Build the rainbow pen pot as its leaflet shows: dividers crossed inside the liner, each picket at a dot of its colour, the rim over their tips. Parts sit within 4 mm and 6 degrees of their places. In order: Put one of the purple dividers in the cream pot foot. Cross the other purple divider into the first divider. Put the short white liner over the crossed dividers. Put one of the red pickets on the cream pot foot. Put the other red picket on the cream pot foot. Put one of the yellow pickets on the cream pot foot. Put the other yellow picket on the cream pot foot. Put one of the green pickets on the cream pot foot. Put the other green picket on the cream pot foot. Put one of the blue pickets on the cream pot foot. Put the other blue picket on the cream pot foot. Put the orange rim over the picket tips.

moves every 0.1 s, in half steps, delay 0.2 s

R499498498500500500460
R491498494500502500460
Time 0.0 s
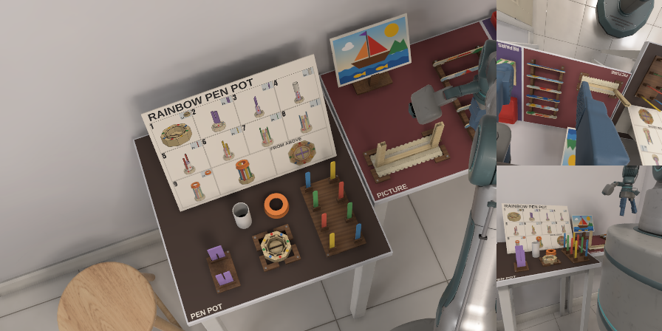C567 R587876428500600499403500475090e567754355

R480500489500506500460
R458504479500512500460
R434510467500518500465
R410514455500526500500
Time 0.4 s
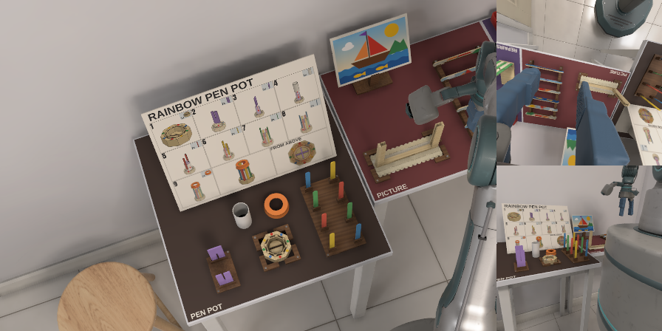C567 R585876427500600499403500477051e567753355

R394516446502532500500
R385518442500534500500
R384518441500534500500
R383518442500534502500
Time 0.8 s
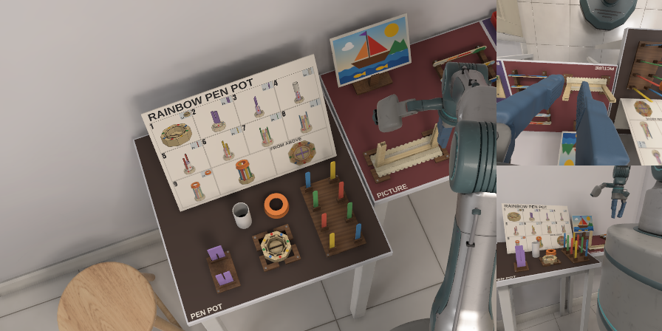C567 R567880419501600500400501496026e559749351

R385518441500534502500
R383518442500534502500
R383518443500534502500
R384520443500534502500
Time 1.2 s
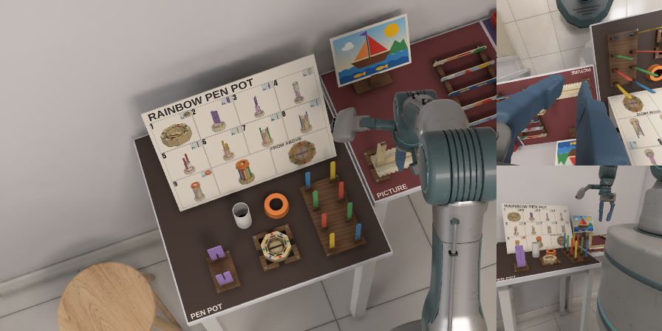C567 R544884408501600500402501520026e548746348

R385520442501534502500
R385520442499534503500
R383518442499534503500
R385520442499534503500
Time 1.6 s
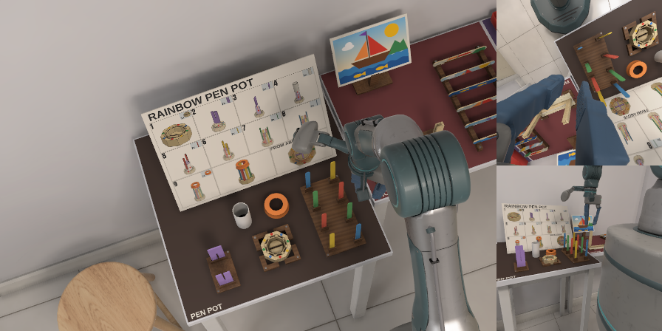C567 R521888397501600500410501543026e535745345

R385520442501532502500
R384520443501532502500
R384518443500534503500
R384520444498534501500
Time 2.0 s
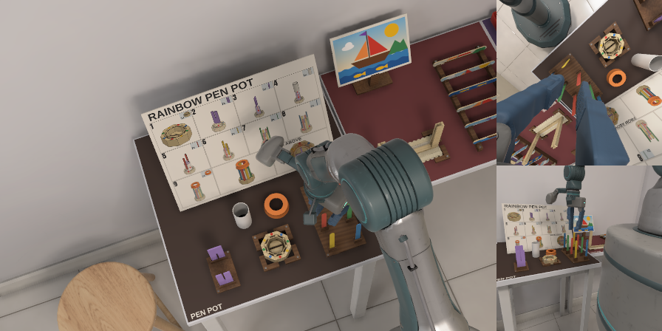C567 R498893385501600500422500563026e522746342

R385520444499534501500
R384520443500534503500
R386518443500534503500
R389518445500532503500
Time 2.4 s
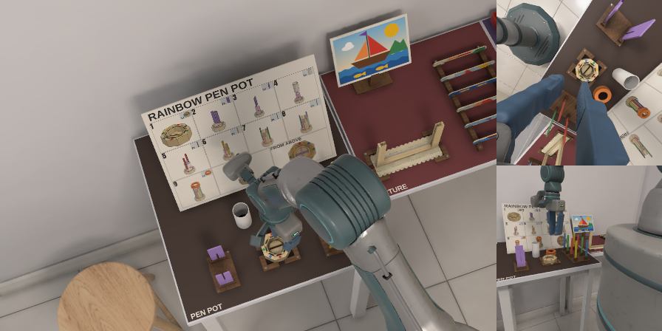C567 R474897374501600500440501580026e507750338

R395516448499532502500
R409514454499528502500
R426512464499522502500
R448508474499516502500
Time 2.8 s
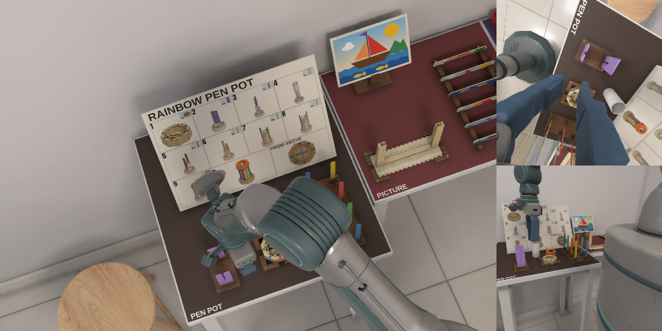C567 R453901364501600500459500591026e493755332

R466504483499510504500
R484500490
R495498496499502502500
hold
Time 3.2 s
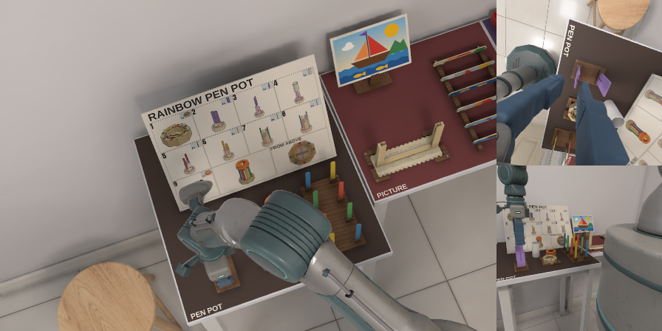C567 R443903359501600500469500595026e486759329

hold
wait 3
R505496497
R505494497
hold
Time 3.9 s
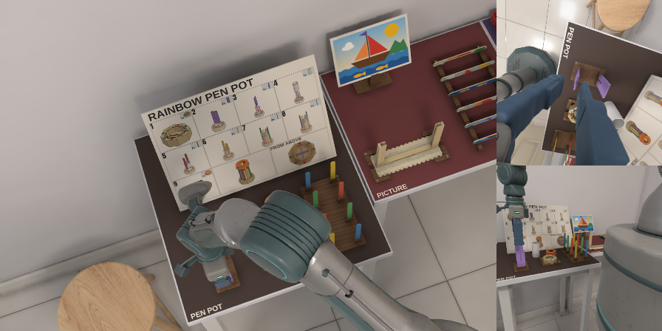C567 R442903359500600500469500595026e486760329

hold
hold
R503508499
R503518499502500501500
R503534499
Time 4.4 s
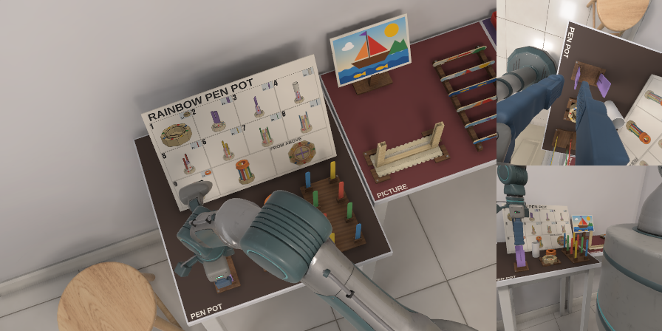C567 R442903359500600500469500595026e486759328

R503542497
R505546497
R503540497
R503530497
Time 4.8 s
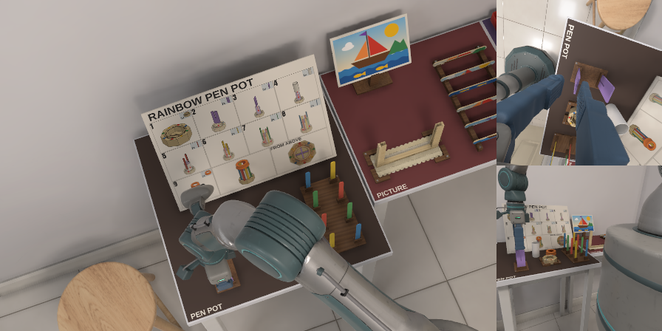C567 R442909359500600500469500595026e483763330

R504520495500500500474
hold
R503500497
hold
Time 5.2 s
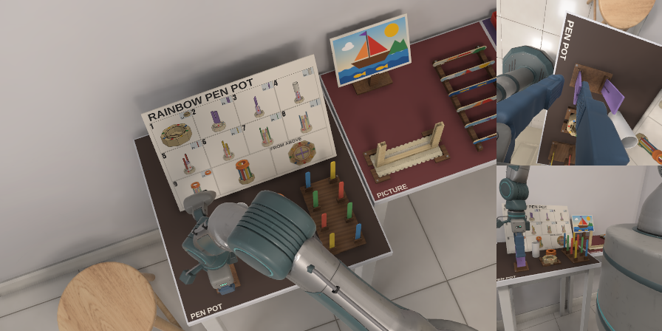C567 R443916358500600500469500595026e480768332

hold
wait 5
R503496499
R503484499
R503468499
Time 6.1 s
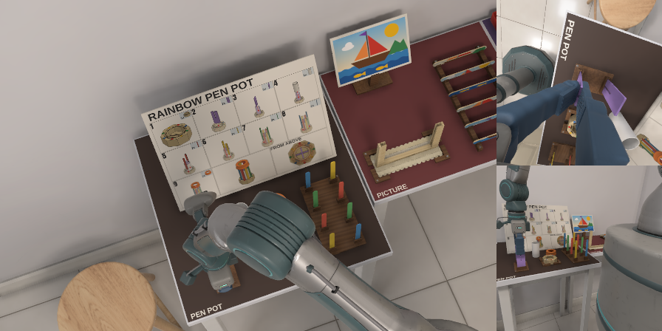C567 R443916358500600500469500595002e480768332

R506448500
R511440504
R531452521
R553474536
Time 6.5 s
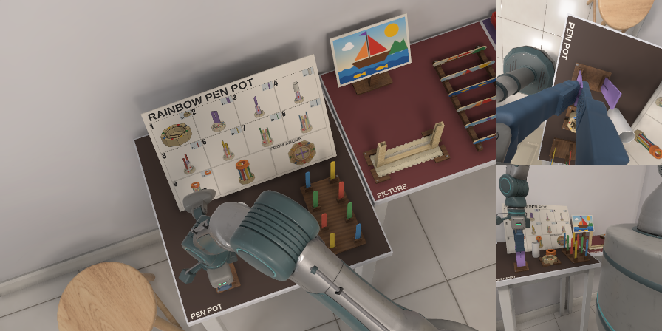C567 R443911358500600500469500595002e483764331

R581494556
R595498569
R599500570
R589502563
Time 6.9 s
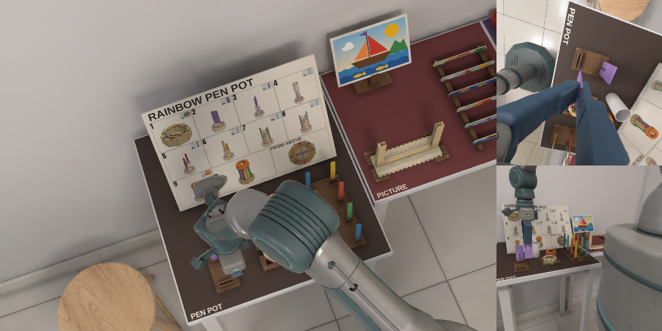C567 R452905365500600500469500595002e490759333

R567510545
R547518530
R525524514
R511522506
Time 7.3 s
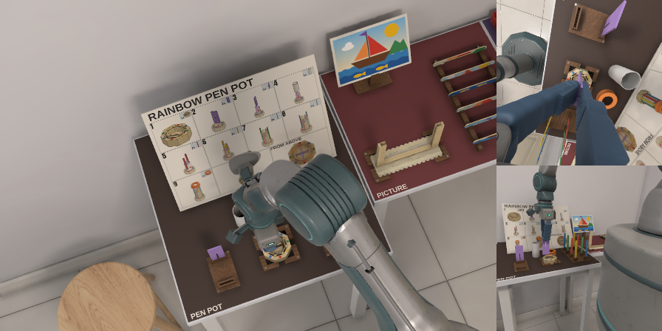C567 R470906377500600499469500595002e500758343

R502512501
hold
hold
hold
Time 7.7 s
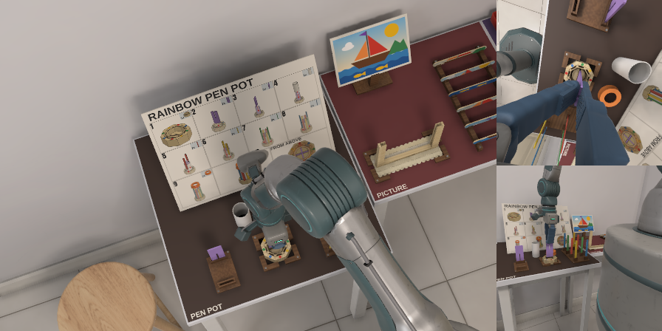C567 R473911380500600500469500595002e499761346

R503498499
R503502499
R503506499
R503508499
R503508499
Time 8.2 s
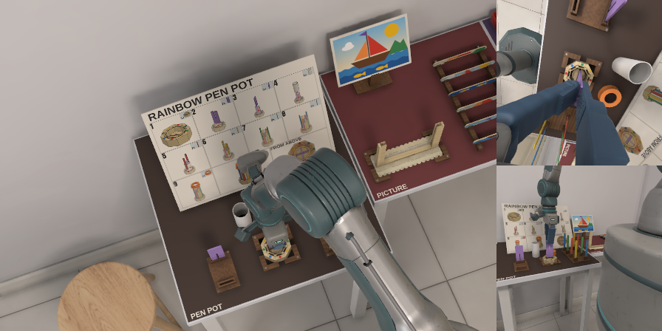C567 R473911380500600500469500595002e499762346

R503508499
R503508499
R503508499
R503508499
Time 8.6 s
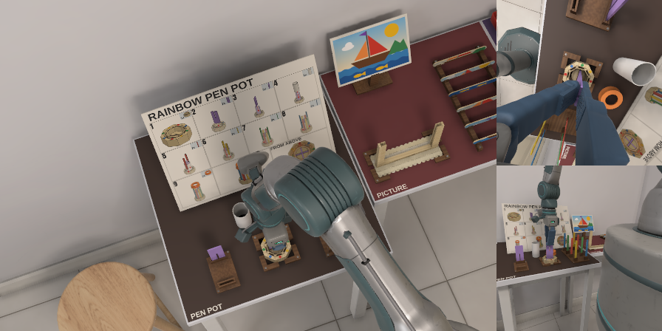C567 R473913380500600500469500595002e499763347

R503508499
R503508499
R503506499
R503504499
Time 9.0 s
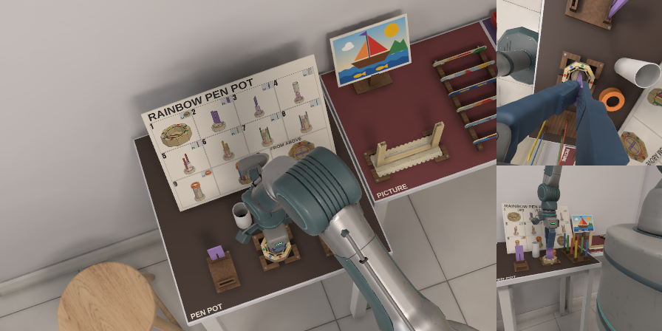C567 R473916380500600500469500595002e498765348

hold
hold
hold
R503498499500500500510
R503498499500500500504
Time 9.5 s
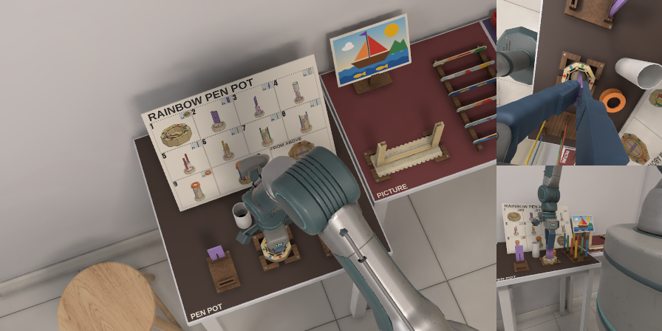C567 R473917380500600500469500595002e497766349

R502490501
R502478501
R499458502
R498438499
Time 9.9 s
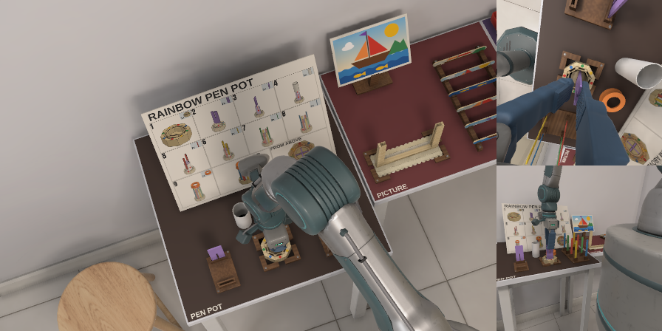C567 R473916380500600500469500595010e497766348

R480438498500500500516
R454456493
R423478492500498500500
R403492489
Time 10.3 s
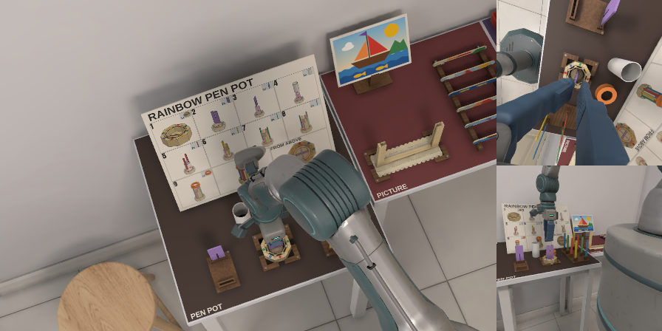C567 R470906380500600500469500595010e500759344

R401496488
R415496490
R437496492
R460496493
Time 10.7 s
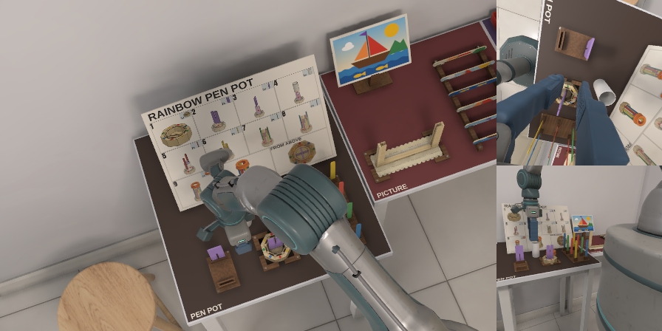C567 R451904378501600500469500595026e492762340

R480498496
R494496498
hold
hold
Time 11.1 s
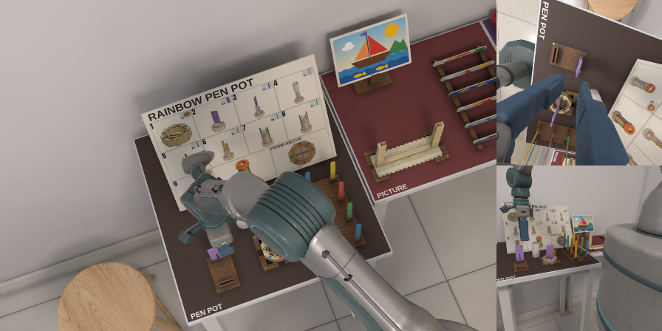C567 R443904377501600500469500595026e488765338

R499512496499502502500
R499528491
R499544489
R501548492
R502542494
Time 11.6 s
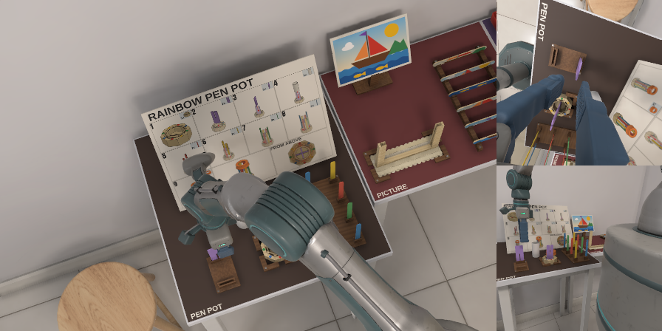C567 R443907377500600500469500595026e487767339

R504528495501500503474
R504512495
hold
hold
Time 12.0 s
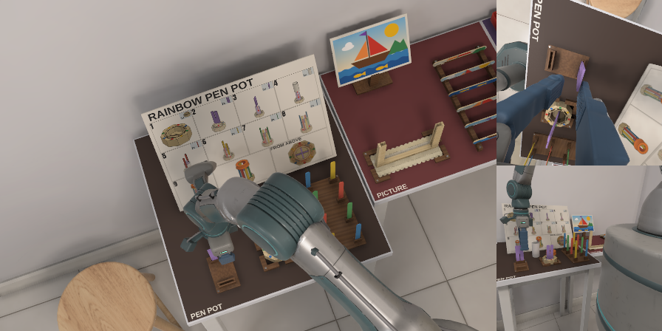C567 R443916376500600500469500595024e484772341

hold
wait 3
R503494499
R503484499
R503472499
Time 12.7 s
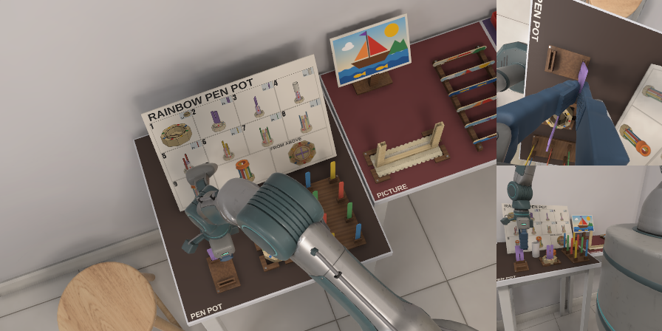C567 R443916375499600500469500595002e483772341

R503454499500498500500
R504442499500492500500
R506438500501468498500
R513440500501442498500
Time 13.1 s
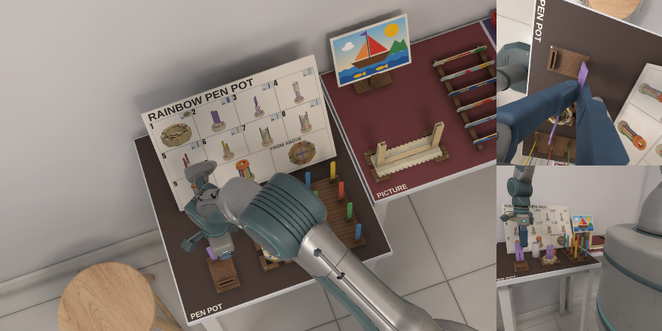C567 R443912375499600500469500595002e485769339

R530442506500416500500
R549444515500400500500
R572454522500390500500
R583464526500388500500
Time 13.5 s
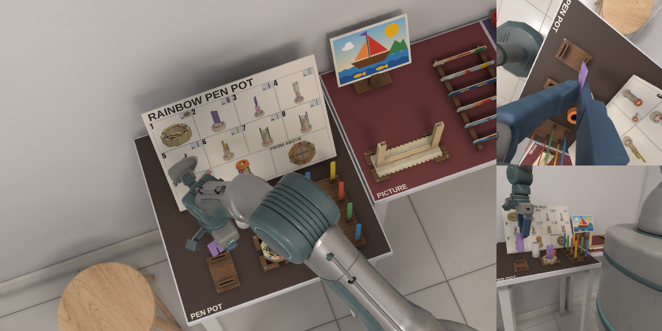C567 R445900376500600501437499578002e490761336

R585470526500396500500
R580476525501406497500
R563484520502422498500
R550494515500440498500
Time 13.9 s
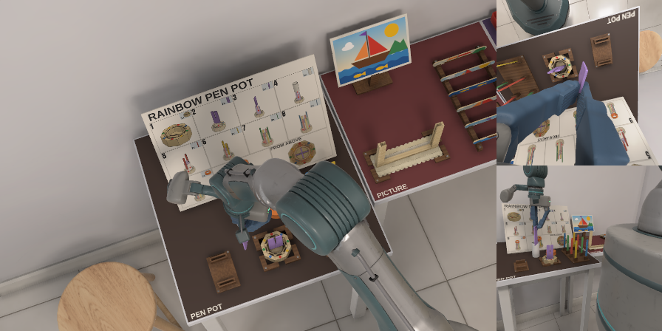C567 R460892381499600500401499514002e501753337

R529506509500464498500
R516512502500484500500
R506510500500496500500
hold
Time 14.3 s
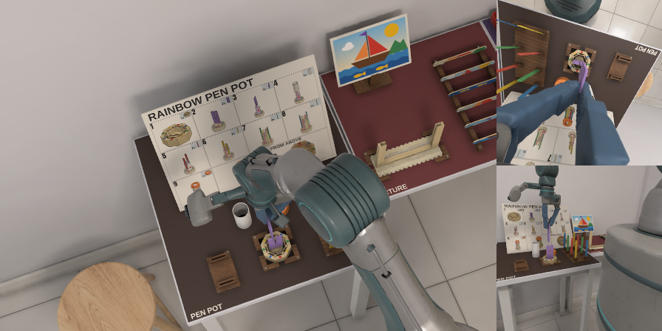C567 R470891384499600500404499470002e507751339

R503498499
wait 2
R503498497
R504500495
R504504493
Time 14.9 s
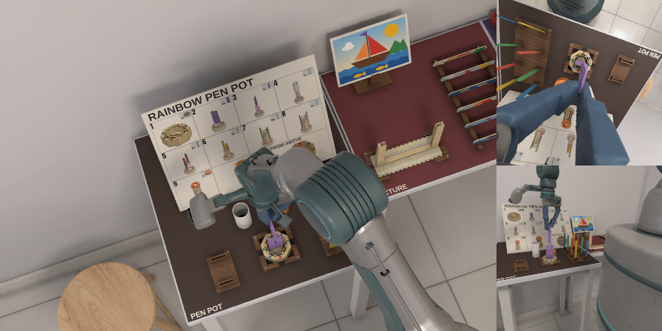C567 R471893384499600500405499469002e506752340

R504506493
R504508495
R503508499
R503510499
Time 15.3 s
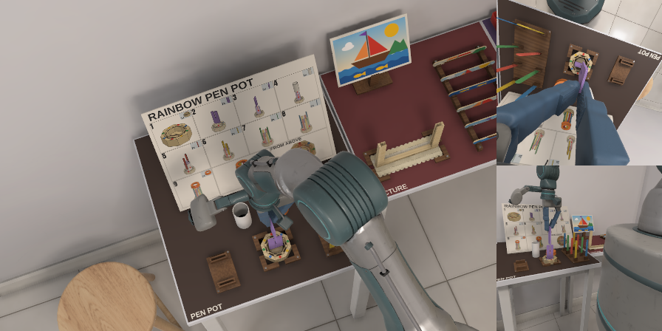C567 R471894384500600500405500469002e506752340

R503510499
R503510499
R503510499
R503510499
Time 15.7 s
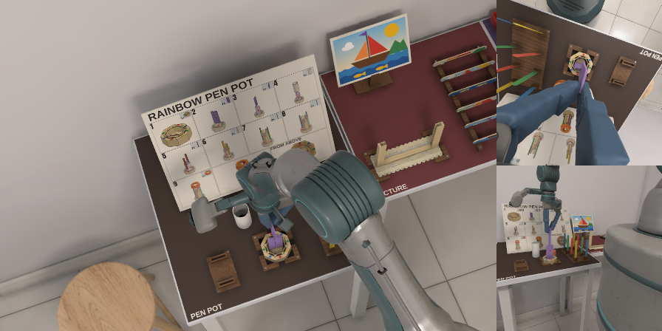C567 R471896383499600500405499469002e505753341

R503510499
R503508499
R503508499
R503510499
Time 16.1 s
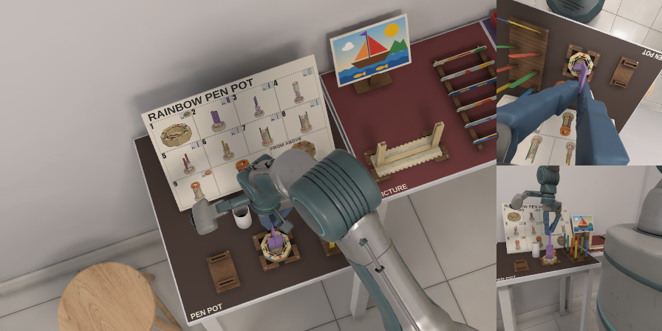C567 R471899383499600500405499469002e504755342

R503510499
R503510499
R503510499
R503510499
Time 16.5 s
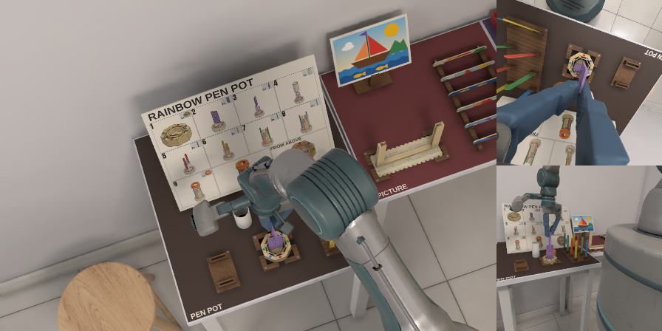C567 R471901383500600500405499469002e503756343

R501508498
R501508498
R503510499
R503510499
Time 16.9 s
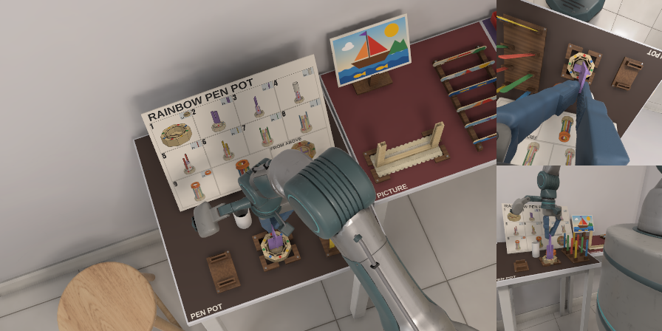C567 R471904384499600500405499469002e502758344

R503510499
R503510499
R503510499
R503510499
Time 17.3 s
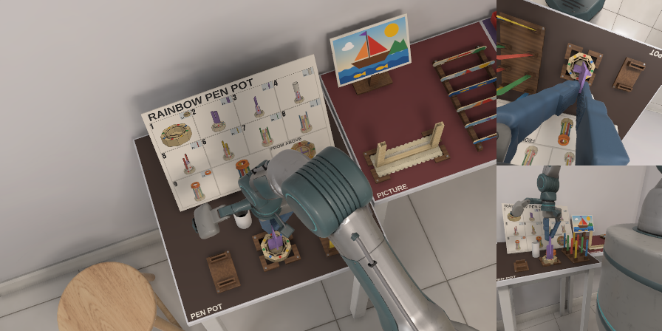C567 R471906383499600500405499469002e501759345

R503510499
R503510499
R502510501
R500508500
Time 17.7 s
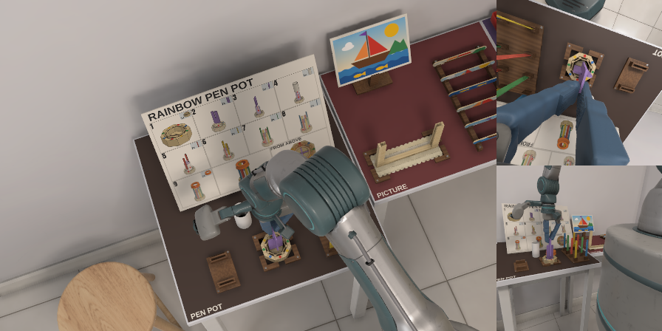C567 R471909384499600500405499469002e500761347

R500508500
R501510498
R503510499
R502510501
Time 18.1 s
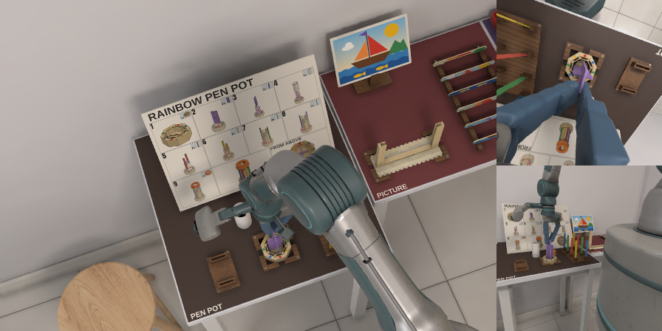C567 R471911384499600500405499469002e500763348

R502508501
hold
R503500499
hold
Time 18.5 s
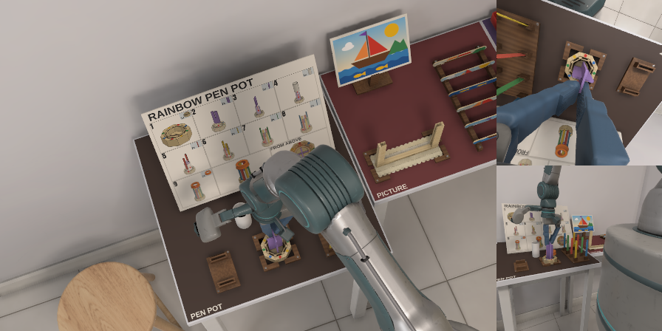C567 R471914384499600500405499469002e499765349

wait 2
R503498499500500500510
R503498499500500500504
R501492498
R499480497
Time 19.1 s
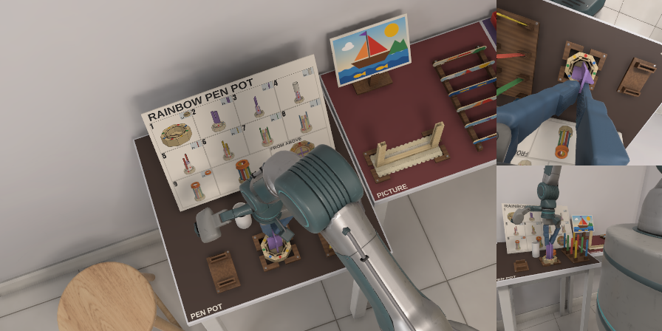C567 R471914384499600500405499469005e499765349

R497460497
R498442499
R485444506500500500540
R465466516500500500540
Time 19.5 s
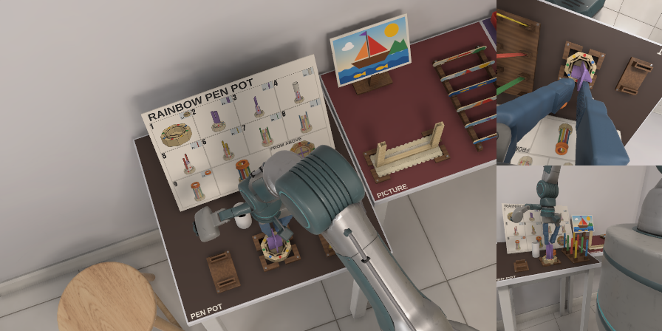C567 R470911384500600500405500469010e499763347

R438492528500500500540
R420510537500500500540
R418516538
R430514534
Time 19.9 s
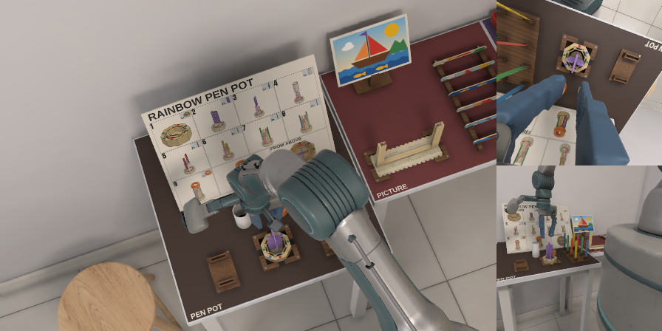C567 R464904387500600500405500469036e499761345

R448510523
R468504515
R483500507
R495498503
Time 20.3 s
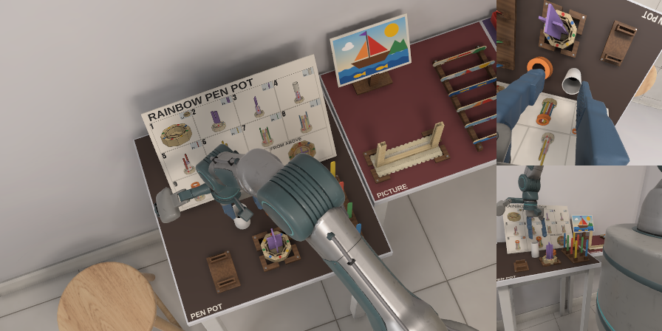C567 R449907394500600500405500469054e491770348

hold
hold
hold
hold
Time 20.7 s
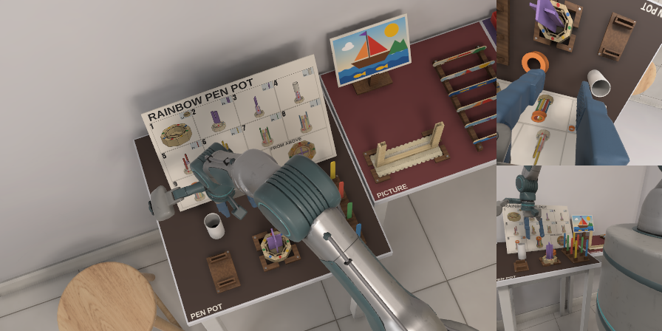C567 R447908395500600500405500469054e490772348

R487498494
R471498486
R442498477
R421496470
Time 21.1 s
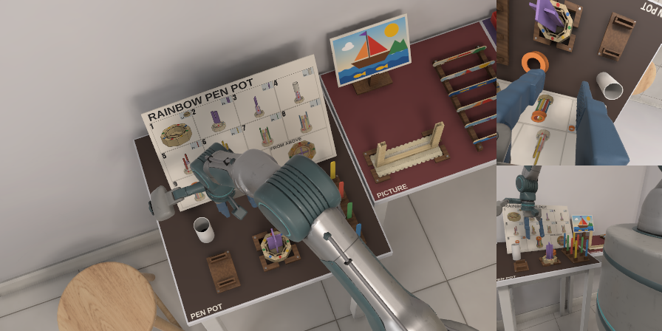C567 R446908395499600500405500469054e490772348

R416498466
R426496469
R450496479
R468496487
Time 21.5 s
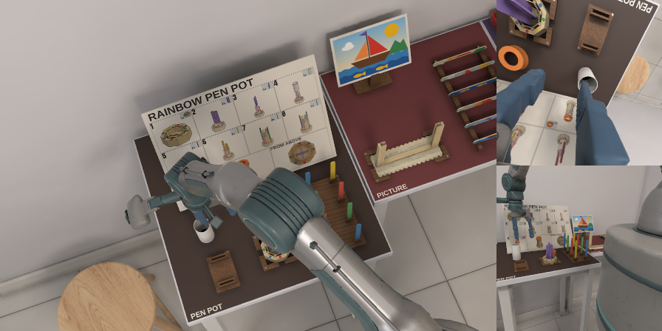C567 R432908390500600500405500469054e483776344

R487498494
hold
hold
hold
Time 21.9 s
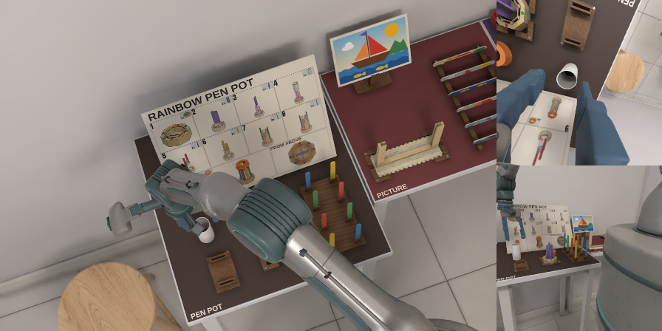C567 R424908387500600500405500469054e479779342

R503506499
R504518499
R504536499
R506544502500498500500
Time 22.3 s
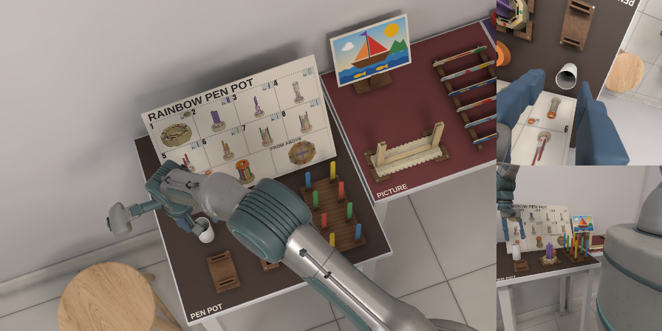C567 R424909387500600500405500469054e479779342

R506546500
R506540500500500500500
R507530498
R506518500500500500483
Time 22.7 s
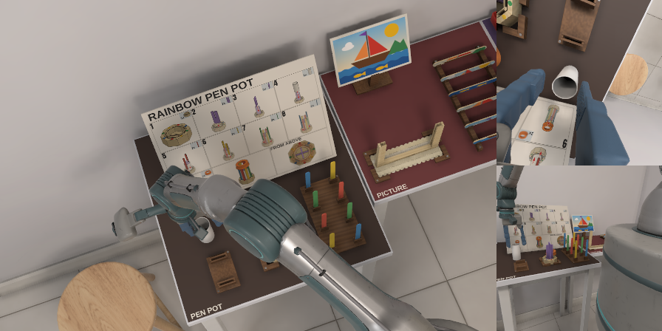C567 R424918388500600500405500468054e477785344

R504506499
R504500499
hold
hold
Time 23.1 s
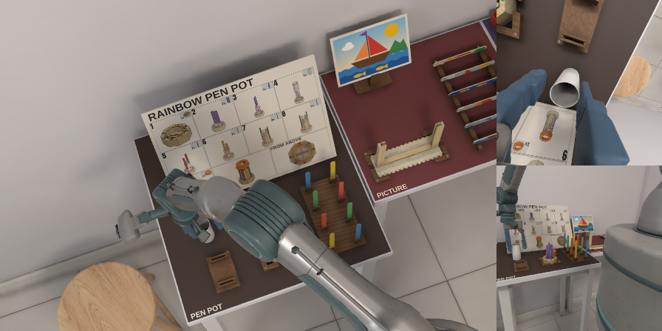C567 R425922388500600500405500468044e476788345

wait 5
R503494499
R503484499
R505468498
R521446494
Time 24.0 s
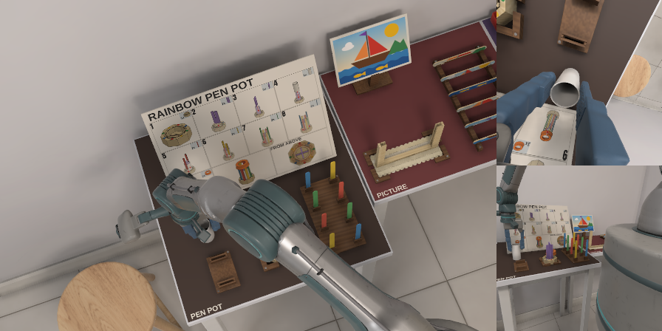C567 R425921388500600500405500468039e476788345

R544430490
R575422483
R596422478
R610422476
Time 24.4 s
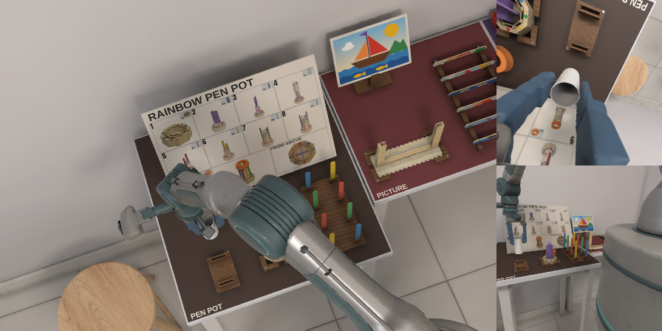C567 R430911386500600500405500468039e480780343

R610424474
R610436476
R603452476
R589476480
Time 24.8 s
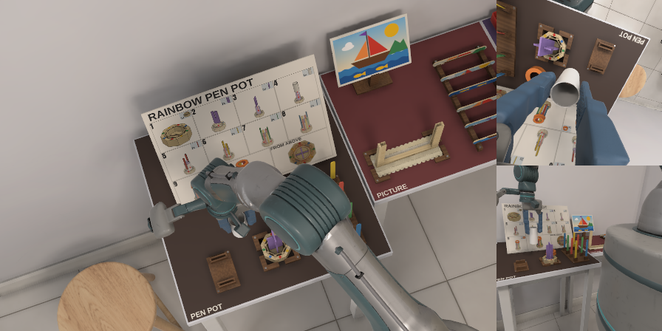C567 R451896382499600500405499468039e493760339

R569494483
R541510491
R518516496
R507512498
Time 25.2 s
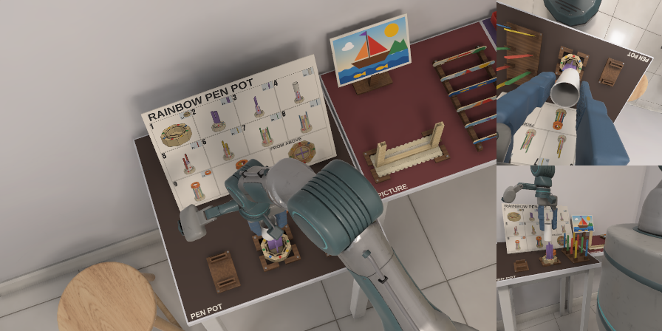C567 R467892378499600500405499468039e504751336

hold
hold
hold
hold
R501502498
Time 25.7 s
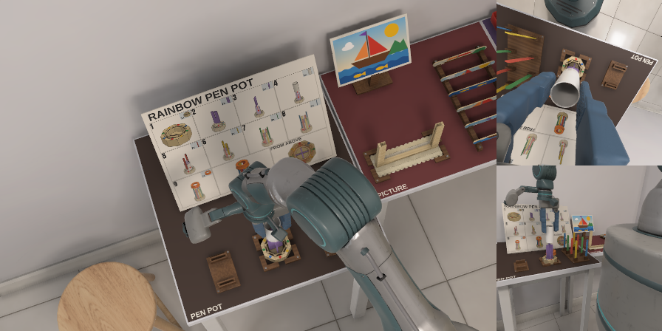C567 R468894378500600500405500468039e504751337

R501506498
R501510498
R500510500
R501516498
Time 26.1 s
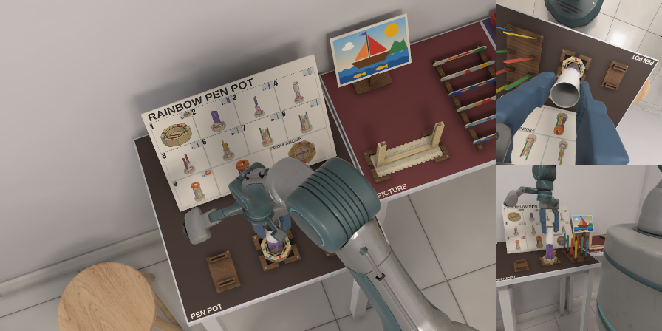C567 R468896378500600500405500468039e503752337

R503522499
R503532497
R503538499
R503542499
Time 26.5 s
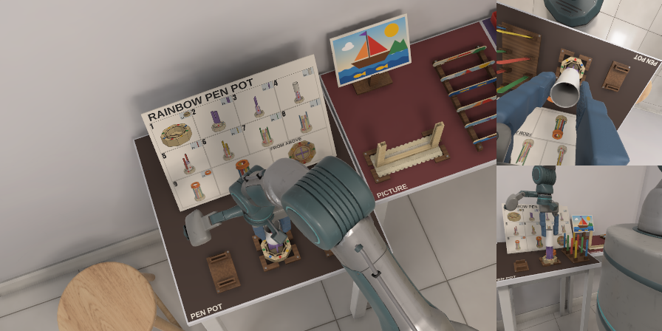C567 R468900378500600500405500468039e502754339

R503544499
R503542499
R503540499
R503534499
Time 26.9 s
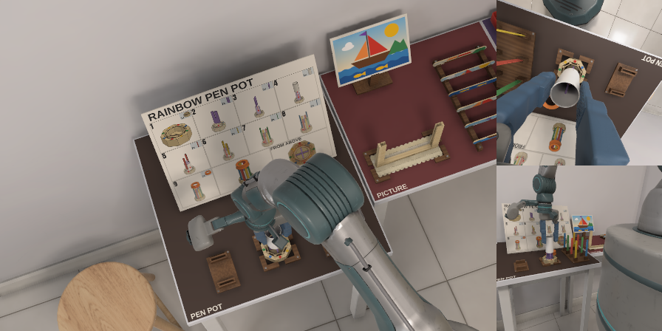C567 R468909378500600499405500468039e498760343

R503526499
R503520499
R503518499
R503518499
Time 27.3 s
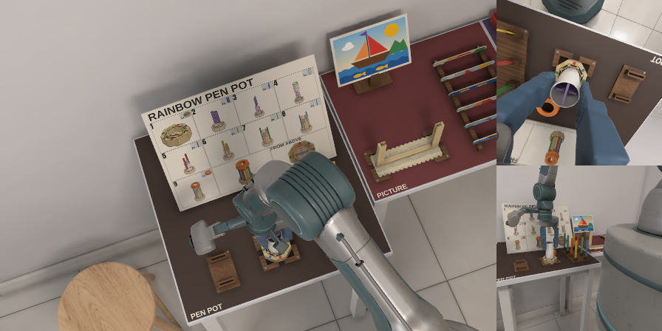C567 R468916378500600500405500468039e495765346

R501514498
R501512498
R503508499
R503504499
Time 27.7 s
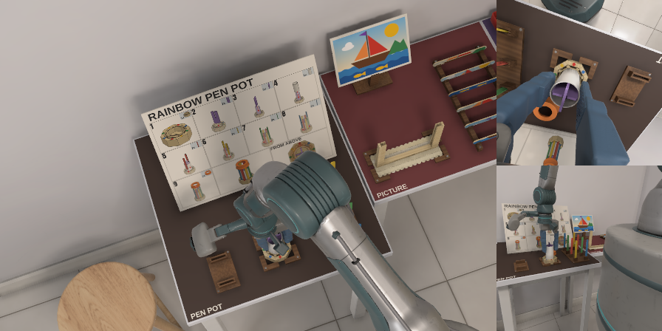C567 R468919378500600500405500468039e494768348

hold
hold
R503498499500500500508
hold
hold
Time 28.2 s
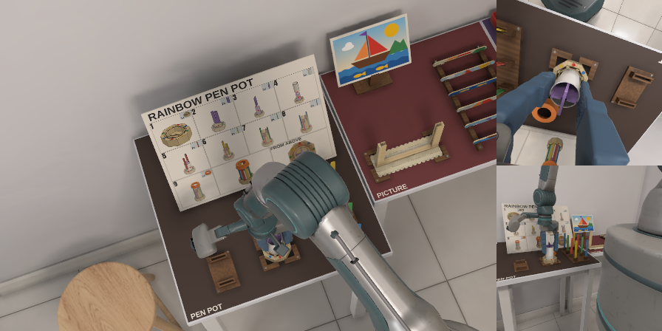C567 R468921378500600500405500468039e493769348

R501498498
hold
hold
R501490498
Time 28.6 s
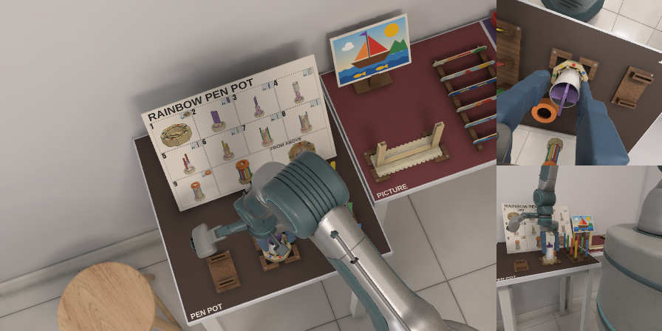C567 R468921378500600500405500468047e493769348

R499478497
R499456497
R501432498
R506420502501504503500
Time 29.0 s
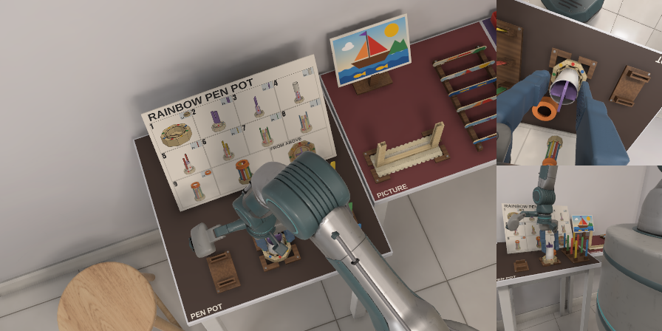C567 R467918378500600500405500468047e494768348

R514424507499512502500
R534444520500528500478
R555466539498552499500
R579482558498574500500
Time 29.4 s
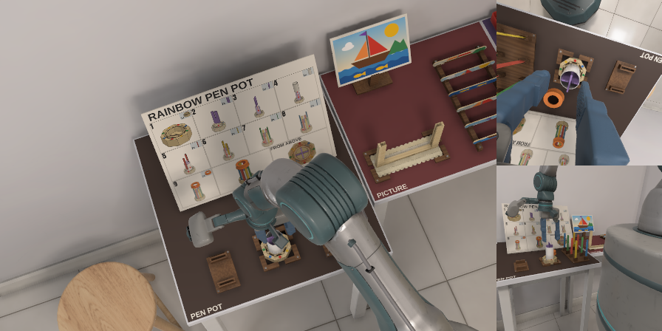C567 R469904378499600500404499473047e499758342

R595488571500590500500
R603490575500598498500
R604490575500600498500
R603490573502598499500
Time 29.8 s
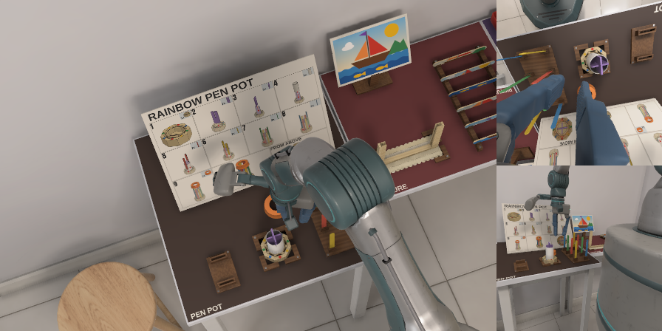C567 R485901390499600500403499526025e510755347

R598488570502592499500
R587490561502580499500
R570492551501566498500
R551494536501548498500
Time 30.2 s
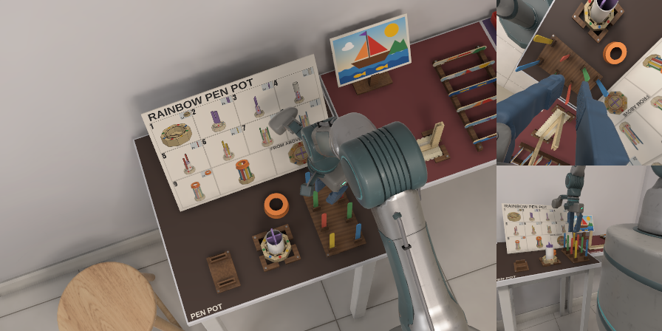C567 R504899405499600499440500580025e522756354

R533496524501532498500
R519496512501518498500
hold
hold
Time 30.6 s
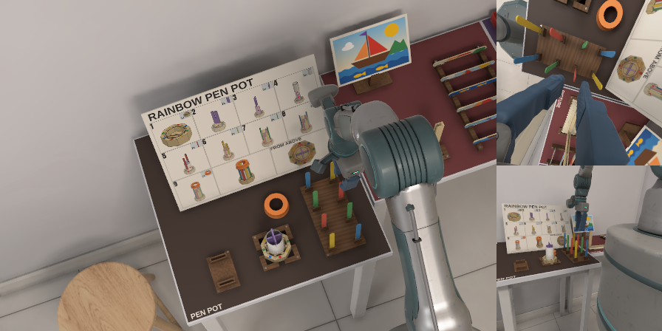C567 R514898412499600500468500595025e529757357

hold
hold
hold
R499498497
hold
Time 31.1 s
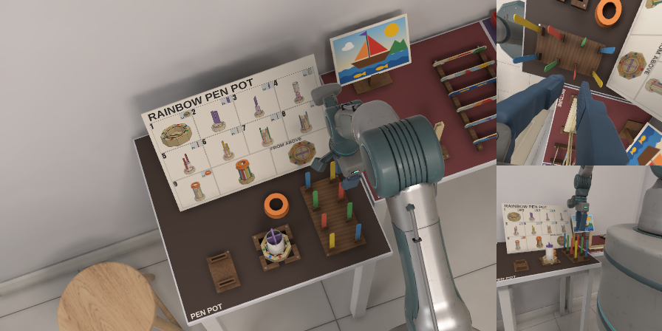C567 R514898412500600500469500595025e529757357

hold
hold
R497512491
R493526483
R493542483
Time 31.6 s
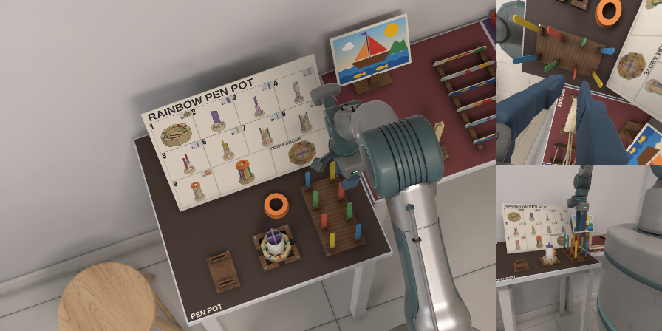C567 R514898412500600500469500595025e529757357

R496546488
R499540489
R502526488500500500474
R503510492
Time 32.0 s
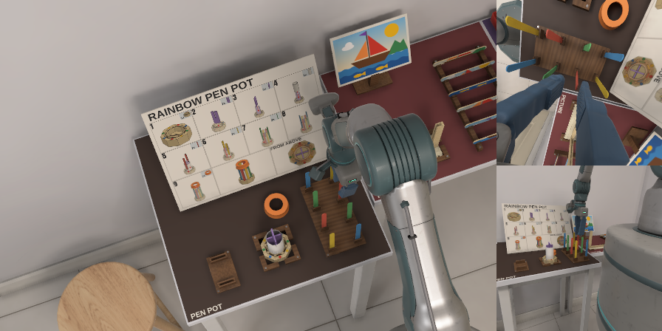C567 R513906410500600500469500595025e527761360

hold
hold
R501496498
R501486498
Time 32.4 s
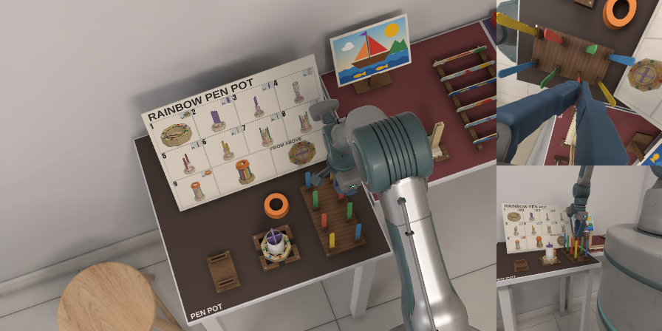C567 R513909408500600500469500595001e526763362

R501470498
R499448496
R494436492
R476448477
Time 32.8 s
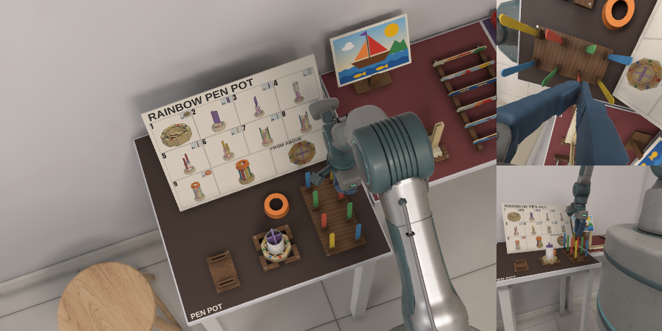C567 R513907408500600500469500595001e527761361

R454474460
R424496444
R402506439
R385508446
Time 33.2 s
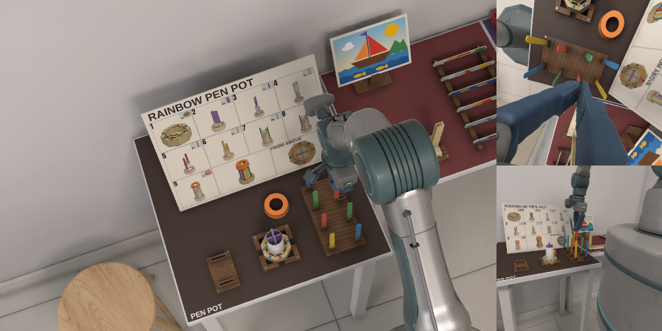C567 R508898405500600500469500595001e526755354

R381510457
R390508468499498502500
R408508474
R437510468
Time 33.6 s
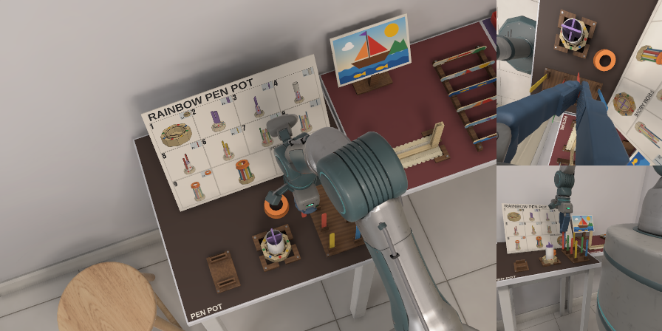C567 R487900394501600500469500595001e512756349

R460514463
R480514466
R490510473
hold
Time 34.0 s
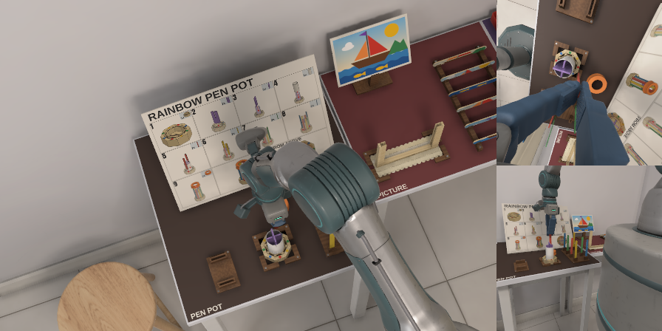C567 R472902388500600500468500595001e504758346

R500498494
hold
hold
hold
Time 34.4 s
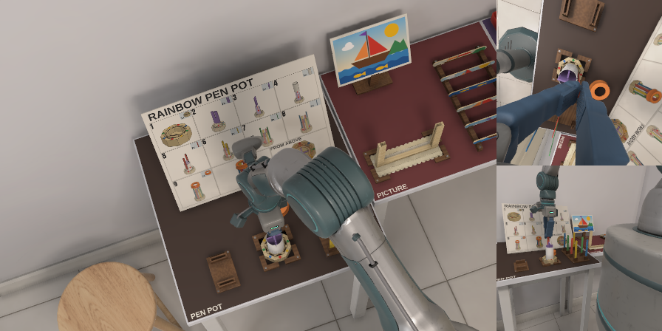C567 R471904385500600500468500595001e502759345

hold
R504498499
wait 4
R502500501
R501504503
R501508503
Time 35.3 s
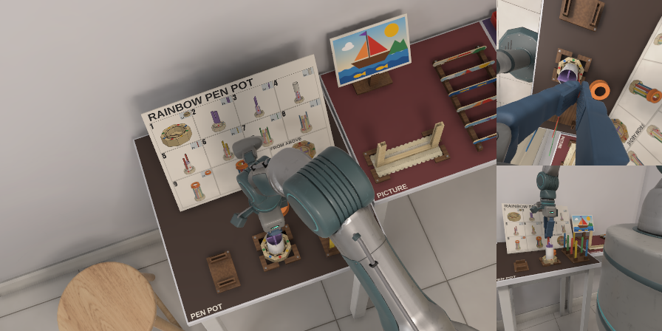C567 R471904385500600500468500595001e502759345

R500510500
R501510498
R503508497
R503508497
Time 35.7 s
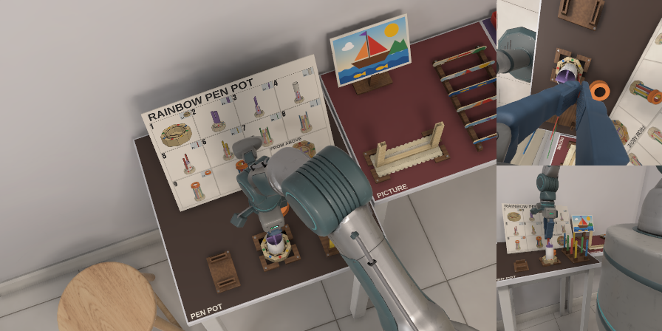C567 R471906386500600500468500595001e501760346

R503510499
R503510499
R503506499
R503502499
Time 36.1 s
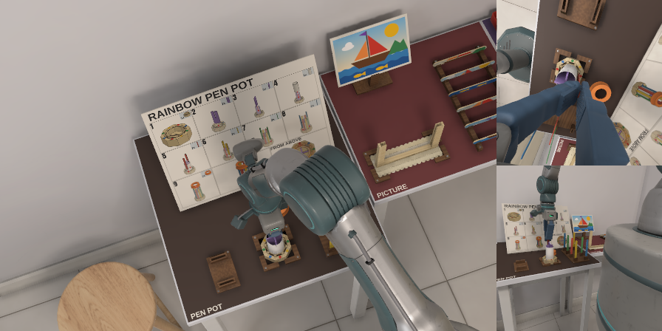C567 R471908385500600500468500595001e501762347

hold
hold
hold
R503498499500500500510
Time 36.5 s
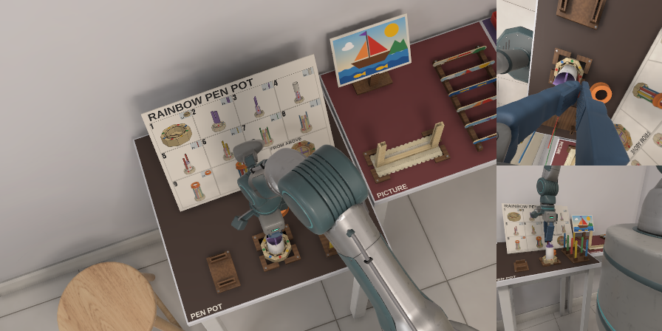C567 R471909385500600500468500595001e500762348

hold
R503490499500500500505
R502478501
R504460501
R510444501
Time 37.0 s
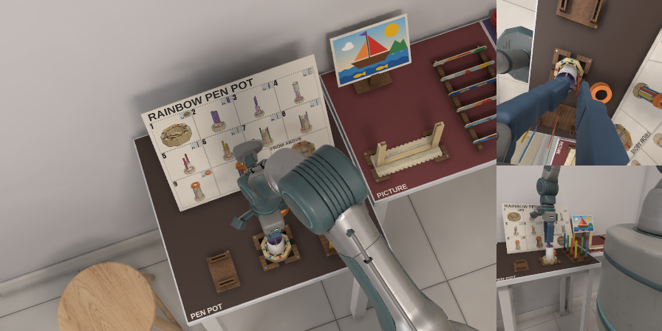C567 R471909386500600500468500595013e500762347

R532444506500500500520
R559462514
R588484519
R604494523
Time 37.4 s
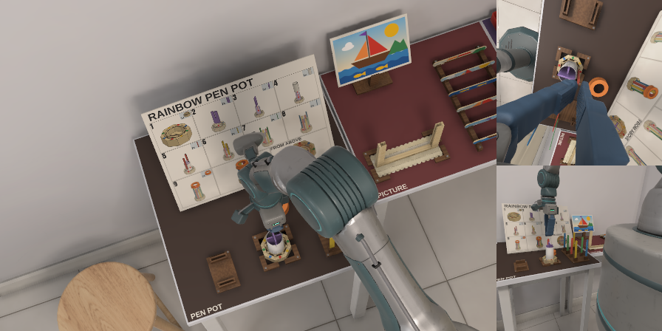C567 R473900386500600500468500595006e505756344

R604496523500502500500
R589496517
R565496513
R544498508
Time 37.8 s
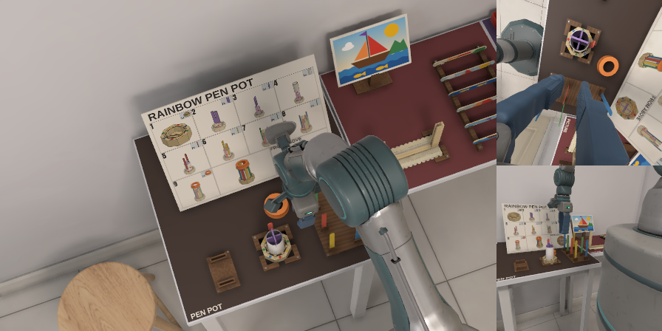C567 R491898391499600500469500595025e515752347

R524498504
hold
hold
R501498498
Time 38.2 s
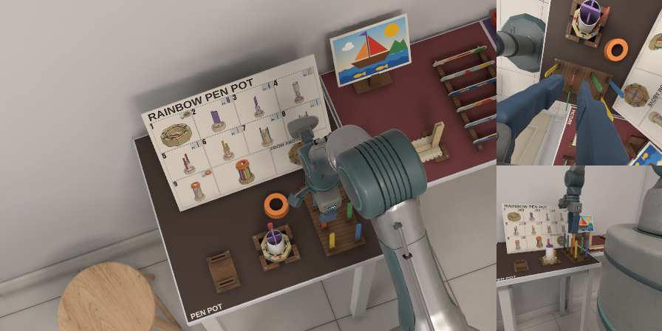C567 R501898393499600500469500595025e521752348

hold
R503500499
R504510495
R504524489
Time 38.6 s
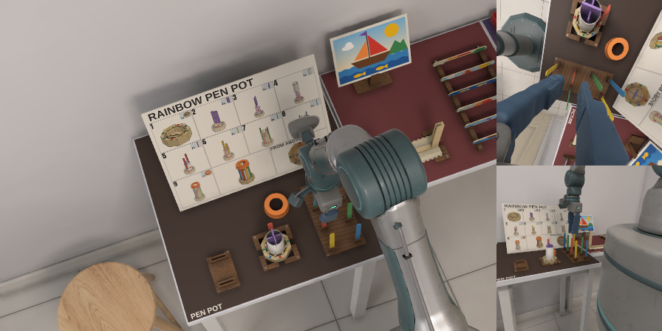C567 R501898393500600500469500595025e521751348

R504540487
R504548489
R502542492
R502526492500500500474
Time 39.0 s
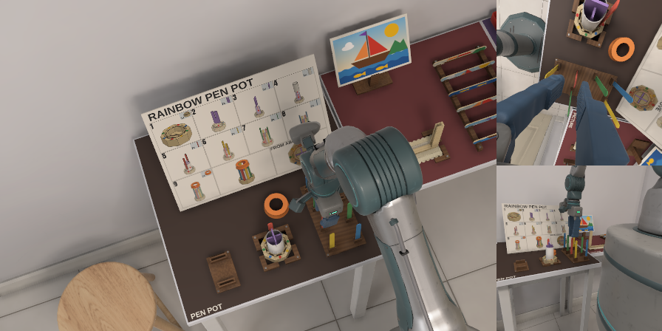C567 R502904391500600500469500595025e520754351

R502510494
hold
hold
hold
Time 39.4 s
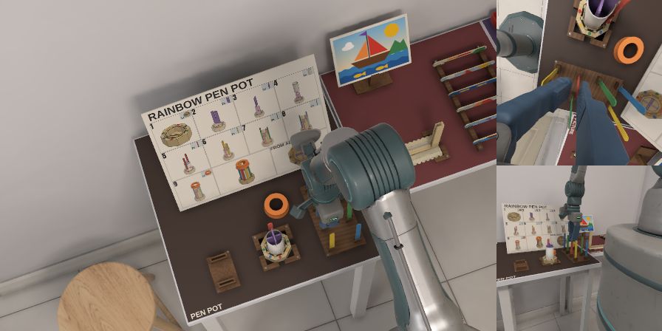C567 R502909390500600500469500595003e518758354

hold
R503496499
R503484499
R501470498
R501452498500496500500
R499442496500490500500
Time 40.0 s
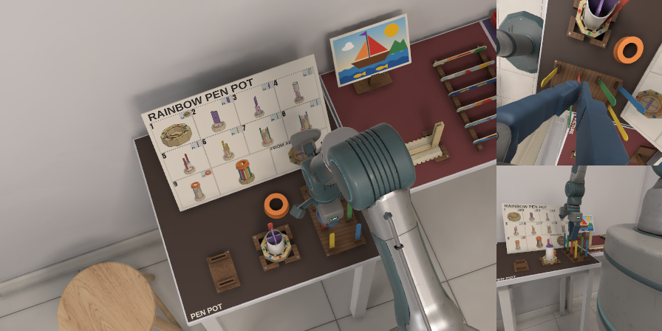C567 R502909390500600500469500595001e518758354

R494450492500470500500
R486468484500444500500
R481488479500414500500
R476496474500394500500
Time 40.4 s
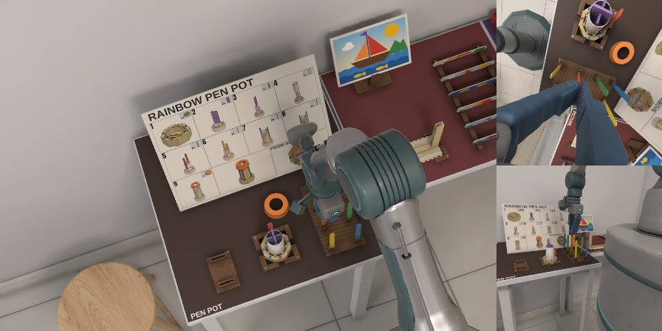C567 R502899390500600500461500592001e521751348

R473500470500384500500
R472502469500382500500
R474504471500380500500
R475504470498380501500
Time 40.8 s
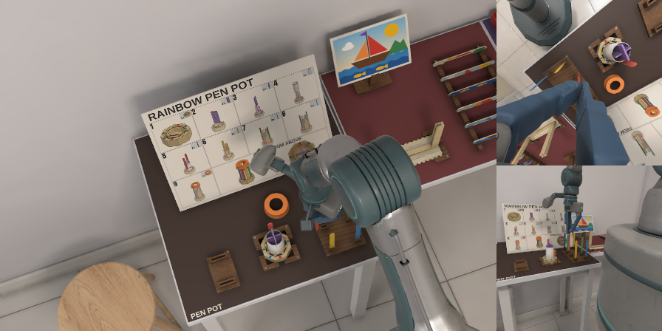C567 R497898385501600500411500546001e518750344

R474504469498380500500
R474502470500380502500
R475502471499380502500
R474502471500380500500
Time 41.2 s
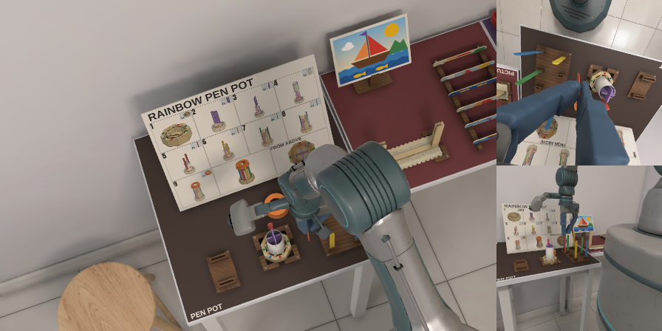C567 R491899379501600500406501465001e514750342

R473504470500382500500
R474504471500386500500
R476502477500398500500
R477504484500414500500
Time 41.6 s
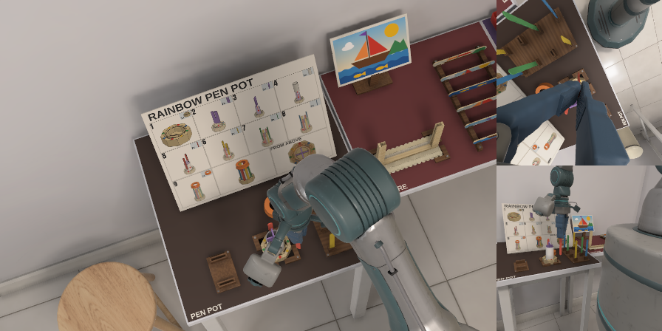C567 R485900374500600500463500407001e510750340

R470508494500440500500
R467512505500462500500
R470512511500482500500
R480510511
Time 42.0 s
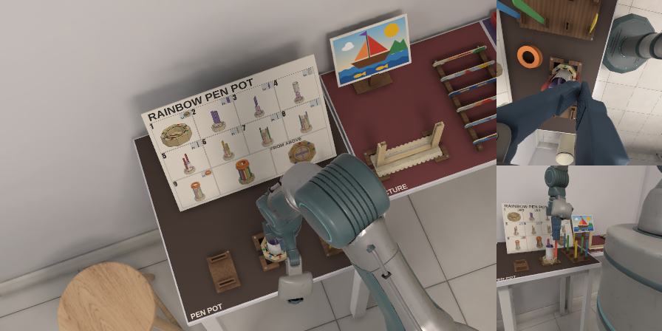C567 R480901371500600500523500403001e506751338

R490504505
hold
hold
hold
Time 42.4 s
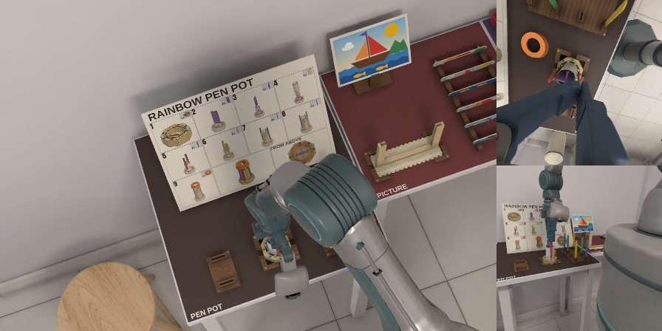C567 R475904373500600500531500405001e503754340

R502498501500498500500
R502502501
R503506499
R503510497
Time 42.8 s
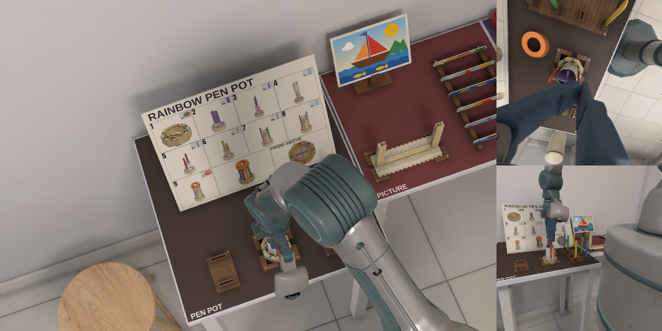C567 R475904373500600500532500405001e502754340

R503510497
R503510499
R503510499
R503510499
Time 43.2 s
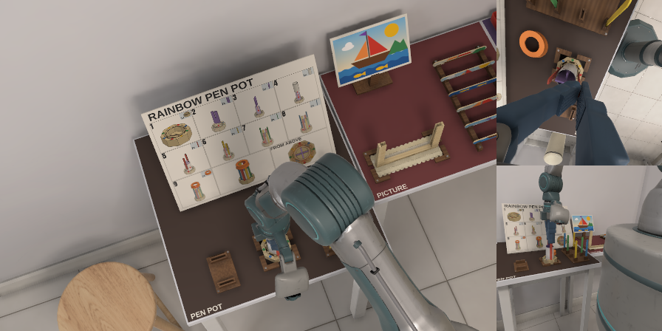C567 R475906373500600500532500405001e502756341

R501508498
R501506498
R503504499
R503502499
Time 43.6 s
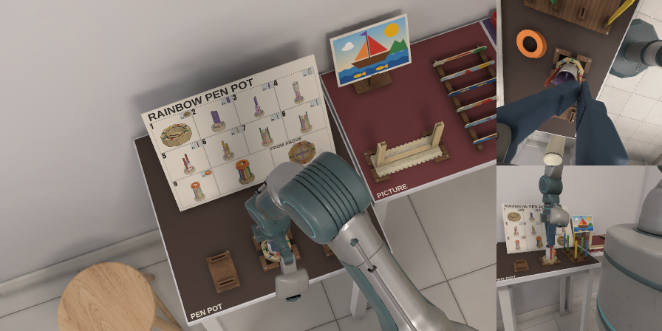C567 R475909373500600500532500405001e501757342

hold
hold
hold
R503498499500500500510
hold
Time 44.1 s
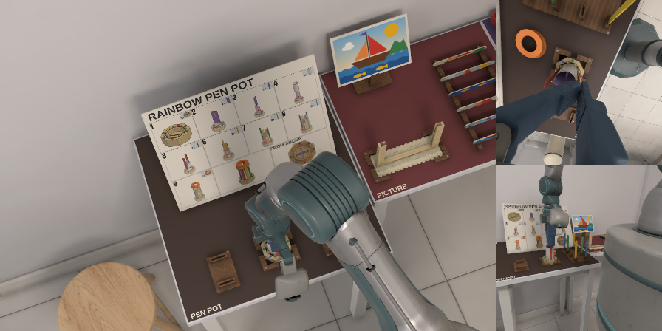C567 R475909373500600500532500405001e500758343

R503490497
R503476497
R508458496
R513442498500500500492
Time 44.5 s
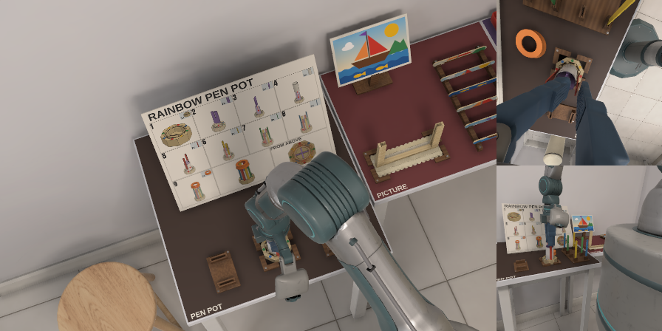C567 R475909373500600500532500405016e500758343

R535446501500500500510
R566466505
R597486508
R615494510500502500500
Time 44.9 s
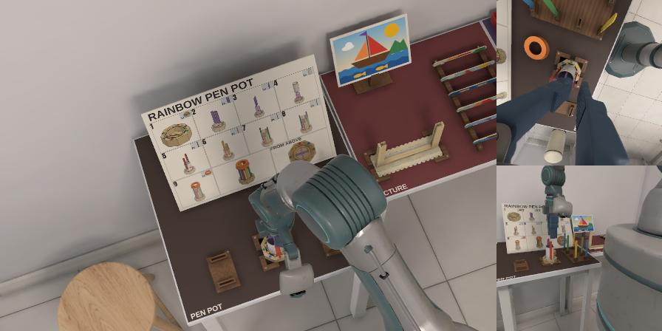C567 R479899373500600500532500405008e506751338

R611496508
R595496507
R570496504
R547498503
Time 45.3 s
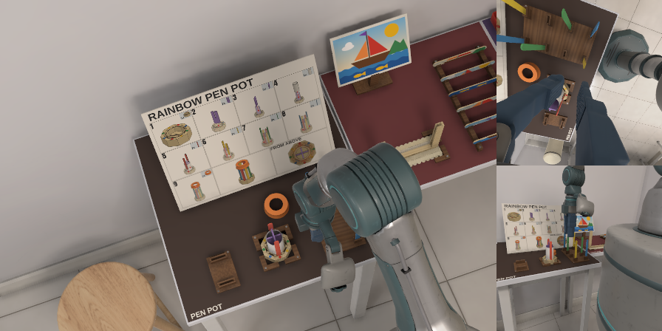C567 R500898375499600500531500405026e518747341

R525498500
R511498499
hold
hold
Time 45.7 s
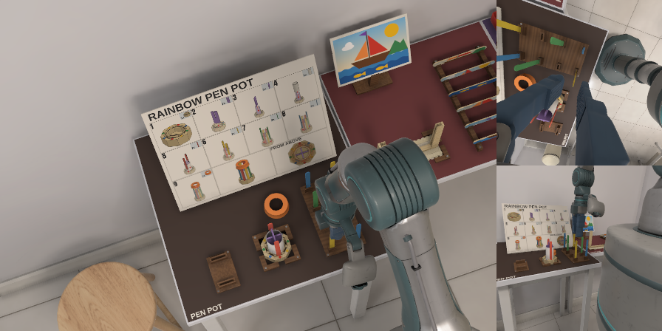C567 R508898375499600500531500405026e524746342

hold
R498512499
R497526501
R497542503
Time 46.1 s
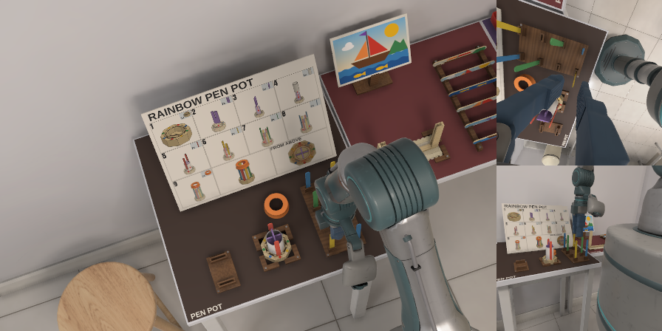C567 R509898376500600500531500405026e524746342

R497548503
R497540501
R499526502502500501474
R501510503
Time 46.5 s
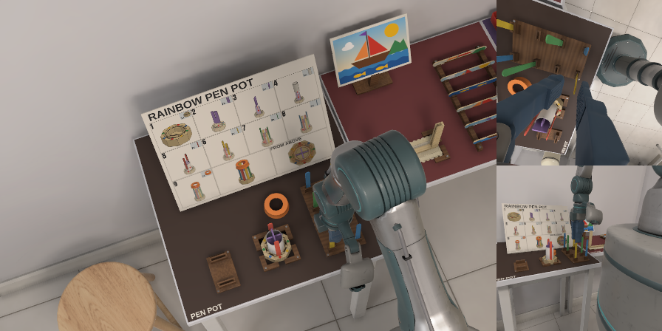C567 R508907376500600500531500405026e521751348

R502504501
hold
R501498498
hold
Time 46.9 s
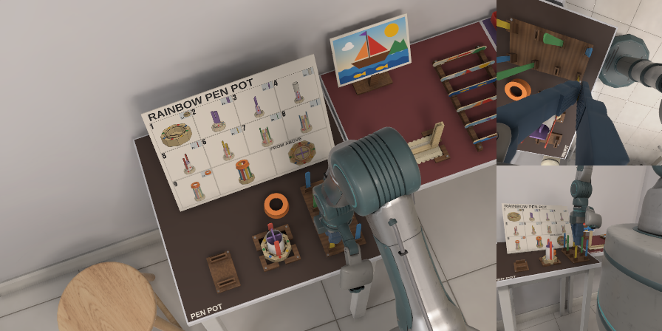C567 R508910377500600500531500405001e519754351

R501496498
R501486498
R501472498500500500500
R500450500
R496440499500494500500
R479450499500476500500
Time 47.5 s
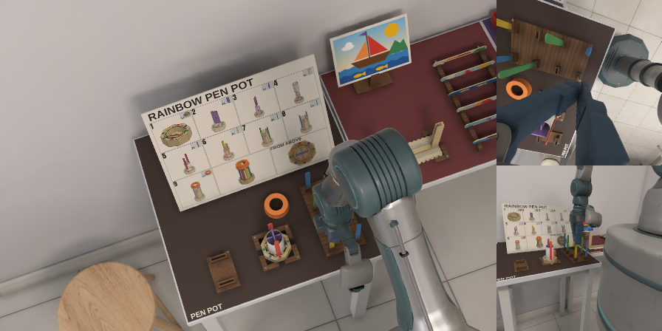C567 R507907377500600500531500405001e520752349

R460472501500456500500
R433496505500432500500
R418508507500416500500
R417514504500418500500
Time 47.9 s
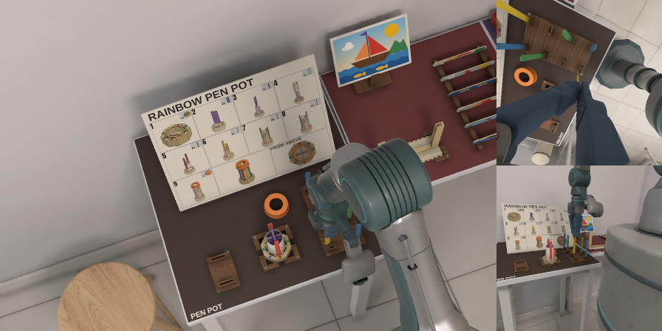C567 R504898377500600500545500411001e521747342

R428512500501432501500
R441514496501458502500
R453514492501480502500
R464512492501494502500
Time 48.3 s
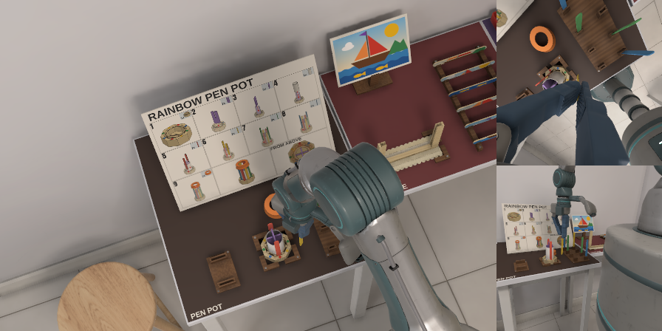C567 R488901379501600500585499447001e511751342

R477508494
R491504496
hold
hold
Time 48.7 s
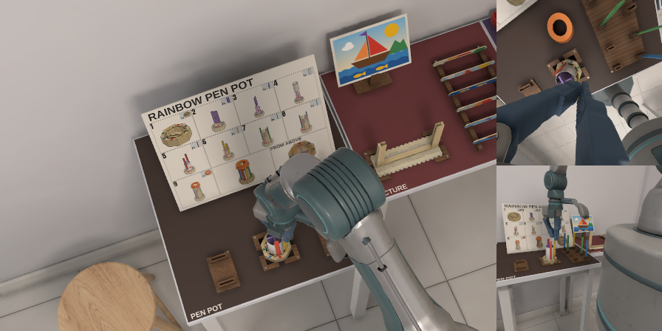C567 R479904377500600500589500455001e505754342

R502496499
hold
R502498499
R504504498
R504508498
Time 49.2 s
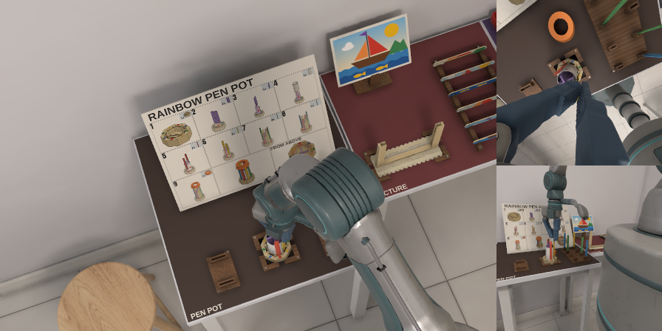C567 R479904377500600500589500455001e505754342

R504510498
R502508499
R501508497
R501510497
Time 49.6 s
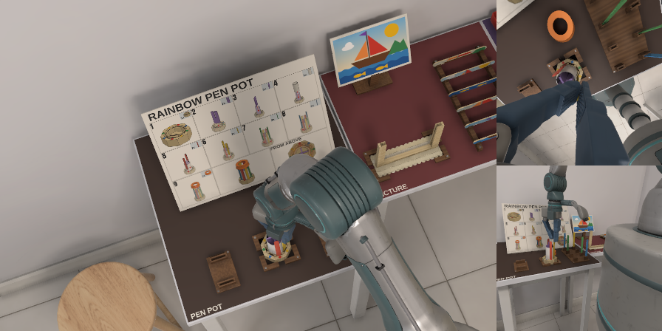C567 R479905377500600500589500455001e505756343

R504510498
R504510498
R502506499
R502504499
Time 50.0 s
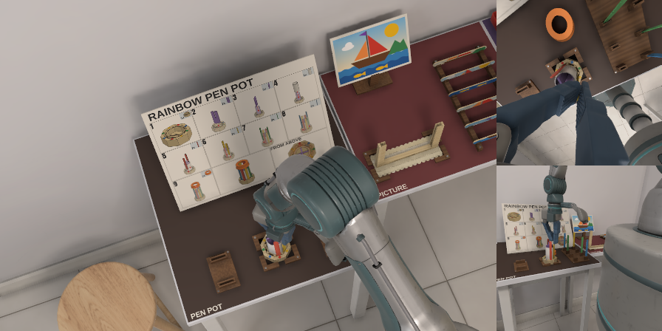C567 R479908377500600500589500455001e504757344

hold
hold
hold
R504498498500500500510
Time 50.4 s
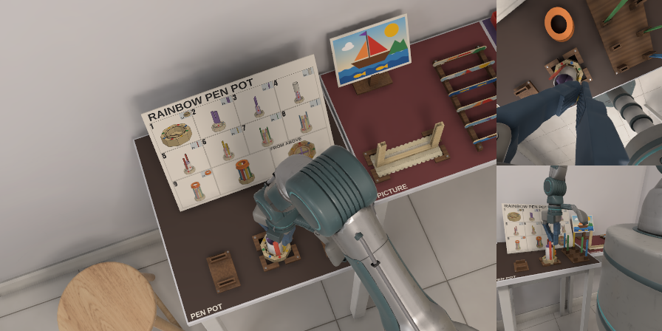C567 R479909377500600500589500455001e503758345

hold
R503492496
R503480496
R506464499
R507446505500502500492
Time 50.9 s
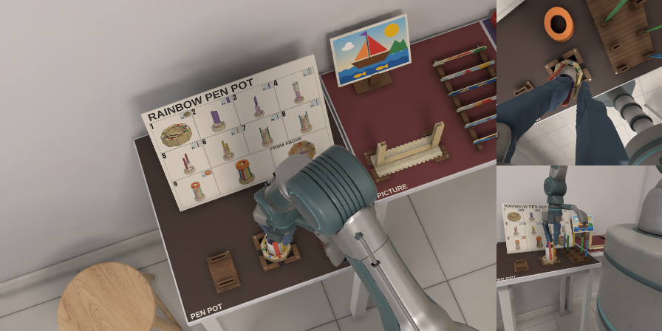C567 R479909377500600500589500455016e503758345

R516446519500510500510
R530462538500522500500
R550482564498534501500
R563492584498544501500
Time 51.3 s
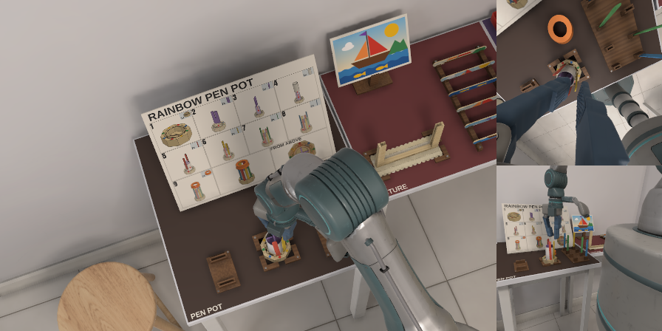C567 R480900378500600500588500453010e507752341

R572496596500552500500
R576496598502554499500
R574496596501552499500
R567496591501548498500
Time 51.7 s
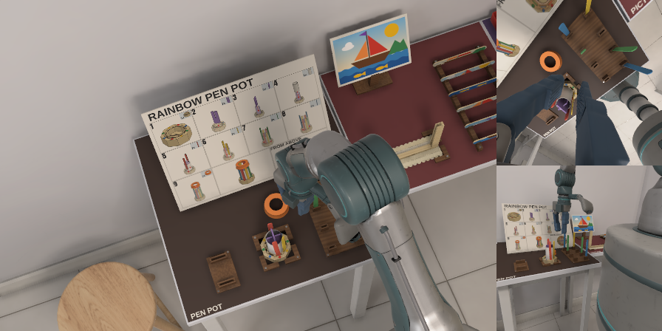C567 R492898394500600499571500430026e516754348

R558496577501542498500
R549496563503534499500
R536498544502526501500
R523498529502516501500
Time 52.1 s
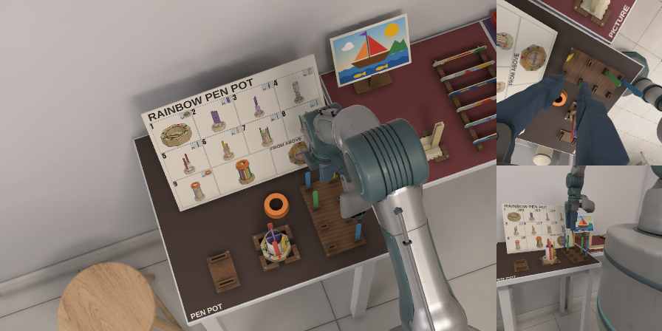C567 R505898412500600499544499410026e524758357

R513498516501508498500
hold
hold
R499496497502500501500
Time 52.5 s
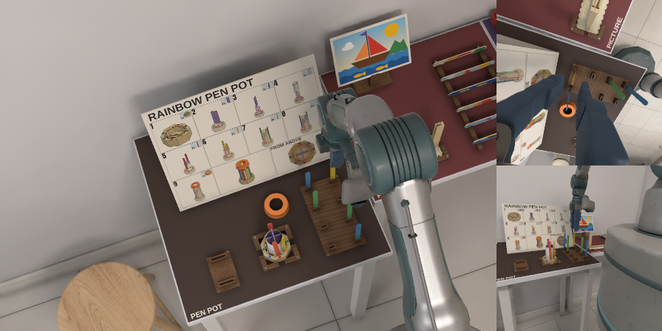C567 R511898419500600500531500405026e527761360

hold
hold
hold
hold
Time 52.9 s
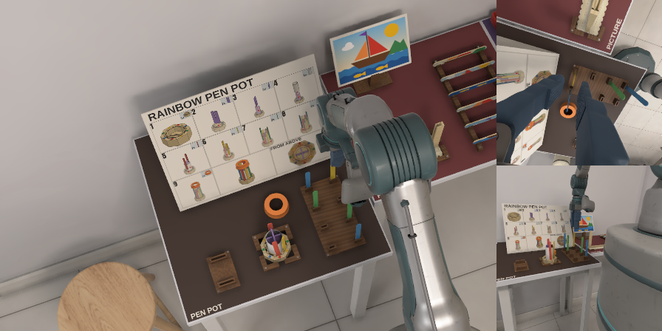C567 R511898419500600500531500405026e527760360

R499498497
hold
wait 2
R500512500
R501526504
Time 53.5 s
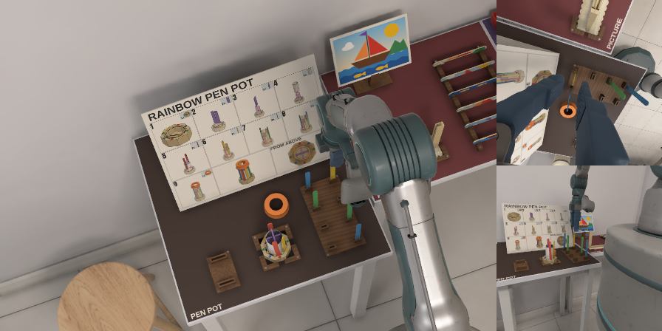C567 R510898419500600500531500405026e527760360

R501544504
R501546504
R499540502
R499526504500500500474
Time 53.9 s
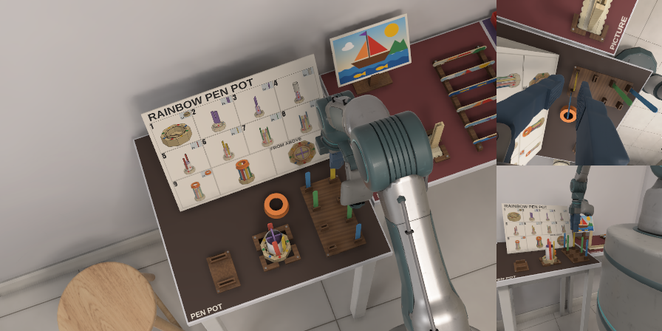C567 R510904420500600500531500405026e527764363

R499512502
hold
hold
R501496498
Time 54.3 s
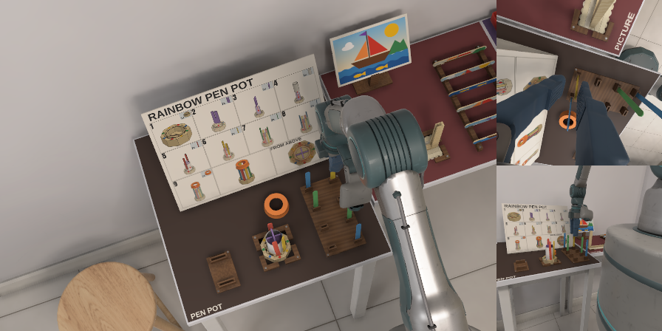C567 R510910421500600500531499405016e526769366

hold
hold
R501486498
R501472498
R499450497502502501500
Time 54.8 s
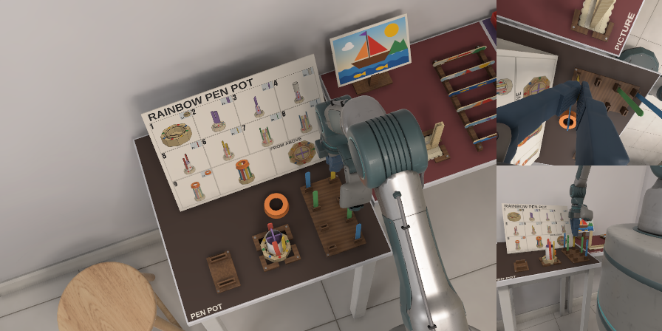C567 R510909421500600500531500405001e526769366

R496438494500506500500
R484446484500524500500
R468468469500548500500
R449488451500574500500
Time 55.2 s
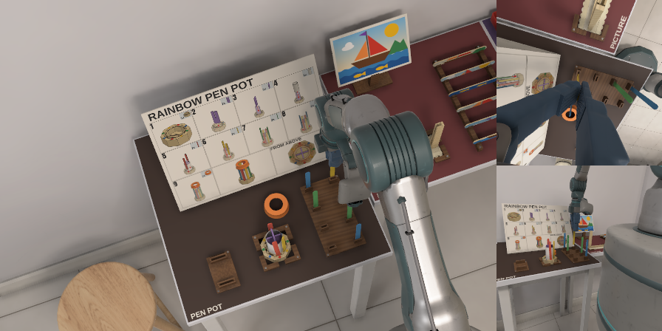C567 R510900421500600500528500404001e527763362

R435498439498594502500
R425504433498606502500
R422504432498610502500
R418504434501610502500
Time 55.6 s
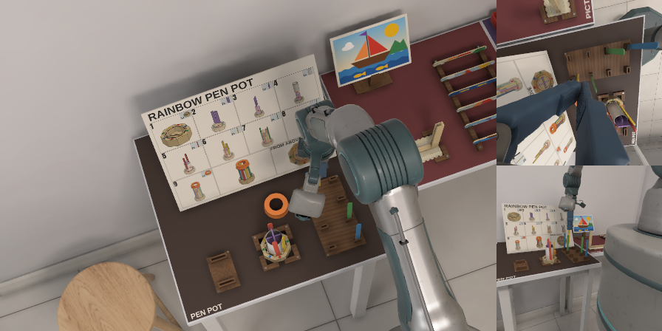C567 R499898411501600500474500403001e521759356

R418504438499612503500
R415504439500612503500
R417504441499612502500
R421504443499606502500
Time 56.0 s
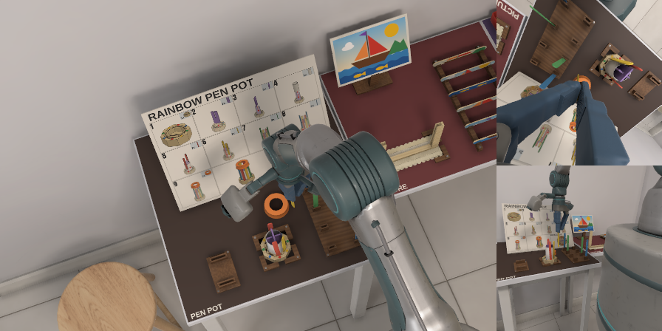C567 R482899399501600500414501449001e512758351

R429504447500598502500
R441502454500582502500
R458502462500566502500
R488508468500544502500
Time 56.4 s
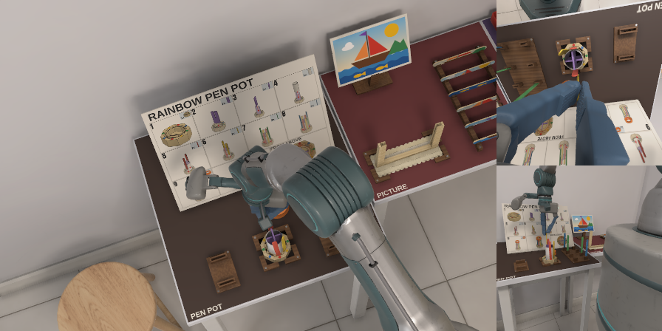C567 R466901388501600500402501519001e502759345

R515512471501524502500
R526512480501510502500
R524508486
hold
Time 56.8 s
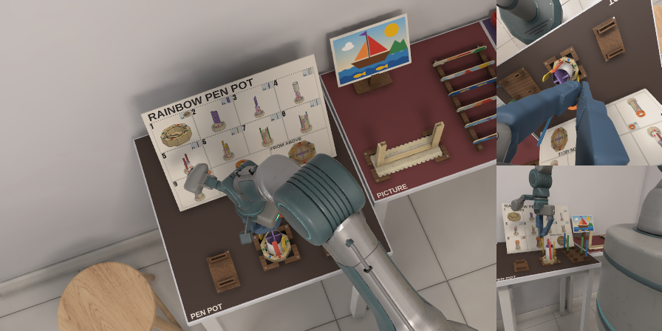C567 R464903382500600500410500544001e499759342

hold
hold
hold
hold
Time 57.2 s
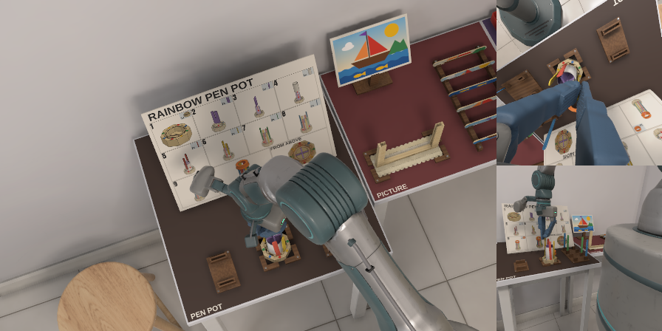C567 R466904381500600500411500545001e499758342

R505498497
hold
hold
R503496501
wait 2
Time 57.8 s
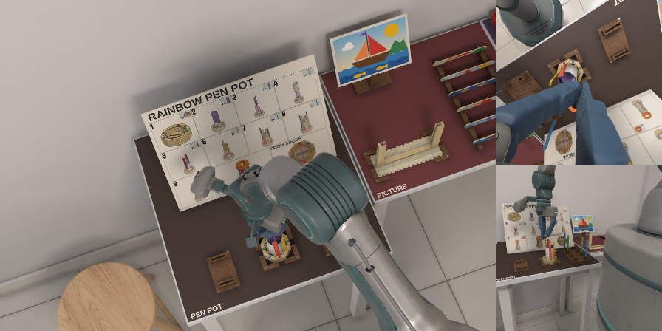C567 R467904381500600500411500545001e500758342

R502500499
R500502500
R500506500
R500508500
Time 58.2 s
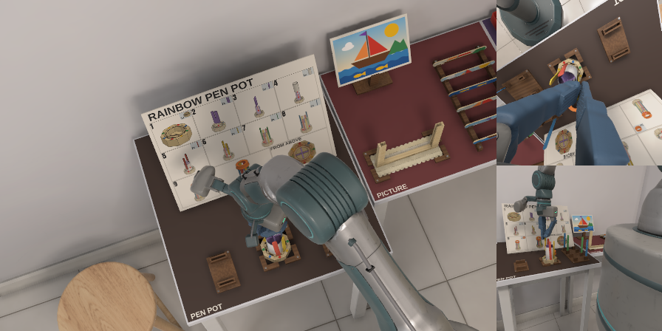C567 R467904381500600500411500545001e500758343

R502510499500500500500
R502508499
R504510498
R502510499
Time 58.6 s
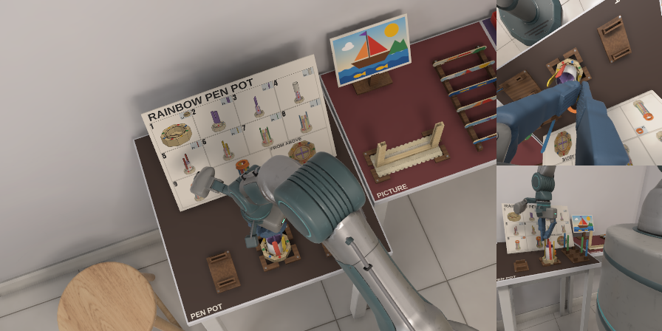C567 R466906381500600500411500545001e499760343

R502510499
R502508499
hold
hold
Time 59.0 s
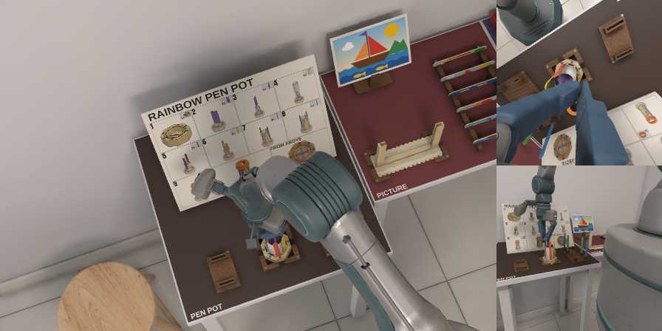C567 R466908381500600500411500545001e498762345

R502498499
hold
hold
R504496498500500500510
hold
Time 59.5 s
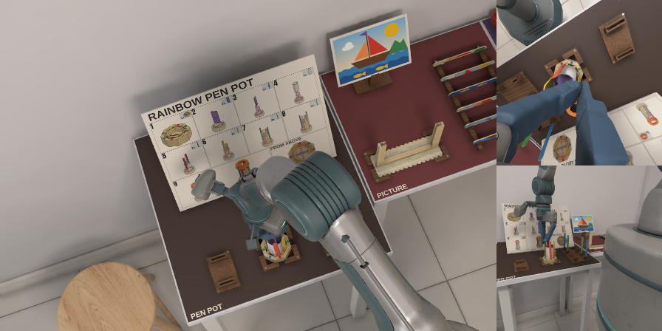C567 R466909381500600500411500545001e497762345

hold
R500486500
R500474500
R501454502500502500492
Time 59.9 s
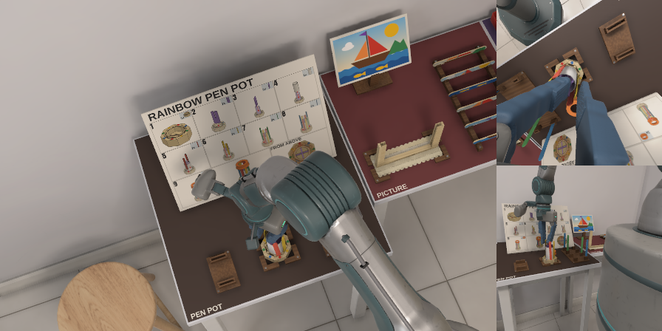C567 R467909381500600500411500545016e497762345

R509444504500506500510
R528452520500520500500
R550472535500534500500
R571488556500552500500
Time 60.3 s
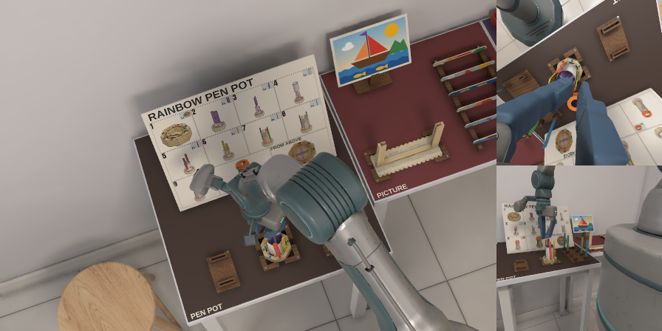C567 R466902382500600500412500547007e500757342

R585494568500562500500
R588496570500566500500
R582496565500562500500
R568496552501552498500
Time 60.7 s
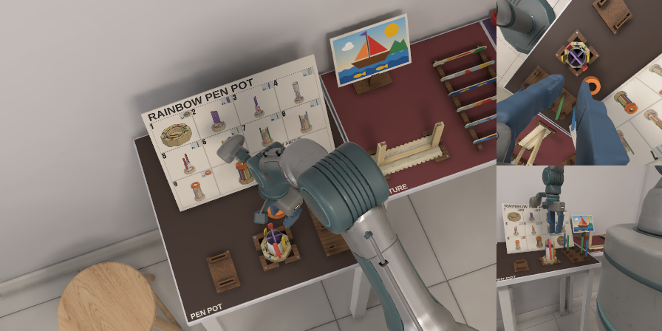C567 R479898392500600500431500572026e509756346

R554496542501540498500
R538498527501526498500
R524498516501516498500
R511498506
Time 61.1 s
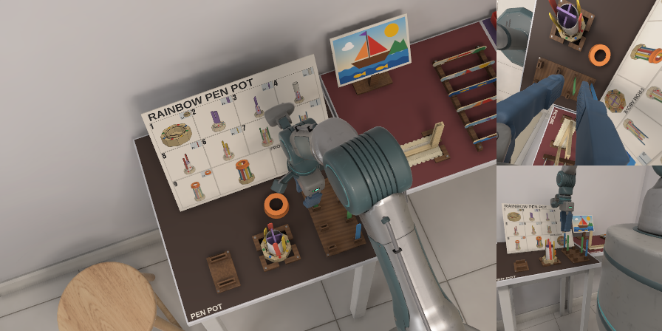C567 R493898403500600499462500593026e517757352

R504496501
hold
hold
hold
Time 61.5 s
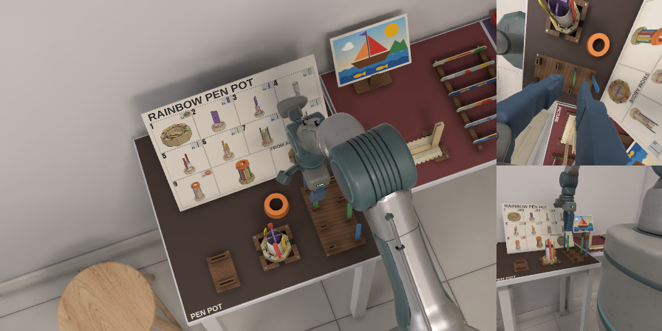C567 R496898406500600500469500595026e519757353

R504512495
R505526491
R505542491
R503548492
R503542491
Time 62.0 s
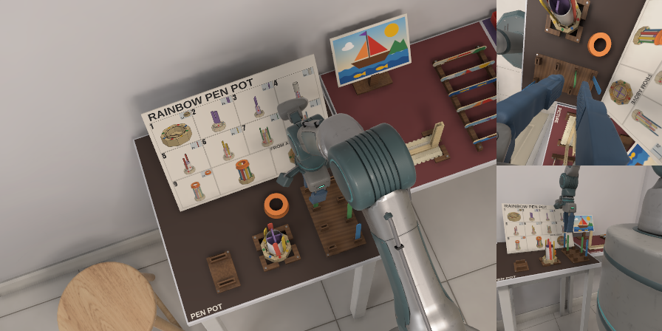C567 R496901405500600500469500595026e518758354

R504526489501500503474
R504510493
R504502495
hold
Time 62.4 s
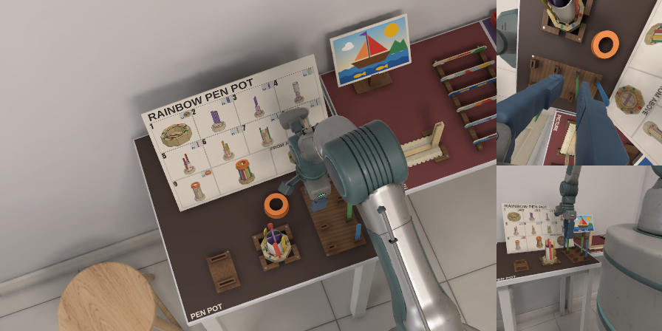C567 R496909404500600500469500595026e516763358

hold
hold
R501494498
R501484498
R501468498
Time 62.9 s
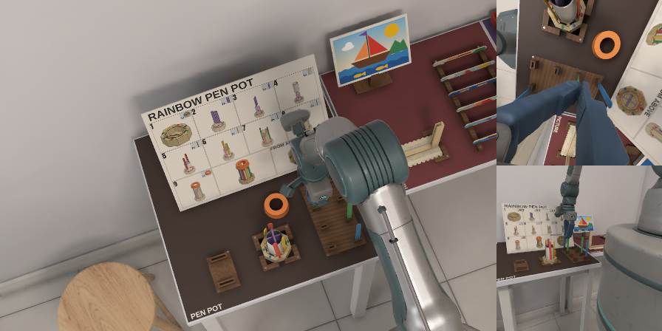C567 R497910403499600500469500595001e517763358

R499448497500498500500
R494436494500492500500
R472448484500470500500
R444474472499444497500
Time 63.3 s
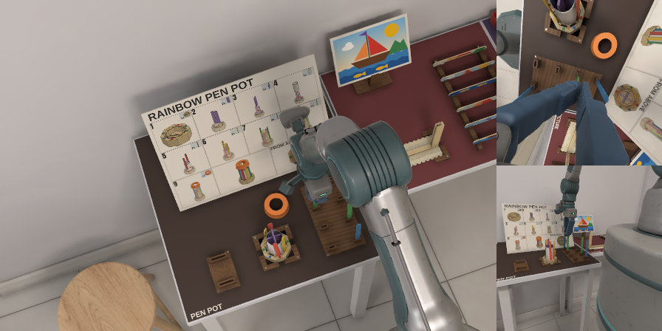C567 R496904403499600500469500595001e518759355

R413496459499416497500
R392506447500396500500
R385508438500384503500
R391506432500384503500
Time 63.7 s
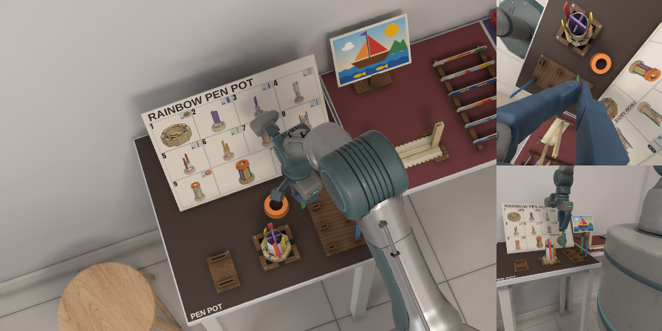C567 R486898399501600500438501578001e513756350

R417506424499392503500
R445506418499404502500
R472504424498424502500
R490502443498446502500
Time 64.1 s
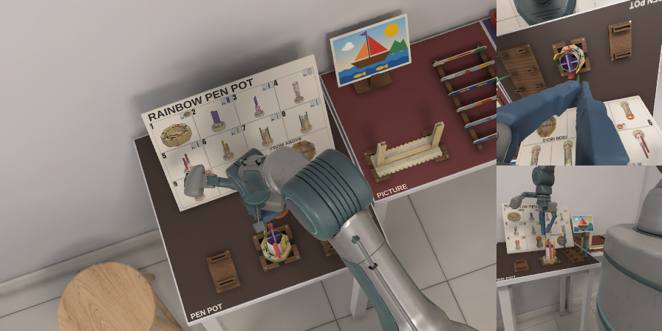C567 R465900386501600501401501511001e500758343

R513506472498470502500
R534514497
R537514510
R529510508
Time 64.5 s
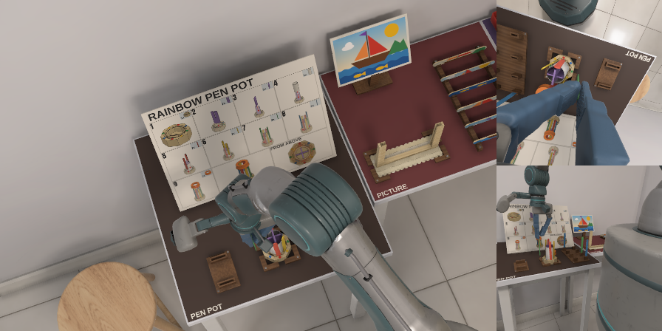C567 R462901374500600500405500469001e497756338

R516502503
R506498500503500499500
hold
R503498499
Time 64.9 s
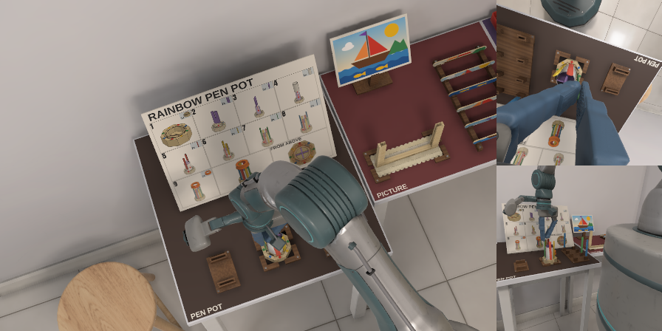C567 R467904376500600499405499469001e499757340

hold
R503500499
R501502498
R501506498
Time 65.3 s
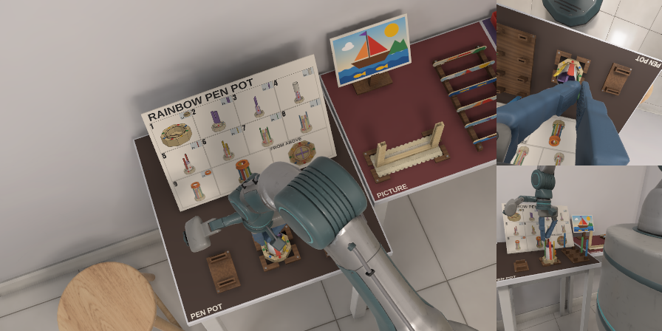C567 R467904376500600500405500469001e499757340

R503510499
R503510499
R503510499
R503510499
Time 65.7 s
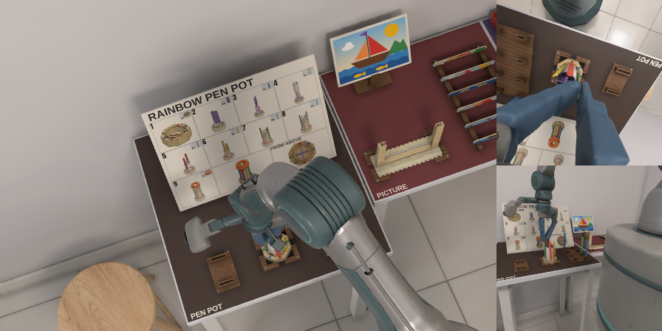C567 R467905376500600500405500469001e498758341

R503510499
R503508499
R503508499
R503506499
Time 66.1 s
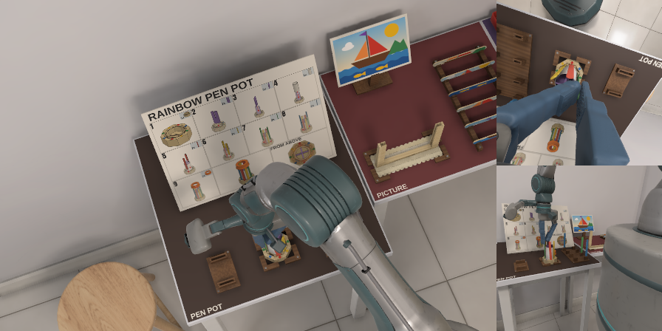C567 R467908376500600500405500469001e497760342

hold
hold
hold
hold
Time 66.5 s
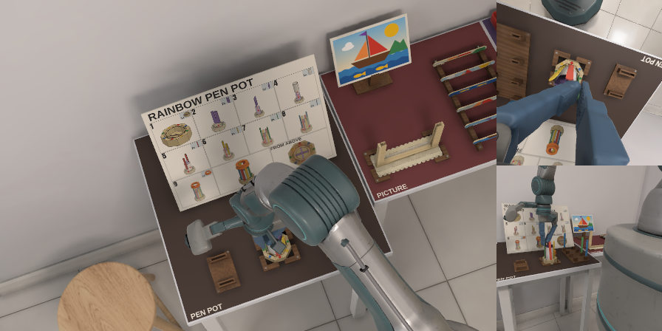C567 R467910376500600500405500469001e497761343

R503498499500500500510
hold
R501490498
R501480498
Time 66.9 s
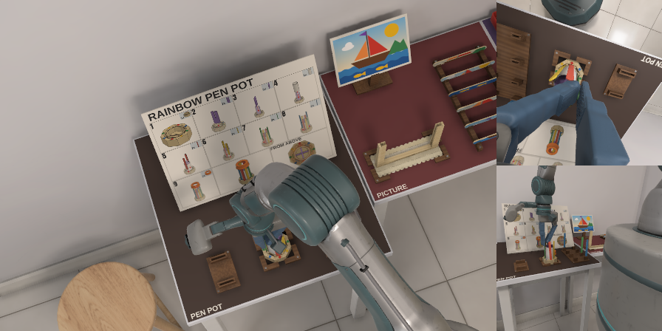C567 R467910376500600500405500469009e497761343

R501462498
R506446500500496500492
R523444506500480500510
R548462514500458500500
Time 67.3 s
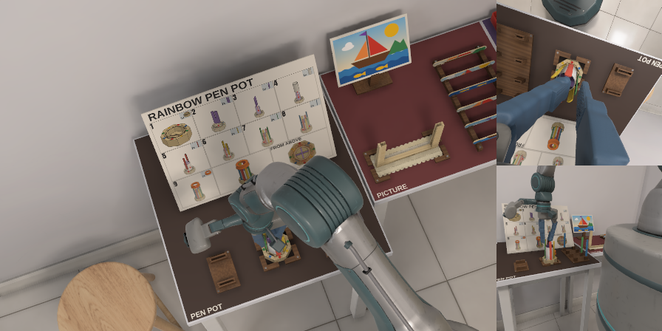C567 R467905376500600500405500469016e498759341

R577482524500434500500
R600492532500412500500
R617496537500400500500
R622496539501394499500
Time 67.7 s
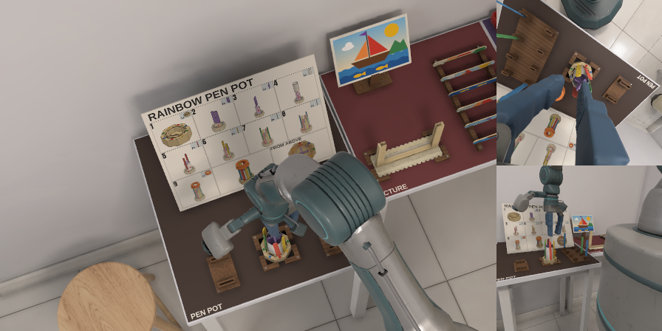C567 R477899379500600500421500439026e505752340

R618498537502396499500
R611496535501402497500
R598498531501416498500
R581498524502430498500
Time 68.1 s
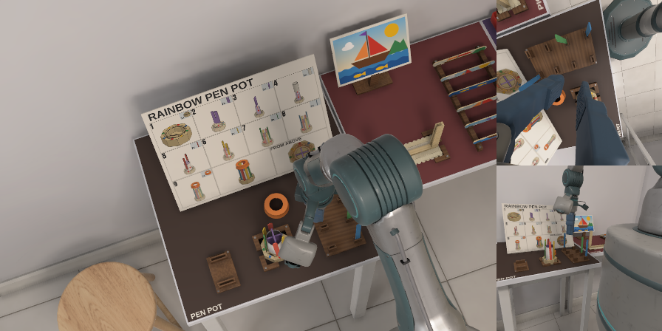C567 R501898387498600500481500402026e519750345

R557498516500448498500
R537498510501466496500
R519498505501482496500
R508498500
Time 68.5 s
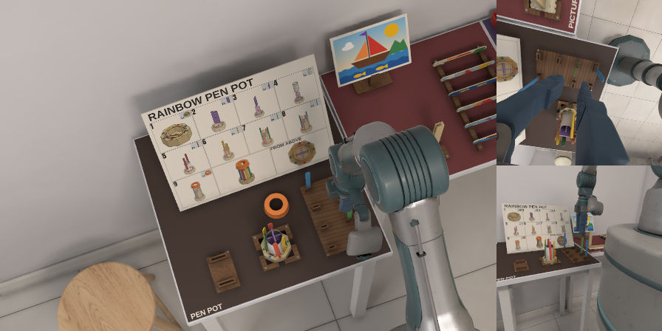C567 R515898392498600499526500403026e529750349

hold
hold
hold
hold
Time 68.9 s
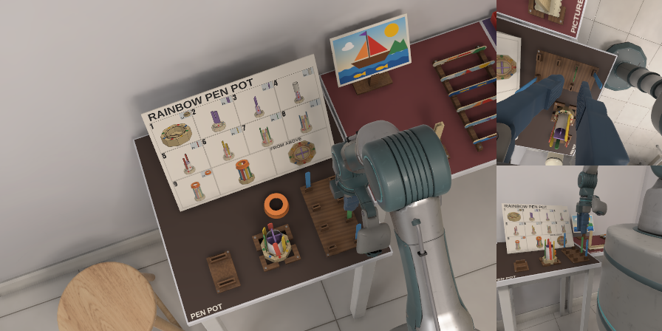C567 R517898392500600500531500405026e530750349

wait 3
R497512501
R496526505
R496542507
R496546505
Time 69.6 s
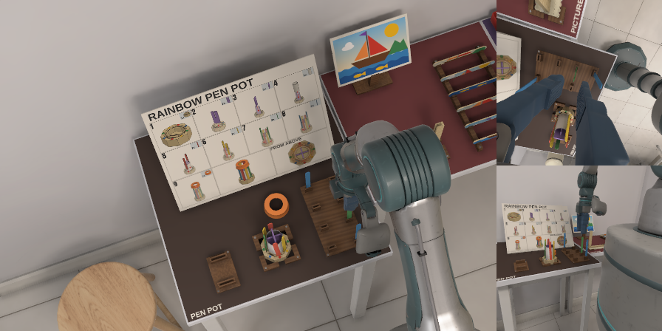C567 R517899392500600500531500405026e529750350

R499540504
R499526502502500501474
R499510502
R501502498
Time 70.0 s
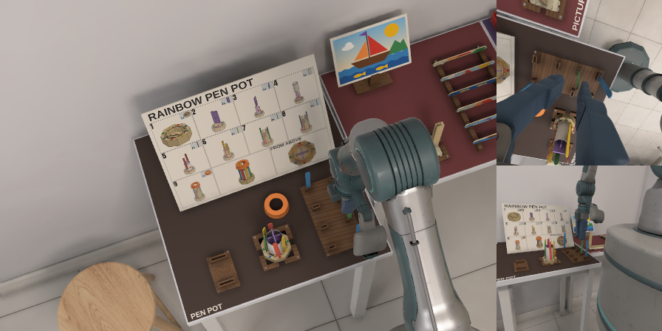C567 R516908394500600500531500405026e527757356

R501498498
hold
hold
R500496500
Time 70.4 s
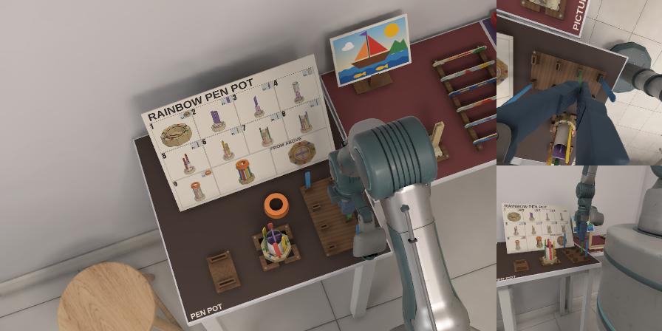C567 R516910394500600500531500405001e527758357

R500484500
R501470498
R499448497500502500500
R495438496500508500500
R482448492500528500500
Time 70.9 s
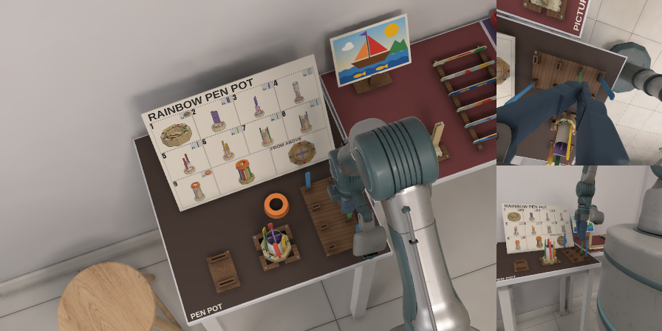C567 R516907394500600500531500405001e527756356

R462472486499552502500
R441494480498580501500
R428504477498600502500
R421508474498612500500
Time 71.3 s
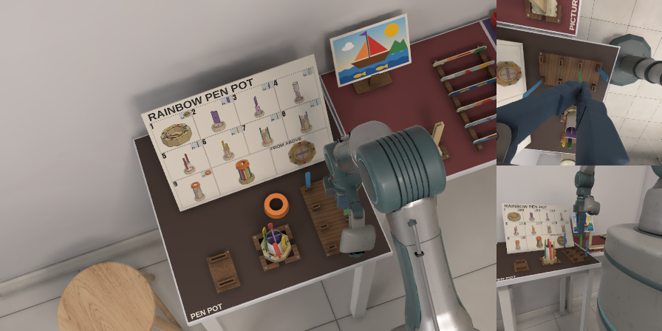C567 R512898393500600500512500401001e527750349

R420506472500614502500
R423506475501610502500
R431508475500600503500
R439510477500580503500
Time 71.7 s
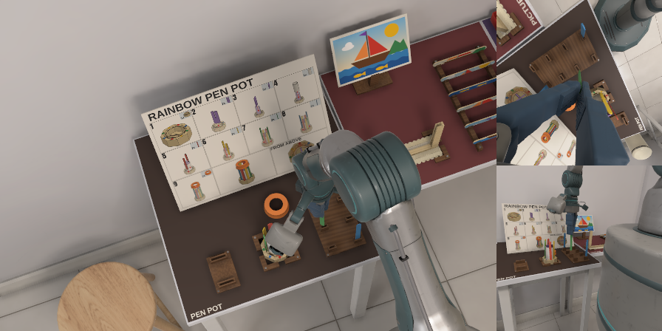C567 R497899389501600500442500418001e517752347

R448512481501558503500
R462512486501532503500
R478510491
R489504494499502502500
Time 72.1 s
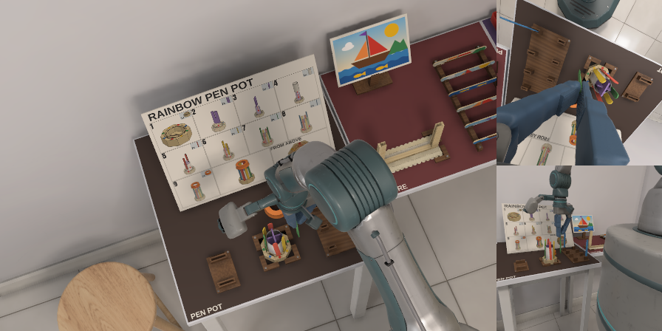C567 R484902384501600500407501464001e509754345

hold
R503498499
hold
hold
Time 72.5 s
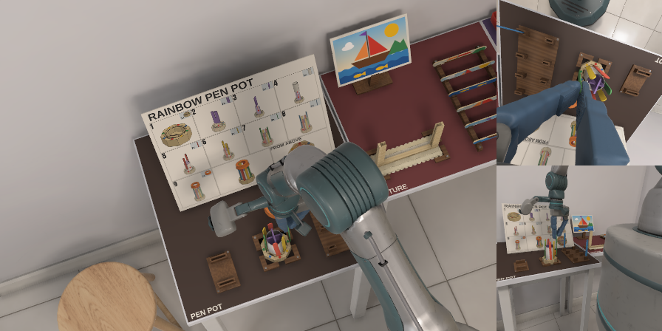C567 R480903383500600500405500469001e507756345

hold
hold
hold
R504498499
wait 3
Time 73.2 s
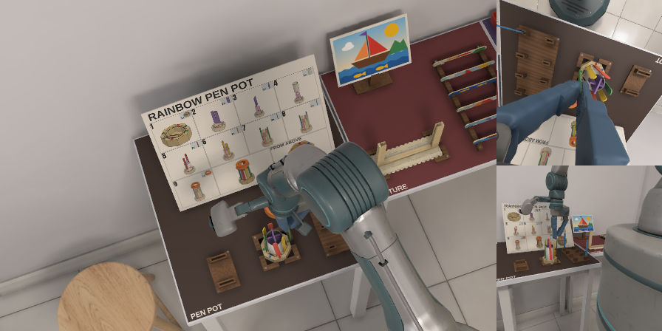C567 R481903383500600500405500469001e507756345

R501496498
R499496497
R495498496
R493500496
R491500495
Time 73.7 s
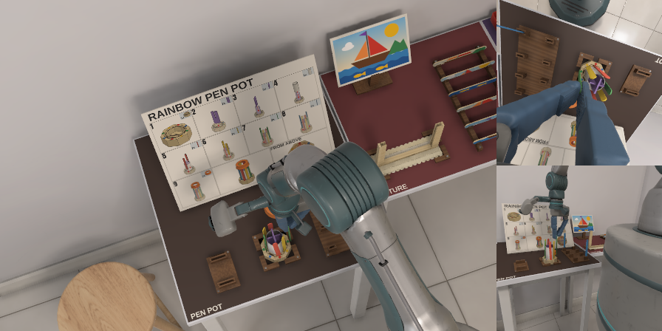C567 R480903383500600500405500469001e507756345

R491500495
R491500495
R495502496
R497504497
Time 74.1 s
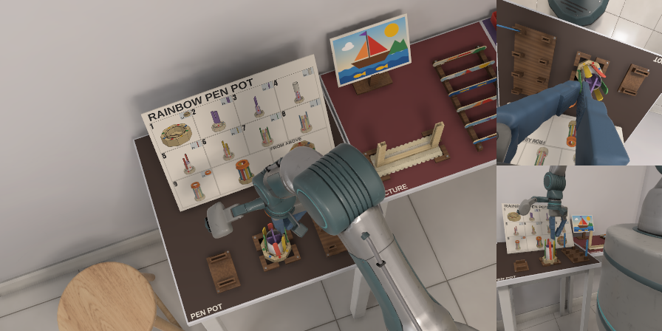C567 R478904383500600500405500469001e506756345

R501508498
R501510498
R503510499
R503508499
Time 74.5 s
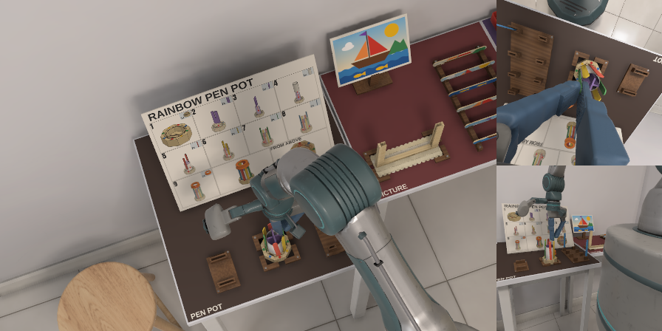C567 R477905382500600500405500469001e505757345

R503508499
R503508499
R503508499
R503506499
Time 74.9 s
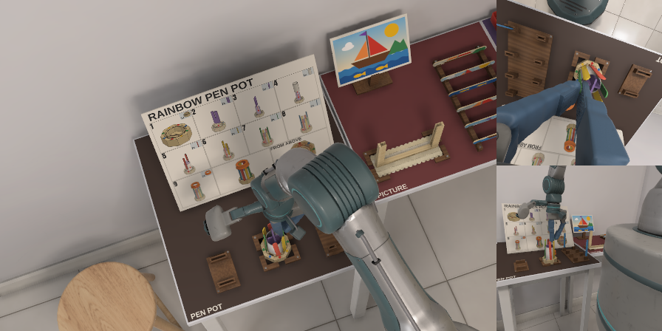C567 R477908382500600500405500469001e504759346

R503504499
hold
hold
hold
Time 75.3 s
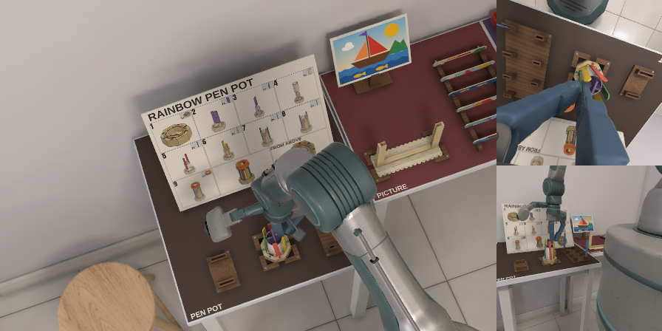C567 R477909382500600500405500469001e503760347

R503496499500500500510
hold
R501492498
R501482498
R502464501502498501500
R503446503502494501492
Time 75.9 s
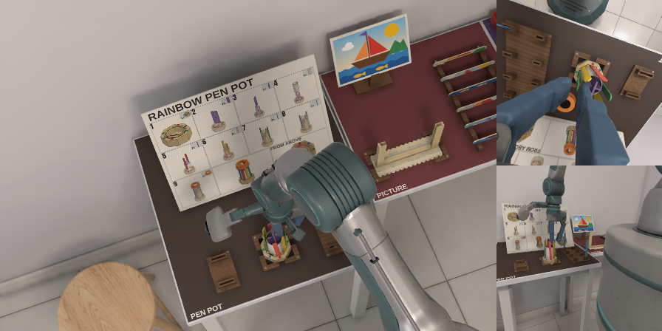C567 R477909383500600500405500469016e503760347

R511446512500480500510
R519462526500458500500
R527480545500434500500
R536492558500414500500
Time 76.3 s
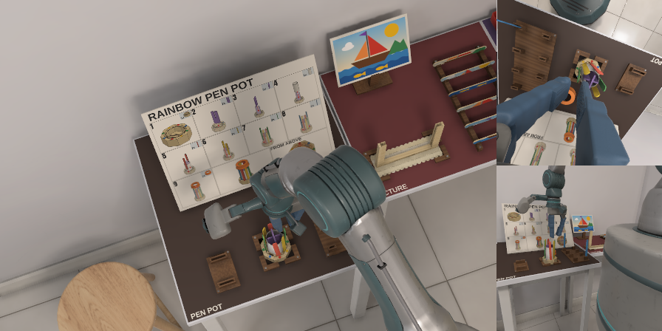C567 R478901383500600500407500463016e507754343

R541496568501400498500
R545496569501394499500
R543496568502396499500
R541496562502402499500
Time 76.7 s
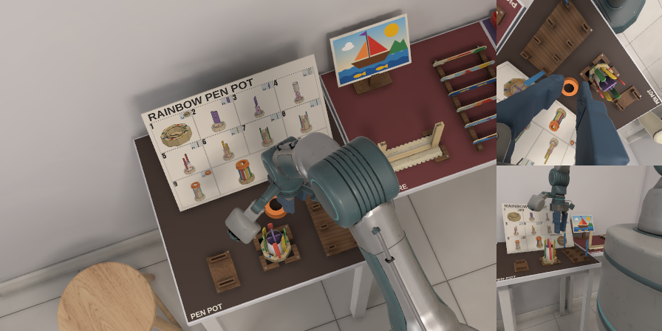C567 R484898394499600500440500420026e512755348

R534496557502416499500
R527496546502432498500
R521498533500450498500
R515498521500466498500
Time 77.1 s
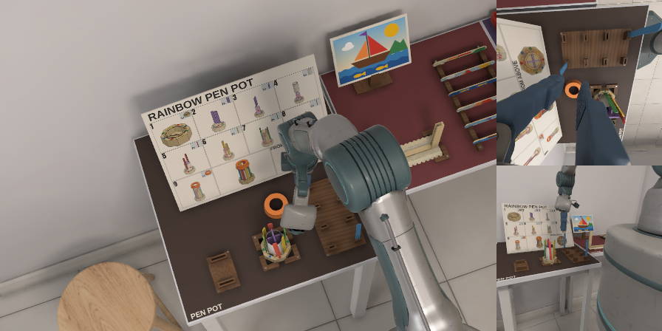C567 R492898407499600500504500400026e517758354

R510496511502482500500
hold
hold
hold
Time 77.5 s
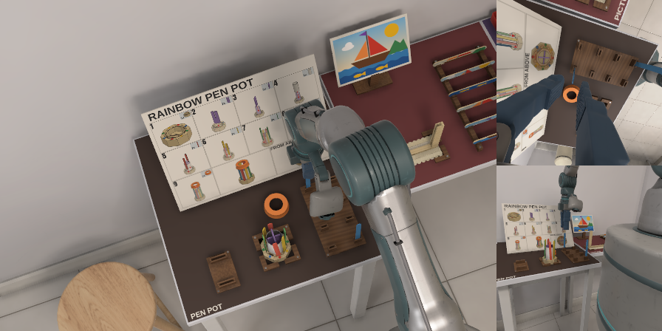C567 R495898413500600499530500405026e519760357

hold
hold
R499512504
R497526510
R497542510
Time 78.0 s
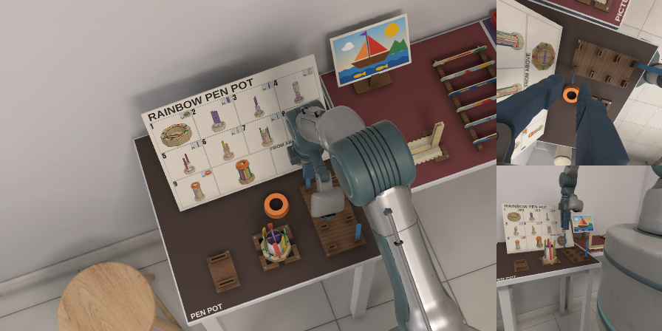C567 R495898413499600500531500405026e519760356

R498546508
R499542504
R498526506500500500474
R499510504
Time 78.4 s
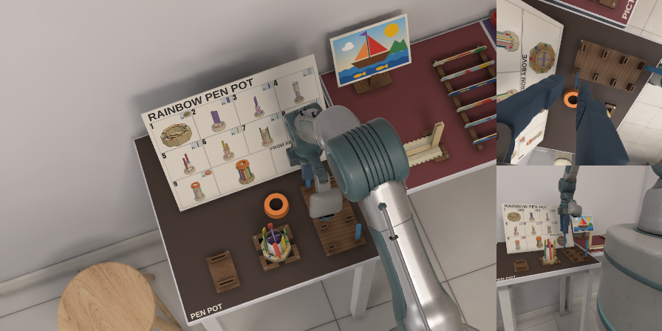C567 R494906415500600500530500405026e517766361

R502502501
hold
hold
hold
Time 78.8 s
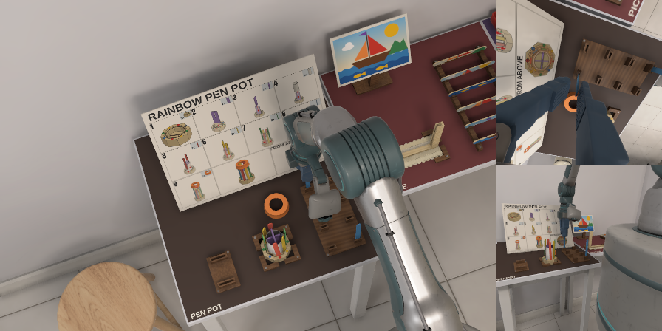C567 R494909416500600499530500405005e516769363

R501496498
R501484498
R501468498
R501446496
R499436489500502500500
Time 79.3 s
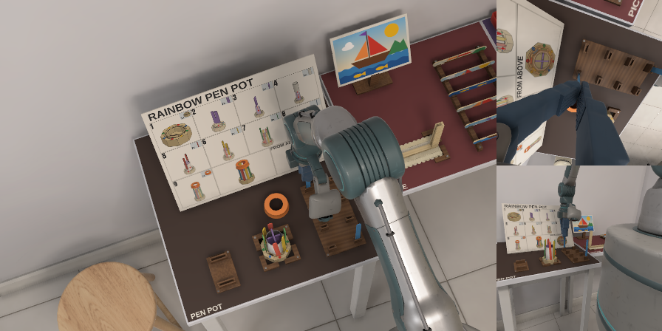C567 R494909416500600500530500405001e516768362

R494448467500512500500
R486472439500522500500
R479494406500532500500
R474502387500540500500
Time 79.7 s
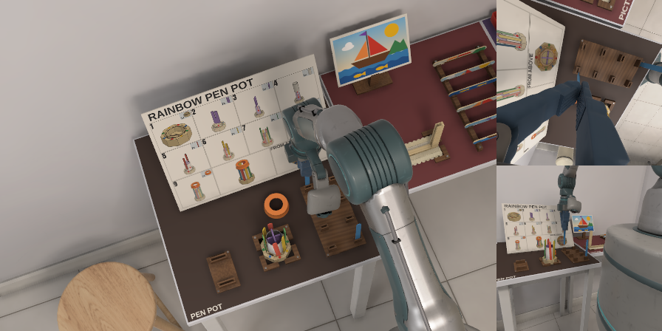C567 R493898413500600500528500404001e518761357

R470506373498546500500
R467506370498546500500
R465506375498546502500
R459506386498544502500
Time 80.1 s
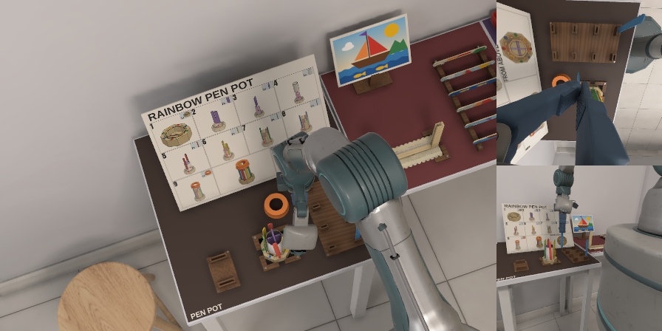C567 R488898393500600501501501400001e513754347

R444504415496542503500
R429504446496538501500
R431508479498530501500
R447512501499522503500
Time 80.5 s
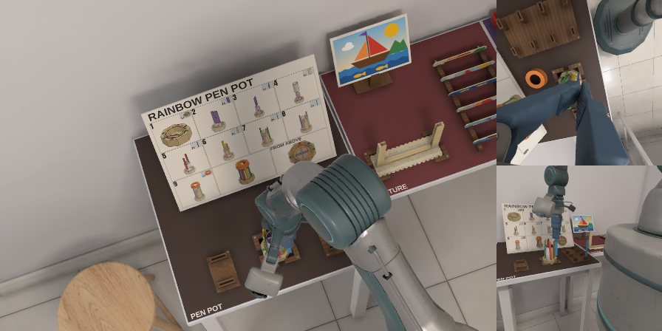C567 R479900370500600501471501404001e506750337

R475512513499512503500
R497508517
R507506510
hold
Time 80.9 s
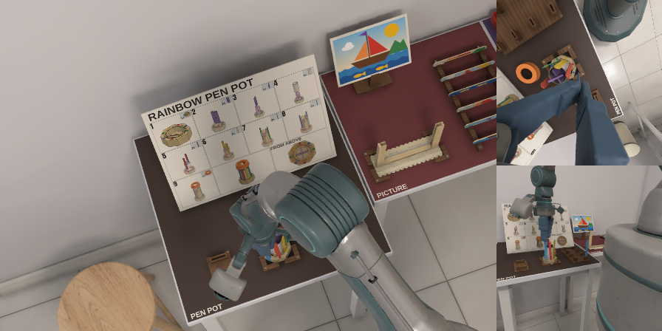C567 R468902369500600500455500411001e499754337

hold
hold
R503496501
R503498505
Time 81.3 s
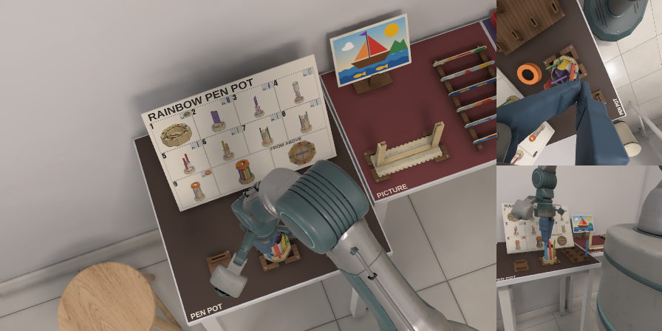C567 R469903370500600500455500411001e499755338

R504498507
R504500509
R504502509
R506504508
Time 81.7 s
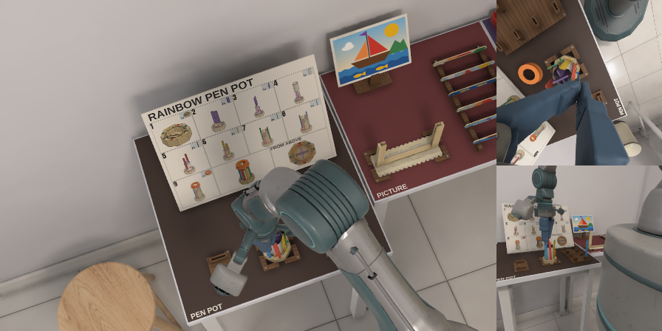C567 R469903371500600500455500411001e499755338

R504506504
R503508501
R502510499
R502510499
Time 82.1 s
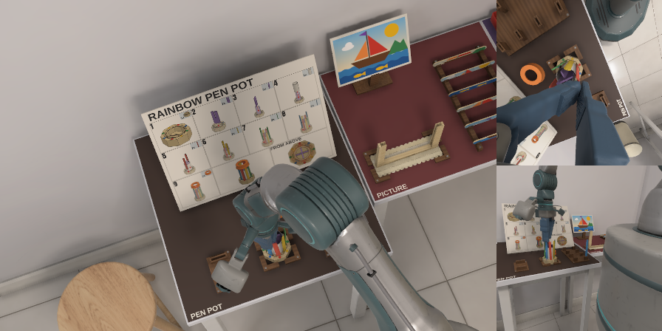C567 R469905373500600500455500411001e499756340

R504510498
R504510498
R504510498
R502498499
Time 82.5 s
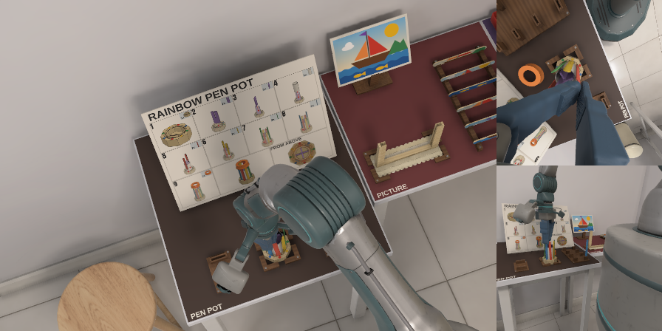C567 R469907373500600500455500411001e498758341

hold
hold
hold
hold
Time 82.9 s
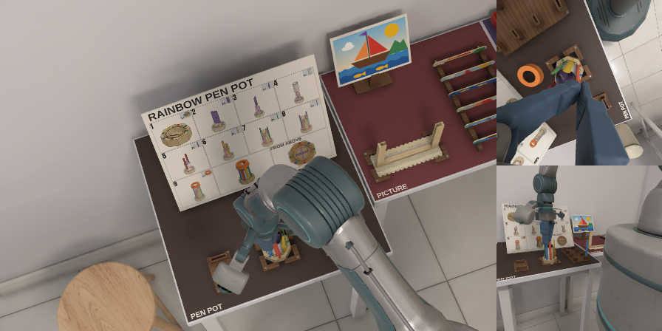C567 R469908373500600500455500411001e498758341

hold
R502496499500500500510
hold
hold
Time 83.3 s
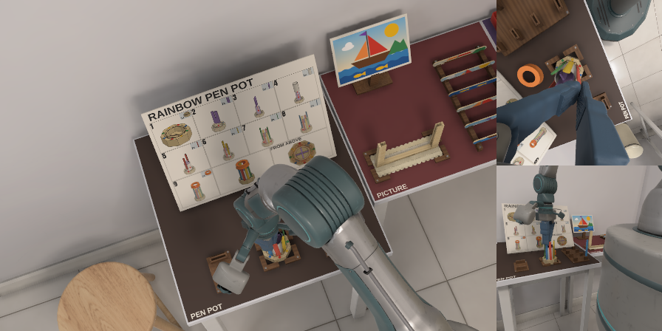C567 R469908373500600500455500411001e498758341

R503488496
R503474496
R508460498500510500492
R518450500500522500510
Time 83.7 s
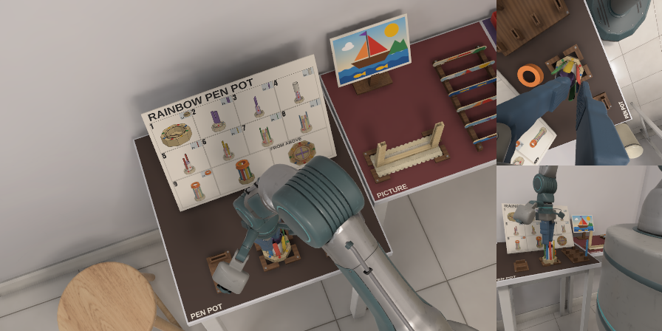C567 R469907373500600500455500411016e498758341

R538458507500546500500
R558474512500574500500
R576492517500598500500
R587498519500610500500
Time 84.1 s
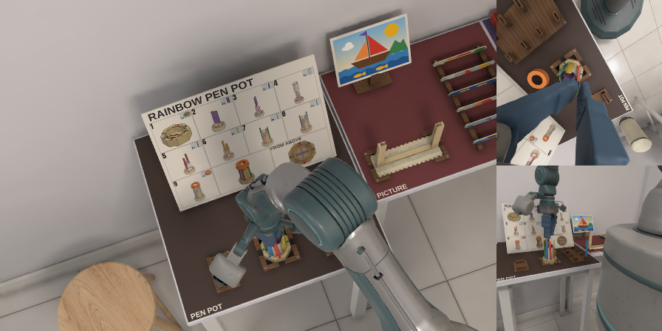C567 R472899374500600500442500419006e503752338

R592496519500616500500
R593496522500618500500
R594496521500618500500
R592498521500616498500
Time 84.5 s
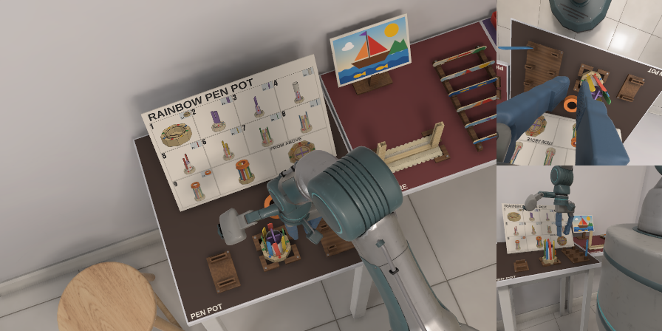C567 R488898378500600500402499479025e513749341

R589496519502614498500
R586498518501610497500
R576496516502596499500
R562498514501578499500
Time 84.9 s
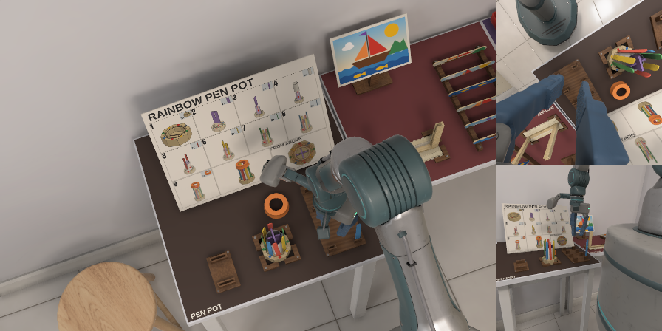C567 R506898382499600499418500557026e523748344

R543498508501554498500
R527498505501536498500
R514498502501518498500
hold
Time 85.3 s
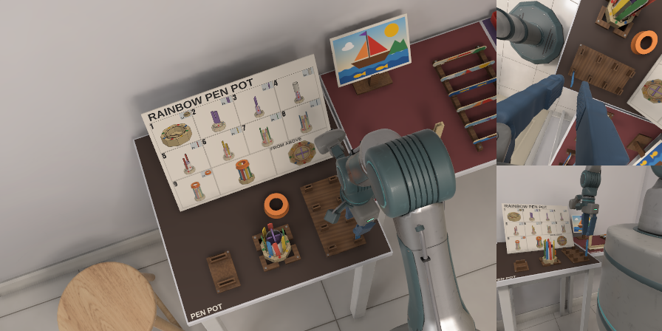C567 R519898385499600500462500592026e531747346

hold
hold
R501498498500500500500
hold
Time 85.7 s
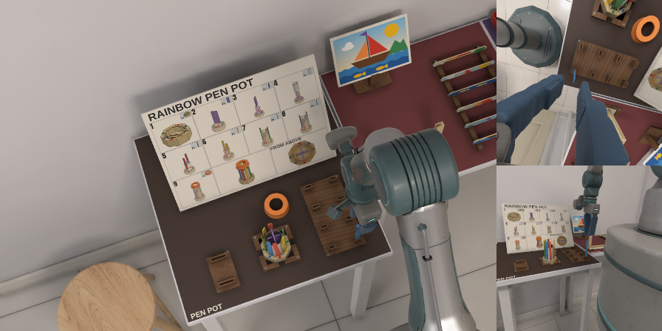C567 R521898385500600500469500595026e532747347

R502506494
R501520490
R502538488
R501548492
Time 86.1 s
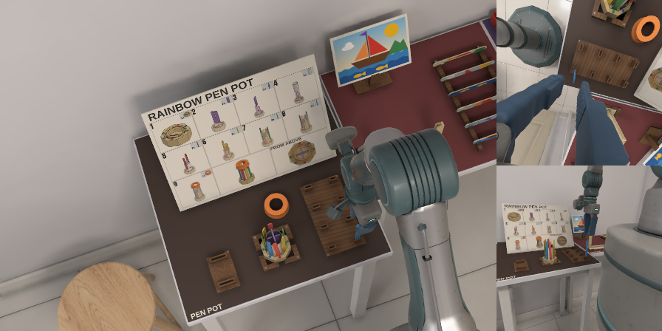C567 R521898385500600500469500595026e532747347

R503544490
R503530490500500500474
R503514490
hold
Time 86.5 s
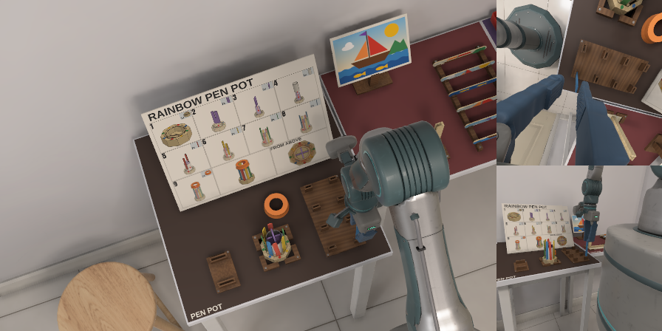C567 R521907383500600500469500595026e530753353

hold
hold
hold
hold
R501490498
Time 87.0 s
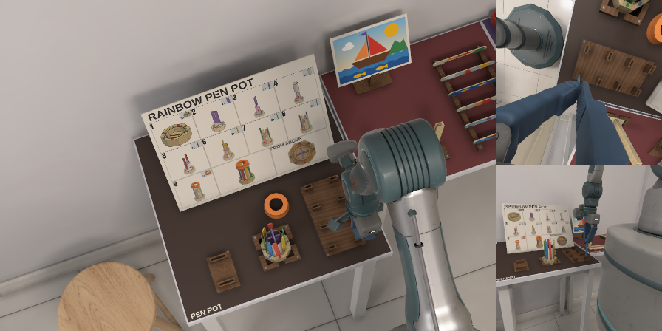C567 R521909382500600500469500595001e529754354

R501478498
R501458498
R499442497
R483444501500508500500
R463462505500520500500
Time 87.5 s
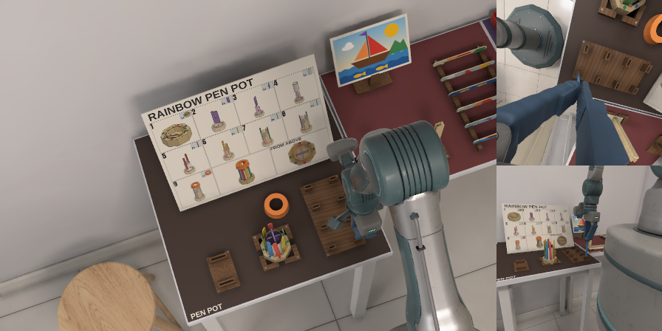C567 R521905382500600500469500595001e530751351

R433484513498536499500
R409498518500548500500
R390506520500556500500
R382510519500560502500
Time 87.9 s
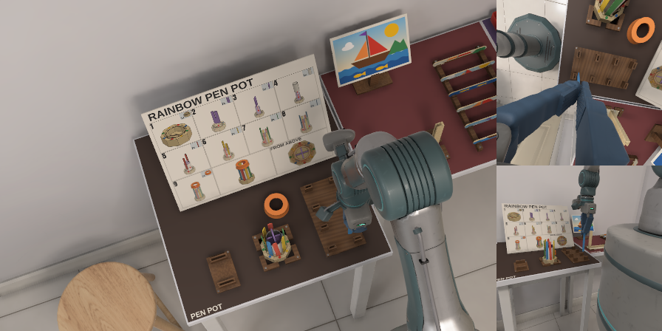C567 R515898384500600500482500598001e528747345

R386508519500560502500
R397508518500554502500
R416508510500544502500
R436512497501532502500
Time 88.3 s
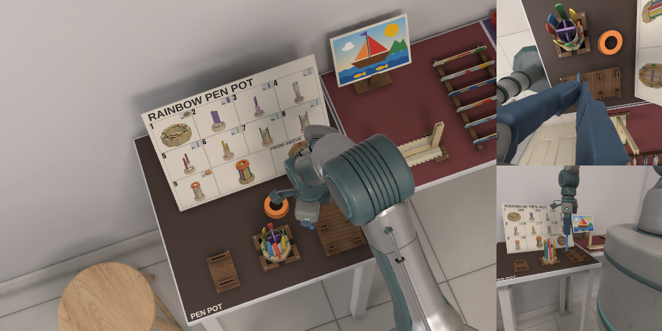C567 R492900388501600499522500597001e515753347

R459512489501518502500
R480510485
R495506489
hold
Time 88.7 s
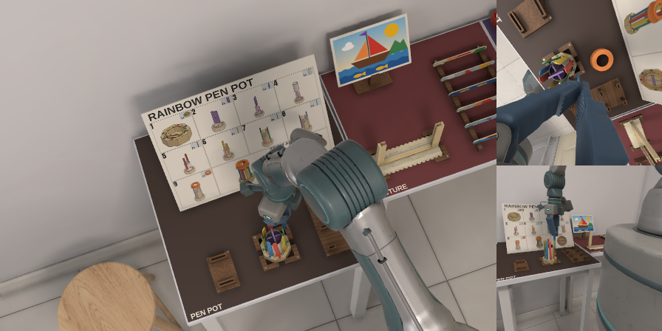C567 R478902389501600500545500589001e507757347

hold
hold
hold
R501498493
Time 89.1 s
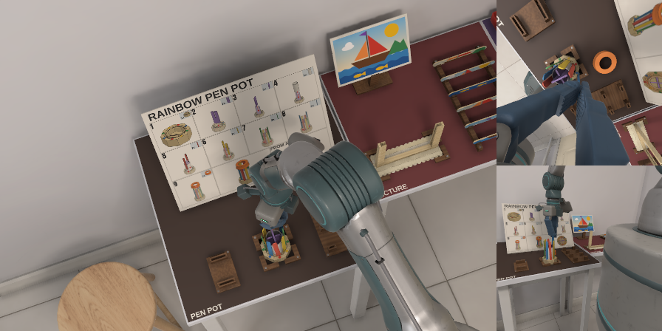C567 R477903388500600500545500589001e506758347

R499500489
R496500488
R497500490
R499502489
R500506491
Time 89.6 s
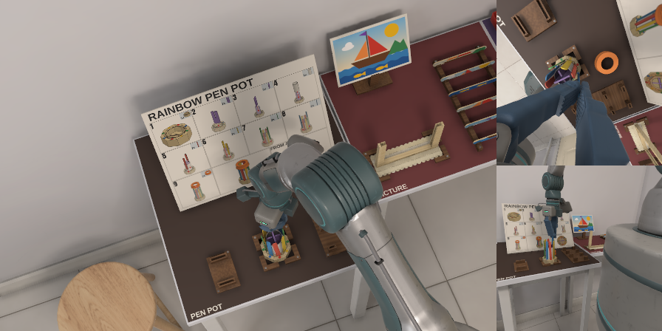C567 R476904386500600500545500589001e505758346

R500508496
R502510499
R502510499
R504510498
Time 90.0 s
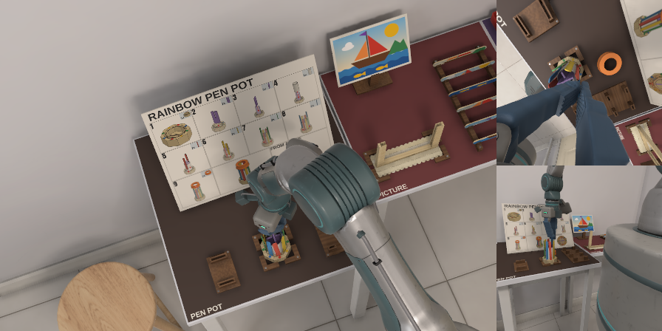C567 R476905385500600500545500589001e504758346

R502508499
R504508498
R502508499
R504508498
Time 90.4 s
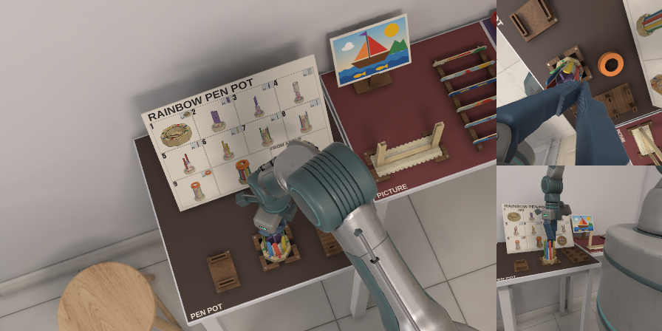C567 R476908385500600500545500589001e503760347

hold
hold
hold
R502496499500500500510
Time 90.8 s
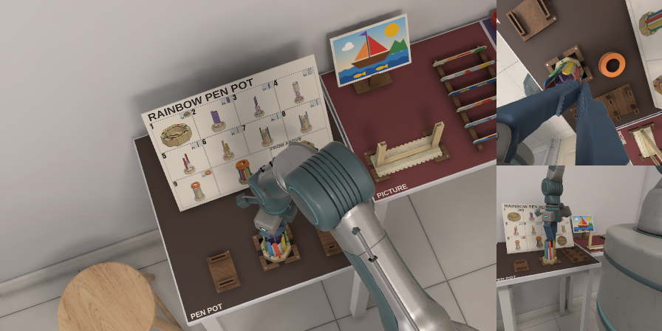C567 R476909385500600499545500589001e503761348

hold
R502494499
R502482499
R501466502501498502500
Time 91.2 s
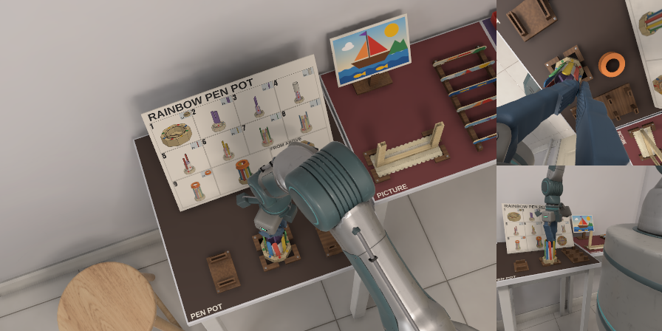C567 R476909385500600499545500589013e503761348

R501448506500492500492
R495444513500476500540
R482458528497448499540
R472480542494420500540
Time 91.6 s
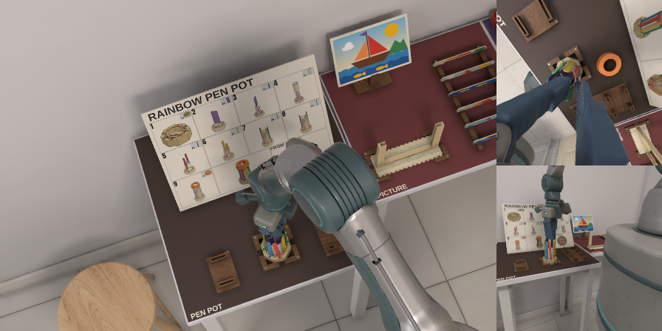C567 R476904386500600500543500590016e505758346

R463498552492398500540
R463508555492386503519
R469518548492380503500
R477530537492380506500
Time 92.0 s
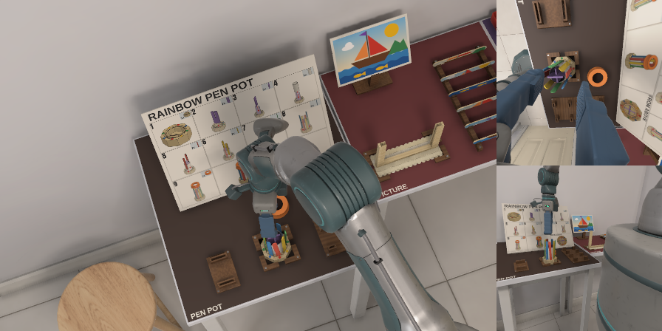C567 R471899394501600496495504600055e504760348

R484544526491380509500
R490556515491382511500
R498566507490384513500
R500568500490392511500
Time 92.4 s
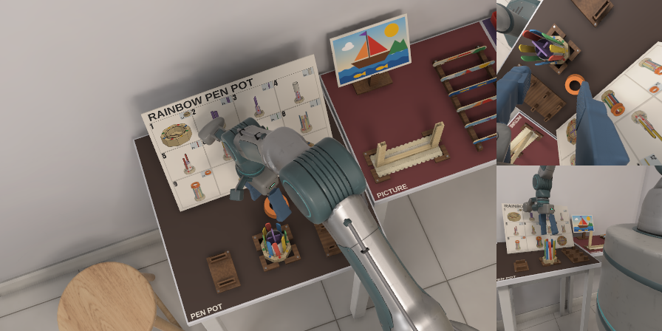C567 R465905402504600491422509562072e500770355

R503560497492410510500
R502544498493430510500
R504528498495454508500
R502516498497472505500
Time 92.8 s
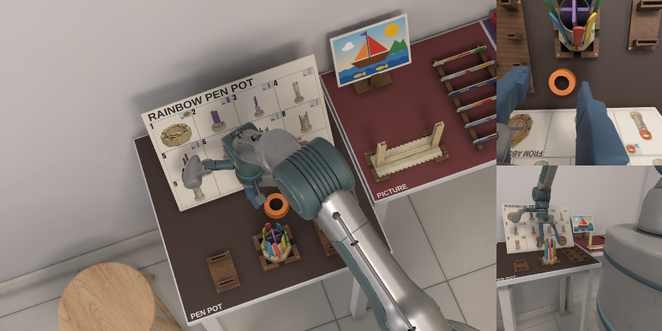C567 R464918403505599486400504492072e496782360

R502506499499488502500
hold
R503496499
hold
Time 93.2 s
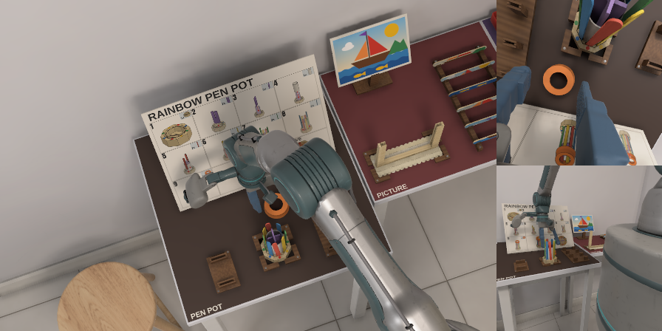C567 R464923403505599485405500469072e496786362

hold
R503506499
R504518499
R506532502
R508540503
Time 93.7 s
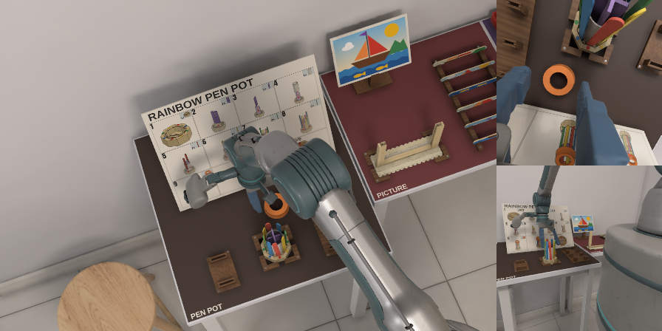C567 R464924403505599485405500469072e496786362

R510538501
R508526501500500500482
R506512500
R504502499
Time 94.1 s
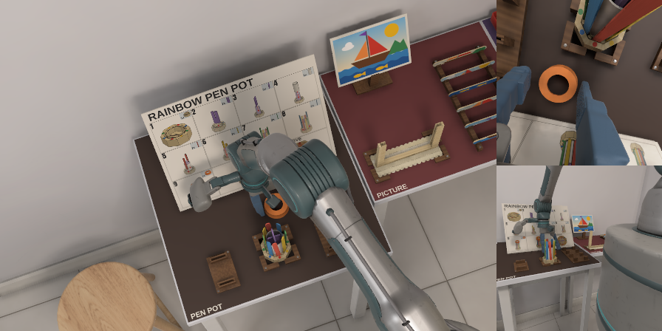C567 R466932403505599485405500469072e495792364

hold
hold
hold
hold
hold
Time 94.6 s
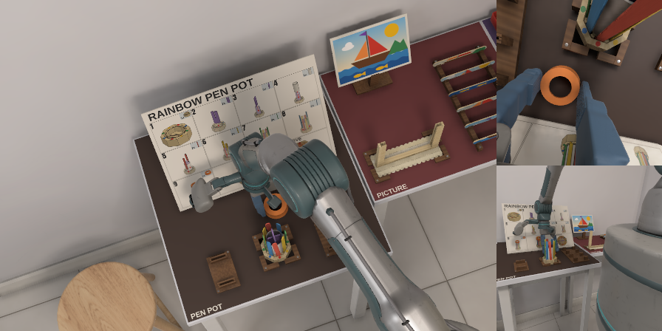C567 R466933404505599485405500469058e495793365

hold
R503490499
R503478499
R502452494
R501426492
R501402484
R502388475500500500500
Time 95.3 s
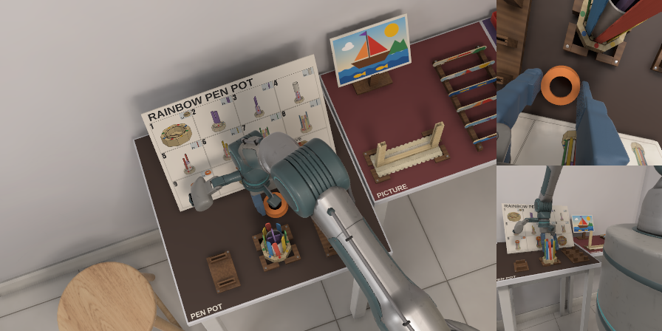C567 R466929403505599485405500469058e496790364

R503386459
R504396444
R504424425
R501454412
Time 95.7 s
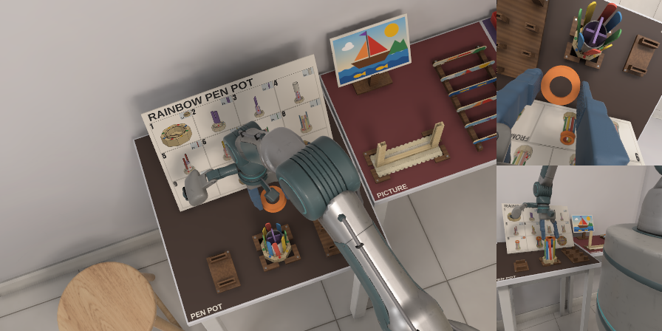C567 R466908399504599486405500469058e499773356

R501482414
R501498427
R503508453
R502514475
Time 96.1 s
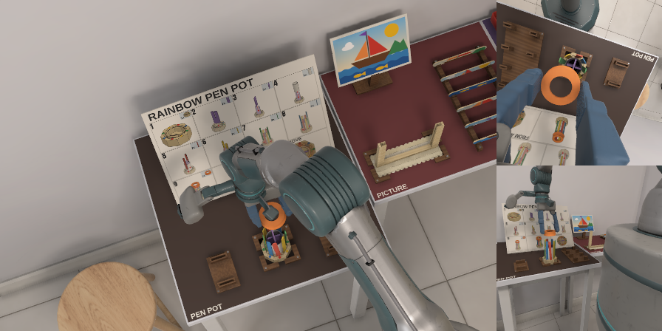C567 R466898383505599486405500469058e500760345

R503512492
hold
hold
R503496497
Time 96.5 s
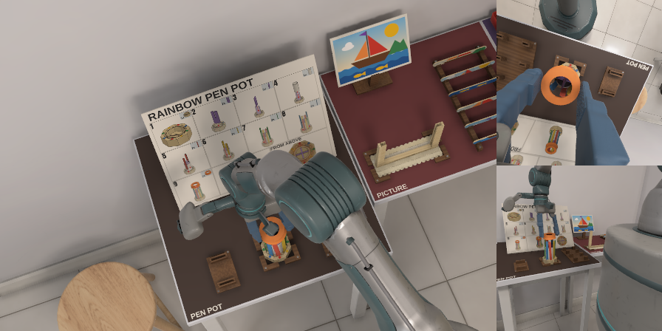C567 R466901377505599485405500469058e499760344

hold
R503498499499500502500
R503500499499500504500
R503504499498500506500
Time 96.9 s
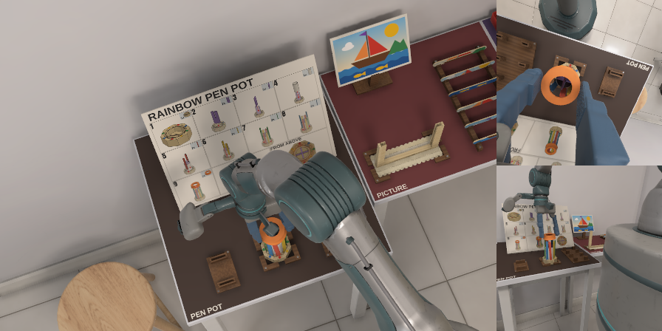C567 R466901376505599485405500469058e499760343

R503506497498500508500
R503508499
R503508499499500504500
R503508499
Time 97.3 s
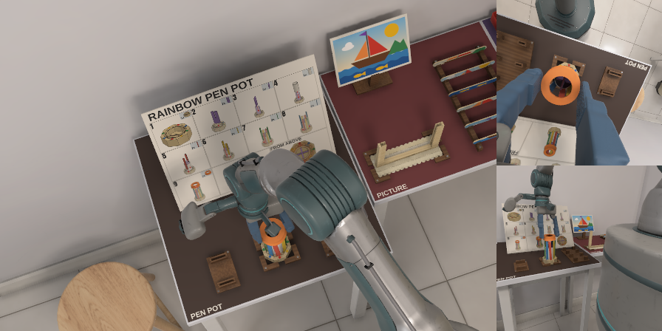C567 R466902376502599484405496469058e500760344

R503508499
R503508499
R503508499
R503506499
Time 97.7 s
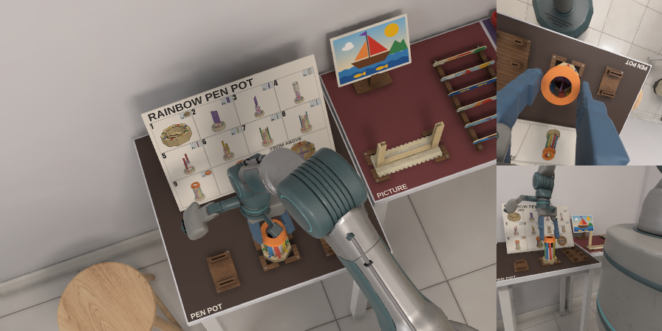C567 R466904376500599483405495469058e499761346

R503506499
R503504499
R501502498
hold
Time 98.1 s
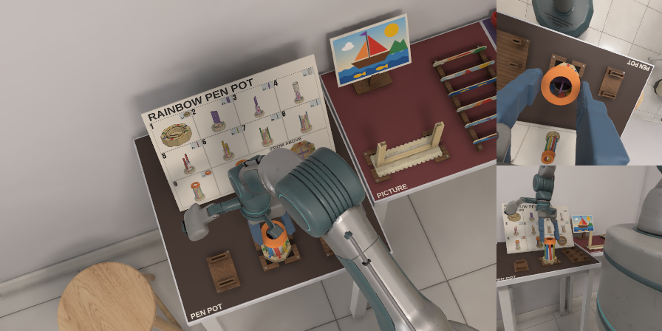C567 R466906376500599483405495469058e499762347

hold
hold
R503498499500500500510
hold
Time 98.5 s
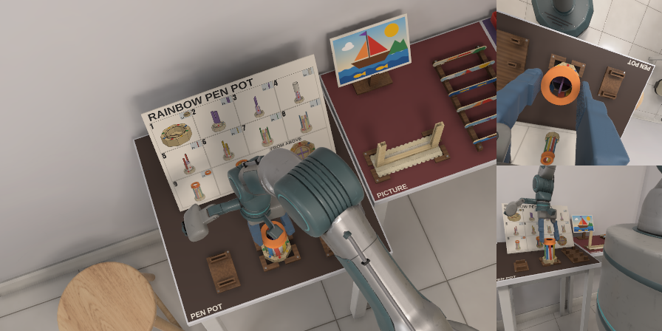C567 R466906376500599483405495469058e499763347

hold
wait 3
R501494498
R499484497
R499466497
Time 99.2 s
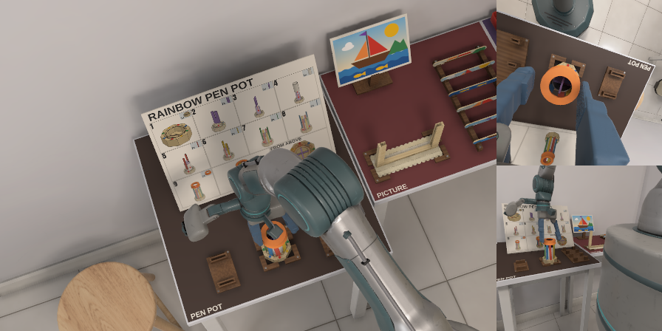C567 R466906376500599483405495469068e498763347

R501438498
R501414498500500500522
R503398499
R503398497
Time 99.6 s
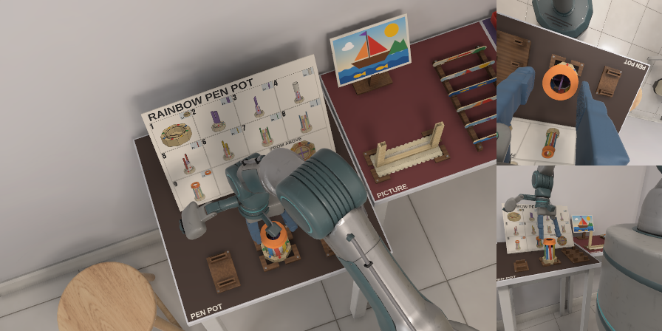C567 R465901376500599483405495469068e500759344

R503412499
R501432498
R503454499
R503470499
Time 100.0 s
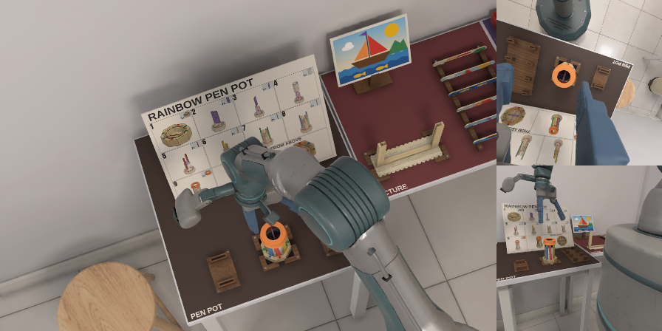C567 R465881376500599484405495469090e507749336

hold
hold
hold
hold
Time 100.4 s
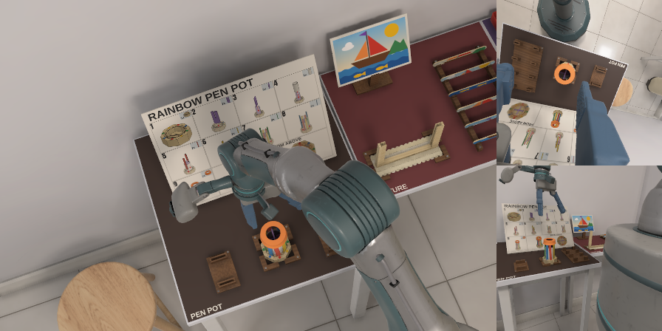C567 R465875376500599483405495469090e509746333

hold
hold
hold
hold
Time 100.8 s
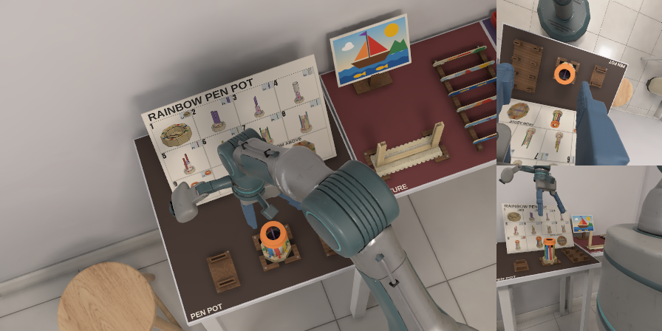C567 R465875376500599483405495469090e509746333

hold
hold
hold
hold
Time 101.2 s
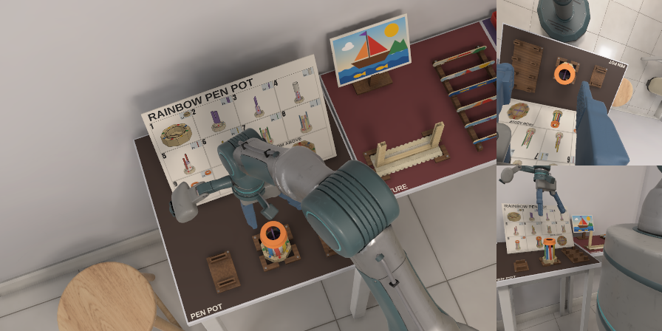C567 R465875376500599483405495469090e509746333

done
